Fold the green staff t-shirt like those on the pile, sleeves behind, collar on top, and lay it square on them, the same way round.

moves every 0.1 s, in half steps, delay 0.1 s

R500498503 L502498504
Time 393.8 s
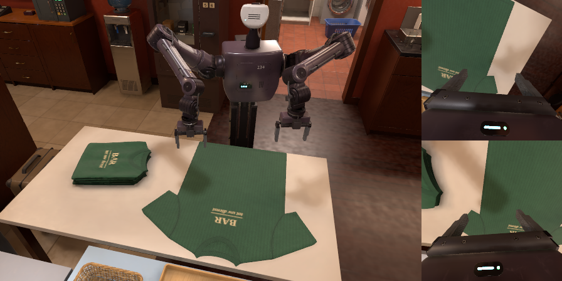C538 R476712507500600500600500504110e445608568 L582694494500600500600500504110e634612548

R492494507e493506502
R476488515500502500500e476518515
R461482521500504500500e469520527
R453478525500504500500 L500498503
R449476527499504502500
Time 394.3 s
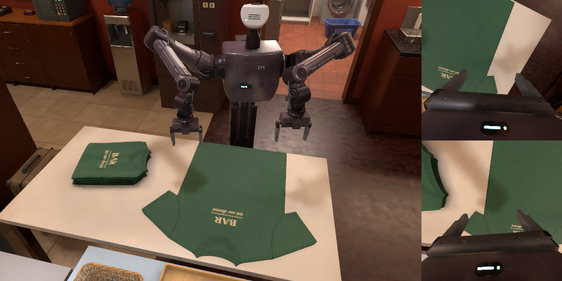C538 R468709510501600500600499502110e438612575 L582694494500600500600500504110e634612548

R445476529499506502500e487496543
R439472531500506500500e490494546
R435470533502506501500
R430468535502506501500 L502500501
R426468537500508500500e501490548
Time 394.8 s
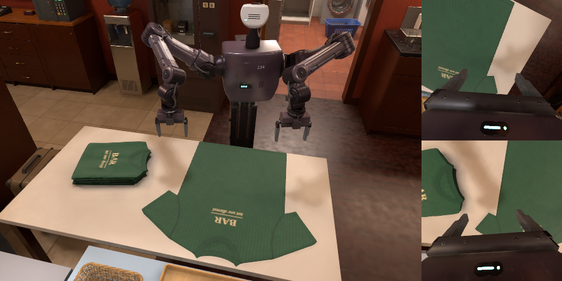C538 R450702518500600500600500496110e434612589 L582694494500600500600500504110e634612548

R424466537499508502500e518470546
R422464539500508503500e525466539
R422464539502508501500e520476533
R422466539500506500500e515484527
R422466539499506502500
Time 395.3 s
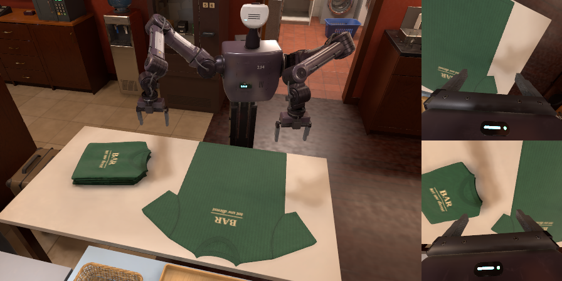C538 R429693528501600500599499489110e438606602 L582694494500600500600500504110e634612548

R422466539500508503500
R426468537502508501500
R432468533502506501500
R435470533499506502500
R439472531499506502500
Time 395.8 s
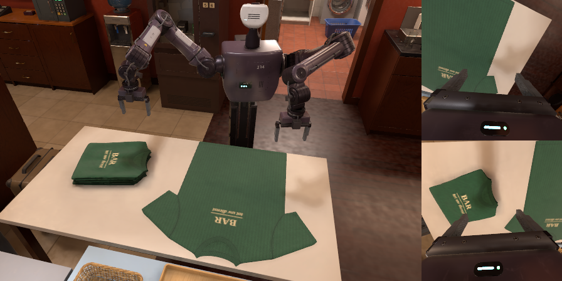C538 R410685536500600500599500483110e441604605 L582694494500600500600500504110e634612548

R443474529500506500500
R448476526502504501500
R455480523502504501500
R461482521500504500500
R475486516
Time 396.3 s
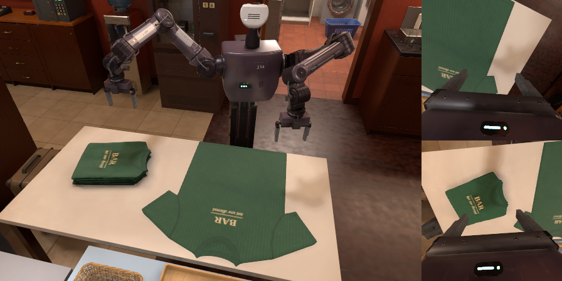C538 R395679543500600500598500479110e442602603 L582694494500600500600500504110e634612548

hold
hold
hold
hold
hold
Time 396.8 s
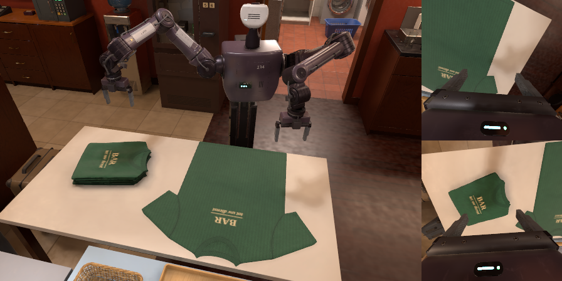C538 R393678544500600500598500478110e443601602 L582694494500600500600500504110e634612548

hold
R504496505
hold
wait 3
B500499503
B500496511
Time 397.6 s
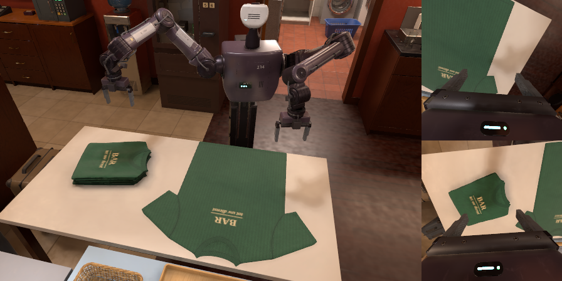C538 R393678544500600500598500478110e443601602 L582694494500600500600500504110e634612548

B499493523
B498489535
B498486545
B499483553
B499481561
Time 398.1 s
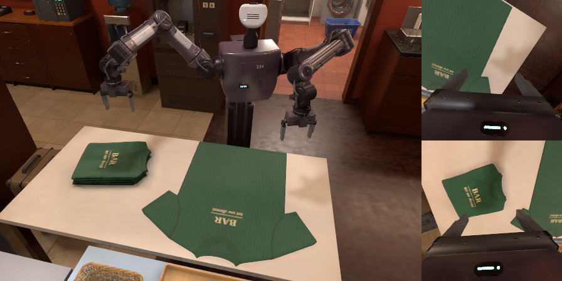C538 R397678526500600500600500490110e440601588 L592694499500600500599500516110e636612560

B498479568
B498477573
B498476576
B498476577
B498476577
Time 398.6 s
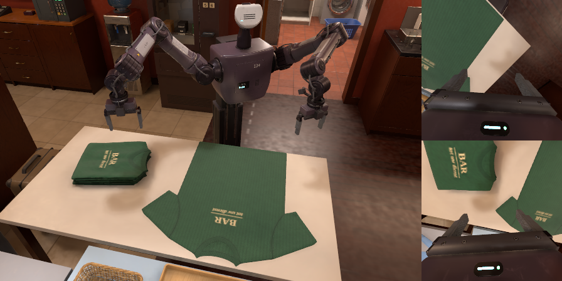C538 R415678488500600500598500517110e440601558 L610694514500600500591500542110e636612586

B498477575
B498478572
B499479566
B499481559
B498484551
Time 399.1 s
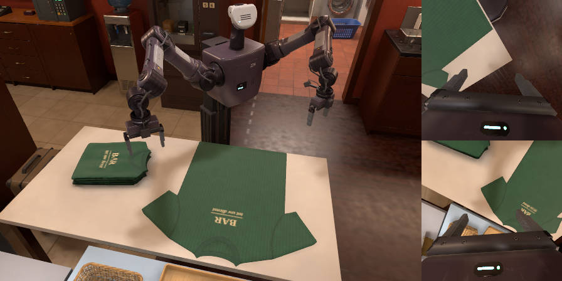C538 R443678456500600500590500543110e447601531 L623694534500600500576500565110e629612610

B498487542
B499490532
B500494521
B500498509
hold
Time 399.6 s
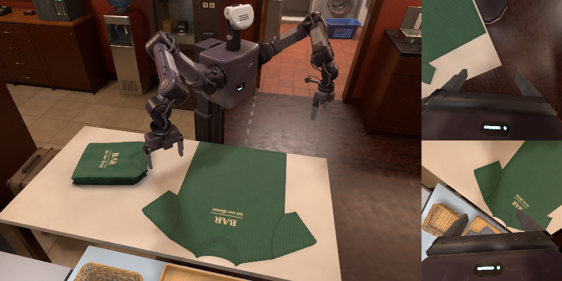C538 R458678444500600500584500554110e452601521 L627694544500600500567500574110e625612618

hold
hold
hold
hold
hold
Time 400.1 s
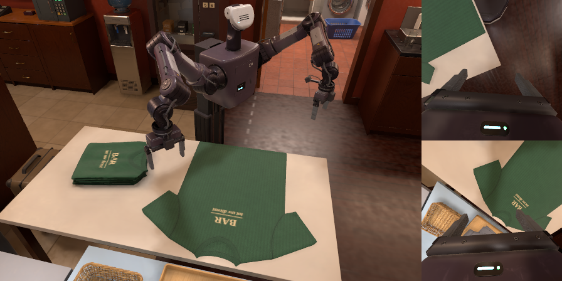C538 R459678444500600500584500554110e452601521 L628694544500600500567500574110e625612618

hold
hold
hold
hold
R497502500500498500500
R492508497498494499500
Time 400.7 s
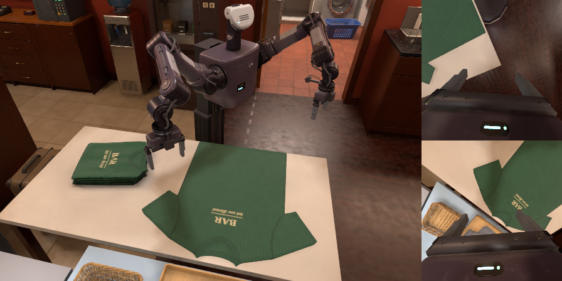C538 R459678444500600500584500555110e452601521 L628694544500600500567500574110e625612618

R488516493497492498500e483520489
R483524489495488496500e474530485
R479532484495482496500e472536484
R479542481494478498500e470542480
R481552478494474498500e467552477
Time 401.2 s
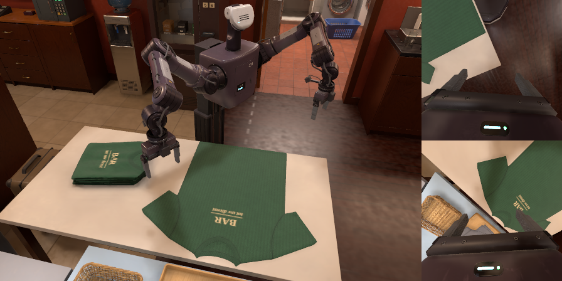C538 R454686439503600497575500566110e445609518 L628694544500600500567500574110e625612618

R484562475492470497500e468562473
R489572472491466498500e470570470
R497580470493462500500e474578465
R509586469494458501500e482584461
R523590470493454502500e492588458
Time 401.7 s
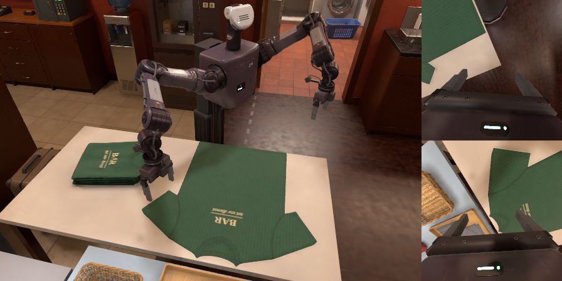C538 R452707431507599493548503587110e437629510 L628694544500600500567500574110e625612618

R539592469492450504500e500590460
R554590468494446505500e515592454
R569586469494444508500e528592451
R583578470493440510500e540586450
R596568473492438511500e552582452
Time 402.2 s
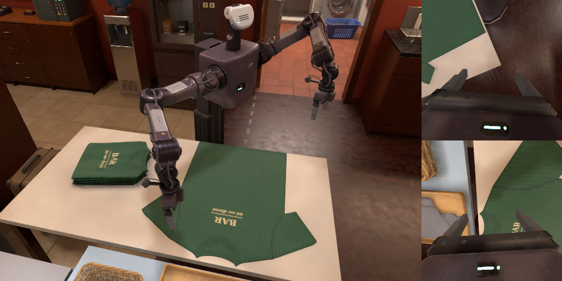C538 R469732421506599490498510599110e442653498 L628694544500600500567500574110e625612619

R606556473492436511500e561572453
R615542475492436514500e574560456
R621524474489436514500
R619514480489436517500
R616500483489438517500
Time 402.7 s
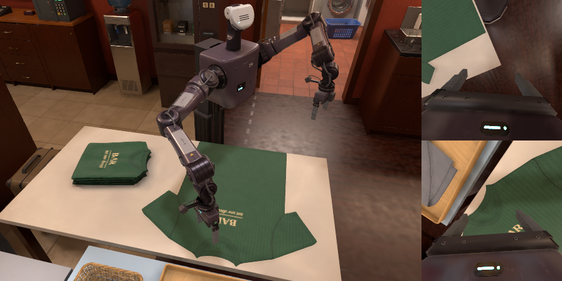C538 R500743414500599485439512579110e461668486 L628694544500600500567500574110e625612619

R613488483488442516500
R604480486487448517500
R594474492487454517500
R582472495489460517500
R569472495492466514500
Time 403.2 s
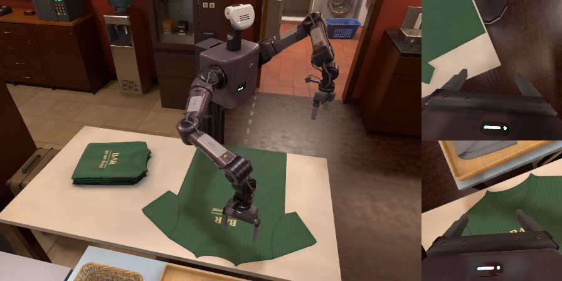C538 R528738409494596473408505540110e481669481 L628694544500600500567500574110e625612619

R558472496492472511500
R543476500493478510500
R529482502495486506500e528502499
R515490504498492503500e520506500
hold
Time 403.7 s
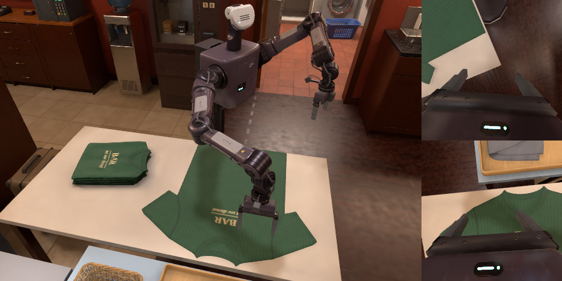C538 R539733408492594467403500522110e489669480 L628694544500600500567500574110e625612619

hold
hold
R500498503
R500500503498500499497 L496502505500502500497
R500502503 L488512506500506500500
R498506503500500500493 L477524507500512500493
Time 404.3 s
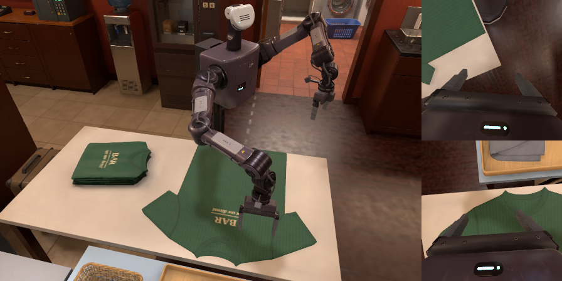C538 R539734408493594467402500522110e489669480 L627695544500600500569500573110e625612619

R498508503 L470532510500516500500
R500508503500500500495 L466536512500518500488
R500510503 L463538512500520500500
R499512502500500500495 L460542512499522502494
R499514502 L455546513499524502500
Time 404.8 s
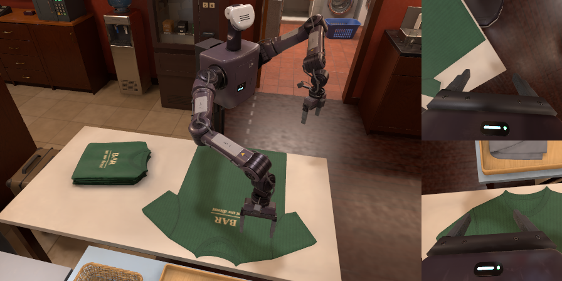C538 R539737408492594467402500522093e489670480 L617706546500600501581500559092e628616618

R499514502498500499493 L452548514500526500494e502512484
R499514502 L450552512500528500500e500512477
R497516500500500500494 L449552514500528500494e501516476
R499516502 L448554516499528502500e502520474
R500516503500500500494 L448556516499530502494
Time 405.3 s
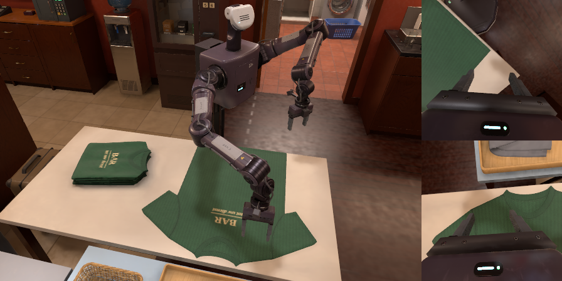C538 R538742407492594467402500522080e489672481 L603720549500600501593500536080e628619613

R500516503 L446556514498530499500
R499516502498500499494 L446554514498528499493
R497516500 L448554516500528500500
R497514500500500500494 L449554514500528500495e490524457
R499514502 L452552514499526502500e486524456
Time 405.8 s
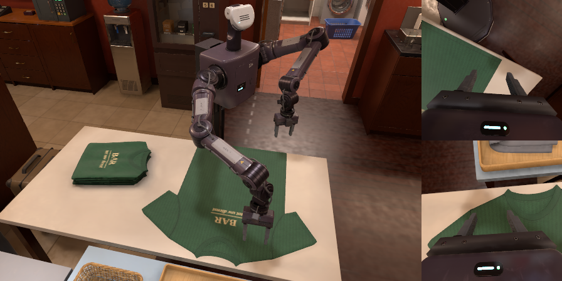C538 R538747407493594467402500522062e490674481 L589736552500600500600500509062e627626603

R500514503500500500495 L453548512499526502495
R500514503 L456544512500524500500
R499512502498500499496 L459542511500522500496
R499510502 L464538510499520502500
R499508502500500500497 L467534510499518502497
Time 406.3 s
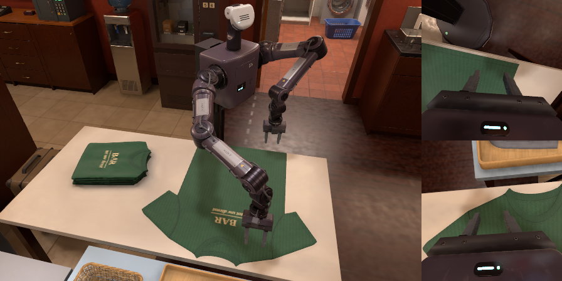C538 R538752406493594466402501522053e490675482 L577748555500600500599500487053e623633592

R499508504 L472530511500516500500
R500506503 L477522507498512499500
L486510505
L496502502500502500500
L500500503
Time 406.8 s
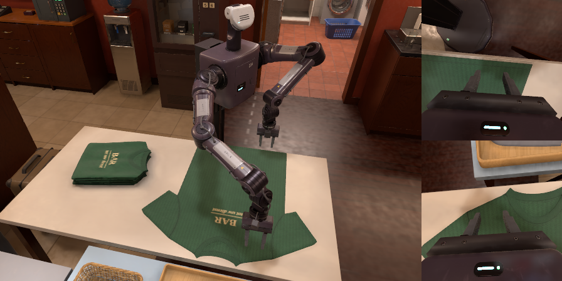C538 R538753406493594467402501522050e491676482 L572753556500600500597500478050e621637588

R499496504
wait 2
L499498504
R498496506 L501498506
hold
R499496504 L500498503
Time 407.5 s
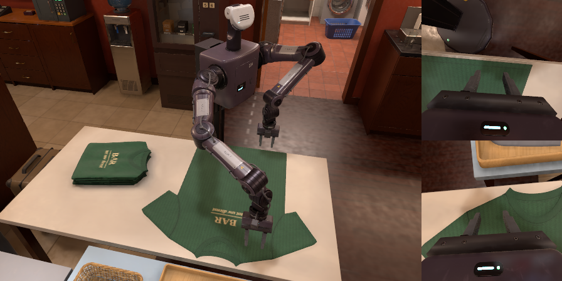C538 R538753406493594467402501522050e491676482 L572753556500600500597500478050e621637588

Le494492498
hold
hold
R500502500 L500506503
R501510498 L503514502
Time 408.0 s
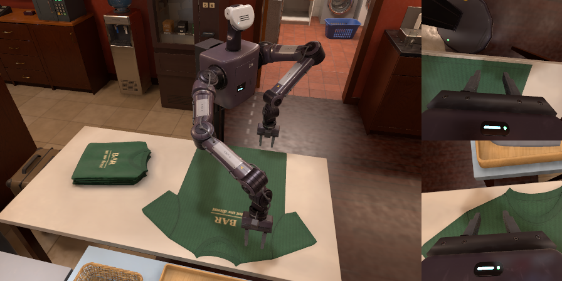C538 R538753406493594467402501522050e491676482 L572754556500600500598500478050e620636588

R502518497499502502500 L506520502
R502520497 L506524502
R504520495 L503526502
R502520497 L505524504
R503518500 L504520501
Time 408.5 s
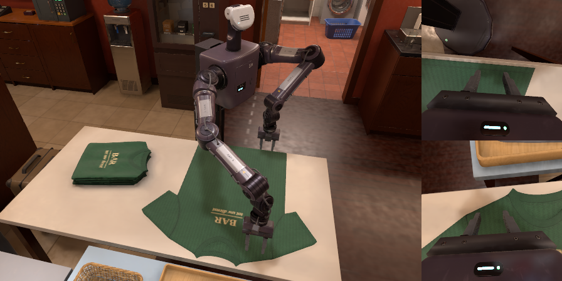C538 R539759404492594467403500523050e496678482 L574760556500600500597500478050e620641586

R500514500 L503516502
R502506501
L500502503
hold
hold
hold
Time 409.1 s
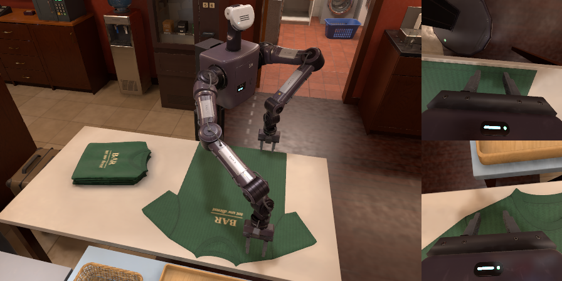C538 R540762403492594466403500523050e498678483 L574763556500600500597500478050e620642586

R499500504 L500502503
R499504504 L500504503
R499504504 L499504502
R499504504 L499504502
R499504504 L500506503
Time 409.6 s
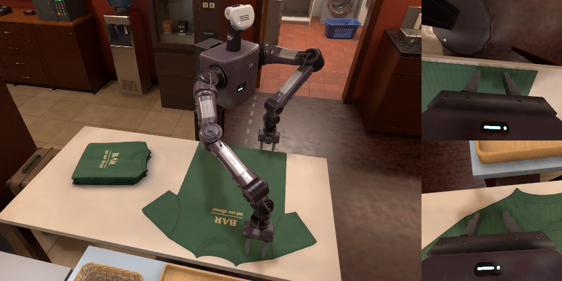C538 R539763403492594466403500523050e498679483 L574764556500600500597500478050e620643586

R499504504 L500506503
R499504504 L500504503
R499504504 L500504503
L500506503
L500508503
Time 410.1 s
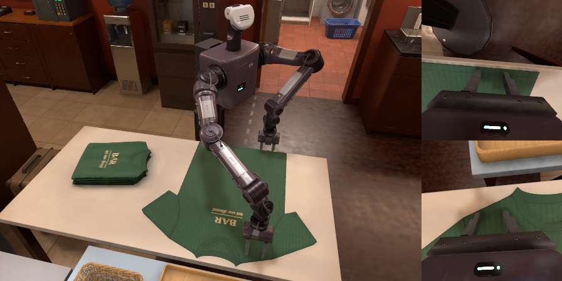C538 R539764403492594466403500523050e499679483 L574765556500600500597500478050e620644585

R499504504 L500508503
hold
hold
L500506503
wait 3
R499504504500500500495 L500504503500500500495
hold
hold
L500506503
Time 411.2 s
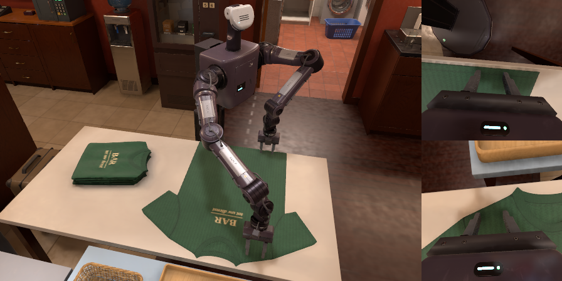C538 R540764403492594466403500523045e499679483 L574765556500600500597500478050e620645585

hold
hold
R499504504500500500494 L500504503500500500494
hold
L500506503
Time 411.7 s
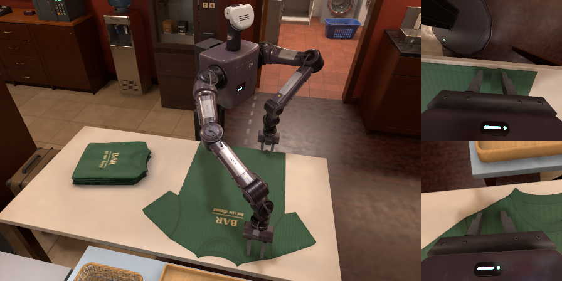C538 R540764403492594466403500523039e499680483 L574765556500600500597500478040e620645585

hold
R498504503500500500495 L500506503500500500495
hold
L500504503
hold
R498504503502500501495 L500506503500500500495
hold
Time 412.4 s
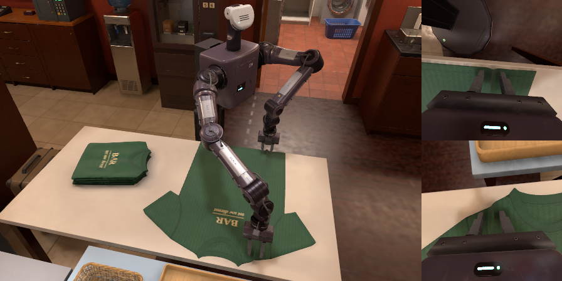C538 R540764403492594466403500523030e500679483 L574765556500600500597500478031e620645585

R499502504500500500500
hold
R498504503500500500495 L500504503500500500494
hold
hold
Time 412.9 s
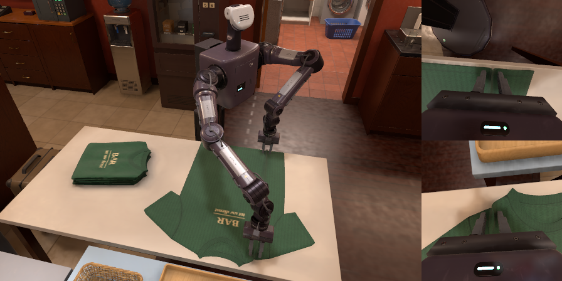C538 R540764403492594466403500523025e500679483 L574765556500600500597500477025e620645585

L500506503
R496504505500500500494 L500506503500500500495
hold
hold
L500504503
R498506503500500500495 L500504503500500500494
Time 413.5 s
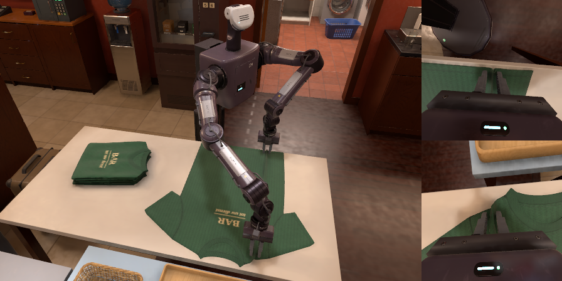C538 R540764403492594466403500523020e499679483 L574765556500600500597500477021e620645585

hold
R496504505
hold
R498504503500500500495 L500506503500500500495
hold
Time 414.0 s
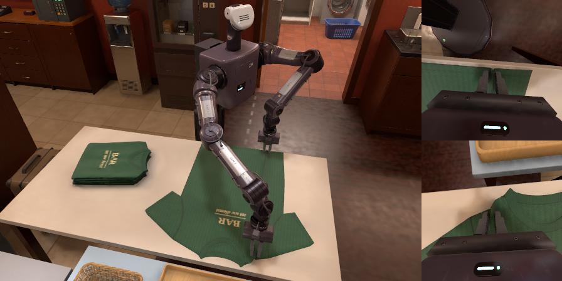C538 R540764403492594466403500523011e499679483 L574765556500600500597500477011e620645585

L500504503
hold
R499506504502500501497 L500506503500500500496
R498506503502500501497
R498504503500500500497
hold
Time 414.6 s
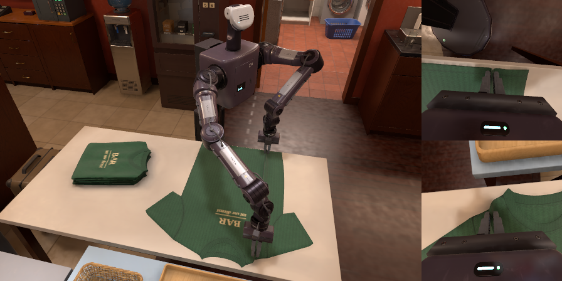C538 R540764403492594467403500523004e500679483 L574765556500600500597500477006e620645585

hold
hold
hold
R498504506500500500490
L499504504
R498506503
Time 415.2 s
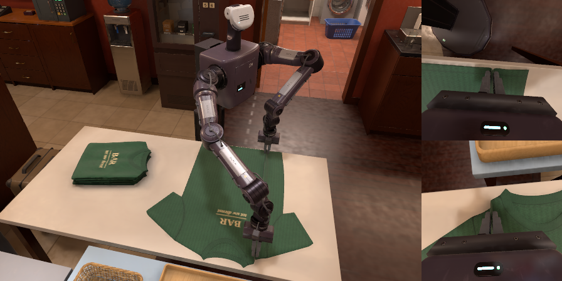C538 R540764403493594466403501523004e499679483 L574765556500600500597500477006e620645585

L500506503
R498504503
hold
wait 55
L502500501
hold
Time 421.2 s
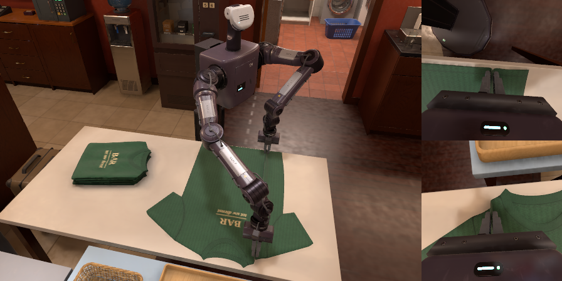C538 R540764403493594466403500523004e499679483 L575765556500600500597500477006e620645585

L499500502
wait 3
L499502502500500500505
hold
L500500503
hold
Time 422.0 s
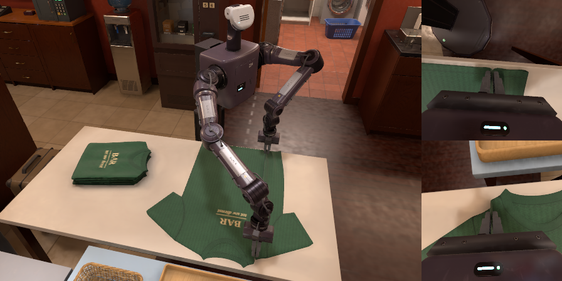C538 R540764403493594466403500523004e499679483 L574765556500600500597500477006e620645585

hold
hold
L500500500500500500495
L500500500500500500495
L499500502500500500495
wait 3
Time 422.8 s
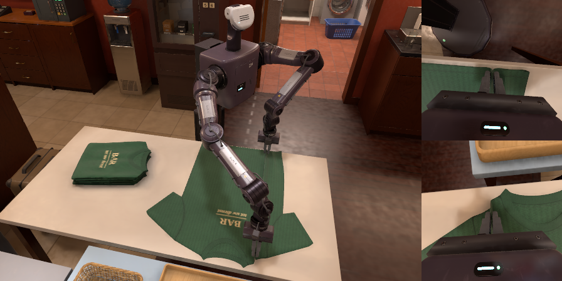C538 R540764403493594466403500523004e499679483 L574765556500600500597500477005e620645585

hold
hold
L502502501500500500490
hold
L500500503
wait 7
R496502505 L500498500
R496492505e510490503 L500488500e500488500
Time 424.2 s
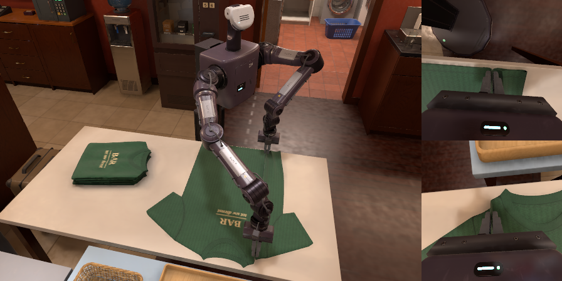C538 R540764403493594466403500523004e499679483 L574765556500600500597500477004e620645585

R498476503e513474503 L500474503e500474500
R499458504e512462501 L499460504e500462500
R498446506e507456500 L499450504e500454503
R498440506e506452499 L500442503e500448503
R499448504e510456500 L499450504e502454501
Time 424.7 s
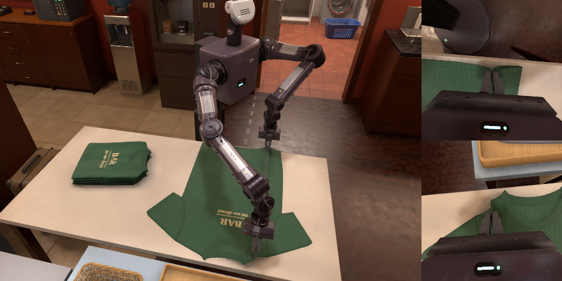C538 R539755403492594466403500523004e498669483 L575755556500600500597500477004e620633586

R499456504e514458501 L500460503e500462500
R499458504e514458501 L500460503e498462499
R501456506e512460501 L500458503e498458499
R499456504e512460501 L500458503e498460499
R498458506e512462501 L500460503e500462500
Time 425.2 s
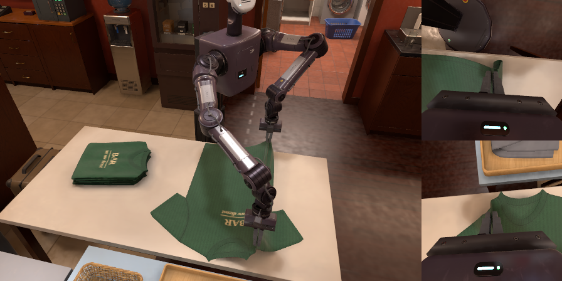C538 R540743403492594467403500523004e498658483 L575743556500600500597500477004e620622586

R499458504e513462503 L499460502e500462500
R499464504e518462503 L500468503e498466496
R499478504e519472505 L499482504e498478496
hold
R498498506499500502500 L500498503
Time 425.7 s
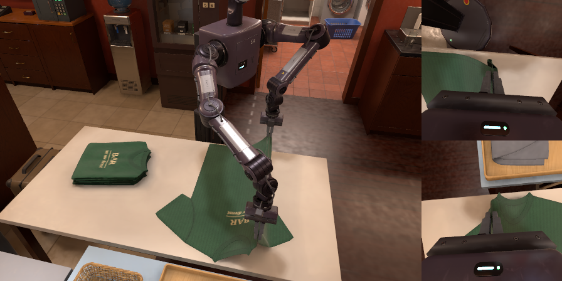C538 R540735403492594467403500523004e499650483 L574735556500600500597500477004e620615585

R498496503
R498494503
hold
hold
hold
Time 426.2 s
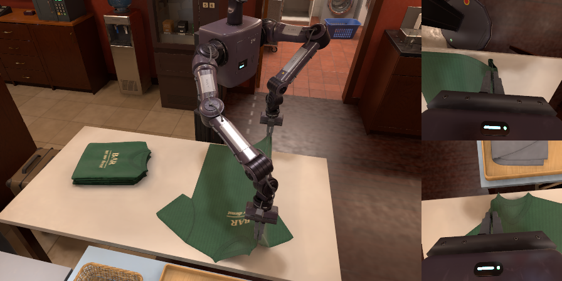C538 R540735403492594466403500523004e499650483 L575735556500600500597500477004e620615585

hold
hold
hold
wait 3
R498478506500500497500 L499482504498500499500
R499458504499500492500 L499464504496498495500
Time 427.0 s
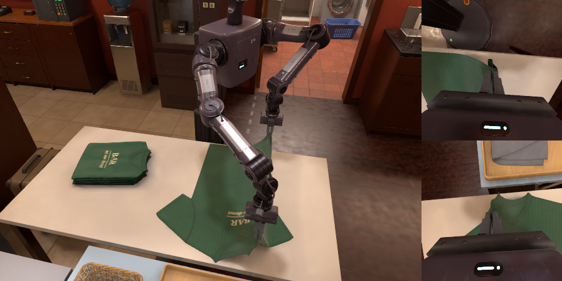C538 R540735403492594466403500523004e499650483 L575735556500600500597500477004e620615585

R499448504499498492500 L499454504498498493500
R498448506498500493500 L502452504499500492500
R500446503498500493500 L505448504499502492500e489460504
R503444502499500492500 L506446505499502492500e488456506
R503440502497500490500 L508442503497500490500
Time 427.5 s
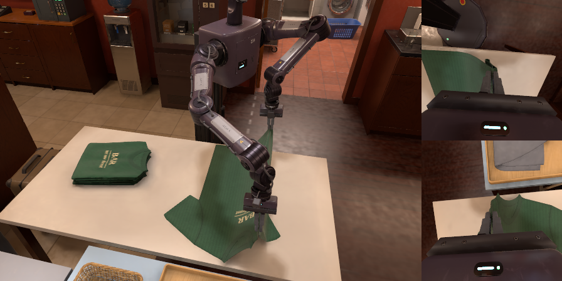C538 R540720403500594465403509523004e489645482 L575720556508600498597492477004e619604587

R502438504497500490500 L509440504497500490500
R504436505497502490500 L509438504498500489500
R506434502498502489500 L512436504498502489500
R506432502497502488500 L518434503498502489500e489452522
R508432503497502488500 L520434503498502489500e488450526
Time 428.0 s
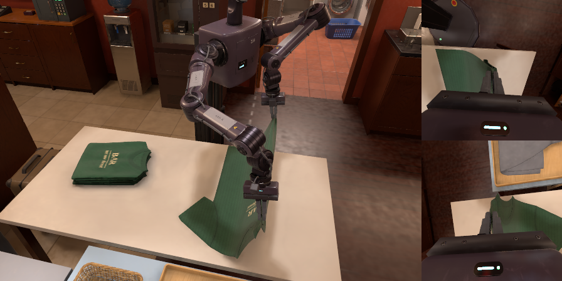C538 R541703403509592463405519524004e482641481 L579703556517598495595482476004e616591592

R510430503496502489500 L523432503497502488500
R512428504497502488500 L526432502497502488500
R513428503497504488500 L530432500497502488500
R513430503495504486500 L534432501497504485500
R515430504495504486500 L539430502497504485500e481452541
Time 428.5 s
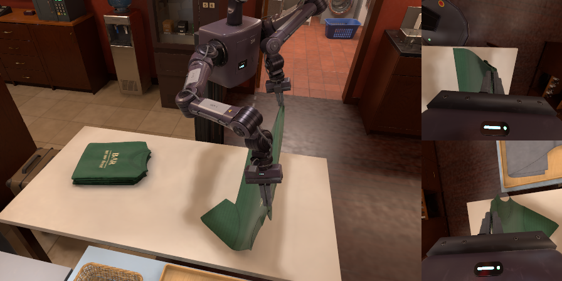C538 R545684402519590460408531525004e479636481 L586685555529595492592470475004e615580602

R518430503495504486500 L540432500495504486500e471440548
R519430505495504486500 L543432500495504486500e475450549
R522430507495504486500e505478496 L548434499497504485500e485466546
R525434507495506486500e504474498 L555436497497506485500e485470546
R526434505494506485500e504472498 L558436496497506485500e474464551
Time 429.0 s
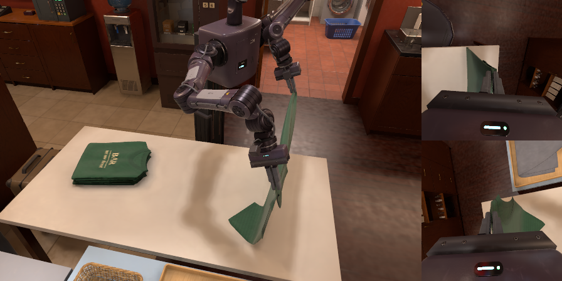C538 R550666403528585455414543528004e479631480 L599666554541590487586457472004e609567616

R528436506494506485500e504476498 L561438496495506484500e478470549
R530438507494506485500e510482497 L564438496494506485500e492482544
R531442509494508485500 L569442495494506485500e500490540
R534444508494508485500 L573446493494508485500e502496537
R537448508495508486500 L576448493494508485500e516506532
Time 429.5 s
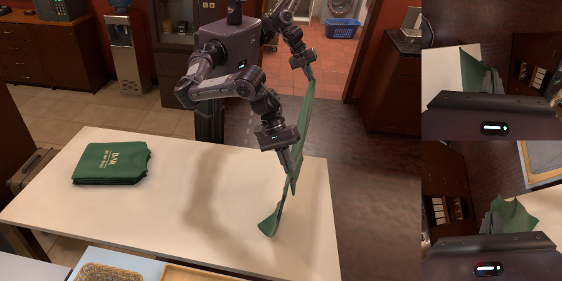C538 R559650404536578449423556531004e480626480 L617651552551583479577445469004e607563630

R538448509494508485500 L580448491494508485500e521510529
R538452509493508487500 L583454493495508484500
R537454511493508487500 L583454490494508485500
R539456512493510487500 L583456490493508487500
R542460512493510487500 L586460490493508487500
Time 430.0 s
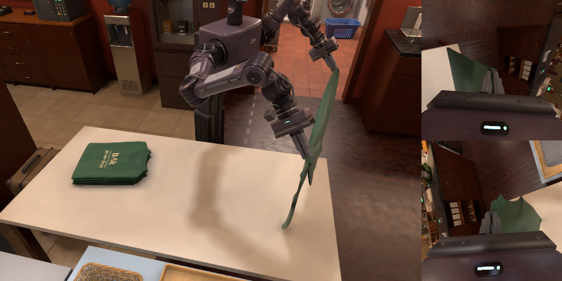C538 R570638406541570442434567533004e485624479 L640638548559575470567434467004e612566639

R543464513493510487500 L590464488494510485500e540534520
R543466513494510488500 L590468488493510487500e549544518
R546468512493508490500 L591472489493508487500e551550516
R545472514493510490500 L590474488493508487500e542544514
R543476516491510488500 L588476487491510488500e539546512
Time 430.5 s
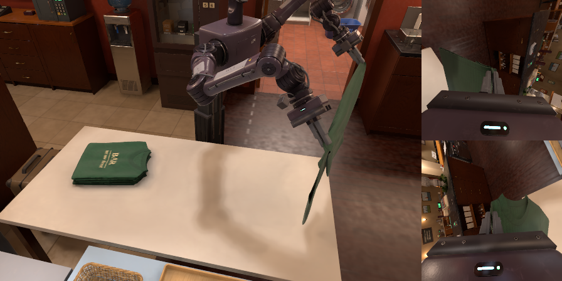C538 R581630408543562435443575534004e491623479 L663630544564567462557426465004e621574644

R542476514491510488500 L587476486491510488500e533540510
R542480514493510490500 L584480486493510490500e523530503
R542482514494508491500 L582482485493510490500
R540486513493508492500 L581484483493508490500e524534495
R539488515493510492500 L578486484492508491500e524536491
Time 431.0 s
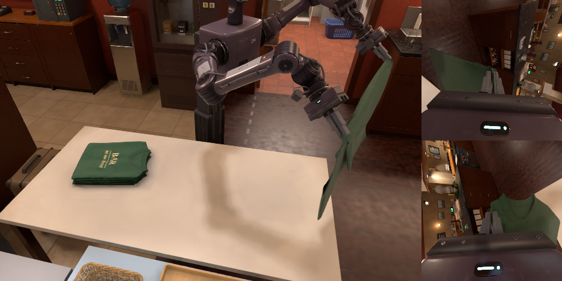C538 R594625411542553427454582534004e500623480 L689625540566557451546418465004e630585647

R539490515493510492500 L575490484492508491500e518528489
R536490515493508492500 L569490485492508491500e512520484
R532490514493506492500 L564492486493508492500e511516478
R530492513493506492500 L559492485495508494500e512516474
R529496512495508494500 L555494484495508494500e510514470
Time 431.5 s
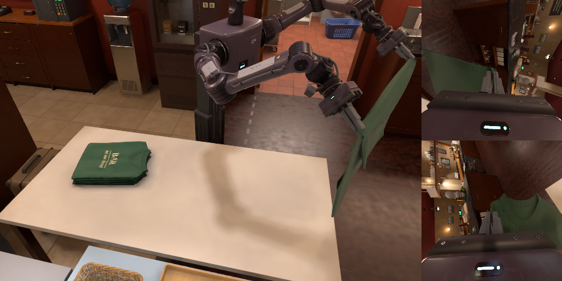C538 R605623415540546421463587532004e507623481 L709624536566550444538414467004e634591645

R526498509496506495500 L549494485494508495500
R515498507497504498500 L527496491495504496500
L505496496
L493494500
hold
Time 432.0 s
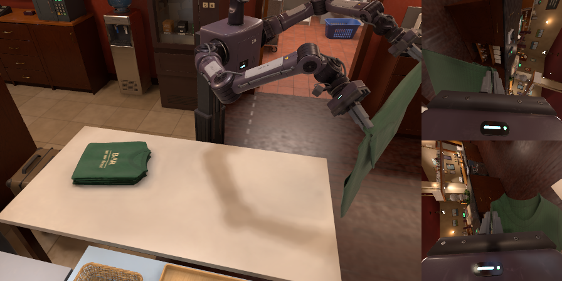C538 R609623416538544419465588531004e511623482 L717623533565547440535412468004e635593642

hold
hold
hold
hold
B500500499
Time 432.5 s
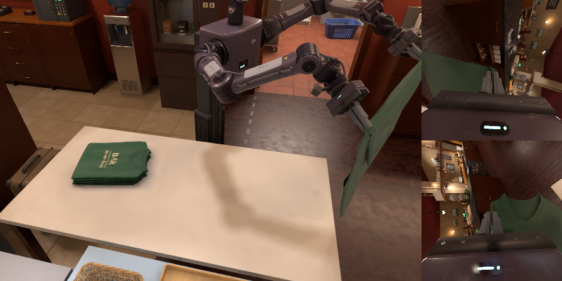C538 R609623416538544419465588531004e511623482 L716623533565547440535412468004e635593642

B501502493
B501504484
B502506475
B503508466
B505510458
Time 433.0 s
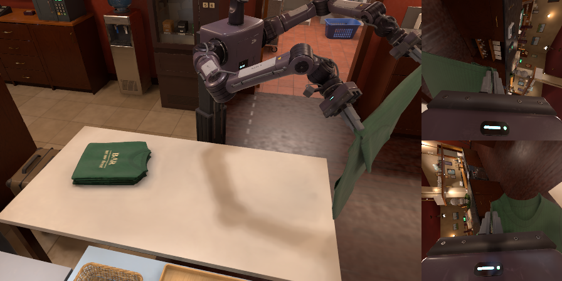C538 R597623411532544416468588534004e504623484 L713623520561547436532412466004e639593635

B505512450
B506514443
B506515437
B507516431
B507517427
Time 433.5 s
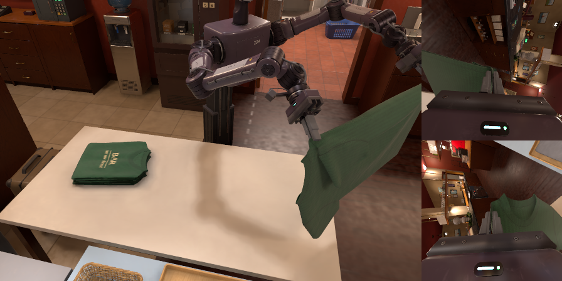C538 R559623401513544411476588540004e484623493 L696623482545547424524412459004e650593609

B508518424
B508519421
R498498503 B509519420
B509519420
B508519421
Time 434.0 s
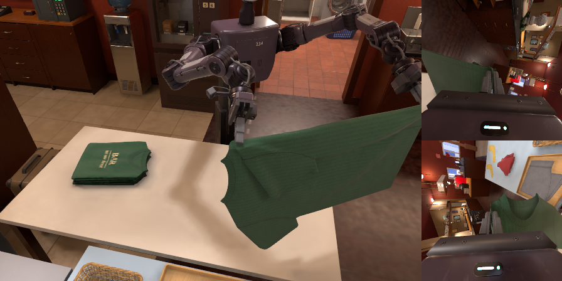C538 R506623401486544411489588545004e462623511 L661623437520547414511412454004e655593573

B508518423
B508517426
B507517430
B506516434
B506514441
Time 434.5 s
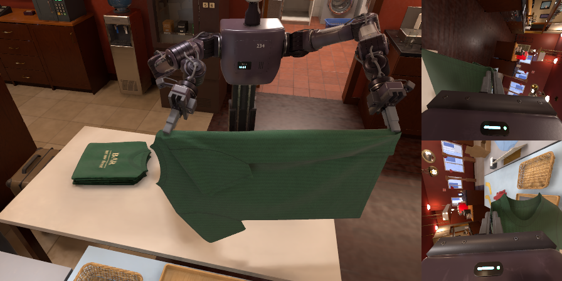C538 R459623416462544419502588547004e447623534 L618623408496547412498412453004e650593540

B505512448
B504511455
B504509463
B503507471
B502504480
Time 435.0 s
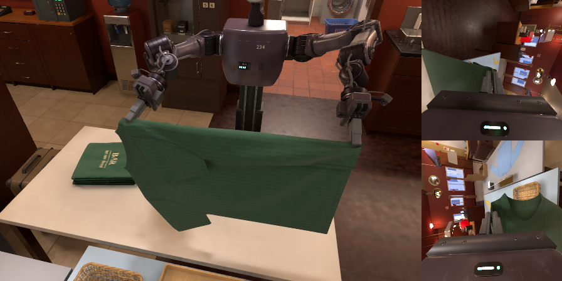C538 R435623430449544426509588546004e442623548 L590623396481547414490412454004e643593522

B501502490
hold
hold
hold
hold
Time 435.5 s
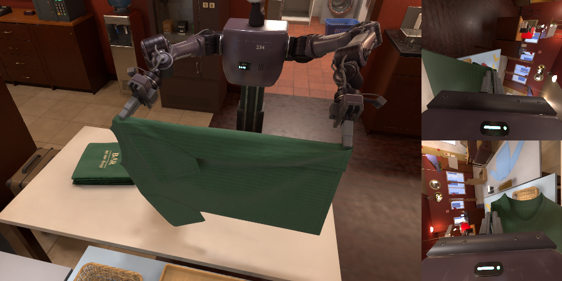C538 R432623432448544427510588545004e441623550 L587623396480547414489412454004e642593520

hold
hold
hold
hold
hold
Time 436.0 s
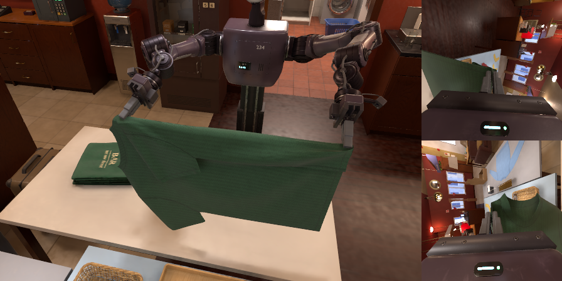C538 R432623431448544427510588545004e441623550 L587623395480547414489412454004e642593520

hold
hold
hold
hold
hold
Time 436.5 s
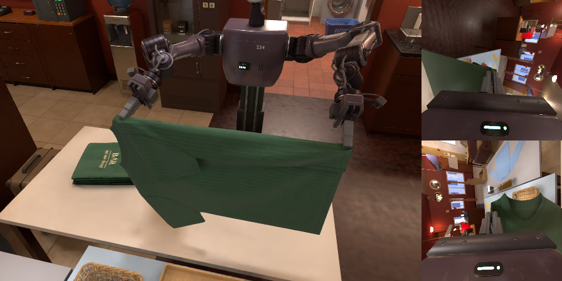C538 R432623432448544427510588545004e441623550 L587623395480547414489412454004e642593520

hold
hold
hold
hold
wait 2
R501512508 L503508510501500498500
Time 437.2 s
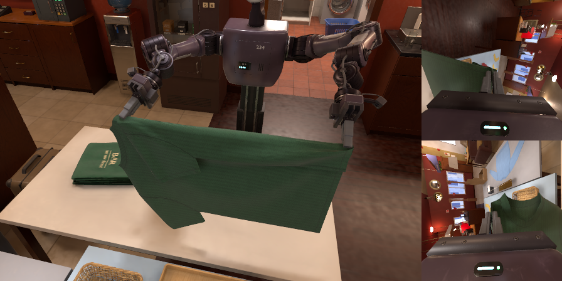C538 R432623432448544427510588545004e441623550 L587623395480547414489412454004e642593520

R502524511503500500500 L503522515503498500500
R502532514504500498500 L505528516503498500500
R502532517504500498500 L505532516504500498500e507526490
R504534518504500498500 L505534516504500498500e509526492
R505536519504500498500 L505538519504500498500e508520496
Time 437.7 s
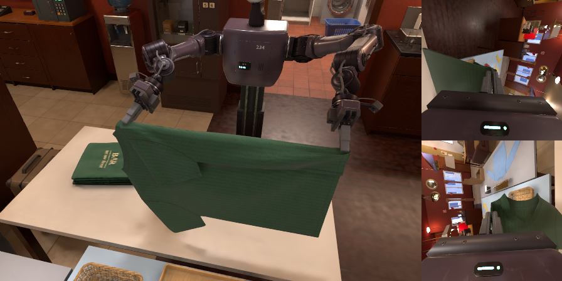C538 R433631434449547428511587548004e439626552 L588631399481550416489413451004e645597520

R507540530506500499500 L507538530503500500500e514512505
R507542543 L510542543506500499500
R510542553504500498500 L513540553
R512544560506502499500 L512544560504500498500
R513548563506502499500 L514548561506500499500
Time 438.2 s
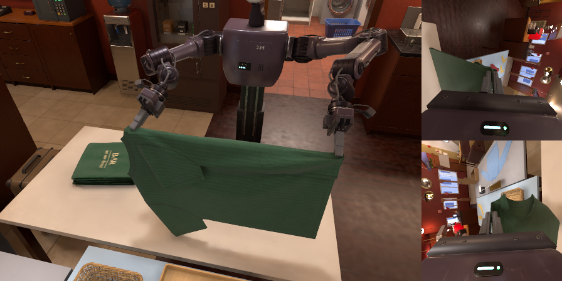C538 R435643446449550430512585552004e435633558 L590643410481553418488415448004e654601525

R514552561507500498500 L515550562507500498500
R514554564507500498500 L516554565507500498500
R513556568507500498500 L515556567507500498500
R514558571507502498500e483512532 L516558568507500498500
R515558569507502498500e484492531 L517558571507500498500
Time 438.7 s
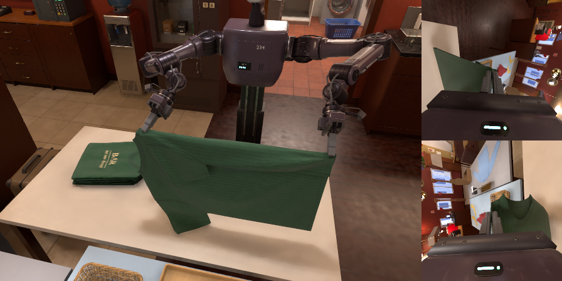C538 R439659463450555433513581556004e430639567 L594659427482559421487419443004e663609533

R517560571507500500500e482478534 L517558571506500499500
R515560572508500499500e479472534 L517560571506500499500
R515562572507500498500e482472534 L515562572507500498500e529544532
R515564572507500498500e487474530 L517564573507500498500e528544536
R516564575508500499500e489478524 L518564572508500499500e525538539
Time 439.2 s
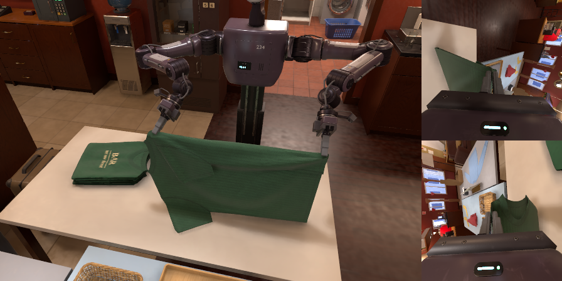C538 R444676482450559436514578561004e424632578 L599676447483563425486423438004e672620543

R516564575510502497500e493494520 L517564571508500499500e518534539
R515566572510502497500e494508518 L515566572507500498500
R514568571507500498500 L515566572507500498500
R515566569507500498500 L517564571507500498500
R515566569508500499500 L517564571507500498500
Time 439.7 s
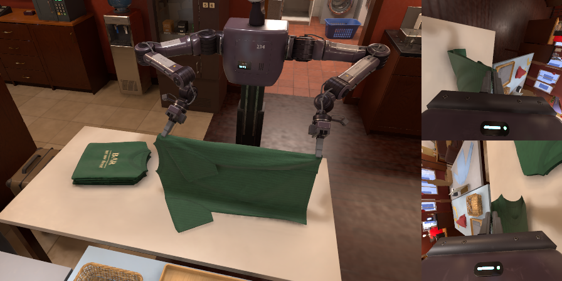C538 R448694501451564441515573567004e422633585 L603694466484569429485427433004e677628557

R515566569508500499500 L518566569507500498500
R513566568507500498500 L515566567508500499500
R515564567507500498500 L516564565508500499500e507498528
R514562564507500498500 L515562562507500498500e504490518
R511552551506500499500 L512552554504500498500e501488508
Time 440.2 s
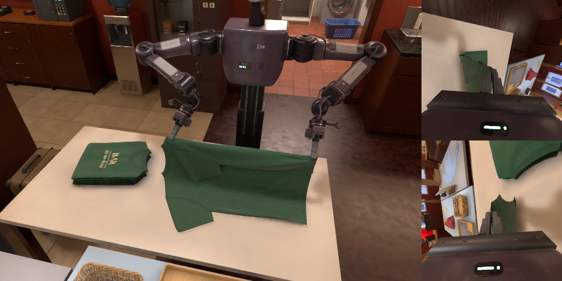C538 R452712519452569446517568572004e421636595 L607712484485574434483433428004e679629567

R510544543506500499500 L509542544504500498500e500490500
R509540537e499478522 L511540538506500499500e501494496
R507532530504500498500e495476514 L509532532e499496494
R505524526e499478502 L507526528503500500500
R506524525503498500500e500482487 L506522525
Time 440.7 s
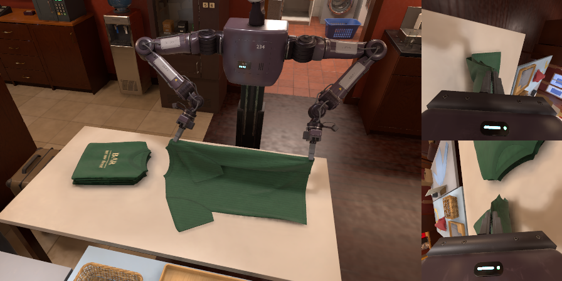C538 R455723529453572449517565574004e420632599 L609722493485576437483435426004e679627567

R506522522e501488486 L506524525503500500500e498500489
R505524524501500498500e502502494 L505524524504500498500
R504526528503500500500e502514491 L505526526e498500483
R505526529503500500500e503524487 L507526528503500500500e496498482
R503528532503500500500e509540484 L507528530503500500500
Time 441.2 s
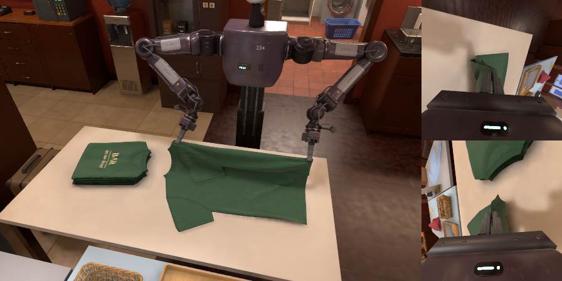C538 R456729535453574451517562576004e420633595 L611730500486578439482438424004e679627564

R503532535501500498500e508546476 L508530529503500500500
R504542544503500500500e513552467 L509540537504500498500
R508548546503500500500e515550464 L509548544504498498500
R510550543506500499500e516544472 L510550546504498498500
R510548543e512544484 L512548544507500498500
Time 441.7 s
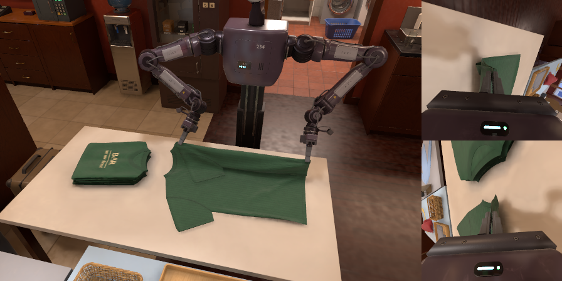C538 R458741545454576453518559579004e424645588 L613741510487580442482440422004e678631558

R510544543506502499500e514546501 L510546543
R510542543e510544510 L508542542504500498500
R508540539504500498500e512534514 L510540540506500499500
R508538536504500498500e509528517 L508538536506500499500e493526492
R507536533504500498500e510526520 L507536533504500498500
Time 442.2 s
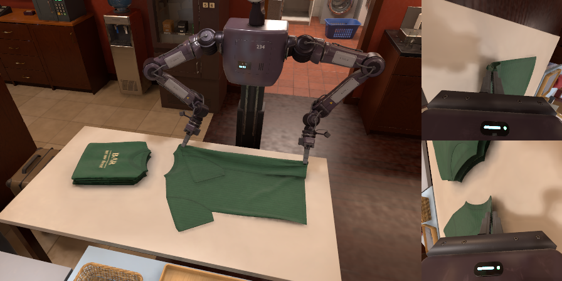C538 R460753556455578457519556581004e427656590 L615753520487583446481445419004e676638554

R507534533504500501500e508528519 L509534532504500498500
R507530530504500501500e507524520 L507530528503500500500
R506524525503500500500e504516518 L505524524503500500500
R503514515e502508511 L503514515
hold
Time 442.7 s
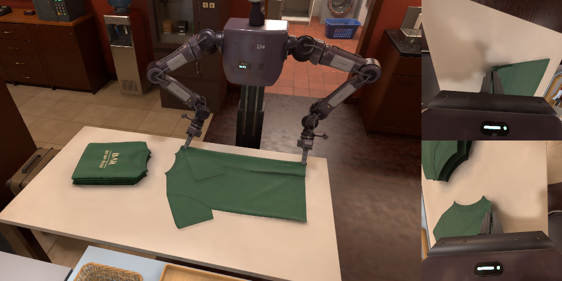C538 R462761562455579459518553583004e429662594 L617760527488585448481447417004e674643552

hold
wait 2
R499500502
R496500502
L499500502
R499500502
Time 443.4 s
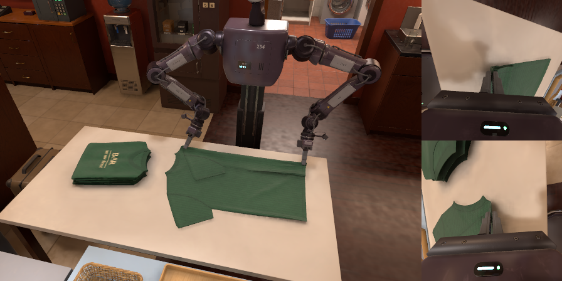C538 R461761562455579459518553583004e429662595 L617761527488585448481447417004e674643552

L500498503
L500498503
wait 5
R500500503500500500526 L500498503500500500526
hold
hold
hold
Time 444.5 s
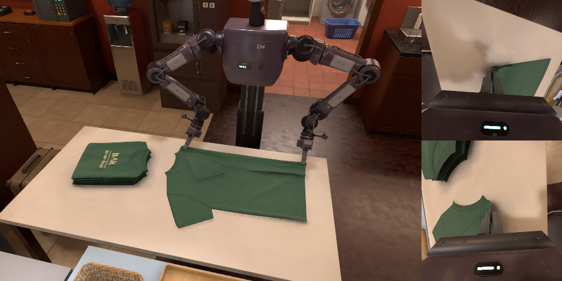C538 R461761562455579459518553583004e429662595 L617760527488585448481447417007e674643552

hold
hold
hold
hold
R500496503
R505490506 L501490506
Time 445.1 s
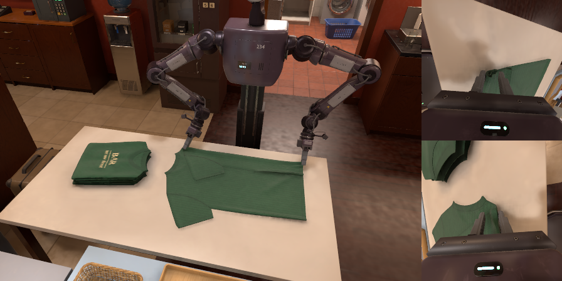C538 R461761562455579459518553583030e429661595 L617760527488585448481447417030e674643552

R510482510e502508507 L503480512
R513476513e503510512 L502474517
R513474515e504514518 L502472517
R514476511498500499500e506514548 L502474514
R512478507e509514580 L503476512
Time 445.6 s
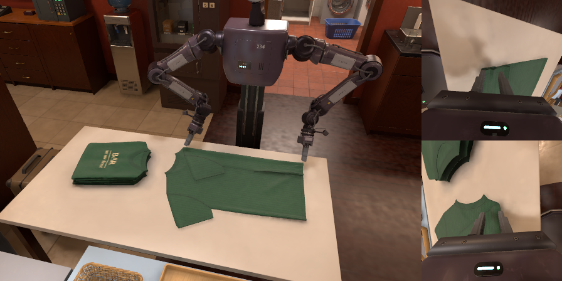C538 R465755565456580459519553583030e430664601 L617755530488585448481447417030e676638555

R507478508500500500503e514510591 L502476511500500500503
R504476508e519506587 L502474511
R505472506e524504581 L503472510
R504468505500500500500e519498565 L501470508
R505466504501500498500e512494544 L501466506503500500500
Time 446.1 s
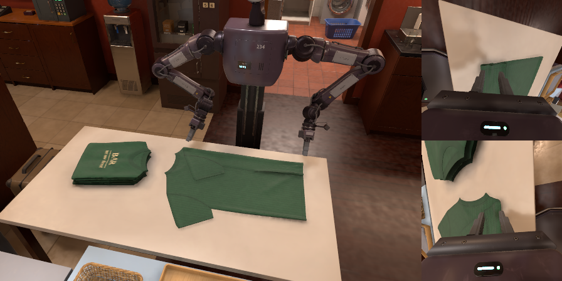C538 R467749566456580459519552583033e435665623 L618748532488585449481447417033e678632559

R504466501504500495500e502486527 L500464503507500498500
R505466496508498493500e492478514 L500464500510500497500
R504466491510498490500e482466501 L496464495511500498500
R503466487510498490500 L495466494511500498500
R500476490506500492500e481462495 L496476495510500497500
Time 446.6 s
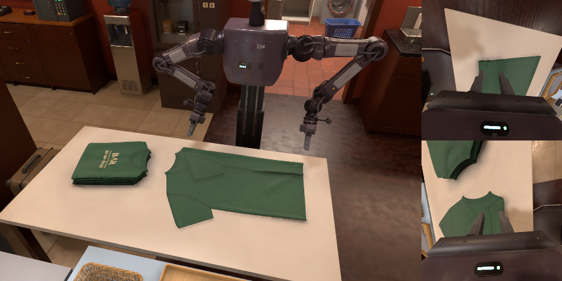C538 R468740565461584463520547586033e433660626 L618739532489588454480453414033e679622566

R501490496502500497500e495484514
Re511504526 L502498501500500500500
Re517510533
Re520510536
Re522510537
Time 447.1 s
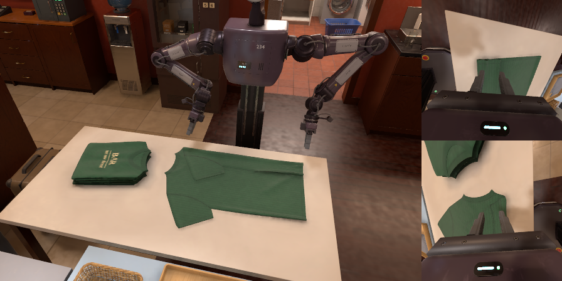C538 R468737564464587466522543588033e434657632 L618736531490590458480457412033e679618569

Re525510539
Re530510540
R498494496501500498500e520500530 L497494498503500500500
R501484486505500494500e503484520 L494484491506500499500
R504476475507498490503e515480537 L495476484508500499503
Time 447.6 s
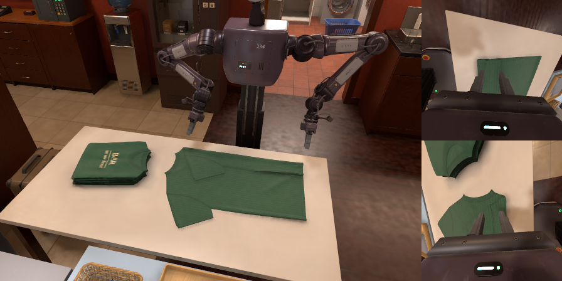C538 R468736563465588467522542588033e439658641 L617735531490591459480458412033e679617570

R502476471507498490500e565508570 L495476481510500497500
R496478472508498493500e614544585 L493478480510500497500
R492478474506498495500 L493480480510500497500
R494478465508498493500 L492480471510500497500
R496478452509498492500e636606473 L491480466511500498500
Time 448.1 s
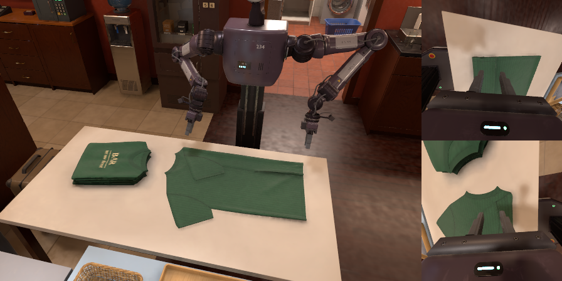C538 R467730555471592473524534591036e469671656 L615729524492594467479466408036e679618570

R496480439510498490500e592604429 L488482456512500497500
R496482429510498487500e551592403 L484482448514500495500
R495482421510498487500e526580387 L482484444514500495500
R496484416510496490503e511566377 L482486441514500495503
R496486414509498492500e501550373 L481488440511500496500
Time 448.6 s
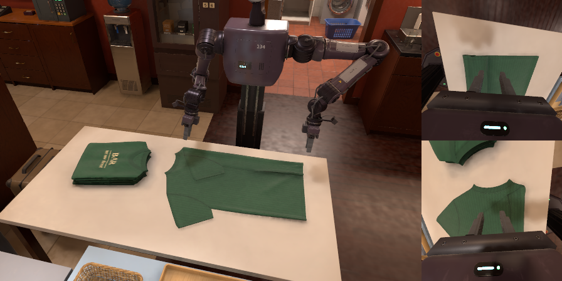C538 R467725536481597482524522594036e484695629 L612725510494597478478477405036e677629554

R498488408507498490500e498536370 L480488437511500496500
R499490406507498490500 L480490434511500496500
R498492403507498490500 L477494432510500497500
R501494400507498490500 L477496432510500497500
R501496400509498492500 L477496432510500497500
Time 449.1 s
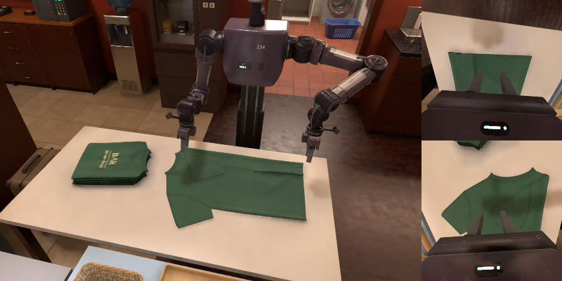C538 R466723509490599491524511596039e484700595 L606722491497599488478488403039e667637535

R502496401508498493500 L477498432508500499500e450506437
R503498404505500494500 L480500434507500498500e447490437
R503500407503500492500 L480500437507500498500e445478438
R502500411505498494500 L481500440507500498500e446480446
R503500417504498495500 L482500444504500498500e443476449
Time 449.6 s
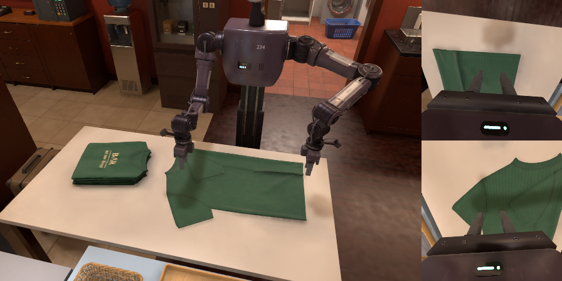C538 R468723482498600498523502597039e485692566 L601723472499600497478497403039e653634519

R503502424501500496500 L482502451504500498500e442476454
R501502453501500496500 L489498469e459486468
R499500484 L496496489500500500500
hold
hold
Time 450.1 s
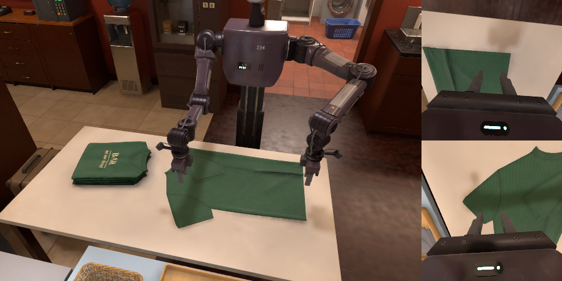C538 R468723468501600501522499597039e485685556 L598723462500600500478500403039e646630514

hold
hold
L496500502
R496500502 L496500502
hold
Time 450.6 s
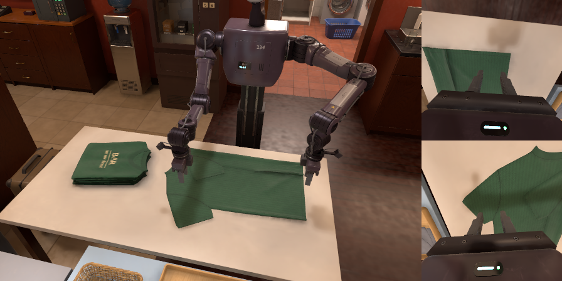C538 R468723468501600501522499597039e485685556 L598723463500600500478500403039e646631514

hold
hold
hold
B502500500
B508500500
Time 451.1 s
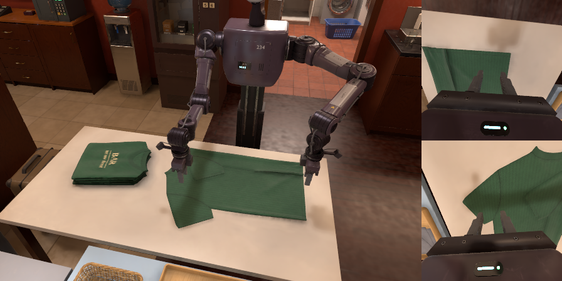C538 R468723468501600500522499597039e485685556 L598723463500600500478500403039e646631513

B517500500
B526500500
B533500500
B538500501
B540500501
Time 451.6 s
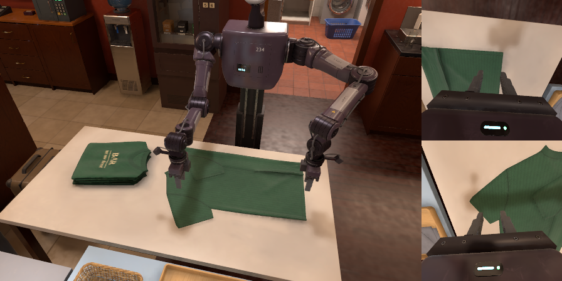C538 R465724456501600500522499597039e482685541 L595723450500600500478500403039e642631499

B539500500
B535500500
B528500500
B519500500
B509500500
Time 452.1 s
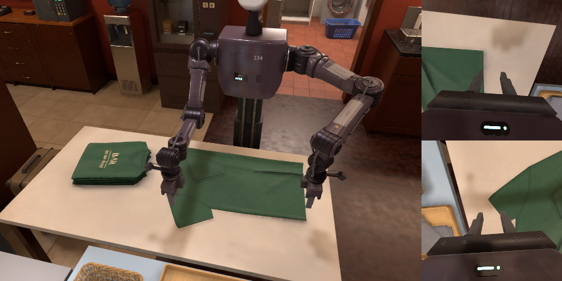C538 R461724437501600501522499597039e478685525 L591724432500600500478500402039e639631483

hold
hold
hold
hold
hold
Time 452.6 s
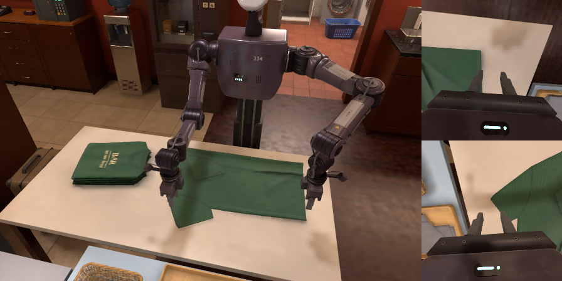C538 R461723437500600500522500597039e478685524 L591723432500600500478500402039e639631482

hold
hold
hold
hold
R499500504 L499500504
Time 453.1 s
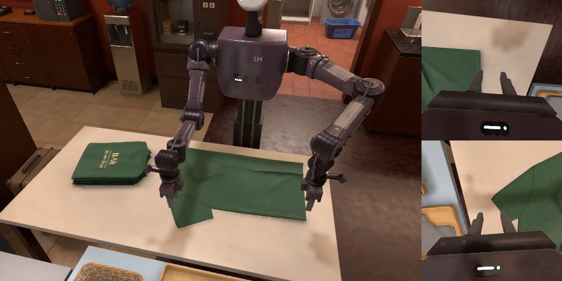C538 R461723436501600500522499597039e478685524 L591723431500600500478500402039e639631482

R501508506 L500508510
R504518511 L502518517
R507526513 L506524522
R508528516 L508528526
R508534516 L508534526
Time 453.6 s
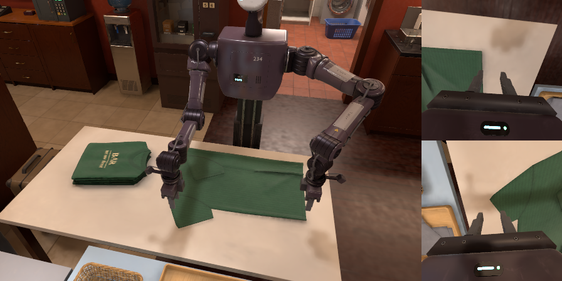C538 R462728438501600501522499597039e479687527 L592728434500600500478500402039e641633484

R508538516 L508538526
R506542515 L505542526
R506546515 L505544526
R505548514 L505546524
R505550514 L505548519
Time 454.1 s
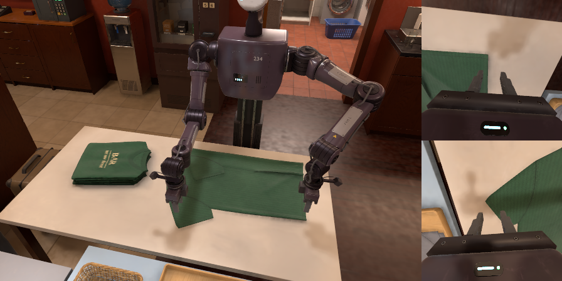C538 R465740441501600501522499598039e481690531 L594740441500600500478500402039e643638486

R504548511 L504550518
R504550511 L503548515
R504548508 L503546512
R502546507499500502500 L502546511
R501542506 L498542509e482516491
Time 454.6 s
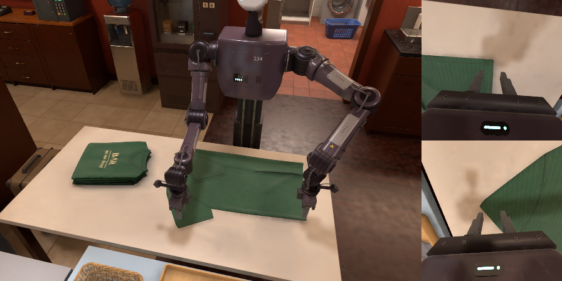C538 R466754443500600501522499597039e482691533 L595753444500600500478500402039e641644486

R499538504 L499536504
R499532504 L500530503
R499526504 L499526504
R499512502 L499514504
R499502502
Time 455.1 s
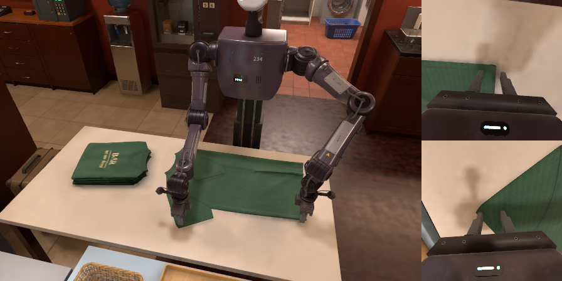C538 R466763444500600500522500597039e483691532 L595763445500600500478500402039e638647485

L499498502
L499498502
hold
hold
R498496503
R499496504 L500496503
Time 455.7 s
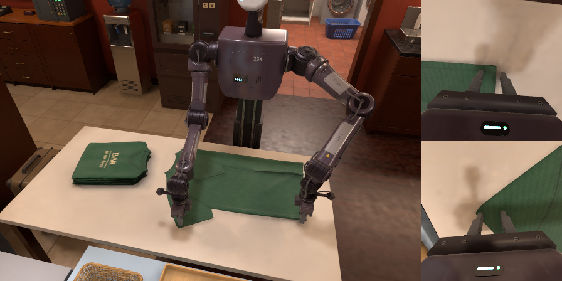C538 R466763444500600500522500597039e483691532 L595763445500600500478500402039e638647485

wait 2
R499498502
hold
L498500503
R500502503 L498502503
R499506504 L500504503
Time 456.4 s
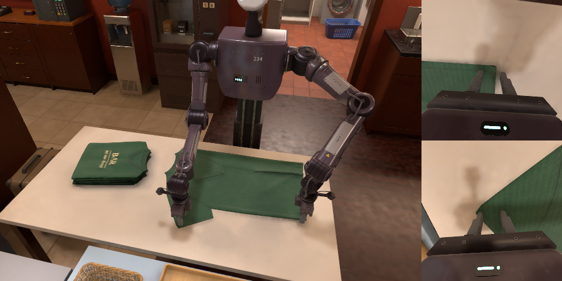C538 R466763444500600500522500597039e483691532 L595763445500600500478500402039e638647485

R498506503 L500506503
R499506502
R499504502 L498504503
R499504504 L499504502
R499504504 L499504502
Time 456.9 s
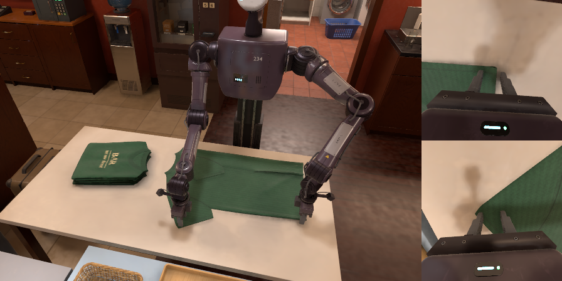C538 R466765444500600500522500597039e483691532 L595765445500600500478500402039e638648485

R499504504 L499504502
R500504503 L500504503
R499506502
hold
hold
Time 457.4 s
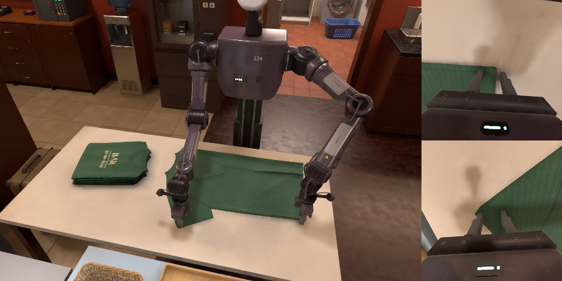C538 R466765444500600500522500597039e483691531 L595765445500600500478500402039e637648485

hold
R499506504500500500495 L499504502500500500495
R499504504
hold
R499506504
hold
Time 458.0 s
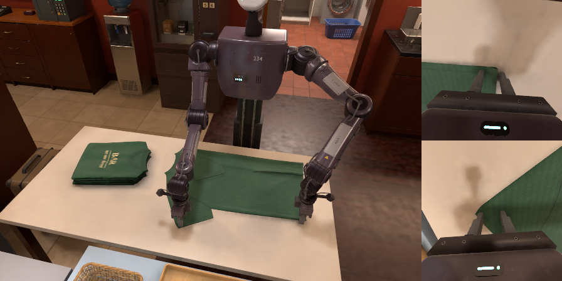C538 R466765444500600500522500597034e483691531 L595765446500600501478501402034e637648484

hold
R501504506501500498494 L500502503497500500494
R501506508 L501502506
R500506510500500500493 L501504506500500500494
R502506511 L501504508500500500500
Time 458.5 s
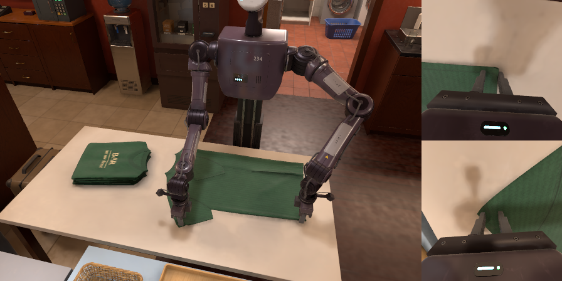C538 R466765444500600499522500597021e483691532 L595765446500600501478501402022e638648485

R502506511500500500494 L501504508497500500493
R502506514 L502504511
R502506514503500500495 L502504511500500500495
R500506513 L503504512
R502506511500500500495 L502504511500500500494
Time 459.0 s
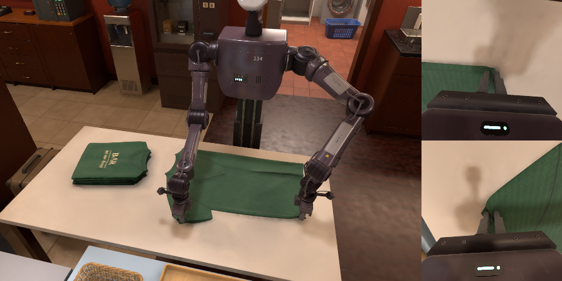C538 R467765446500600500522500597011e483692534 L595765447500600500478500402011e639648486

R500508513500500500495 L502504511500500500494
R500508513 L503506510
R502506514 L504506511
L503504512
R501508508
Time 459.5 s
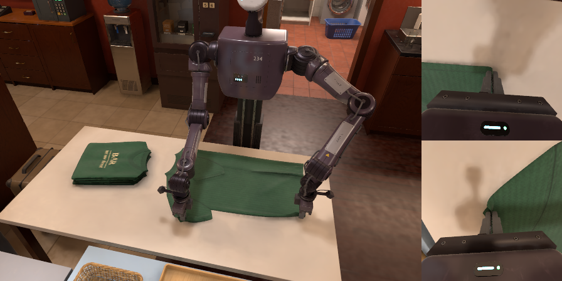C538 R467765448500600499522501597003e483693536 L596765449500600499478499402003e640648487

hold
L501506506
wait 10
R500492510 L501500506
R500472513 L501494508497500500500
R502452514497500500495 L501486508492500501500
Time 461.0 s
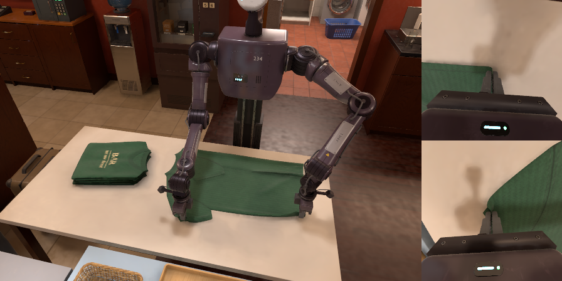C538 R467764449500600500522500597003e483694538 L596765449500600499478499403003e641648487

R505442519 L503478510492500501500
R507440528496500502500 L502476511492500501500
R506442532494500501500 L500478513490500503500
R505448539494500501500 L500480513490500503500
R505452539 L502482514490500503500
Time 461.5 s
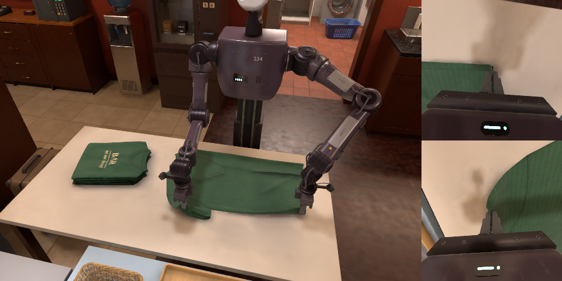C538 R469748455499600495522505597002e484698548 L597760452498600491478491403003e648644492

R503470525 L500488510
hold
R499502502
hold
hold
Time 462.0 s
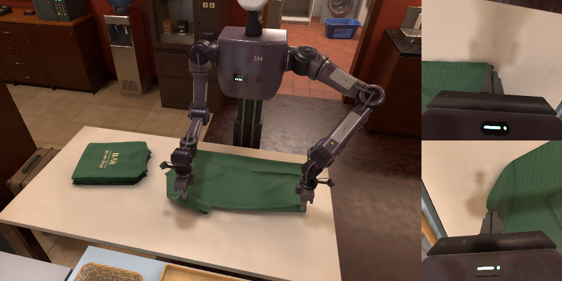C538 R469743459499600495522505597002e484699551 L597758453497599488478488403003e650644493

hold
L501498506498500499500
R499500504
hold
R499500502
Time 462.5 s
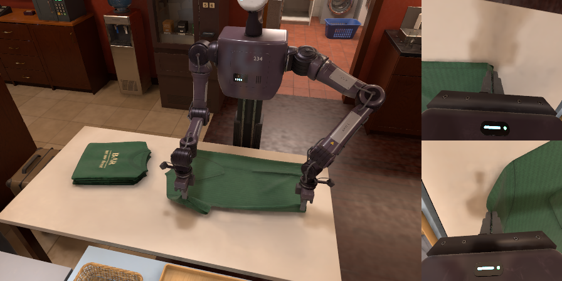C538 R470743459499600495522505597002e484699551 L597758453497599487478487403003e650644494

hold
hold
R500484510494500501500 L499490504497500500500
R504472518 L498484506496500502500
R505468526494500501500 L500484510493500502500
R505472534 L500486513493500502500
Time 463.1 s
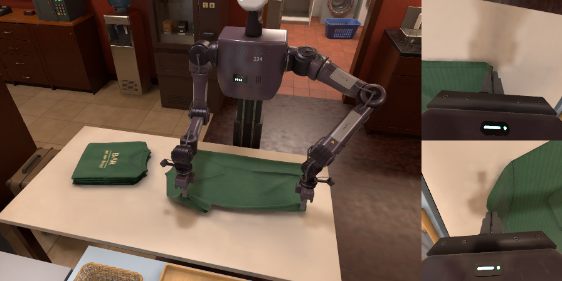C538 R470740461498600492522508597002e484700555 L597756454496599485478485404003e652642495

R507474540497500500500 L502488514494500501500
R509474544497500500500 L502490517494500501500
R510476550497500500500 L503492520493500502500
R510476556496500502500 L503490520492500501500
R511478561494500501500 L506490522492500501500
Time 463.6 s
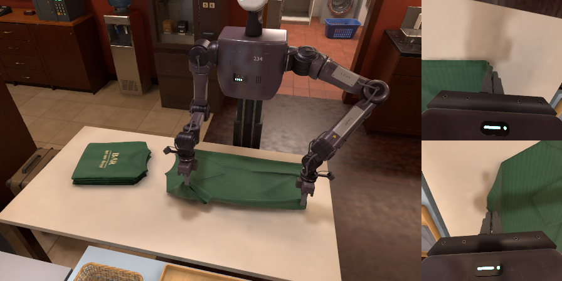C538 R473733473497599489522512597002e485701568 L598754458495598479478479405003e657641500

R513480565e497498563 L505492524492500501500
R515484569497500500500 L503494525490500503500
R515490572496500502500 L503494525490500503500
R515494577494500501500 L503494525490500503500
R516498578494500501500 L505496526490500503500
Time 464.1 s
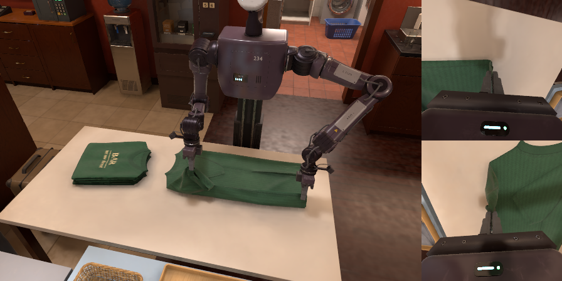C538 R477728491496599484522516596002e484699589 L599752464493596471479470407003e662639507

R516504578496500502500 L505498526490500503500
R516510575496500502500 L505500526490500503500
R514518574496500499500 L503502525490500503500
R514522571496500499500 L503504525489500502500
R513526568494500501500 L503506522489500502500
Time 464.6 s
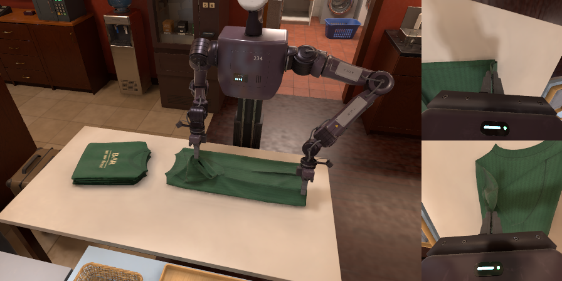C538 R482731512496598480522521595002e483686615 L600752471491592463480462410003e665638514

R513530563494500501500 L504508521490500503500
R512534557494500501500 L503510520490500503500
R511536551496500502500 L502508517490500503500
R508538546496500502500e466454532 L501510516492500501500
R505540539494500501500e491462526 L500510513492500501500
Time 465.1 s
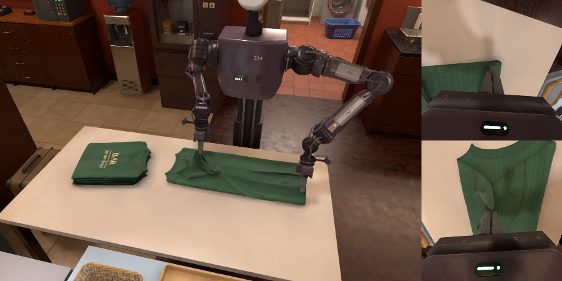C538 R485739526495597476522525594002e476673627 L602755475489589455481454413003e666639516

R506540532494500501500 L502510511492500501500
R505540526 L503510510492500501500
R504538521497500500500 L501510508492500501500
R502536517496500502500 L498510506493500502500
R500534513 L499510504493500502500
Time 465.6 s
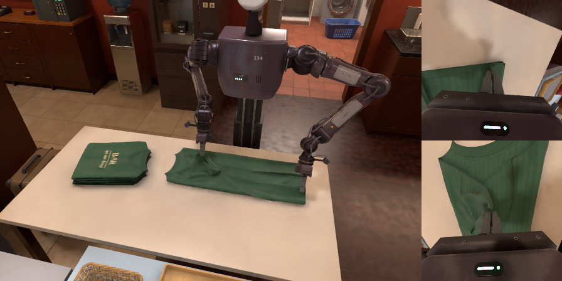C538 R487751534494596472521529593002e474666632 L602758478488585448481447417003e664643514

R500532510497500500500 L500508503494500501500
R501528506496500499500 L500506503494500501500
R500524503 L499506502494500501500
R499514502 L499504502
hold
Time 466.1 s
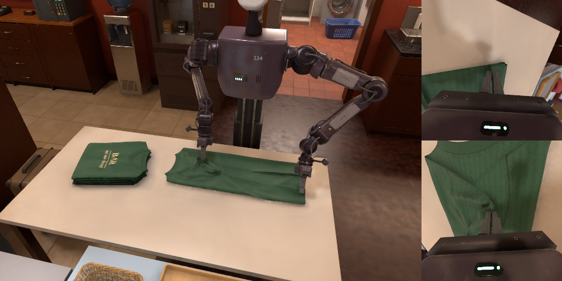C538 R487759536493595469521531593002e474667631 L602760478487582444482443420003e663646513

hold
hold
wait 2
R498500499
L498500499
hold
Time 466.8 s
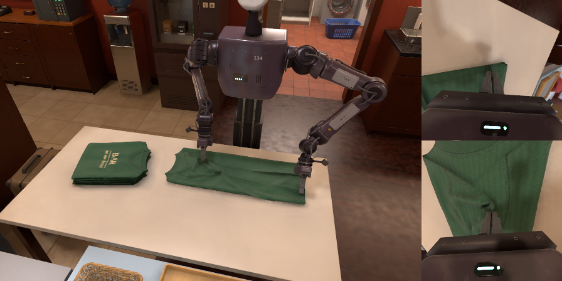C538 R487759535493595469521531593002e474667631 L602761478487582444482443420003e663646513

hold
hold
hold
R499500502500500500528 L500498503500500500527
hold
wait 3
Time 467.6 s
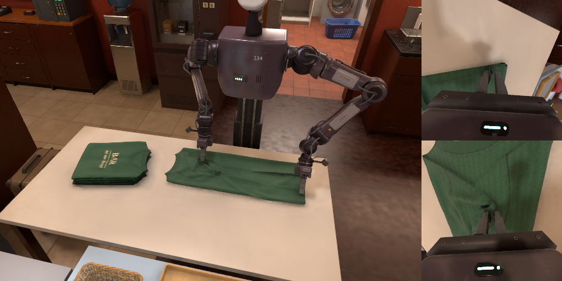C538 R487759535493595470521531593027e475667631 L602761478487582444482443420028e663645513

hold
R499492504 L499494504
R501480508 L500484510
R501470508e500482513 L502476517
R500466510 L504474518
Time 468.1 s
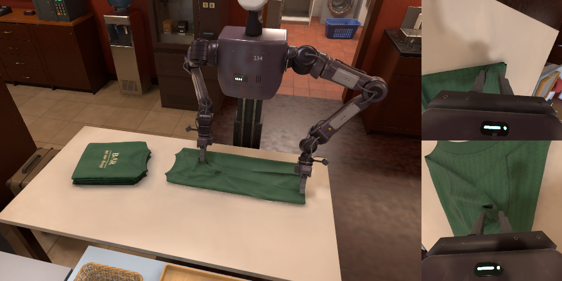C538 R487756536493595470521531593030e474665633 L602758479487582444482443420030e664644515

R498466509 L501474518500500500503
R500466507 L502472517
R499466502500500500503 L502470514
R497466500 L500468513
R496466495498502499500 L499468512500502497500
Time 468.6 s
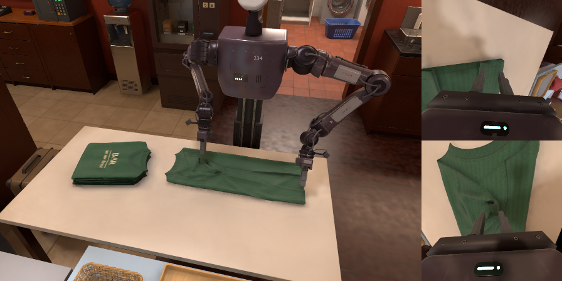C538 R487747537493595470521531593030e472660635 L603751483487582444482443420033e668638520

R496468492500506497500 L497470508501506496500
R495470486501510496500 L495470504502512494500
R495472481500516493500e527514498 L494470501504516491500
R496478479500518493500e534520495 L492472497506518489503
R497482478500518493503e552528492 L492476494506516489500
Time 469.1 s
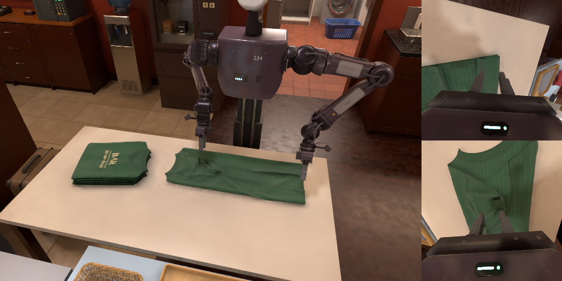C538 R486738534494595470531530590033e477662635 L603743485487584448471446421033e670631526

R497484475500518493500e605538484 L490480493506514489504
R496486472500518493500e590546471 L486480489504516488500
R501490478502512494500e529536475 L483478482505520486500
Re494516488 L485484486504514491500
R494500501500502500500 L491492496
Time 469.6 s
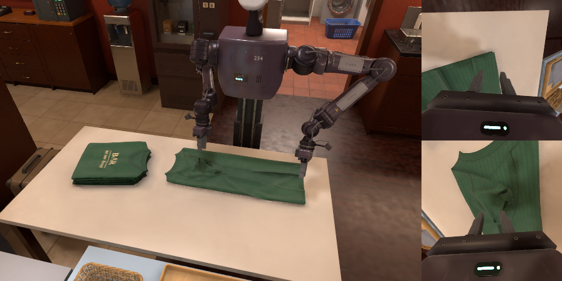C538 R487735527496596472545527585036e491671630 L600737481488588454453454425037e670630526

hold
hold
hold
hold
hold
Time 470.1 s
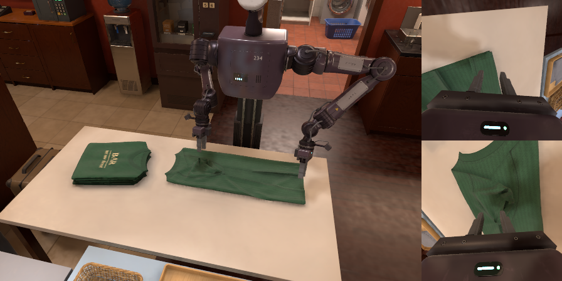C538 R486735527496596472545527585036e490671630 L599737481488588454452455425037e670630526

hold
hold
Re492498504
R499500502e478496506
Re478496503
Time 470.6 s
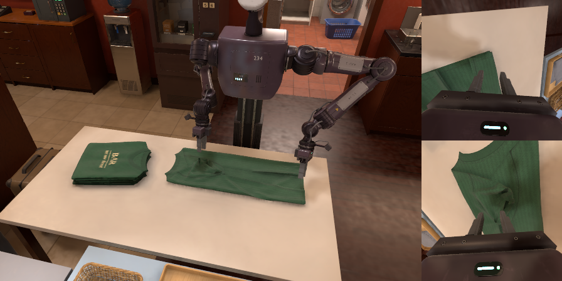C538 R486735527496596472545527585036e487671630 L599737481488588454452455425037e670630527

hold
hold
R499500502e502500501
Re500500503
hold
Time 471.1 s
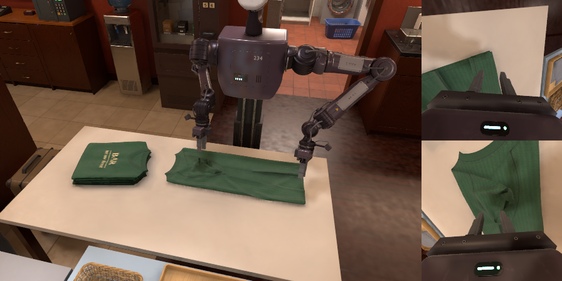C538 R486735527496596472545527585036e486671630 L599737481488588454452455425037e670630526

B499499498
B494495491
B484488478
B474480464
B465473453
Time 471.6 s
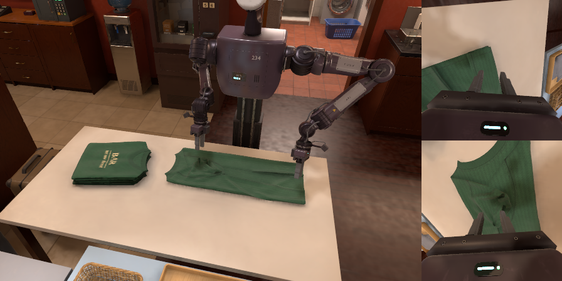C538 R481735537494596473551527582036e487670642 L590737484485588456447455428037e664630526

B457468443
B452466436
B449464432
B449464431
B450464432
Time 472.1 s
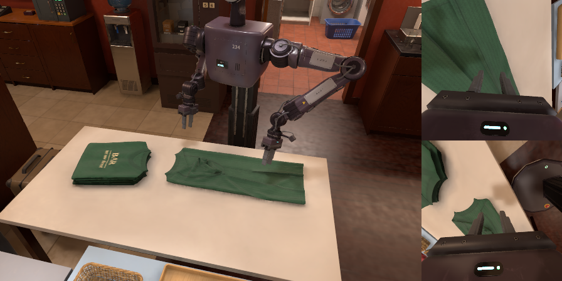C538 R462735586488596474569527567036e494670684 L556737508475588460432455443037e638629530

B453467436
B459470444
B466475453
B474481464
B484488478
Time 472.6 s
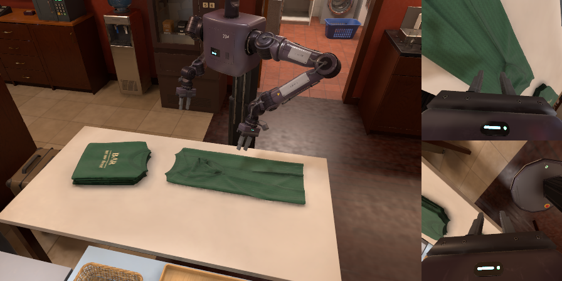C538 R457735628483596477581527552036e508670717 L534736532468588465421455458037e618630536

B494495491
hold
hold
hold
hold
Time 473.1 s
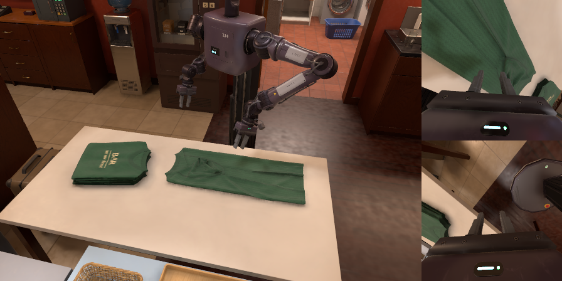C538 R457735629482596478582527551036e509671719 L532737532467588466421455459037e617630537

hold
hold
hold
hold
hold
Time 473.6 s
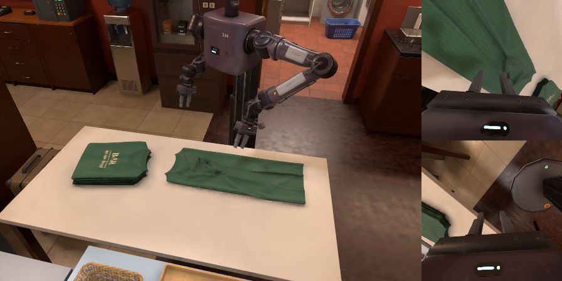C538 R457735630482596478582527551036e509670719 L532737533467588466421455459037e617630537

R501498486498504499500 L473498492500506497500
R502496474498506496500 L451496485501512496500
R499498482500504497500e415520513 L460496487501510496500
R499500494e442502516
R502500501500502500500e473496509 L497498500500500500503
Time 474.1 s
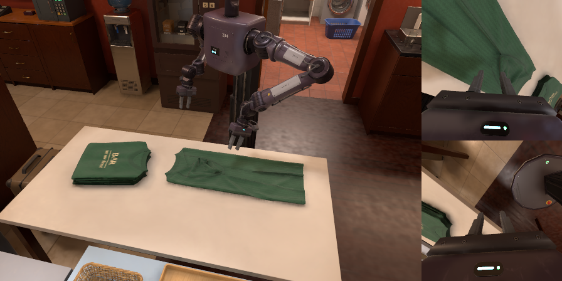C538 R457735625483596478584526548036e493675722 L525737530468589469417457464037e612633533

R508496486498506499500e458514498 L476498495500508497500
R510496464498508496503e423530482 L446498482499516494506
R502496451498512496500e413540469 L426500471502520491500
R500498447498514493500e431542455 L420502469501524488500
R505498444498514493500e451544445 L423504472501526488500
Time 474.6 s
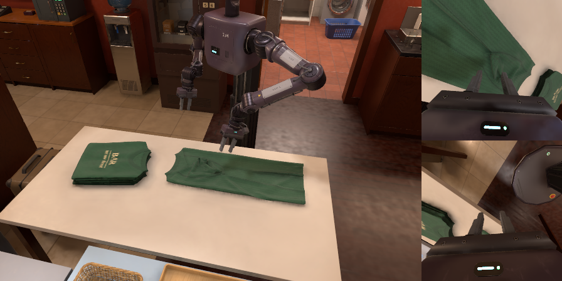C538 R459734616484596478589524540039e475682716 L511737525469591474410463476043e599638524

R508496443498516493500e465542440 L431506475501528488505
R511496443496516492500e479542439 L437508477501530488500
R511496440496518492500e493542434 L440512479501530488503
R507498438496518492500e498538433 L443516482501532488500
R503500440496518492503e502534431 L448520483501532488503
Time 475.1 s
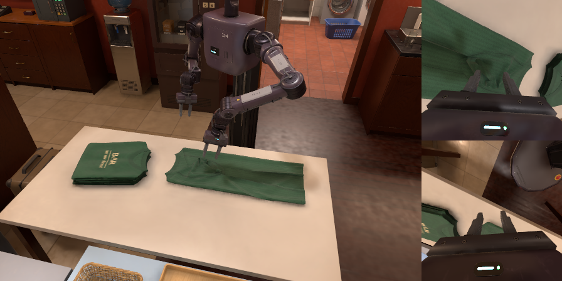C538 R460734599487597478595518524039e468693699 L493740518473595484404473503051e579642517

R505502441496518492500e507530435 L458524486503532487500
R504504442496520492500e510524437 L467524490501534486503
R505504444496518492500 L474526495500534487500
R503504447496518492500 L480528497501532488503
R500506450496518492500 L487528497501532488500
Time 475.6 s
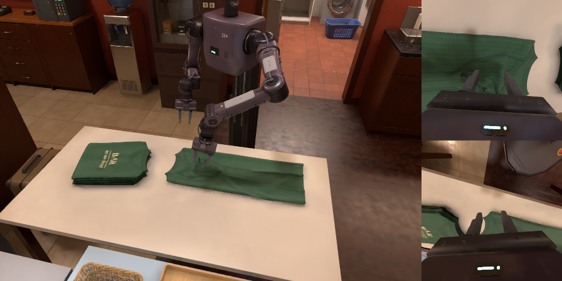C538 R461735583490597477599511506042e470699682 L484748514482598493407485533060e562644516

R499508452495518494500 L488528499501532488500
R500508454496518495503 L493528502501530488500
R500508460498516493500 L498526503501528488505
R500508464498516493500 L502524504501526488500
R498508466496514495500 L504522505500526490500
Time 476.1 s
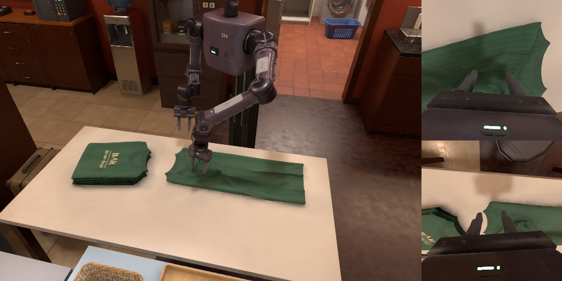C538 R461738570493597477599505490045e474701669 L482756514492600498418494557065e551646518

R497508470496514495500 L502520507500524490500
R498508476496512495500 L504518505500520493503
R499508479498510496500 L504514505500518493500
R499506482497508498500 L505512506500516493500
R497504490498506499500 L510508513
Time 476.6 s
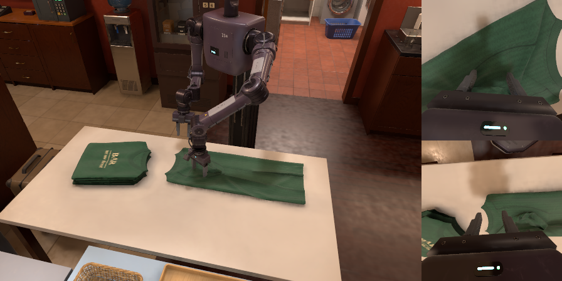C538 R460740562494597475598500479045e479701662 L483761515499600500431499572068e544648520

R500502500 L521504521
L530500530
L533498533
L535498534e520494493
L533500533
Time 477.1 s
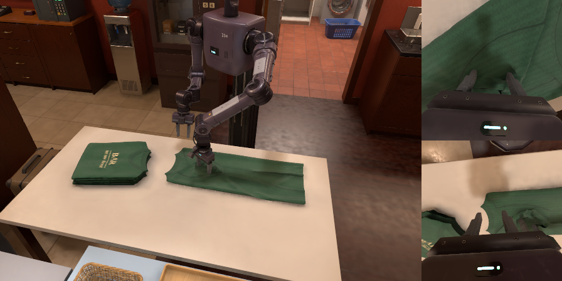C538 R460741562494597475597500478045e479701661 L491762522500600500431500573068e550647518

L531498531
L535498534
L535498534
L535500534
L533498533
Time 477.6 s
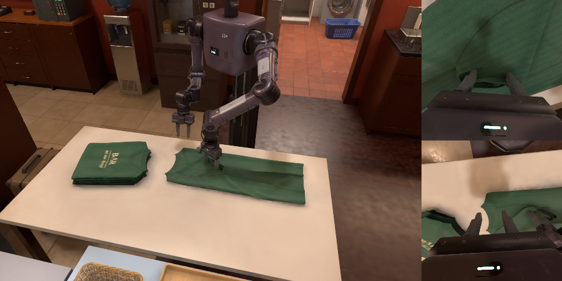C538 R460741562494597475597500478045e479701661 L500762531500600500431500573068e558647517

L533498533
L531496531
L528492529
R500498503 L525480527
L523466523
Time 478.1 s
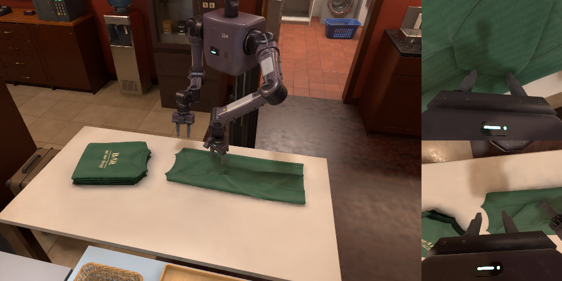C538 R460741562494597475597500478045e479701661 L508760538500600500431500573068e564646517

L515450517
L507436510
L497430500e506466495
L490434493e499464494
L492458494e497480498
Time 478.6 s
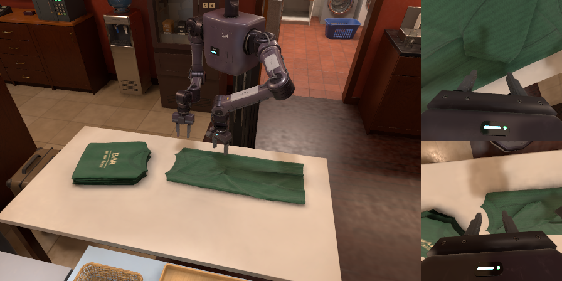C538 R460741562494597475597500478045e479701661 L509744539499600500431500573068e569638515

hold
L500498503
L500498503500502500500
hold
hold
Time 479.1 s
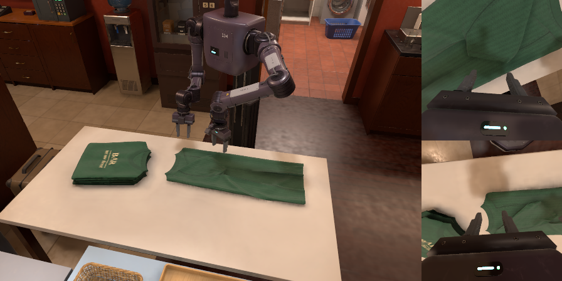C538 R460741562494597475597500478045e479701661 L509742539500600500432500573068e569637515

R500502503 L486496489497496500500
R500504503 L471492473496492502497
R499506502 L459490461496490502500
R499506502 L453490456496488502500
R500506503 L443490456495488504500
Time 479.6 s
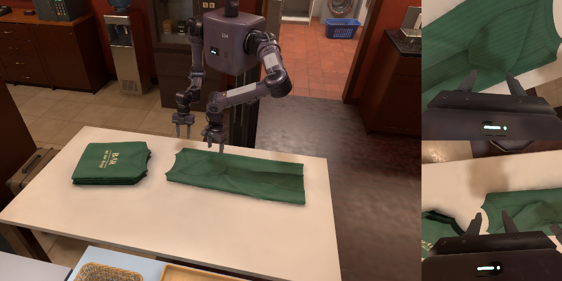C538 R460742562494597475598500478045e480701661 L500740531499600498427501568065e564637515

R499508504 L437492454493486502496
R499508504 L430494454493484502500
R500508503 L424496455492484504497
R500510503 L419498458492484504500e432502511
R500510503 L416502461494484505500e425504516
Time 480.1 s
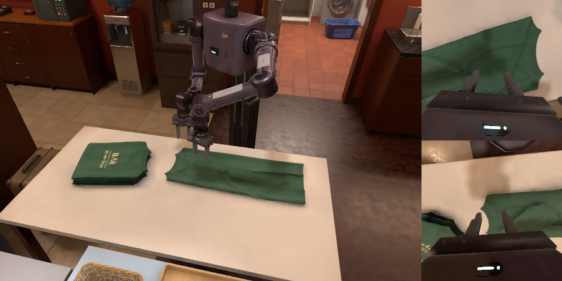C538 R460745562494597475597500478045e482701662 L481740518497600491418502556058e549638516

R500510503 L418506465492482504500
R500510503 L422510471492482504495
R500510503 L427512474491482506500
R500510503 L431514478491482506500
R500510503 L441516482492484504500
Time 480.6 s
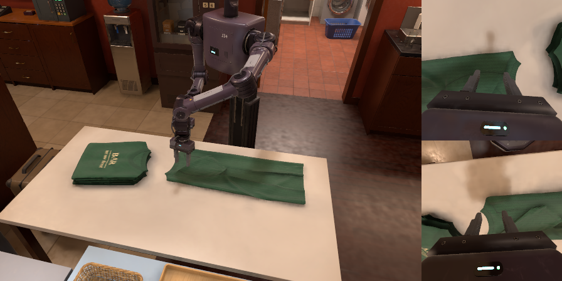C538 R460748562494597475597500478045e484701662 L459743509495599484409502541053e529642524

R500508503 L448518486494484505496
R500508503 L460520490494484505500
R500508503 L469520494493486502500
R502508501 L478518496493488502500
R502506501 L486518499495488504497
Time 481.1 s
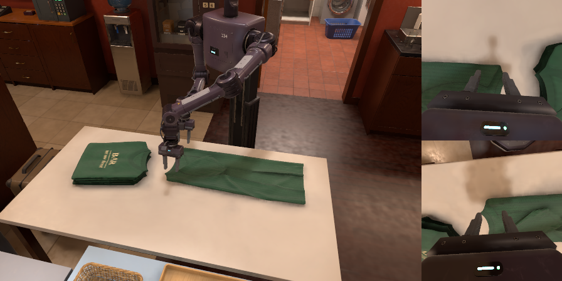C538 R460751562494597475598500478045e485701662 L448749506495597478404501528049e517647533

R500504503 L493516500495490504500
R500504503 L497514500496492502500
L500506500
L502500504
hold
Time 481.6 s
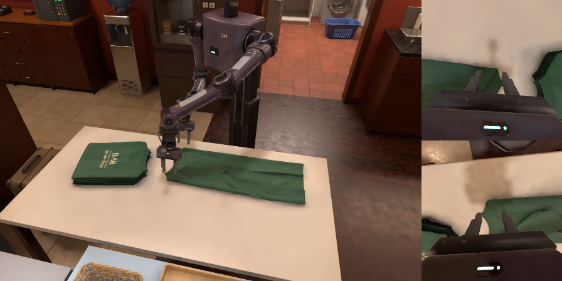C538 R460752562494597475597500478045e486701662 L447752505495597475403501522046e515650536

L503498502
hold
hold
R502498501 L503498502
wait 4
Re498500503
Re491500508
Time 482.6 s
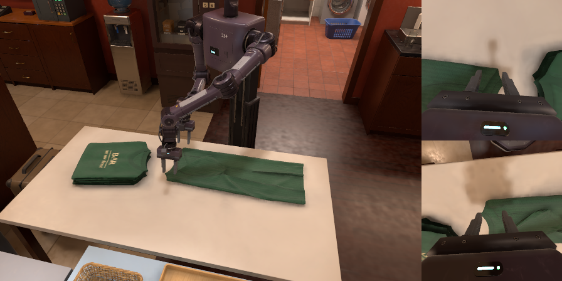C538 R460752562494597475597500478045e486701662 L447752505495597475403501522046e515650536

Re487500510
R500500503498500499500e487500510 L503500502
R500508503 L502506504
R500516503500500497500 L500514507500500497500
R500522500498500496500 L498520509498500496500
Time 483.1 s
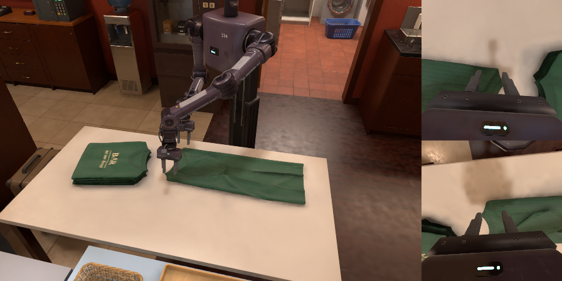C538 R460754562495597475597499478045e485701664 L447754506496597475403502522046e514651538

R499526502496500495500 L497524508498500496500
R500528503498500493500 L497526508498500496500
R499524502499500494500 L503530510499500494500
R498520503500500497500 L511530508499498494500
R498514503498500499500 L505514506
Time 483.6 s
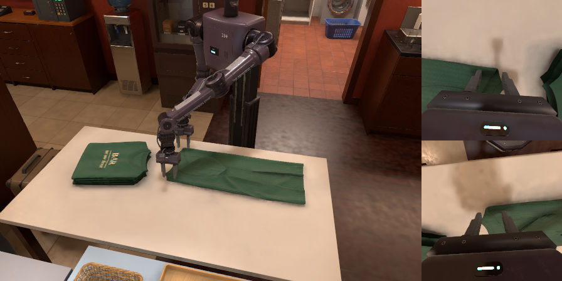C538 R459761562500596473597494478045e491701662 L446763507500597474403506522046e504659555

R500510503498500499500e503500492 L498494503497500500500e486510537
Le493500522
L503492502
R502500501
hold
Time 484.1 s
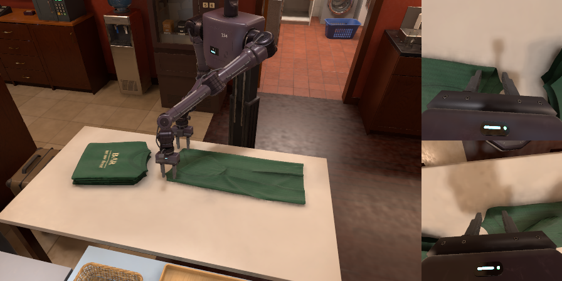C538 R459762563501596473597493478045e492700662 L445762507500596473403506522046e503660559

hold
hold
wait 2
R502502501 L508498503
R502506501 L506502502
R502506501 L505504504
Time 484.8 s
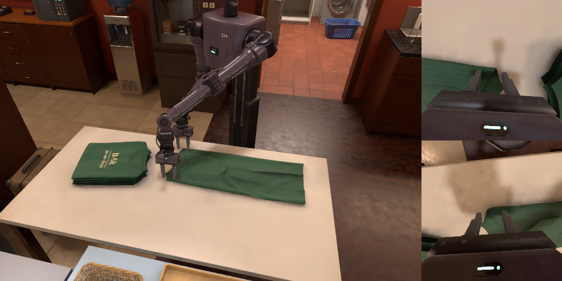C538 R459763562501596473597493478045e492700661 L445763507500596473403506522046e503660559

R502506501 L506504505
R502506501 L506504505
R502506501 L506502505
R502506501 L506500505
R502506501
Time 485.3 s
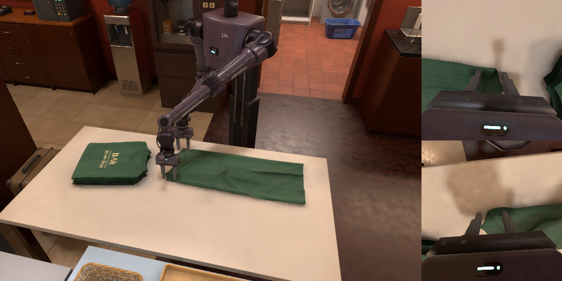C538 R459764562501596472597493478045e492700661 L445764507500596473403507522046e503661560

hold
hold
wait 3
R502504501 L504498501
Re501508496 Le499500492
Le499498484
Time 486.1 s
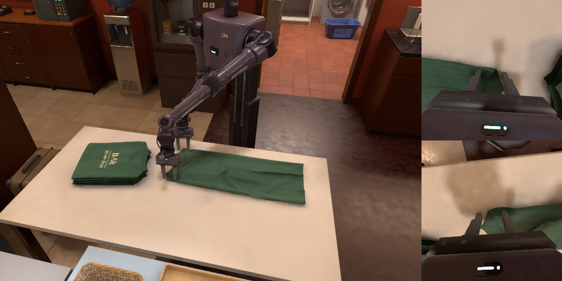C538 R459764562500596473597493478045e492701661 L446764507500596473403507522046e503661559

Re498514499 Le501494478
Re497514498 L504498501e503492472
Re500514497 Le503492472
Re501512496 Le504494478
Re501510496 Le504498485
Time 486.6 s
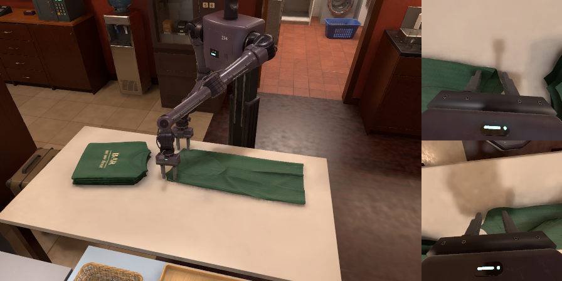C538 R459764562500596473597493478045e491705662 L445764507501596473403507522046e504659552

Le501500488
hold
hold
hold
hold
L503500502
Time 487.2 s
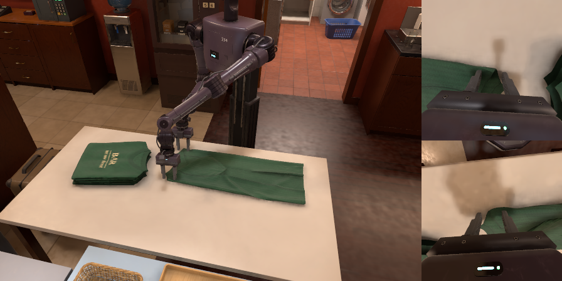C538 R459764562500596473597493478045e491706662 L446764507501596473403507522046e504658550

R502506501 L503504502
L504506501
L504508501
hold
L504506501
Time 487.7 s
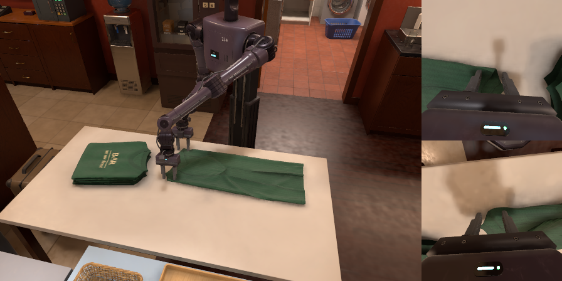C538 R459764562500596472597493478045e491706662 L445765507500596473403507522046e504659552

hold
R502508501
hold
R502506501
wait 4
R502506501501500498495 L504504501500500500494
hold
L503506502
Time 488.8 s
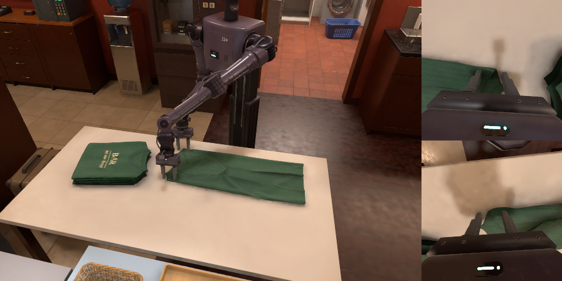C538 R459764562501596473597493478045e491706661 L445765507501596473403507522046e504659552

hold
hold
hold
R503506502500500500493 L506504502502500501494
R504506501 L507506500
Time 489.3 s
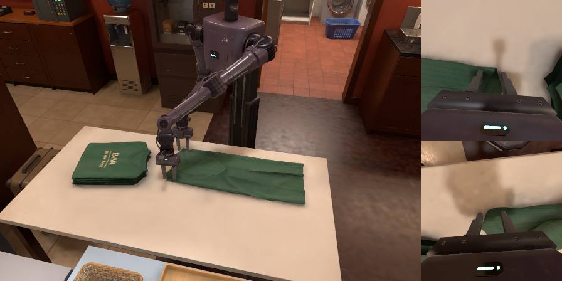C538 R459765562501596473597493478035e491706661 L446765507501596473403507522035e504659552

R507506500500500500494 L507506500500500500494
R509506502 L510504503
R507508500502500501494 L510504503500500503493
R509508502 L512506501
R509508502502500501493 L510506500502500501494
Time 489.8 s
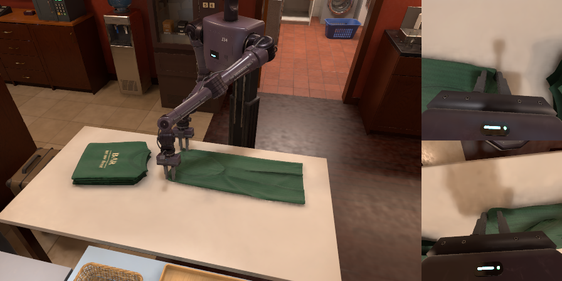C538 R460764562501596472597493478022e491706662 L447764507501596473403507522022e506657547

R509508502 L513504500
R507508500 L512506501
R510508500 L513506500
R512508501500500500492 L514506501500500500492
R509508502500500500492 L512506501500500500492
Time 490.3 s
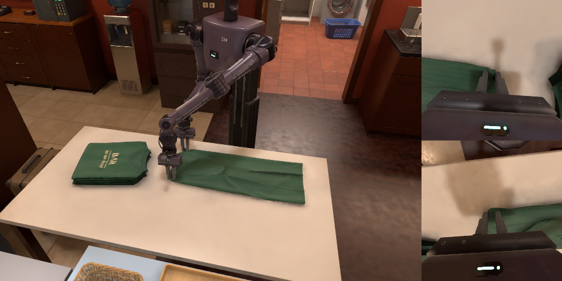C538 R462764561501596472597493477010e491706662 L449764506501596473403507522012e508656544

L507506500500500500495
R503508502 L506506502500500500495
hold
hold
hold
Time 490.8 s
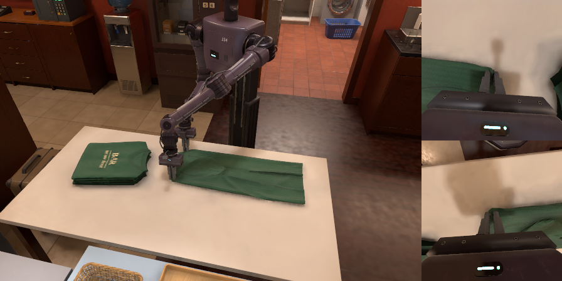C538 R463764561500596472597493477007e491706662 L449764506500596473403507522008e508655544

hold
R502506504 L504504501
hold
R503508502 L504506501
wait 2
L506504502
hold
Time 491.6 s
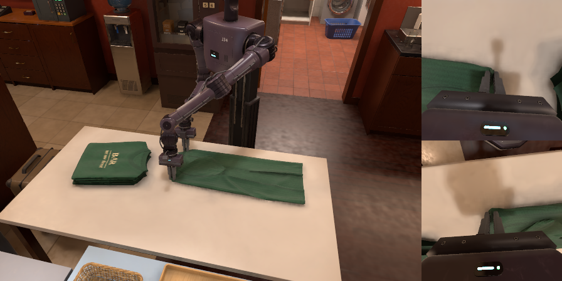C538 R463764561500596472597493477008e491706662 L449764506500596473403507522007e508655543

L504506501
hold
L503504502
hold
hold
L504506501
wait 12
L504504501
hold
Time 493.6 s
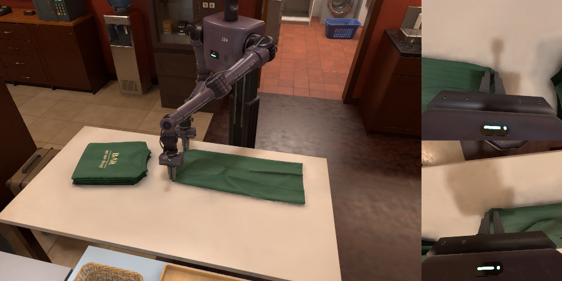C538 R463764561500596472597493477007e491706662 L449764506500596473403507522007e508655543

L504506501
hold
hold
hold
L503504502
hold
hold
hold
L504506501
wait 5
L504504501
hold
L504506501
hold
hold
R503500502505498504500 L508498499502500501500
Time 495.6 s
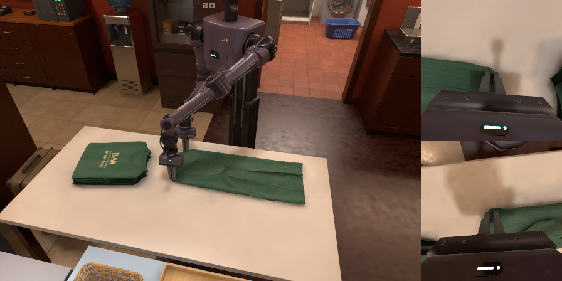C538 R463764561500596472597493477007e491706662 L449764506500596473403507522007e508655543

R505490504507498508500 L511488498504500505500
R506478502506500509500 L512476497503500510500
R509468502504500511495 L511466498503500512500e550476445
R512462501503500512500 L511460498503500515500
R510458500503500515500 L511458498503500515500
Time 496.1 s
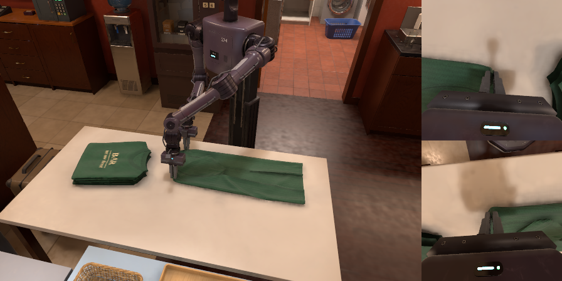C538 R464759561493597476597502478005e479707664 L452759506493597475402499522007e519648530

R510458500503500515500 L510456500503500515500
R510460500503498515500 L510458500505500514500
R510462500503500512500 L508462499503500512500
R509466502503500512500 L508464499503500512500
R509470502503500510500 L508470499503500512500
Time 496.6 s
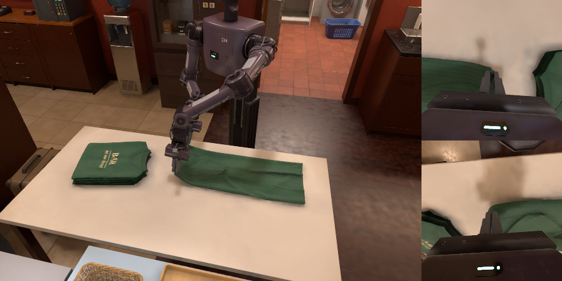C538 R467748561480596479596516478003e461704659 L454748505480596478404485522007e533641521

R506476502502500507500 L506476499501500508500
R504486501502500504500 L503486502
R500496503 L500494503500500503500
hold
hold
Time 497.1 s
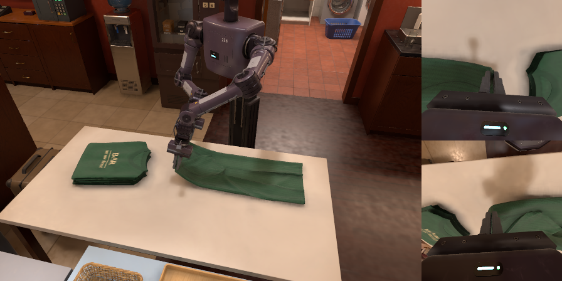C538 R468744561475595481595521478003e457703656 L455744504474594479405479522007e537639519

hold
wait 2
B499501500
B496508500
B490517500
L507498500 B483528500
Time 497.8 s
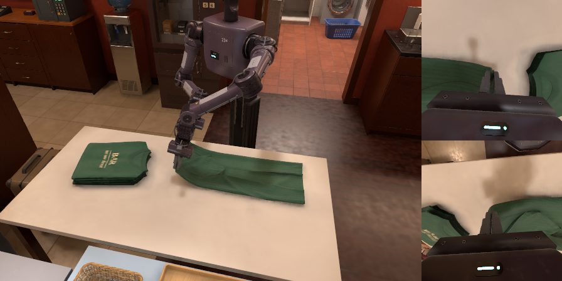C538 R470745560476595480596520478003e461703655 L457744504475595479405480522007e541639518

R511496498500500503500 B478537500
R511496498 B474544500
B470549500
B468553500
B468555500
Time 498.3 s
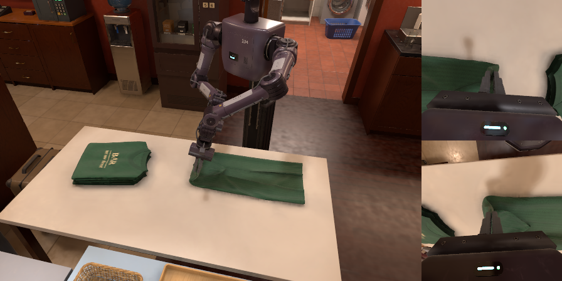C538 R500744554475595480595521478003e488702649 L487744498474594480405479522007e569639512

B468555500
B468552500
B471549500
B475543500
B479535500
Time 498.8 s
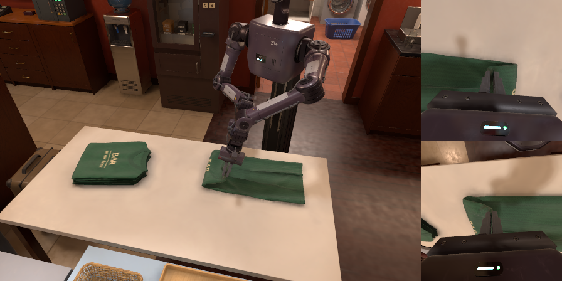C538 R532744547474595481595521478003e520702642 L519744491474594480405479522007e601640505

B484526500
B490517500
B496508500
hold
R498500503
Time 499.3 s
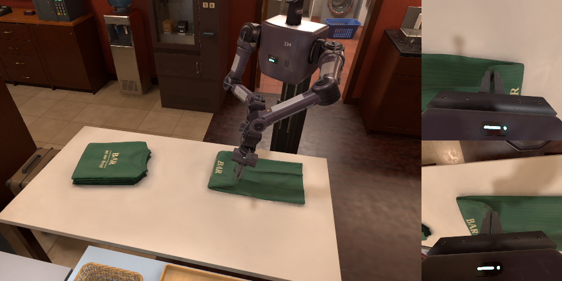C538 R541744545475595480595521478003e530702640 L528744489474594480405479522007e610640503

hold
hold
hold
hold
hold
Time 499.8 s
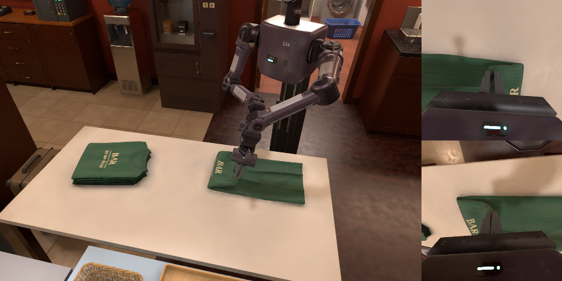C538 R541744545475595480595521478003e529702640 L528744489474594480405479522007e610640503

hold
hold
hold
hold
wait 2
B498503500
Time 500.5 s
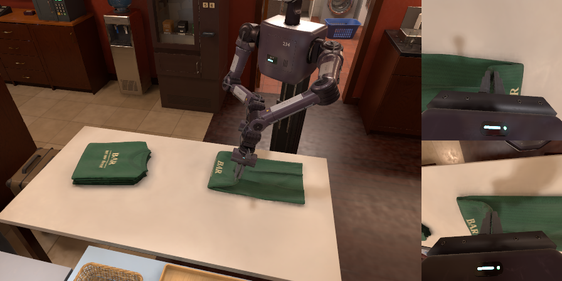C538 R541744545475595480595521478003e529702640 L528744489474595480405479522007e610640503

B493511500
B487523500
B481533500
B475542501
B471549501
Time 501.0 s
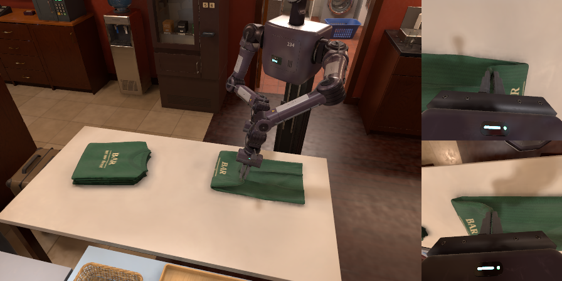C538 R550745544475595480595520478003e539702638 L537744487475595479405480522007e620639501

B469553500
B468554500
B469552500
B471549500
B474544500
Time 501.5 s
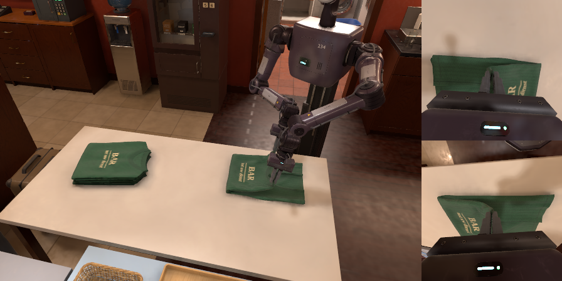C538 R586744535475595481595521478003e578702630 L574744479474594480405479522007e659640493

B479536500
B485526501
B491515501
hold
hold
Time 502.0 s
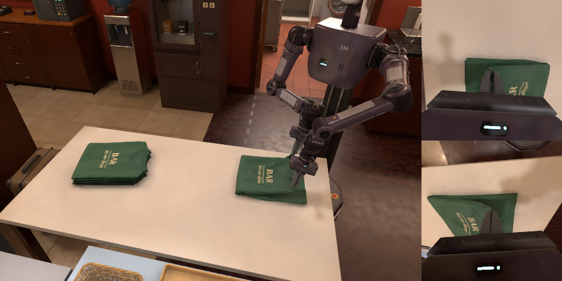C538 R604744531474595481595521479003e592703627 L591744475474594480405479522007e672640490

hold
hold
hold
hold
hold
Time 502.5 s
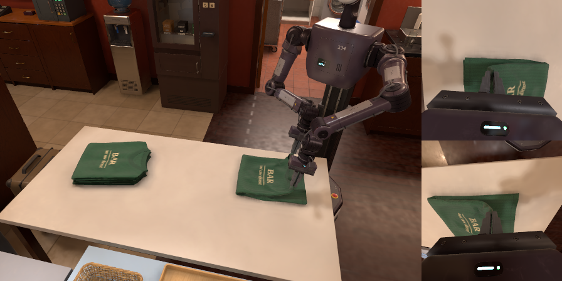C538 R603745532475595480595521479003e591702626 L590744475475595479405479522007e673640490

hold
hold
hold
hold
R507502500499500504500 L504502501500500503500
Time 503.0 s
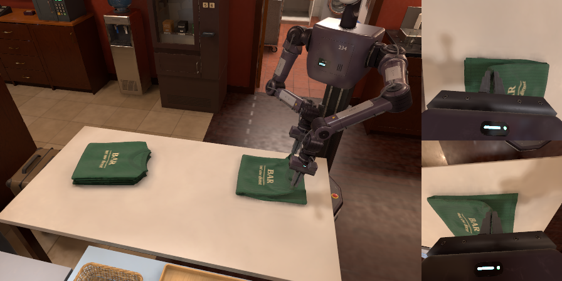C538 R603745531475595480595521479003e591702626 L590744475475595480405479522007e673640490

R511506498500500507500 L508508499501500506500
R512508497500500507500 L512512497501500508500
R514512498501500508500 L515514497502500511500
R515516497502500511500 L516514495503500512500
R518516496503500512500 L516516495503500512500
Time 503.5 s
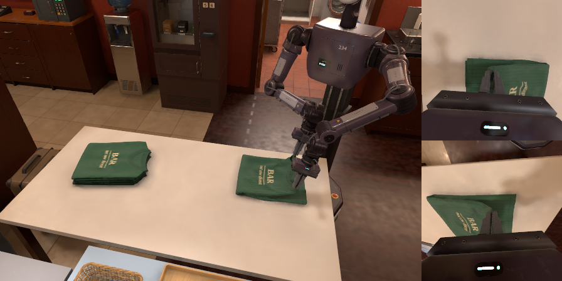C538 R606747531468593481594528479003e588700621 L593747474468593481406472521007e680642488

R518516496503500512500 L518518496502500514500
R518518496502500514500 L520518497502500514500
R520520497503500515500 L519518495502500514500
R520518497505500514500 L518518496503500515500
R517518498503500512500 L518518496503500515500
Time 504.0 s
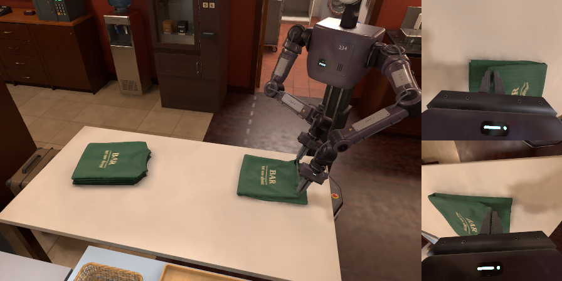C538 R611753529456588484589541480003e588697610 L598753472456588483411460521007e690646487

R515518497502500511500 L518518496503500512500
R515516497502500511500 L514516498502500511500
R513514500503500510500 L512512497502500511500
R507510500503500510500 L508510499503500510500
R503508500502500507500 L503508500501500508500
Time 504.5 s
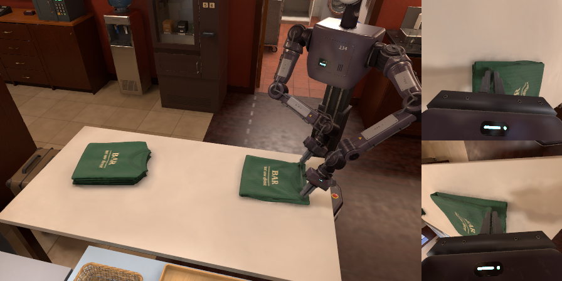C538 R615758527447583486584551481003e592695604 L602758471447583486416449519007e696649487

R499504502500500503500 L499504502
hold
hold
R500498503
L500498503
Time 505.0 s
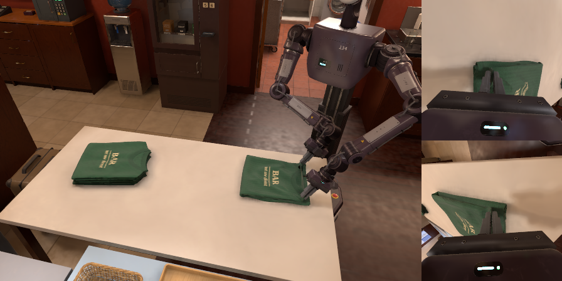C538 R615759527445582486583553481003e592695603 L602759470444582486417447519007e697650487

hold
hold
L498500503
hold
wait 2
R500500503500500503519 L502496501500500500515
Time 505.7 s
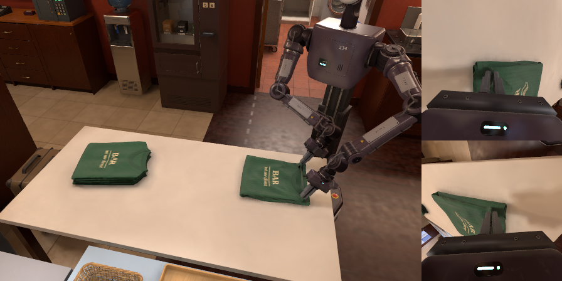C538 R615759527445582486583553481003e592695603 L602759471444582486417447519007e696651487

R503500502 L503496502
R510498500498500496500 L510496500499500494500
R516496499497500490500 L518498499497500490500
R521498499497500488500 L522496497497498488500
R525498497497500488500 L525498497497500488500
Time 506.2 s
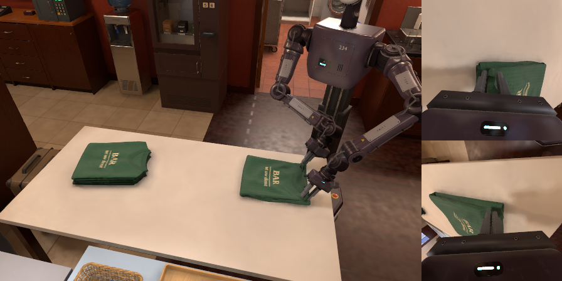C538 R618759527449585485585548480003e594696604 L605758470449585485414452519022e697649487

R528498496497498488500 L526496495497500485500
R529496495497500485500 L530498497497500485500
R528496496497500485500 L527496498497500485500
R524496498495500486500 L525494497497500485503e487486497
R516490499496500489500 L517488498497500490500e490484497
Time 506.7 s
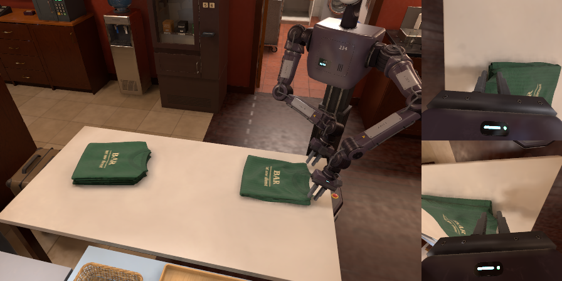C538 R626758525461590482591536479022e598699608 L612758468461591482409465521022e697645486

R507482500498500493504 L510482500498500493505
R507476500499500494500 L506476502498500493500
R504474501498500493507 L504472501498500493500
R500472503497500490500 L502472501499500492500
R496472505497500490510 L496472505497500490506
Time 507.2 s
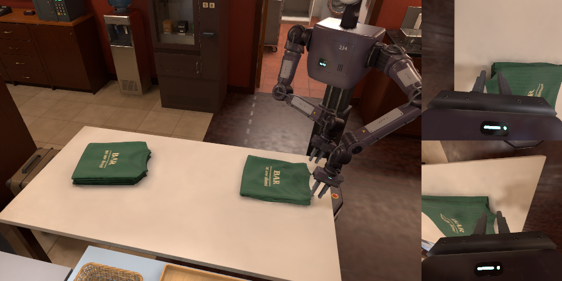C538 R627752524468593481594528479029e598700610 L614752467468593481406472521027e696641485

R492472504497500490500 L491472506498500489500
R486474505497500490504 L486472505498500489503
R481476505497500490500 L482476507496500489500
R476478505497500490504 L476478509496500489504
R470482507498500489500 L469480511498500489500
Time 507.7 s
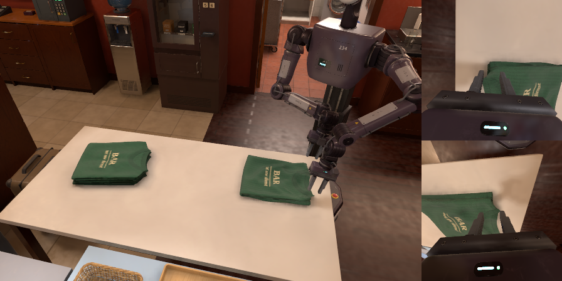C538 R623745525477595479596519478040e597702616 L610745469477595478404482522040e688637486

R464484508497500488503 L463482512498500489503
R458488508496500489500 L459488511497500488500
R453490509497500490503 L454490510496500489503
R451494508497500490500 L452494514497500490500
R452498506497500490500 L452496514497500490503
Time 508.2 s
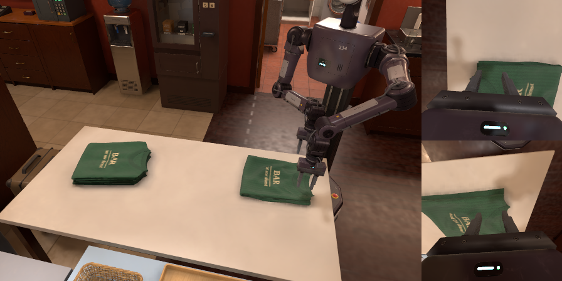C538 R611743527487596476597508478046e602705626 L598743471487596477403492522046e671638490

R452498506498500493500 L455498513497500490500
R452500506499500494504 L456500514499500492500
R457502507499500494500 L457500513498500493500
R465502506498500496500 L464500510498500496500
R479500504 L481498508
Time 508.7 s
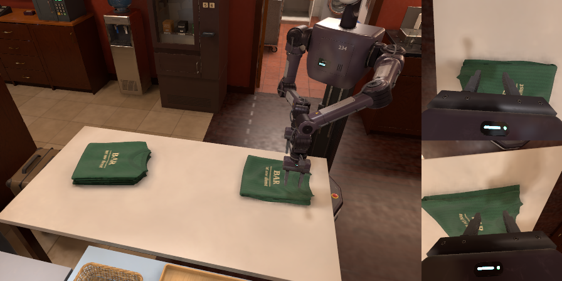C538 R599743528493597475598501478050e610706629 L586743474494597475403500522049e656640498

R495500504498502499500
R502498501 L502498501
R502498501500500500500
hold
B500499500
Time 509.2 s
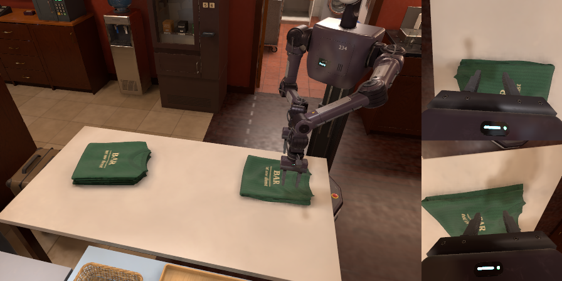C538 R598743528494597475598500478050e611707630 L585743474494597475403500522049e655641499

B504493500
B510483500
B517470500
B522460500
B526452500
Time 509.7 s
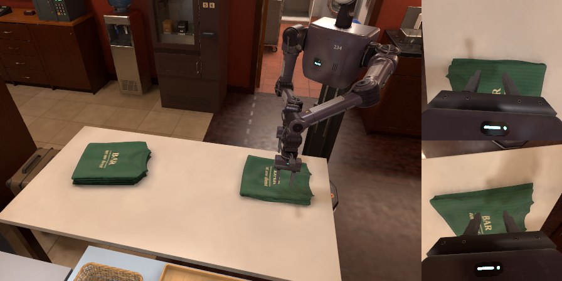C538 R585743531494597475598501478050e599707633 L573743477494597475403499522049e641641503

B528448500
B529448500
B527451500
B524457500
L507498500500500500500 B519466500
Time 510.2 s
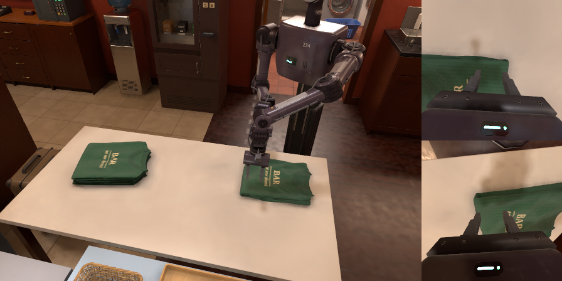C538 R554743539494597475598500478050e568707640 L541743485494597475403500522049e612641510

B513477500
B506489500
hold
hold
L504498501
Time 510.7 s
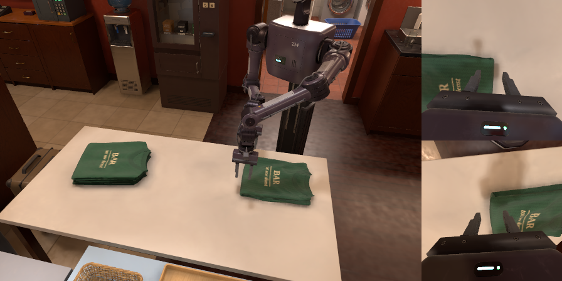C538 R548743540494597475598500478050e561707642 L536743486494597475402500522049e605640511

hold
hold
hold
hold
hold
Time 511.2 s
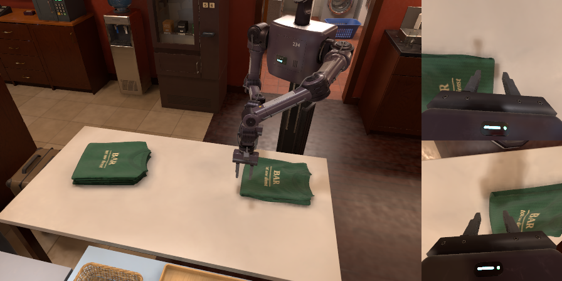C538 R547743540494597475598500478050e561707642 L535743487494597475403500522049e604641511

hold
hold
hold
hold
hold
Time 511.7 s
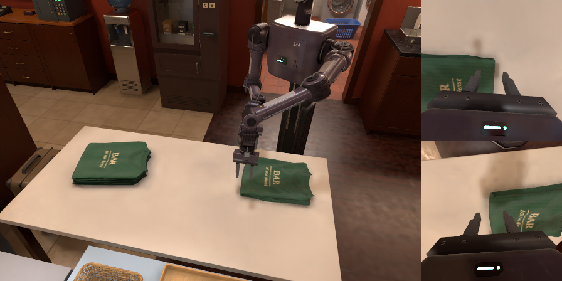C538 R547743540494597475598500478050e561707642 L535743486494597475403500522049e605641511

hold
R502506501e510500503 L503506502
R503516500500500497500 L503516502500500497500
R502524501499500494500 L502522501498500496500
R501526498499500494500 L502524501498500496500
R502528497498500496500 L504528501499500494500
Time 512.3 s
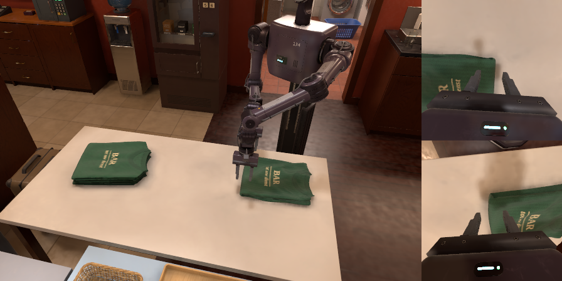C538 R548747540496597475597498478050e565707642 L535747486496597474403502522049e602644514

R504532498498500496500 L504532501499500494500
R504532498498500493500 L503532502498500496500
R501530498498500493500 L503530502496500495500
R501530498498500496500 L504530501498500493500
R501528498498500496500 L503526502
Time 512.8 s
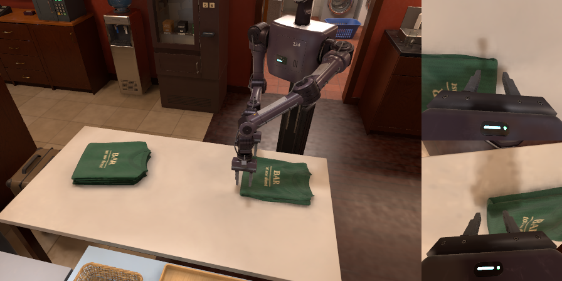C538 R548756538501596473597492478050e571706641 L536756486501596473403507522049e596651521

R501522498 L504522501500500497500
R503516500500500497500e502500491 L504518501498500496500
R503510500e498500493
Re499500494
hold
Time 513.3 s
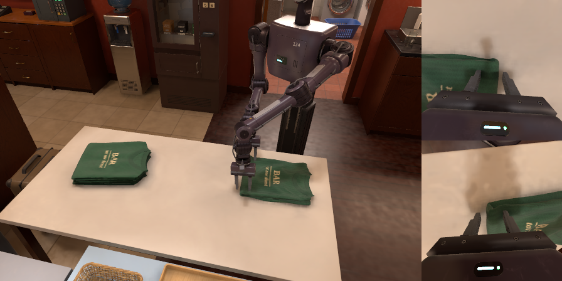C538 R548761538504596473597490478050e572706640 L536761486504596473403511522049e593656526

hold
L503498502
L503498502
hold
L503498502
R500502503 L503500502
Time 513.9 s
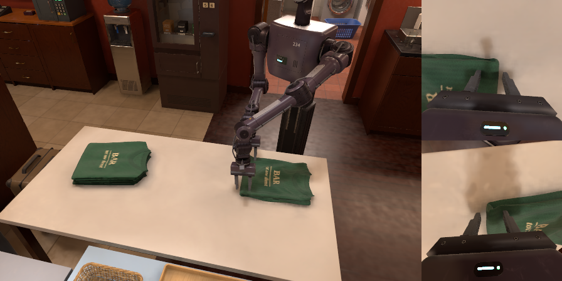C538 R548761538504596473597490478050e572706640 L536761486504596473403511522049e593656526

R500506503 L503502502
R500506503 L503504502
R502506501 L505504504
R502506501 L505504504
R502506501 L503504502
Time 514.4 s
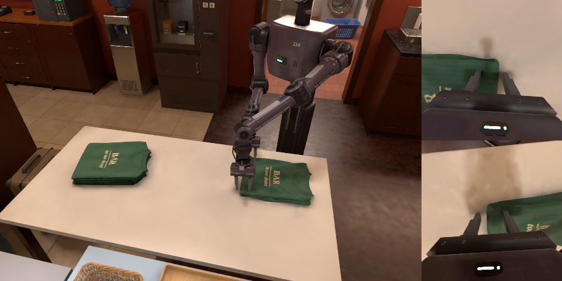C538 R548763538504596473597490478050e572706640 L536763486504596472403511522049e592657528

R500506500 L503504502
R499506502 L503504502
R500504503 L503504502
hold
R502506501
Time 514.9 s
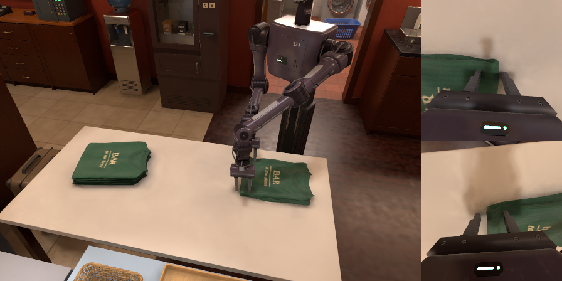C538 R548764538504596472597489478050e572706640 L536764486504596472403511522049e591659530

L505502504
hold
hold
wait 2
L503504502
R502506501500500500494 L503504502502500501495
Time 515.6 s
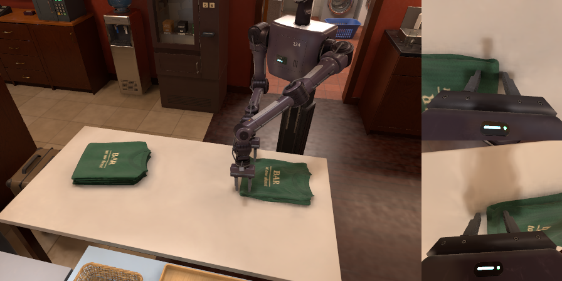C538 R548764538504596472597489478050e572706640 L536764486505596472403511522049e591659531

L505504504
hold
hold
R500506503502500501494 L503504502499500502494
R503506502 L506506502
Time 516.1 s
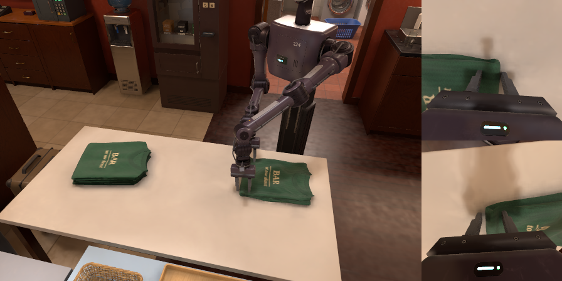C538 R549764538505596472597489478039e573706640 L536764486505596472403511522039e591659530

R504506501500502503493 L508506503502500501493
R507506500 L509504502
R506508502502500501493 L509504502502500501493
R507506500 L512504501
R507506500502500501494 L509506502500500503495
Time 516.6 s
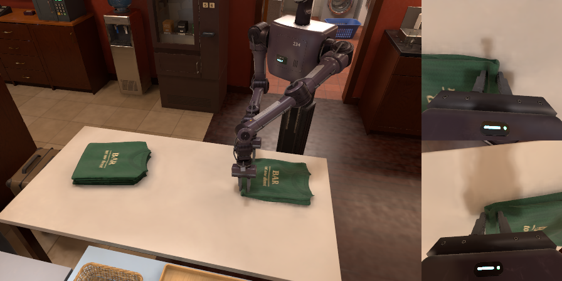C538 R550763537504596472597489478026e572706640 L538764485504596472403511522026e593658527

R509508502 L512504501
R509506502 L512504501
R512506501 L513506500
L513504500
R508506503 L513504500
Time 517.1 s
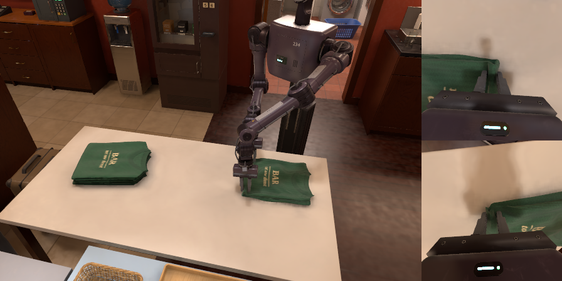C538 R552763537504596472597489477021e572706640 L539764485504596472403510522022e596656523

R506506502
hold
hold
hold
R503506502500500500490 L506506502501500498490
R503506502500500500490 L506504502501500498490
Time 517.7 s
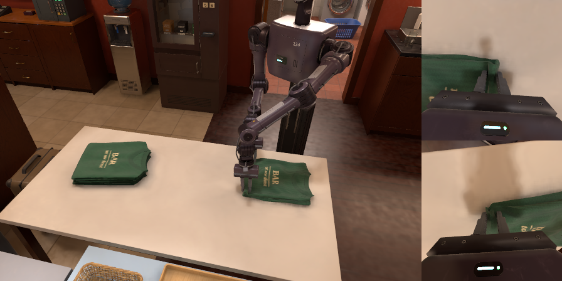C538 R552763537504596472597489477021e572706640 L539764485504596473403510522022e596656523

R503506502503498500490 L506504502500500500490
hold
R502508504502500501494 L507506500500500500492
R500508503500500500494 L506506502500500500492
R500508503500500500494 L506506502500500500492
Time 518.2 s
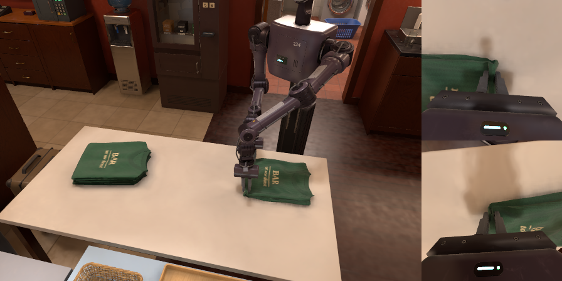C538 R552763537504596472597489478008e572706640 L540764485504596472403510522015e596656523

hold
hold
L503506502501500498495
L505506504501500498495
hold
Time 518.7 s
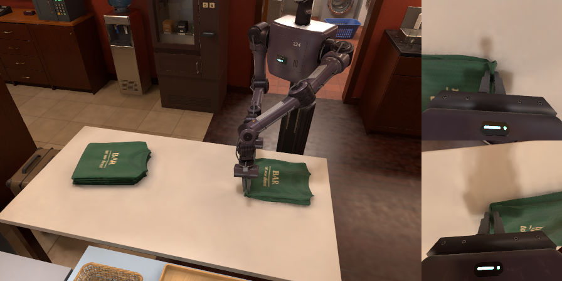C538 R552763537504596472597489478008e572706640 L540763485504596472403511522008e596656524

hold
hold
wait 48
Re487500500
Re473502502
Re466502502
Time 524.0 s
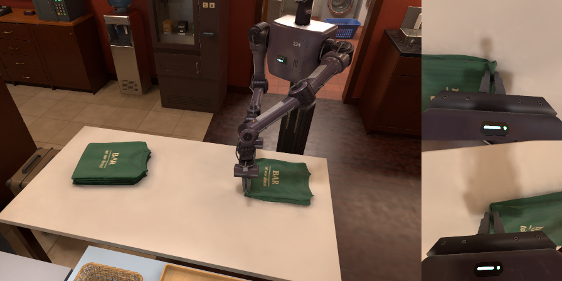C538 R552763537504596472597489478008e570706641 L540763485504596472403511522008e596656524

Re466502499
Re464500498
Re461498495
Re458498493
Re456496492
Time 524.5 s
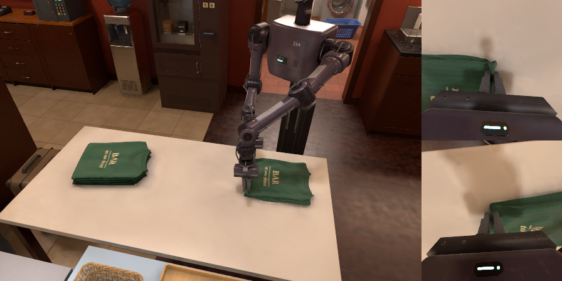C538 R552763537504596472597489478008e560706640 L540763485504596472403511522008e596656524

Re453494489
Re450492487
R500506503e448488486
Re445484483
Re441482482
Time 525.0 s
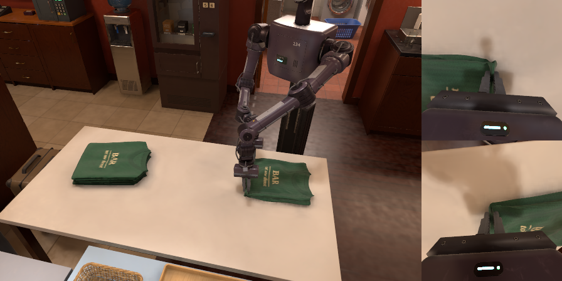C538 R552763537504596472597489478008e547704638 L540763485504596472403511522008e596656524

Re437478480
Re439474478
Re440470477
Re439466474
Re441462472
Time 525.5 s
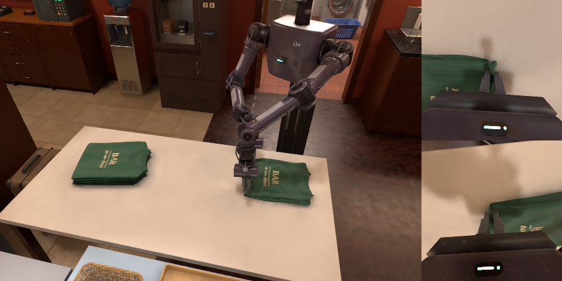C538 R552763537504596472597489478008e531697632 L540763485505596472403511522008e596656523

Re446458472
Re450454470
Re453452466
Re457450464
Re464448462
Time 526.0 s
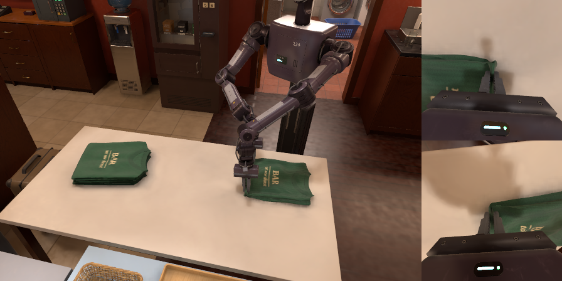C538 R552763537504596472597489478008e517684624 L540763485505596472403511522008e596656523

Re468446460
R500500503e476456469 L506500502
R499490504503500500500e488476483 L509488502
R502478504502500497500e492488494 L510476503501502498500
R505466504e493490500 L509466502500502497500
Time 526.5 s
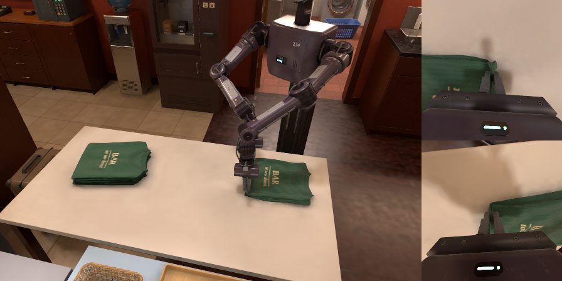C538 R552761537505596473597488478008e511675619 L540761485505596473403511523007e597653520

R506458502498500496500e492488501 L507458500499500494500
R506454502499500494500 L509454502499500494500
R506454502499500494500 L508452503499500494500
R504454501499500494500 L507452500498500493500
R504456501499500494500 L506454502499500494500
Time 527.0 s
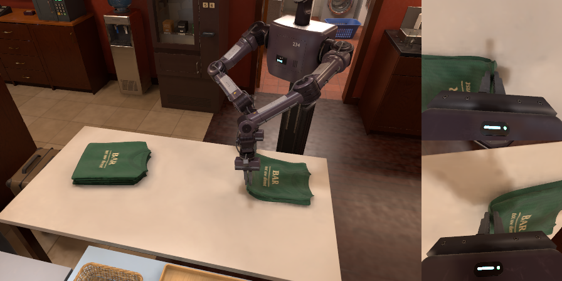C538 R553749537510595472596484478008e508672620 L542749484510595472404516523007e598646518

R504458501498500496500 L504456501498500496500
R504464501498500496500 L506462499498500496500
R504468501 L507468500499500494500
R503478502500500497500 L506478502
hold
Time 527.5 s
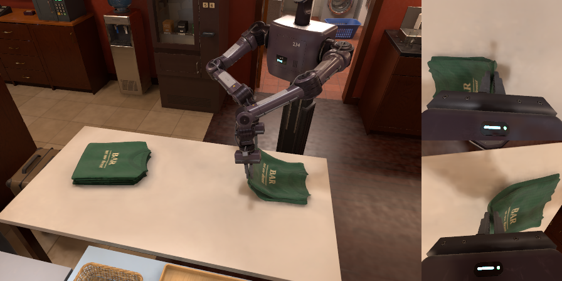C538 R554740537513595471596480478008e506670621 L542740484513595471405520522007e598641517

R502498501
hold
L503498502
hold
hold
L504498501
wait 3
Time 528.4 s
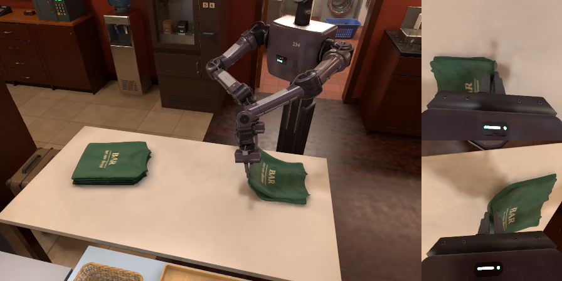C538 R554740537514595471595480478008e506670621 L542740484513595471405520522007e598641516

hold
B501498500
B503493502
L502498504 B505485505
B508477507
B511469509
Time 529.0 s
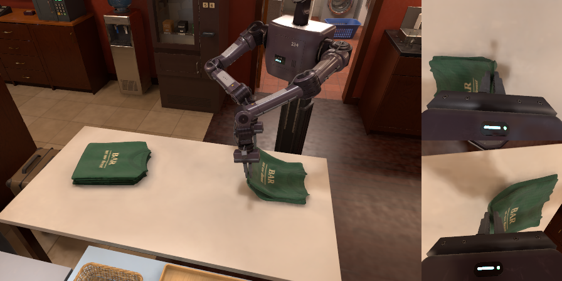C538 R550740538514595471596480479008e501670622 L539740485513595471404520521007e594641519

B513462511
B515456513
B518451515
B520446517
B521442518
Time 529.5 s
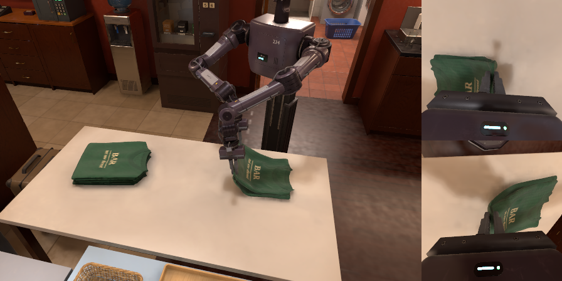C538 R530740545515595472597480484008e476670625 L522740492515595472403520516007e575641528

B522439518
B522437519
B523436519
B523436519
B523438519
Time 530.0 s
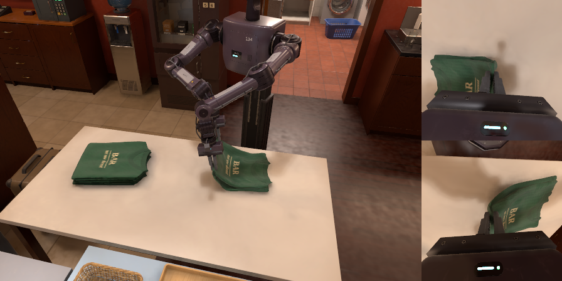C538 R501740553517595473598480491008e443670629 L497740499517595473403520509007e548641538

B522440519
L504498501 B521443518
B519446516
B518450515
B516456513
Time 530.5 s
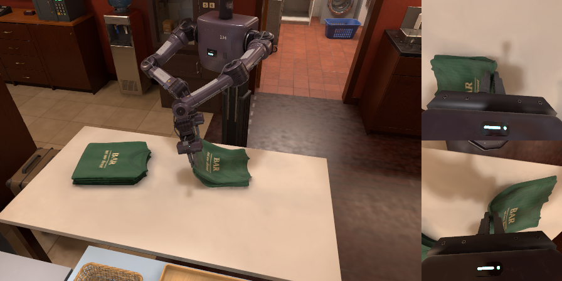C538 R475740557519595474598479498008e412670630 L474740503519595474402520503007e523640546

B513462511
B510470509
B508477508
B506484505
B503492502
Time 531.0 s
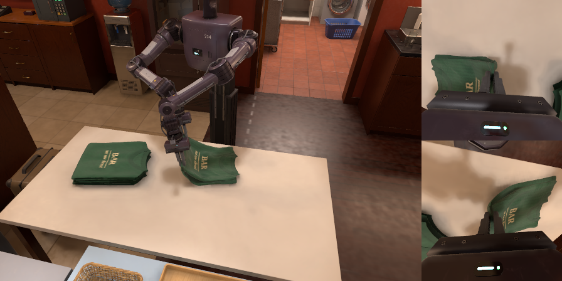C538 R462740559520595475598480501008e397670629 L463740505520595475402520499007e511640549

hold
hold
hold
hold
hold
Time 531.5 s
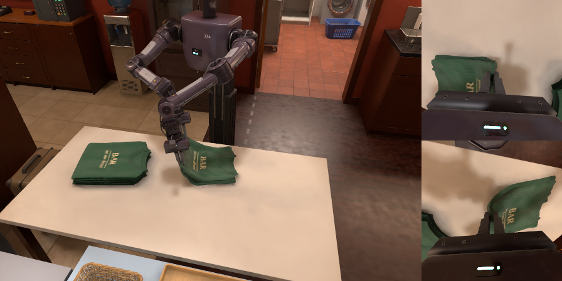C538 R462740559520595475598480501008e396670629 L464740505520595475402520499007e510640549

hold
hold
hold
hold
hold
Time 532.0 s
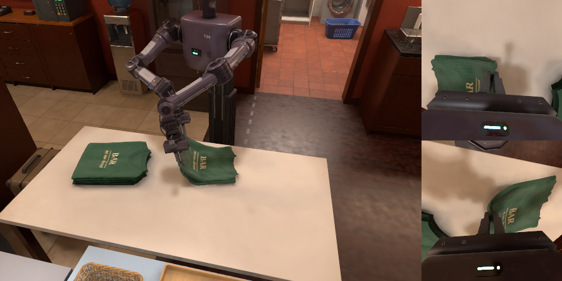C538 R462740559520595475598480501008e396670629 L463740505520595475402520499007e510641549

hold
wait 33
B501498500
B505492500
B510483500
B514475500
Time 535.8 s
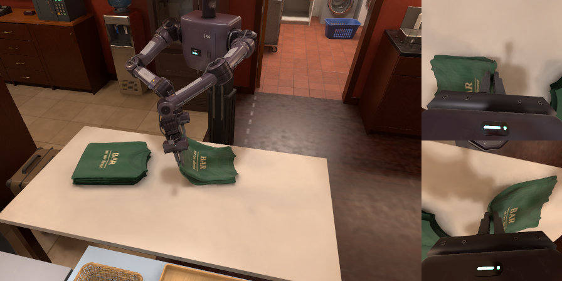C538 R459740559519595475598480501008e392670629 L460740505519595475402520499007e506641549

B518469500
B522462500
B525456500
B528452500
B531448500
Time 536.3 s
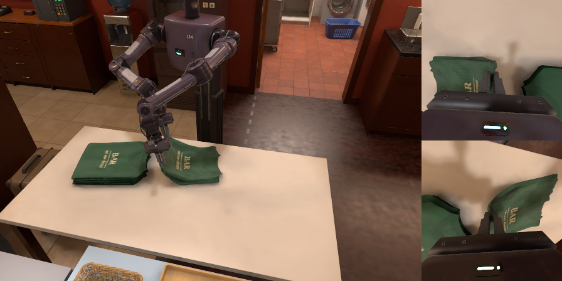C538 R433740558520595475598480501008e367670629 L434740505520595475402520499007e481641549

B532444500
B533442500
B534441500
B535440500
B534441500
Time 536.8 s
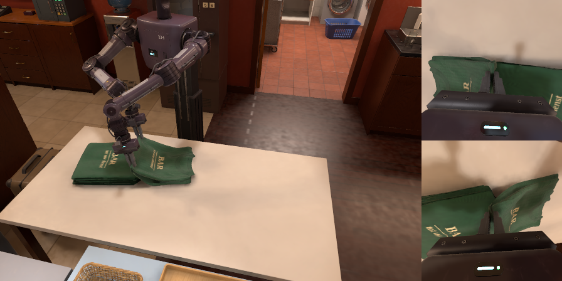C538 R396740558520595475598480501008e330670628 L397740504520595475402520499007e444641548

B533444500
B531447500
B529450500
B526454500
B523460500
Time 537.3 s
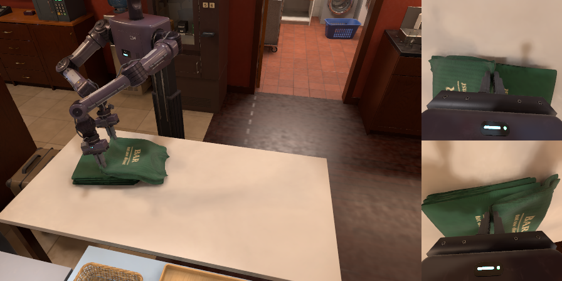C538 R363740557520595475598479501008e297670627 L364740503520595475402521499007e411640548

B520466500
B516473500
B511480500
B507488500
hold
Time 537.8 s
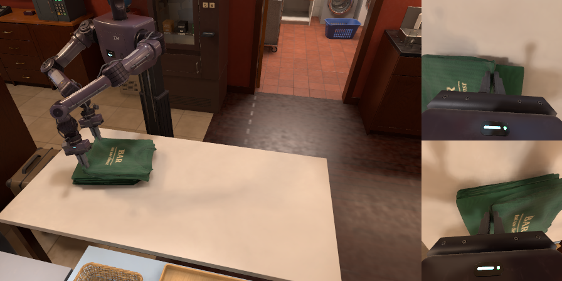C538 R347740557520595475598479501008e281670627 L348740503520595475402521499007e395640547

hold
hold
hold
hold
hold
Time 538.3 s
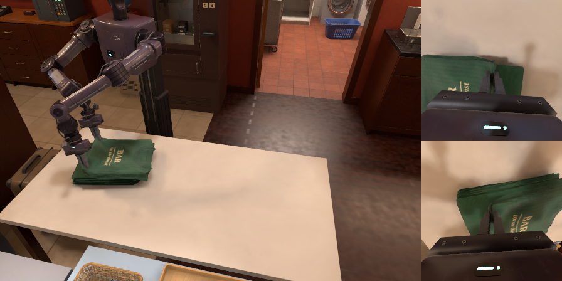C538 R347740557520595475598480501008e281670627 L349740503520595475402520499007e395641547

L500498503
hold
hold
hold
Le498522503
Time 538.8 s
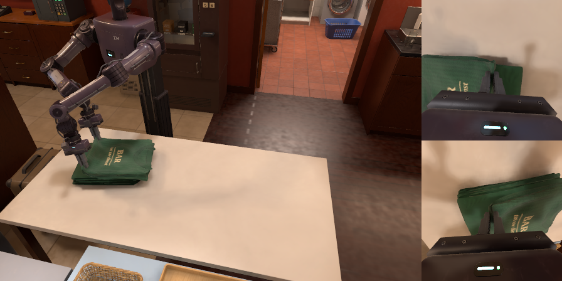C538 R347740557520595475598480501008e281670627 L348740503520595475402520499007e395641547

Le503534502
Le508536503
Le506534505
Le505532506
Le500526507
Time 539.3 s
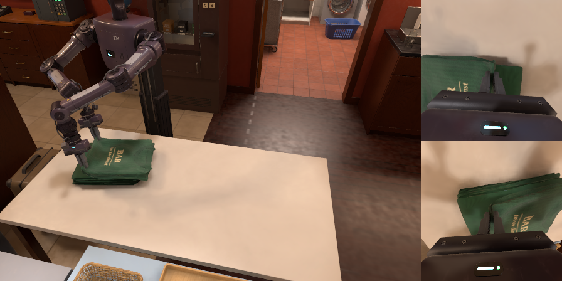C538 R347740557520595475598480501008e281670627 L348740503520595475402520499007e398649547

Le501528508
Le501528508
Le498524509
Le497524510
Le499526512
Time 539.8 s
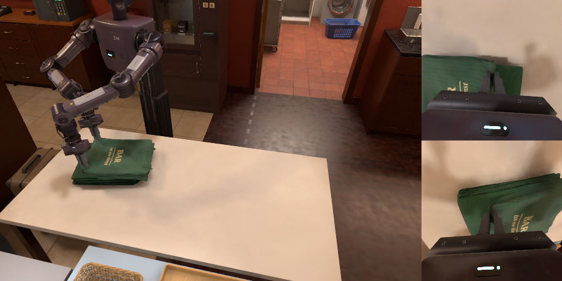C538 R347740557520595475598480501008e281670627 L348740503520595475402520499007e400656549

Le499526512
Le497522510
Le497522510
Le497524513
Le497524513
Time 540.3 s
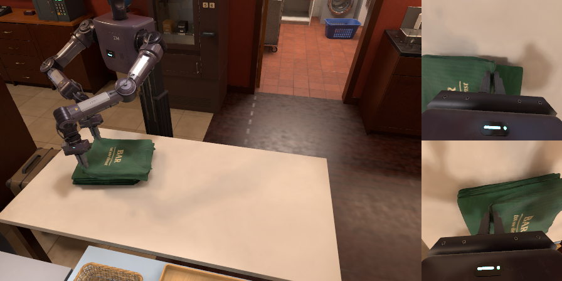C538 R347740557520595475598480501008e281670627 L348740503520595475402520499007e401663551

Le497522513
Le499524514
Le498524516
Le498524516
Le499524517
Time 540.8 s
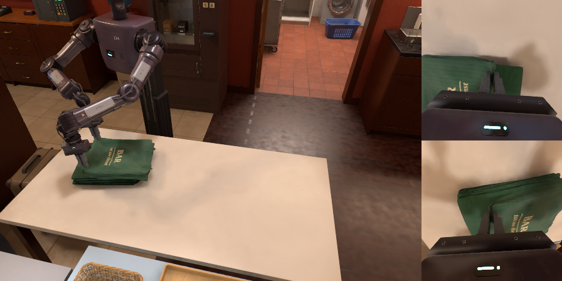C538 R347740557520595475598480501008e281670627 L348740503520595475402520499007e402671555

Le501526518
Le502526517
Le504526518
R499498502500500497500 L498496503498500499500
R495498504499498492500 L494498505498498493500e485496503
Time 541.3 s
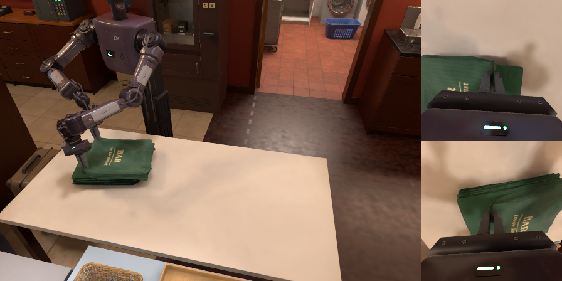C538 R347740557521595475598479501008e281670627 L348740503520595475402521500007e402677560

R488502506499498492500 L490500507497498490500e477486500
R482504507499500494500 L483502509499498492500e476480499
R481506505499500494500 L480504507499500494500
R480510507499500494500 L481510508500500497500
R477512507 L481512508500500497500
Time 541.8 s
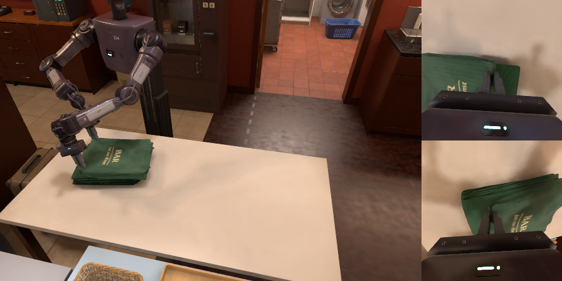C538 R342742558527593474596473502008e277670633 L343742504527593475404527498007e397674561

R478514506500500497500 L478512509500500497500
R478516506501500496500 L480512507500500497500
R479516504 L481514505500500497500
R482514504500500497500 L485514503500500497500
R486512502 L488510503
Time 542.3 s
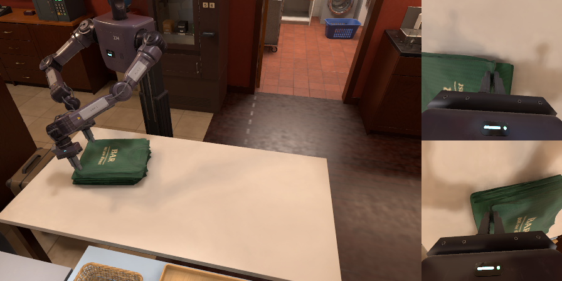C538 R336746559530592475595470502008e275671638 L337746505530592475405531498007e390669562

R490508503 L492506504498500499500
R496504502500500500500
hold
hold
hold
hold
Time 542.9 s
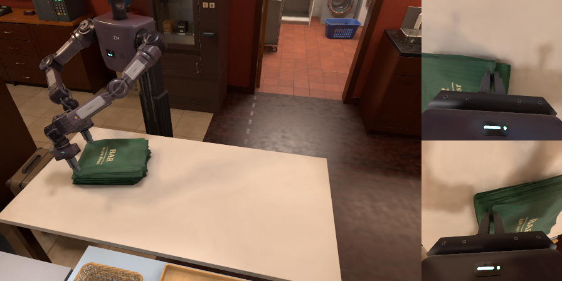C538 R335747559530592475595469502008e275671639 L336747505531592474405531498007e387667563

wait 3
R502498501500500500528 L503498502502500501529
R502498501500500497500 L503498502503500500500
R500498500 L502496504
R494494501500500503500 L496492505500500503500
R492488501500500507500 L493486502500500507500
R489480502500500510500 L490480503499500512500
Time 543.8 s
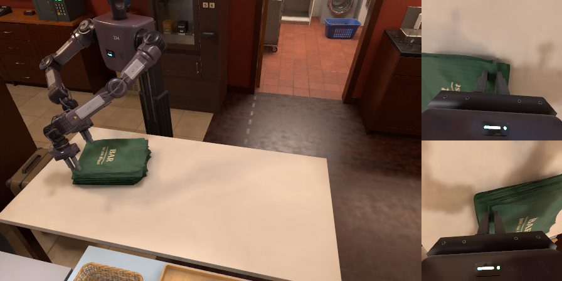C538 R334747559530592475595469502024e274670639 L335747505530592475405530499034e387666562

R484476501500500513500 L488476503499500514500
R483472499499500514500 L486472502500500513500
R484472501499500514503 L486470502500500513503
R487474500500500510500 L489472504500500510500
R492478501501500506504 L495478504500500507508
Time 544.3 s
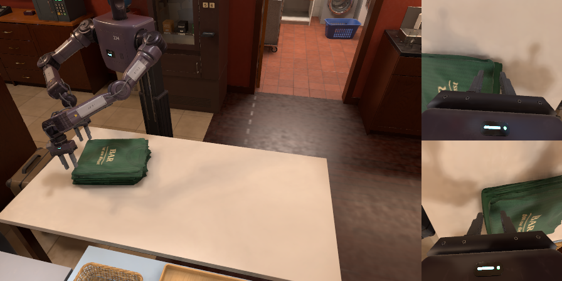C538 R329740558519595474598481502039e273667636 L330740505518595475402519499036e391669561

R494476501 L499476502501498506500
R497474500500500503506 L500474503501500506505
R497472500502500504500 L502472504501500506500
R497470500502498504506 L505470504500500507506
R498468499502498504500e495470481 L508466503500500507500
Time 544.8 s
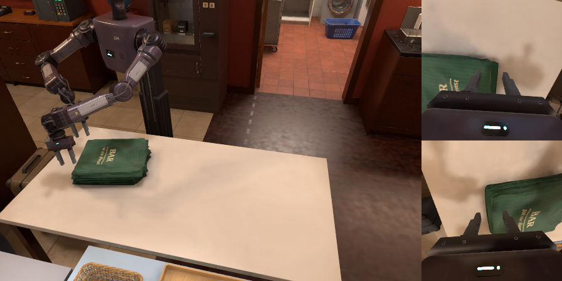C538 R327733558516596475599484502055e272664634 L329734505513596475401513498055e393670561

R498468499502500504507e491458478 L509466504500500507507
R498466499501500506500e493456477 L512464504501500508500e506512505
R498464499501500506507e497456478 L518464503501500508507e507524513
R501462498502500504500e498456476 L525464504501500508500e504530521
R502464497502500504507e501454476 L530464503498500509508e502532527
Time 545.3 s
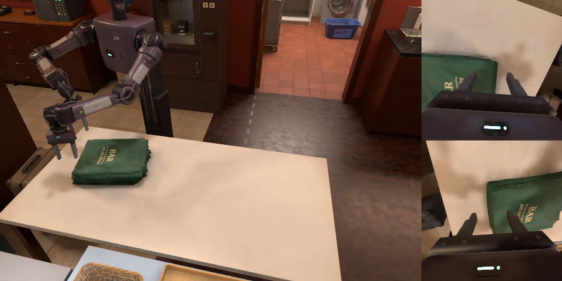C538 R326724557512596476599488502069e270652629 L332724505505597475400505498069e395677565

R504466495501500506500e504454475 L536464502498500509500e499532534
R506466495501500506508e505454476 L542466504501500508507e494532541
R508466496502500504500e508454476 L549468502501500508500e496532542
R508470496502500504500e509458479 L552472502500500507500e502528537
R505482496e508474486 L534482501499500504500e514522518
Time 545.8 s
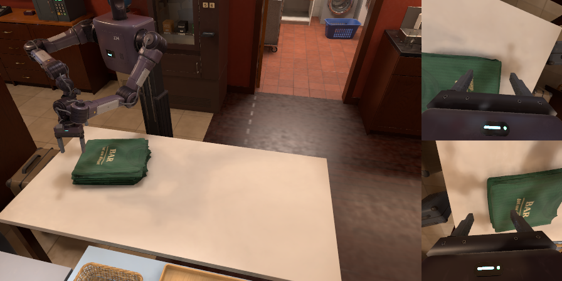C538 R327715556508597477600492502084e272639623 L343716505497597475400496498084e393687578

Le524516501
R500498503 Le529514495
R500498503 Le528512496
Le525512497
Le522510497
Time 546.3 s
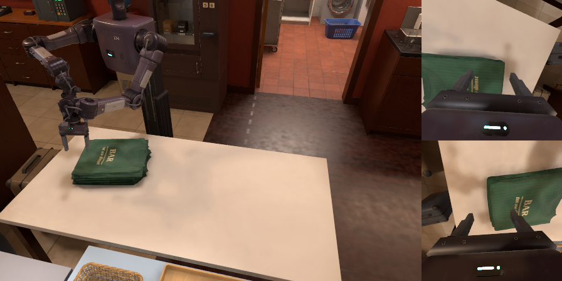C538 R328714555507597478600493502084e272638623 L345715504496597475400495498084e399692579

Le521508496
hold
Le519504495
hold
R502496501499500502506 L510498503499500502507e520506497
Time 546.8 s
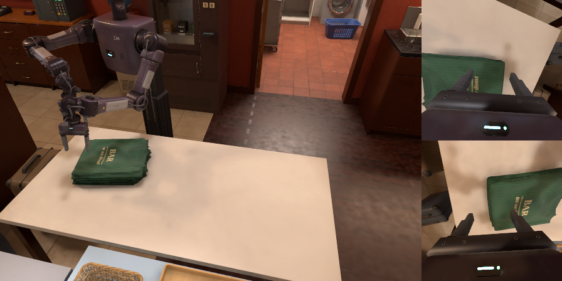C538 R328714555507597478600493502084e272638623 L345715505496597475400495499084e404694579

R506486499500500503500 L534488501499500504500e520514510
R511478496502500504513e512472481 L556480502500500507513
R512476494501500506500e513466480 L567478501500498510500
R510478493501500506518e516474479 L568482499500500510507
R511482496e516476482 L566486500500500507500
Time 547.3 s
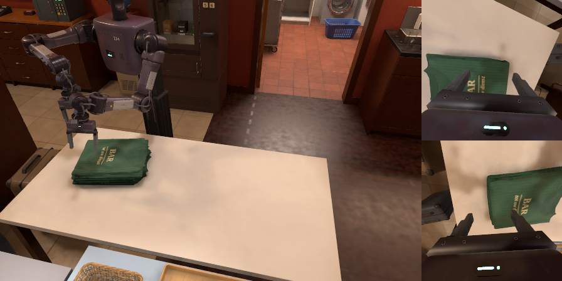C538 R329710554504597478600496502100e275632619 L358711504490596475401489498102e408699586

R508486496502500504504e514476485 L566490500499500504505
R508488496e518474483 L563492500499500504500
R508488496500500503504e517480485 L560492501501500506503
R508488496500500503500e515480487 L556492500
R507492498e513482490 L544496501500500503500
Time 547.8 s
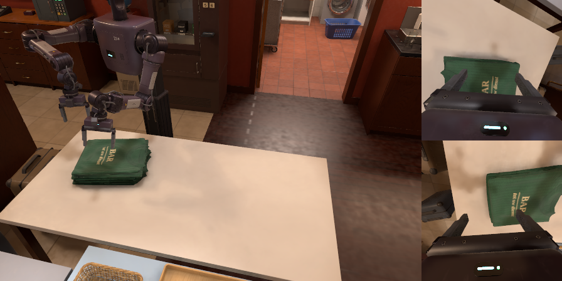C538 R332706552501598479600499502110e278625615 L375708504484595475401483499110e407700592

L526498502
hold
hold
hold
R500498503499500502500
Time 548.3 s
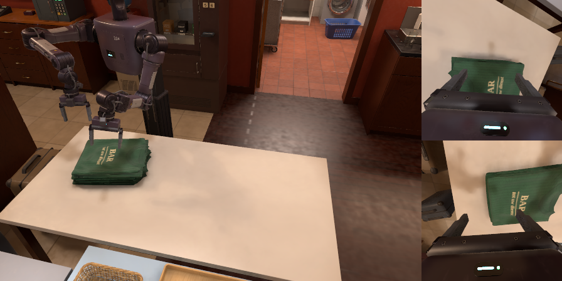C538 R332706552501598480600499502110e279624615 L379708504483595475402482499110e406701593

hold
hold
hold
hold
hold
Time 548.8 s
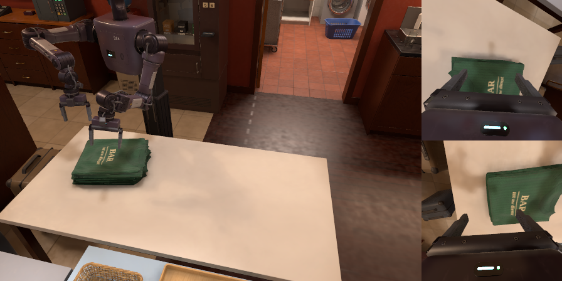C538 R332706552500598479600500502110e279624615 L379708504483595475402482499110e407701593

hold
hold
hold
hold
hold
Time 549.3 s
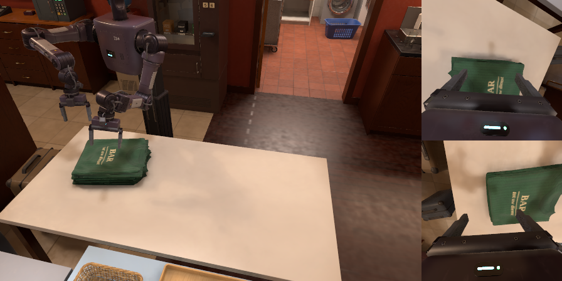C538 R332706552500598479600500502110e279624615 L379708504483595475402482499110e407701593

done
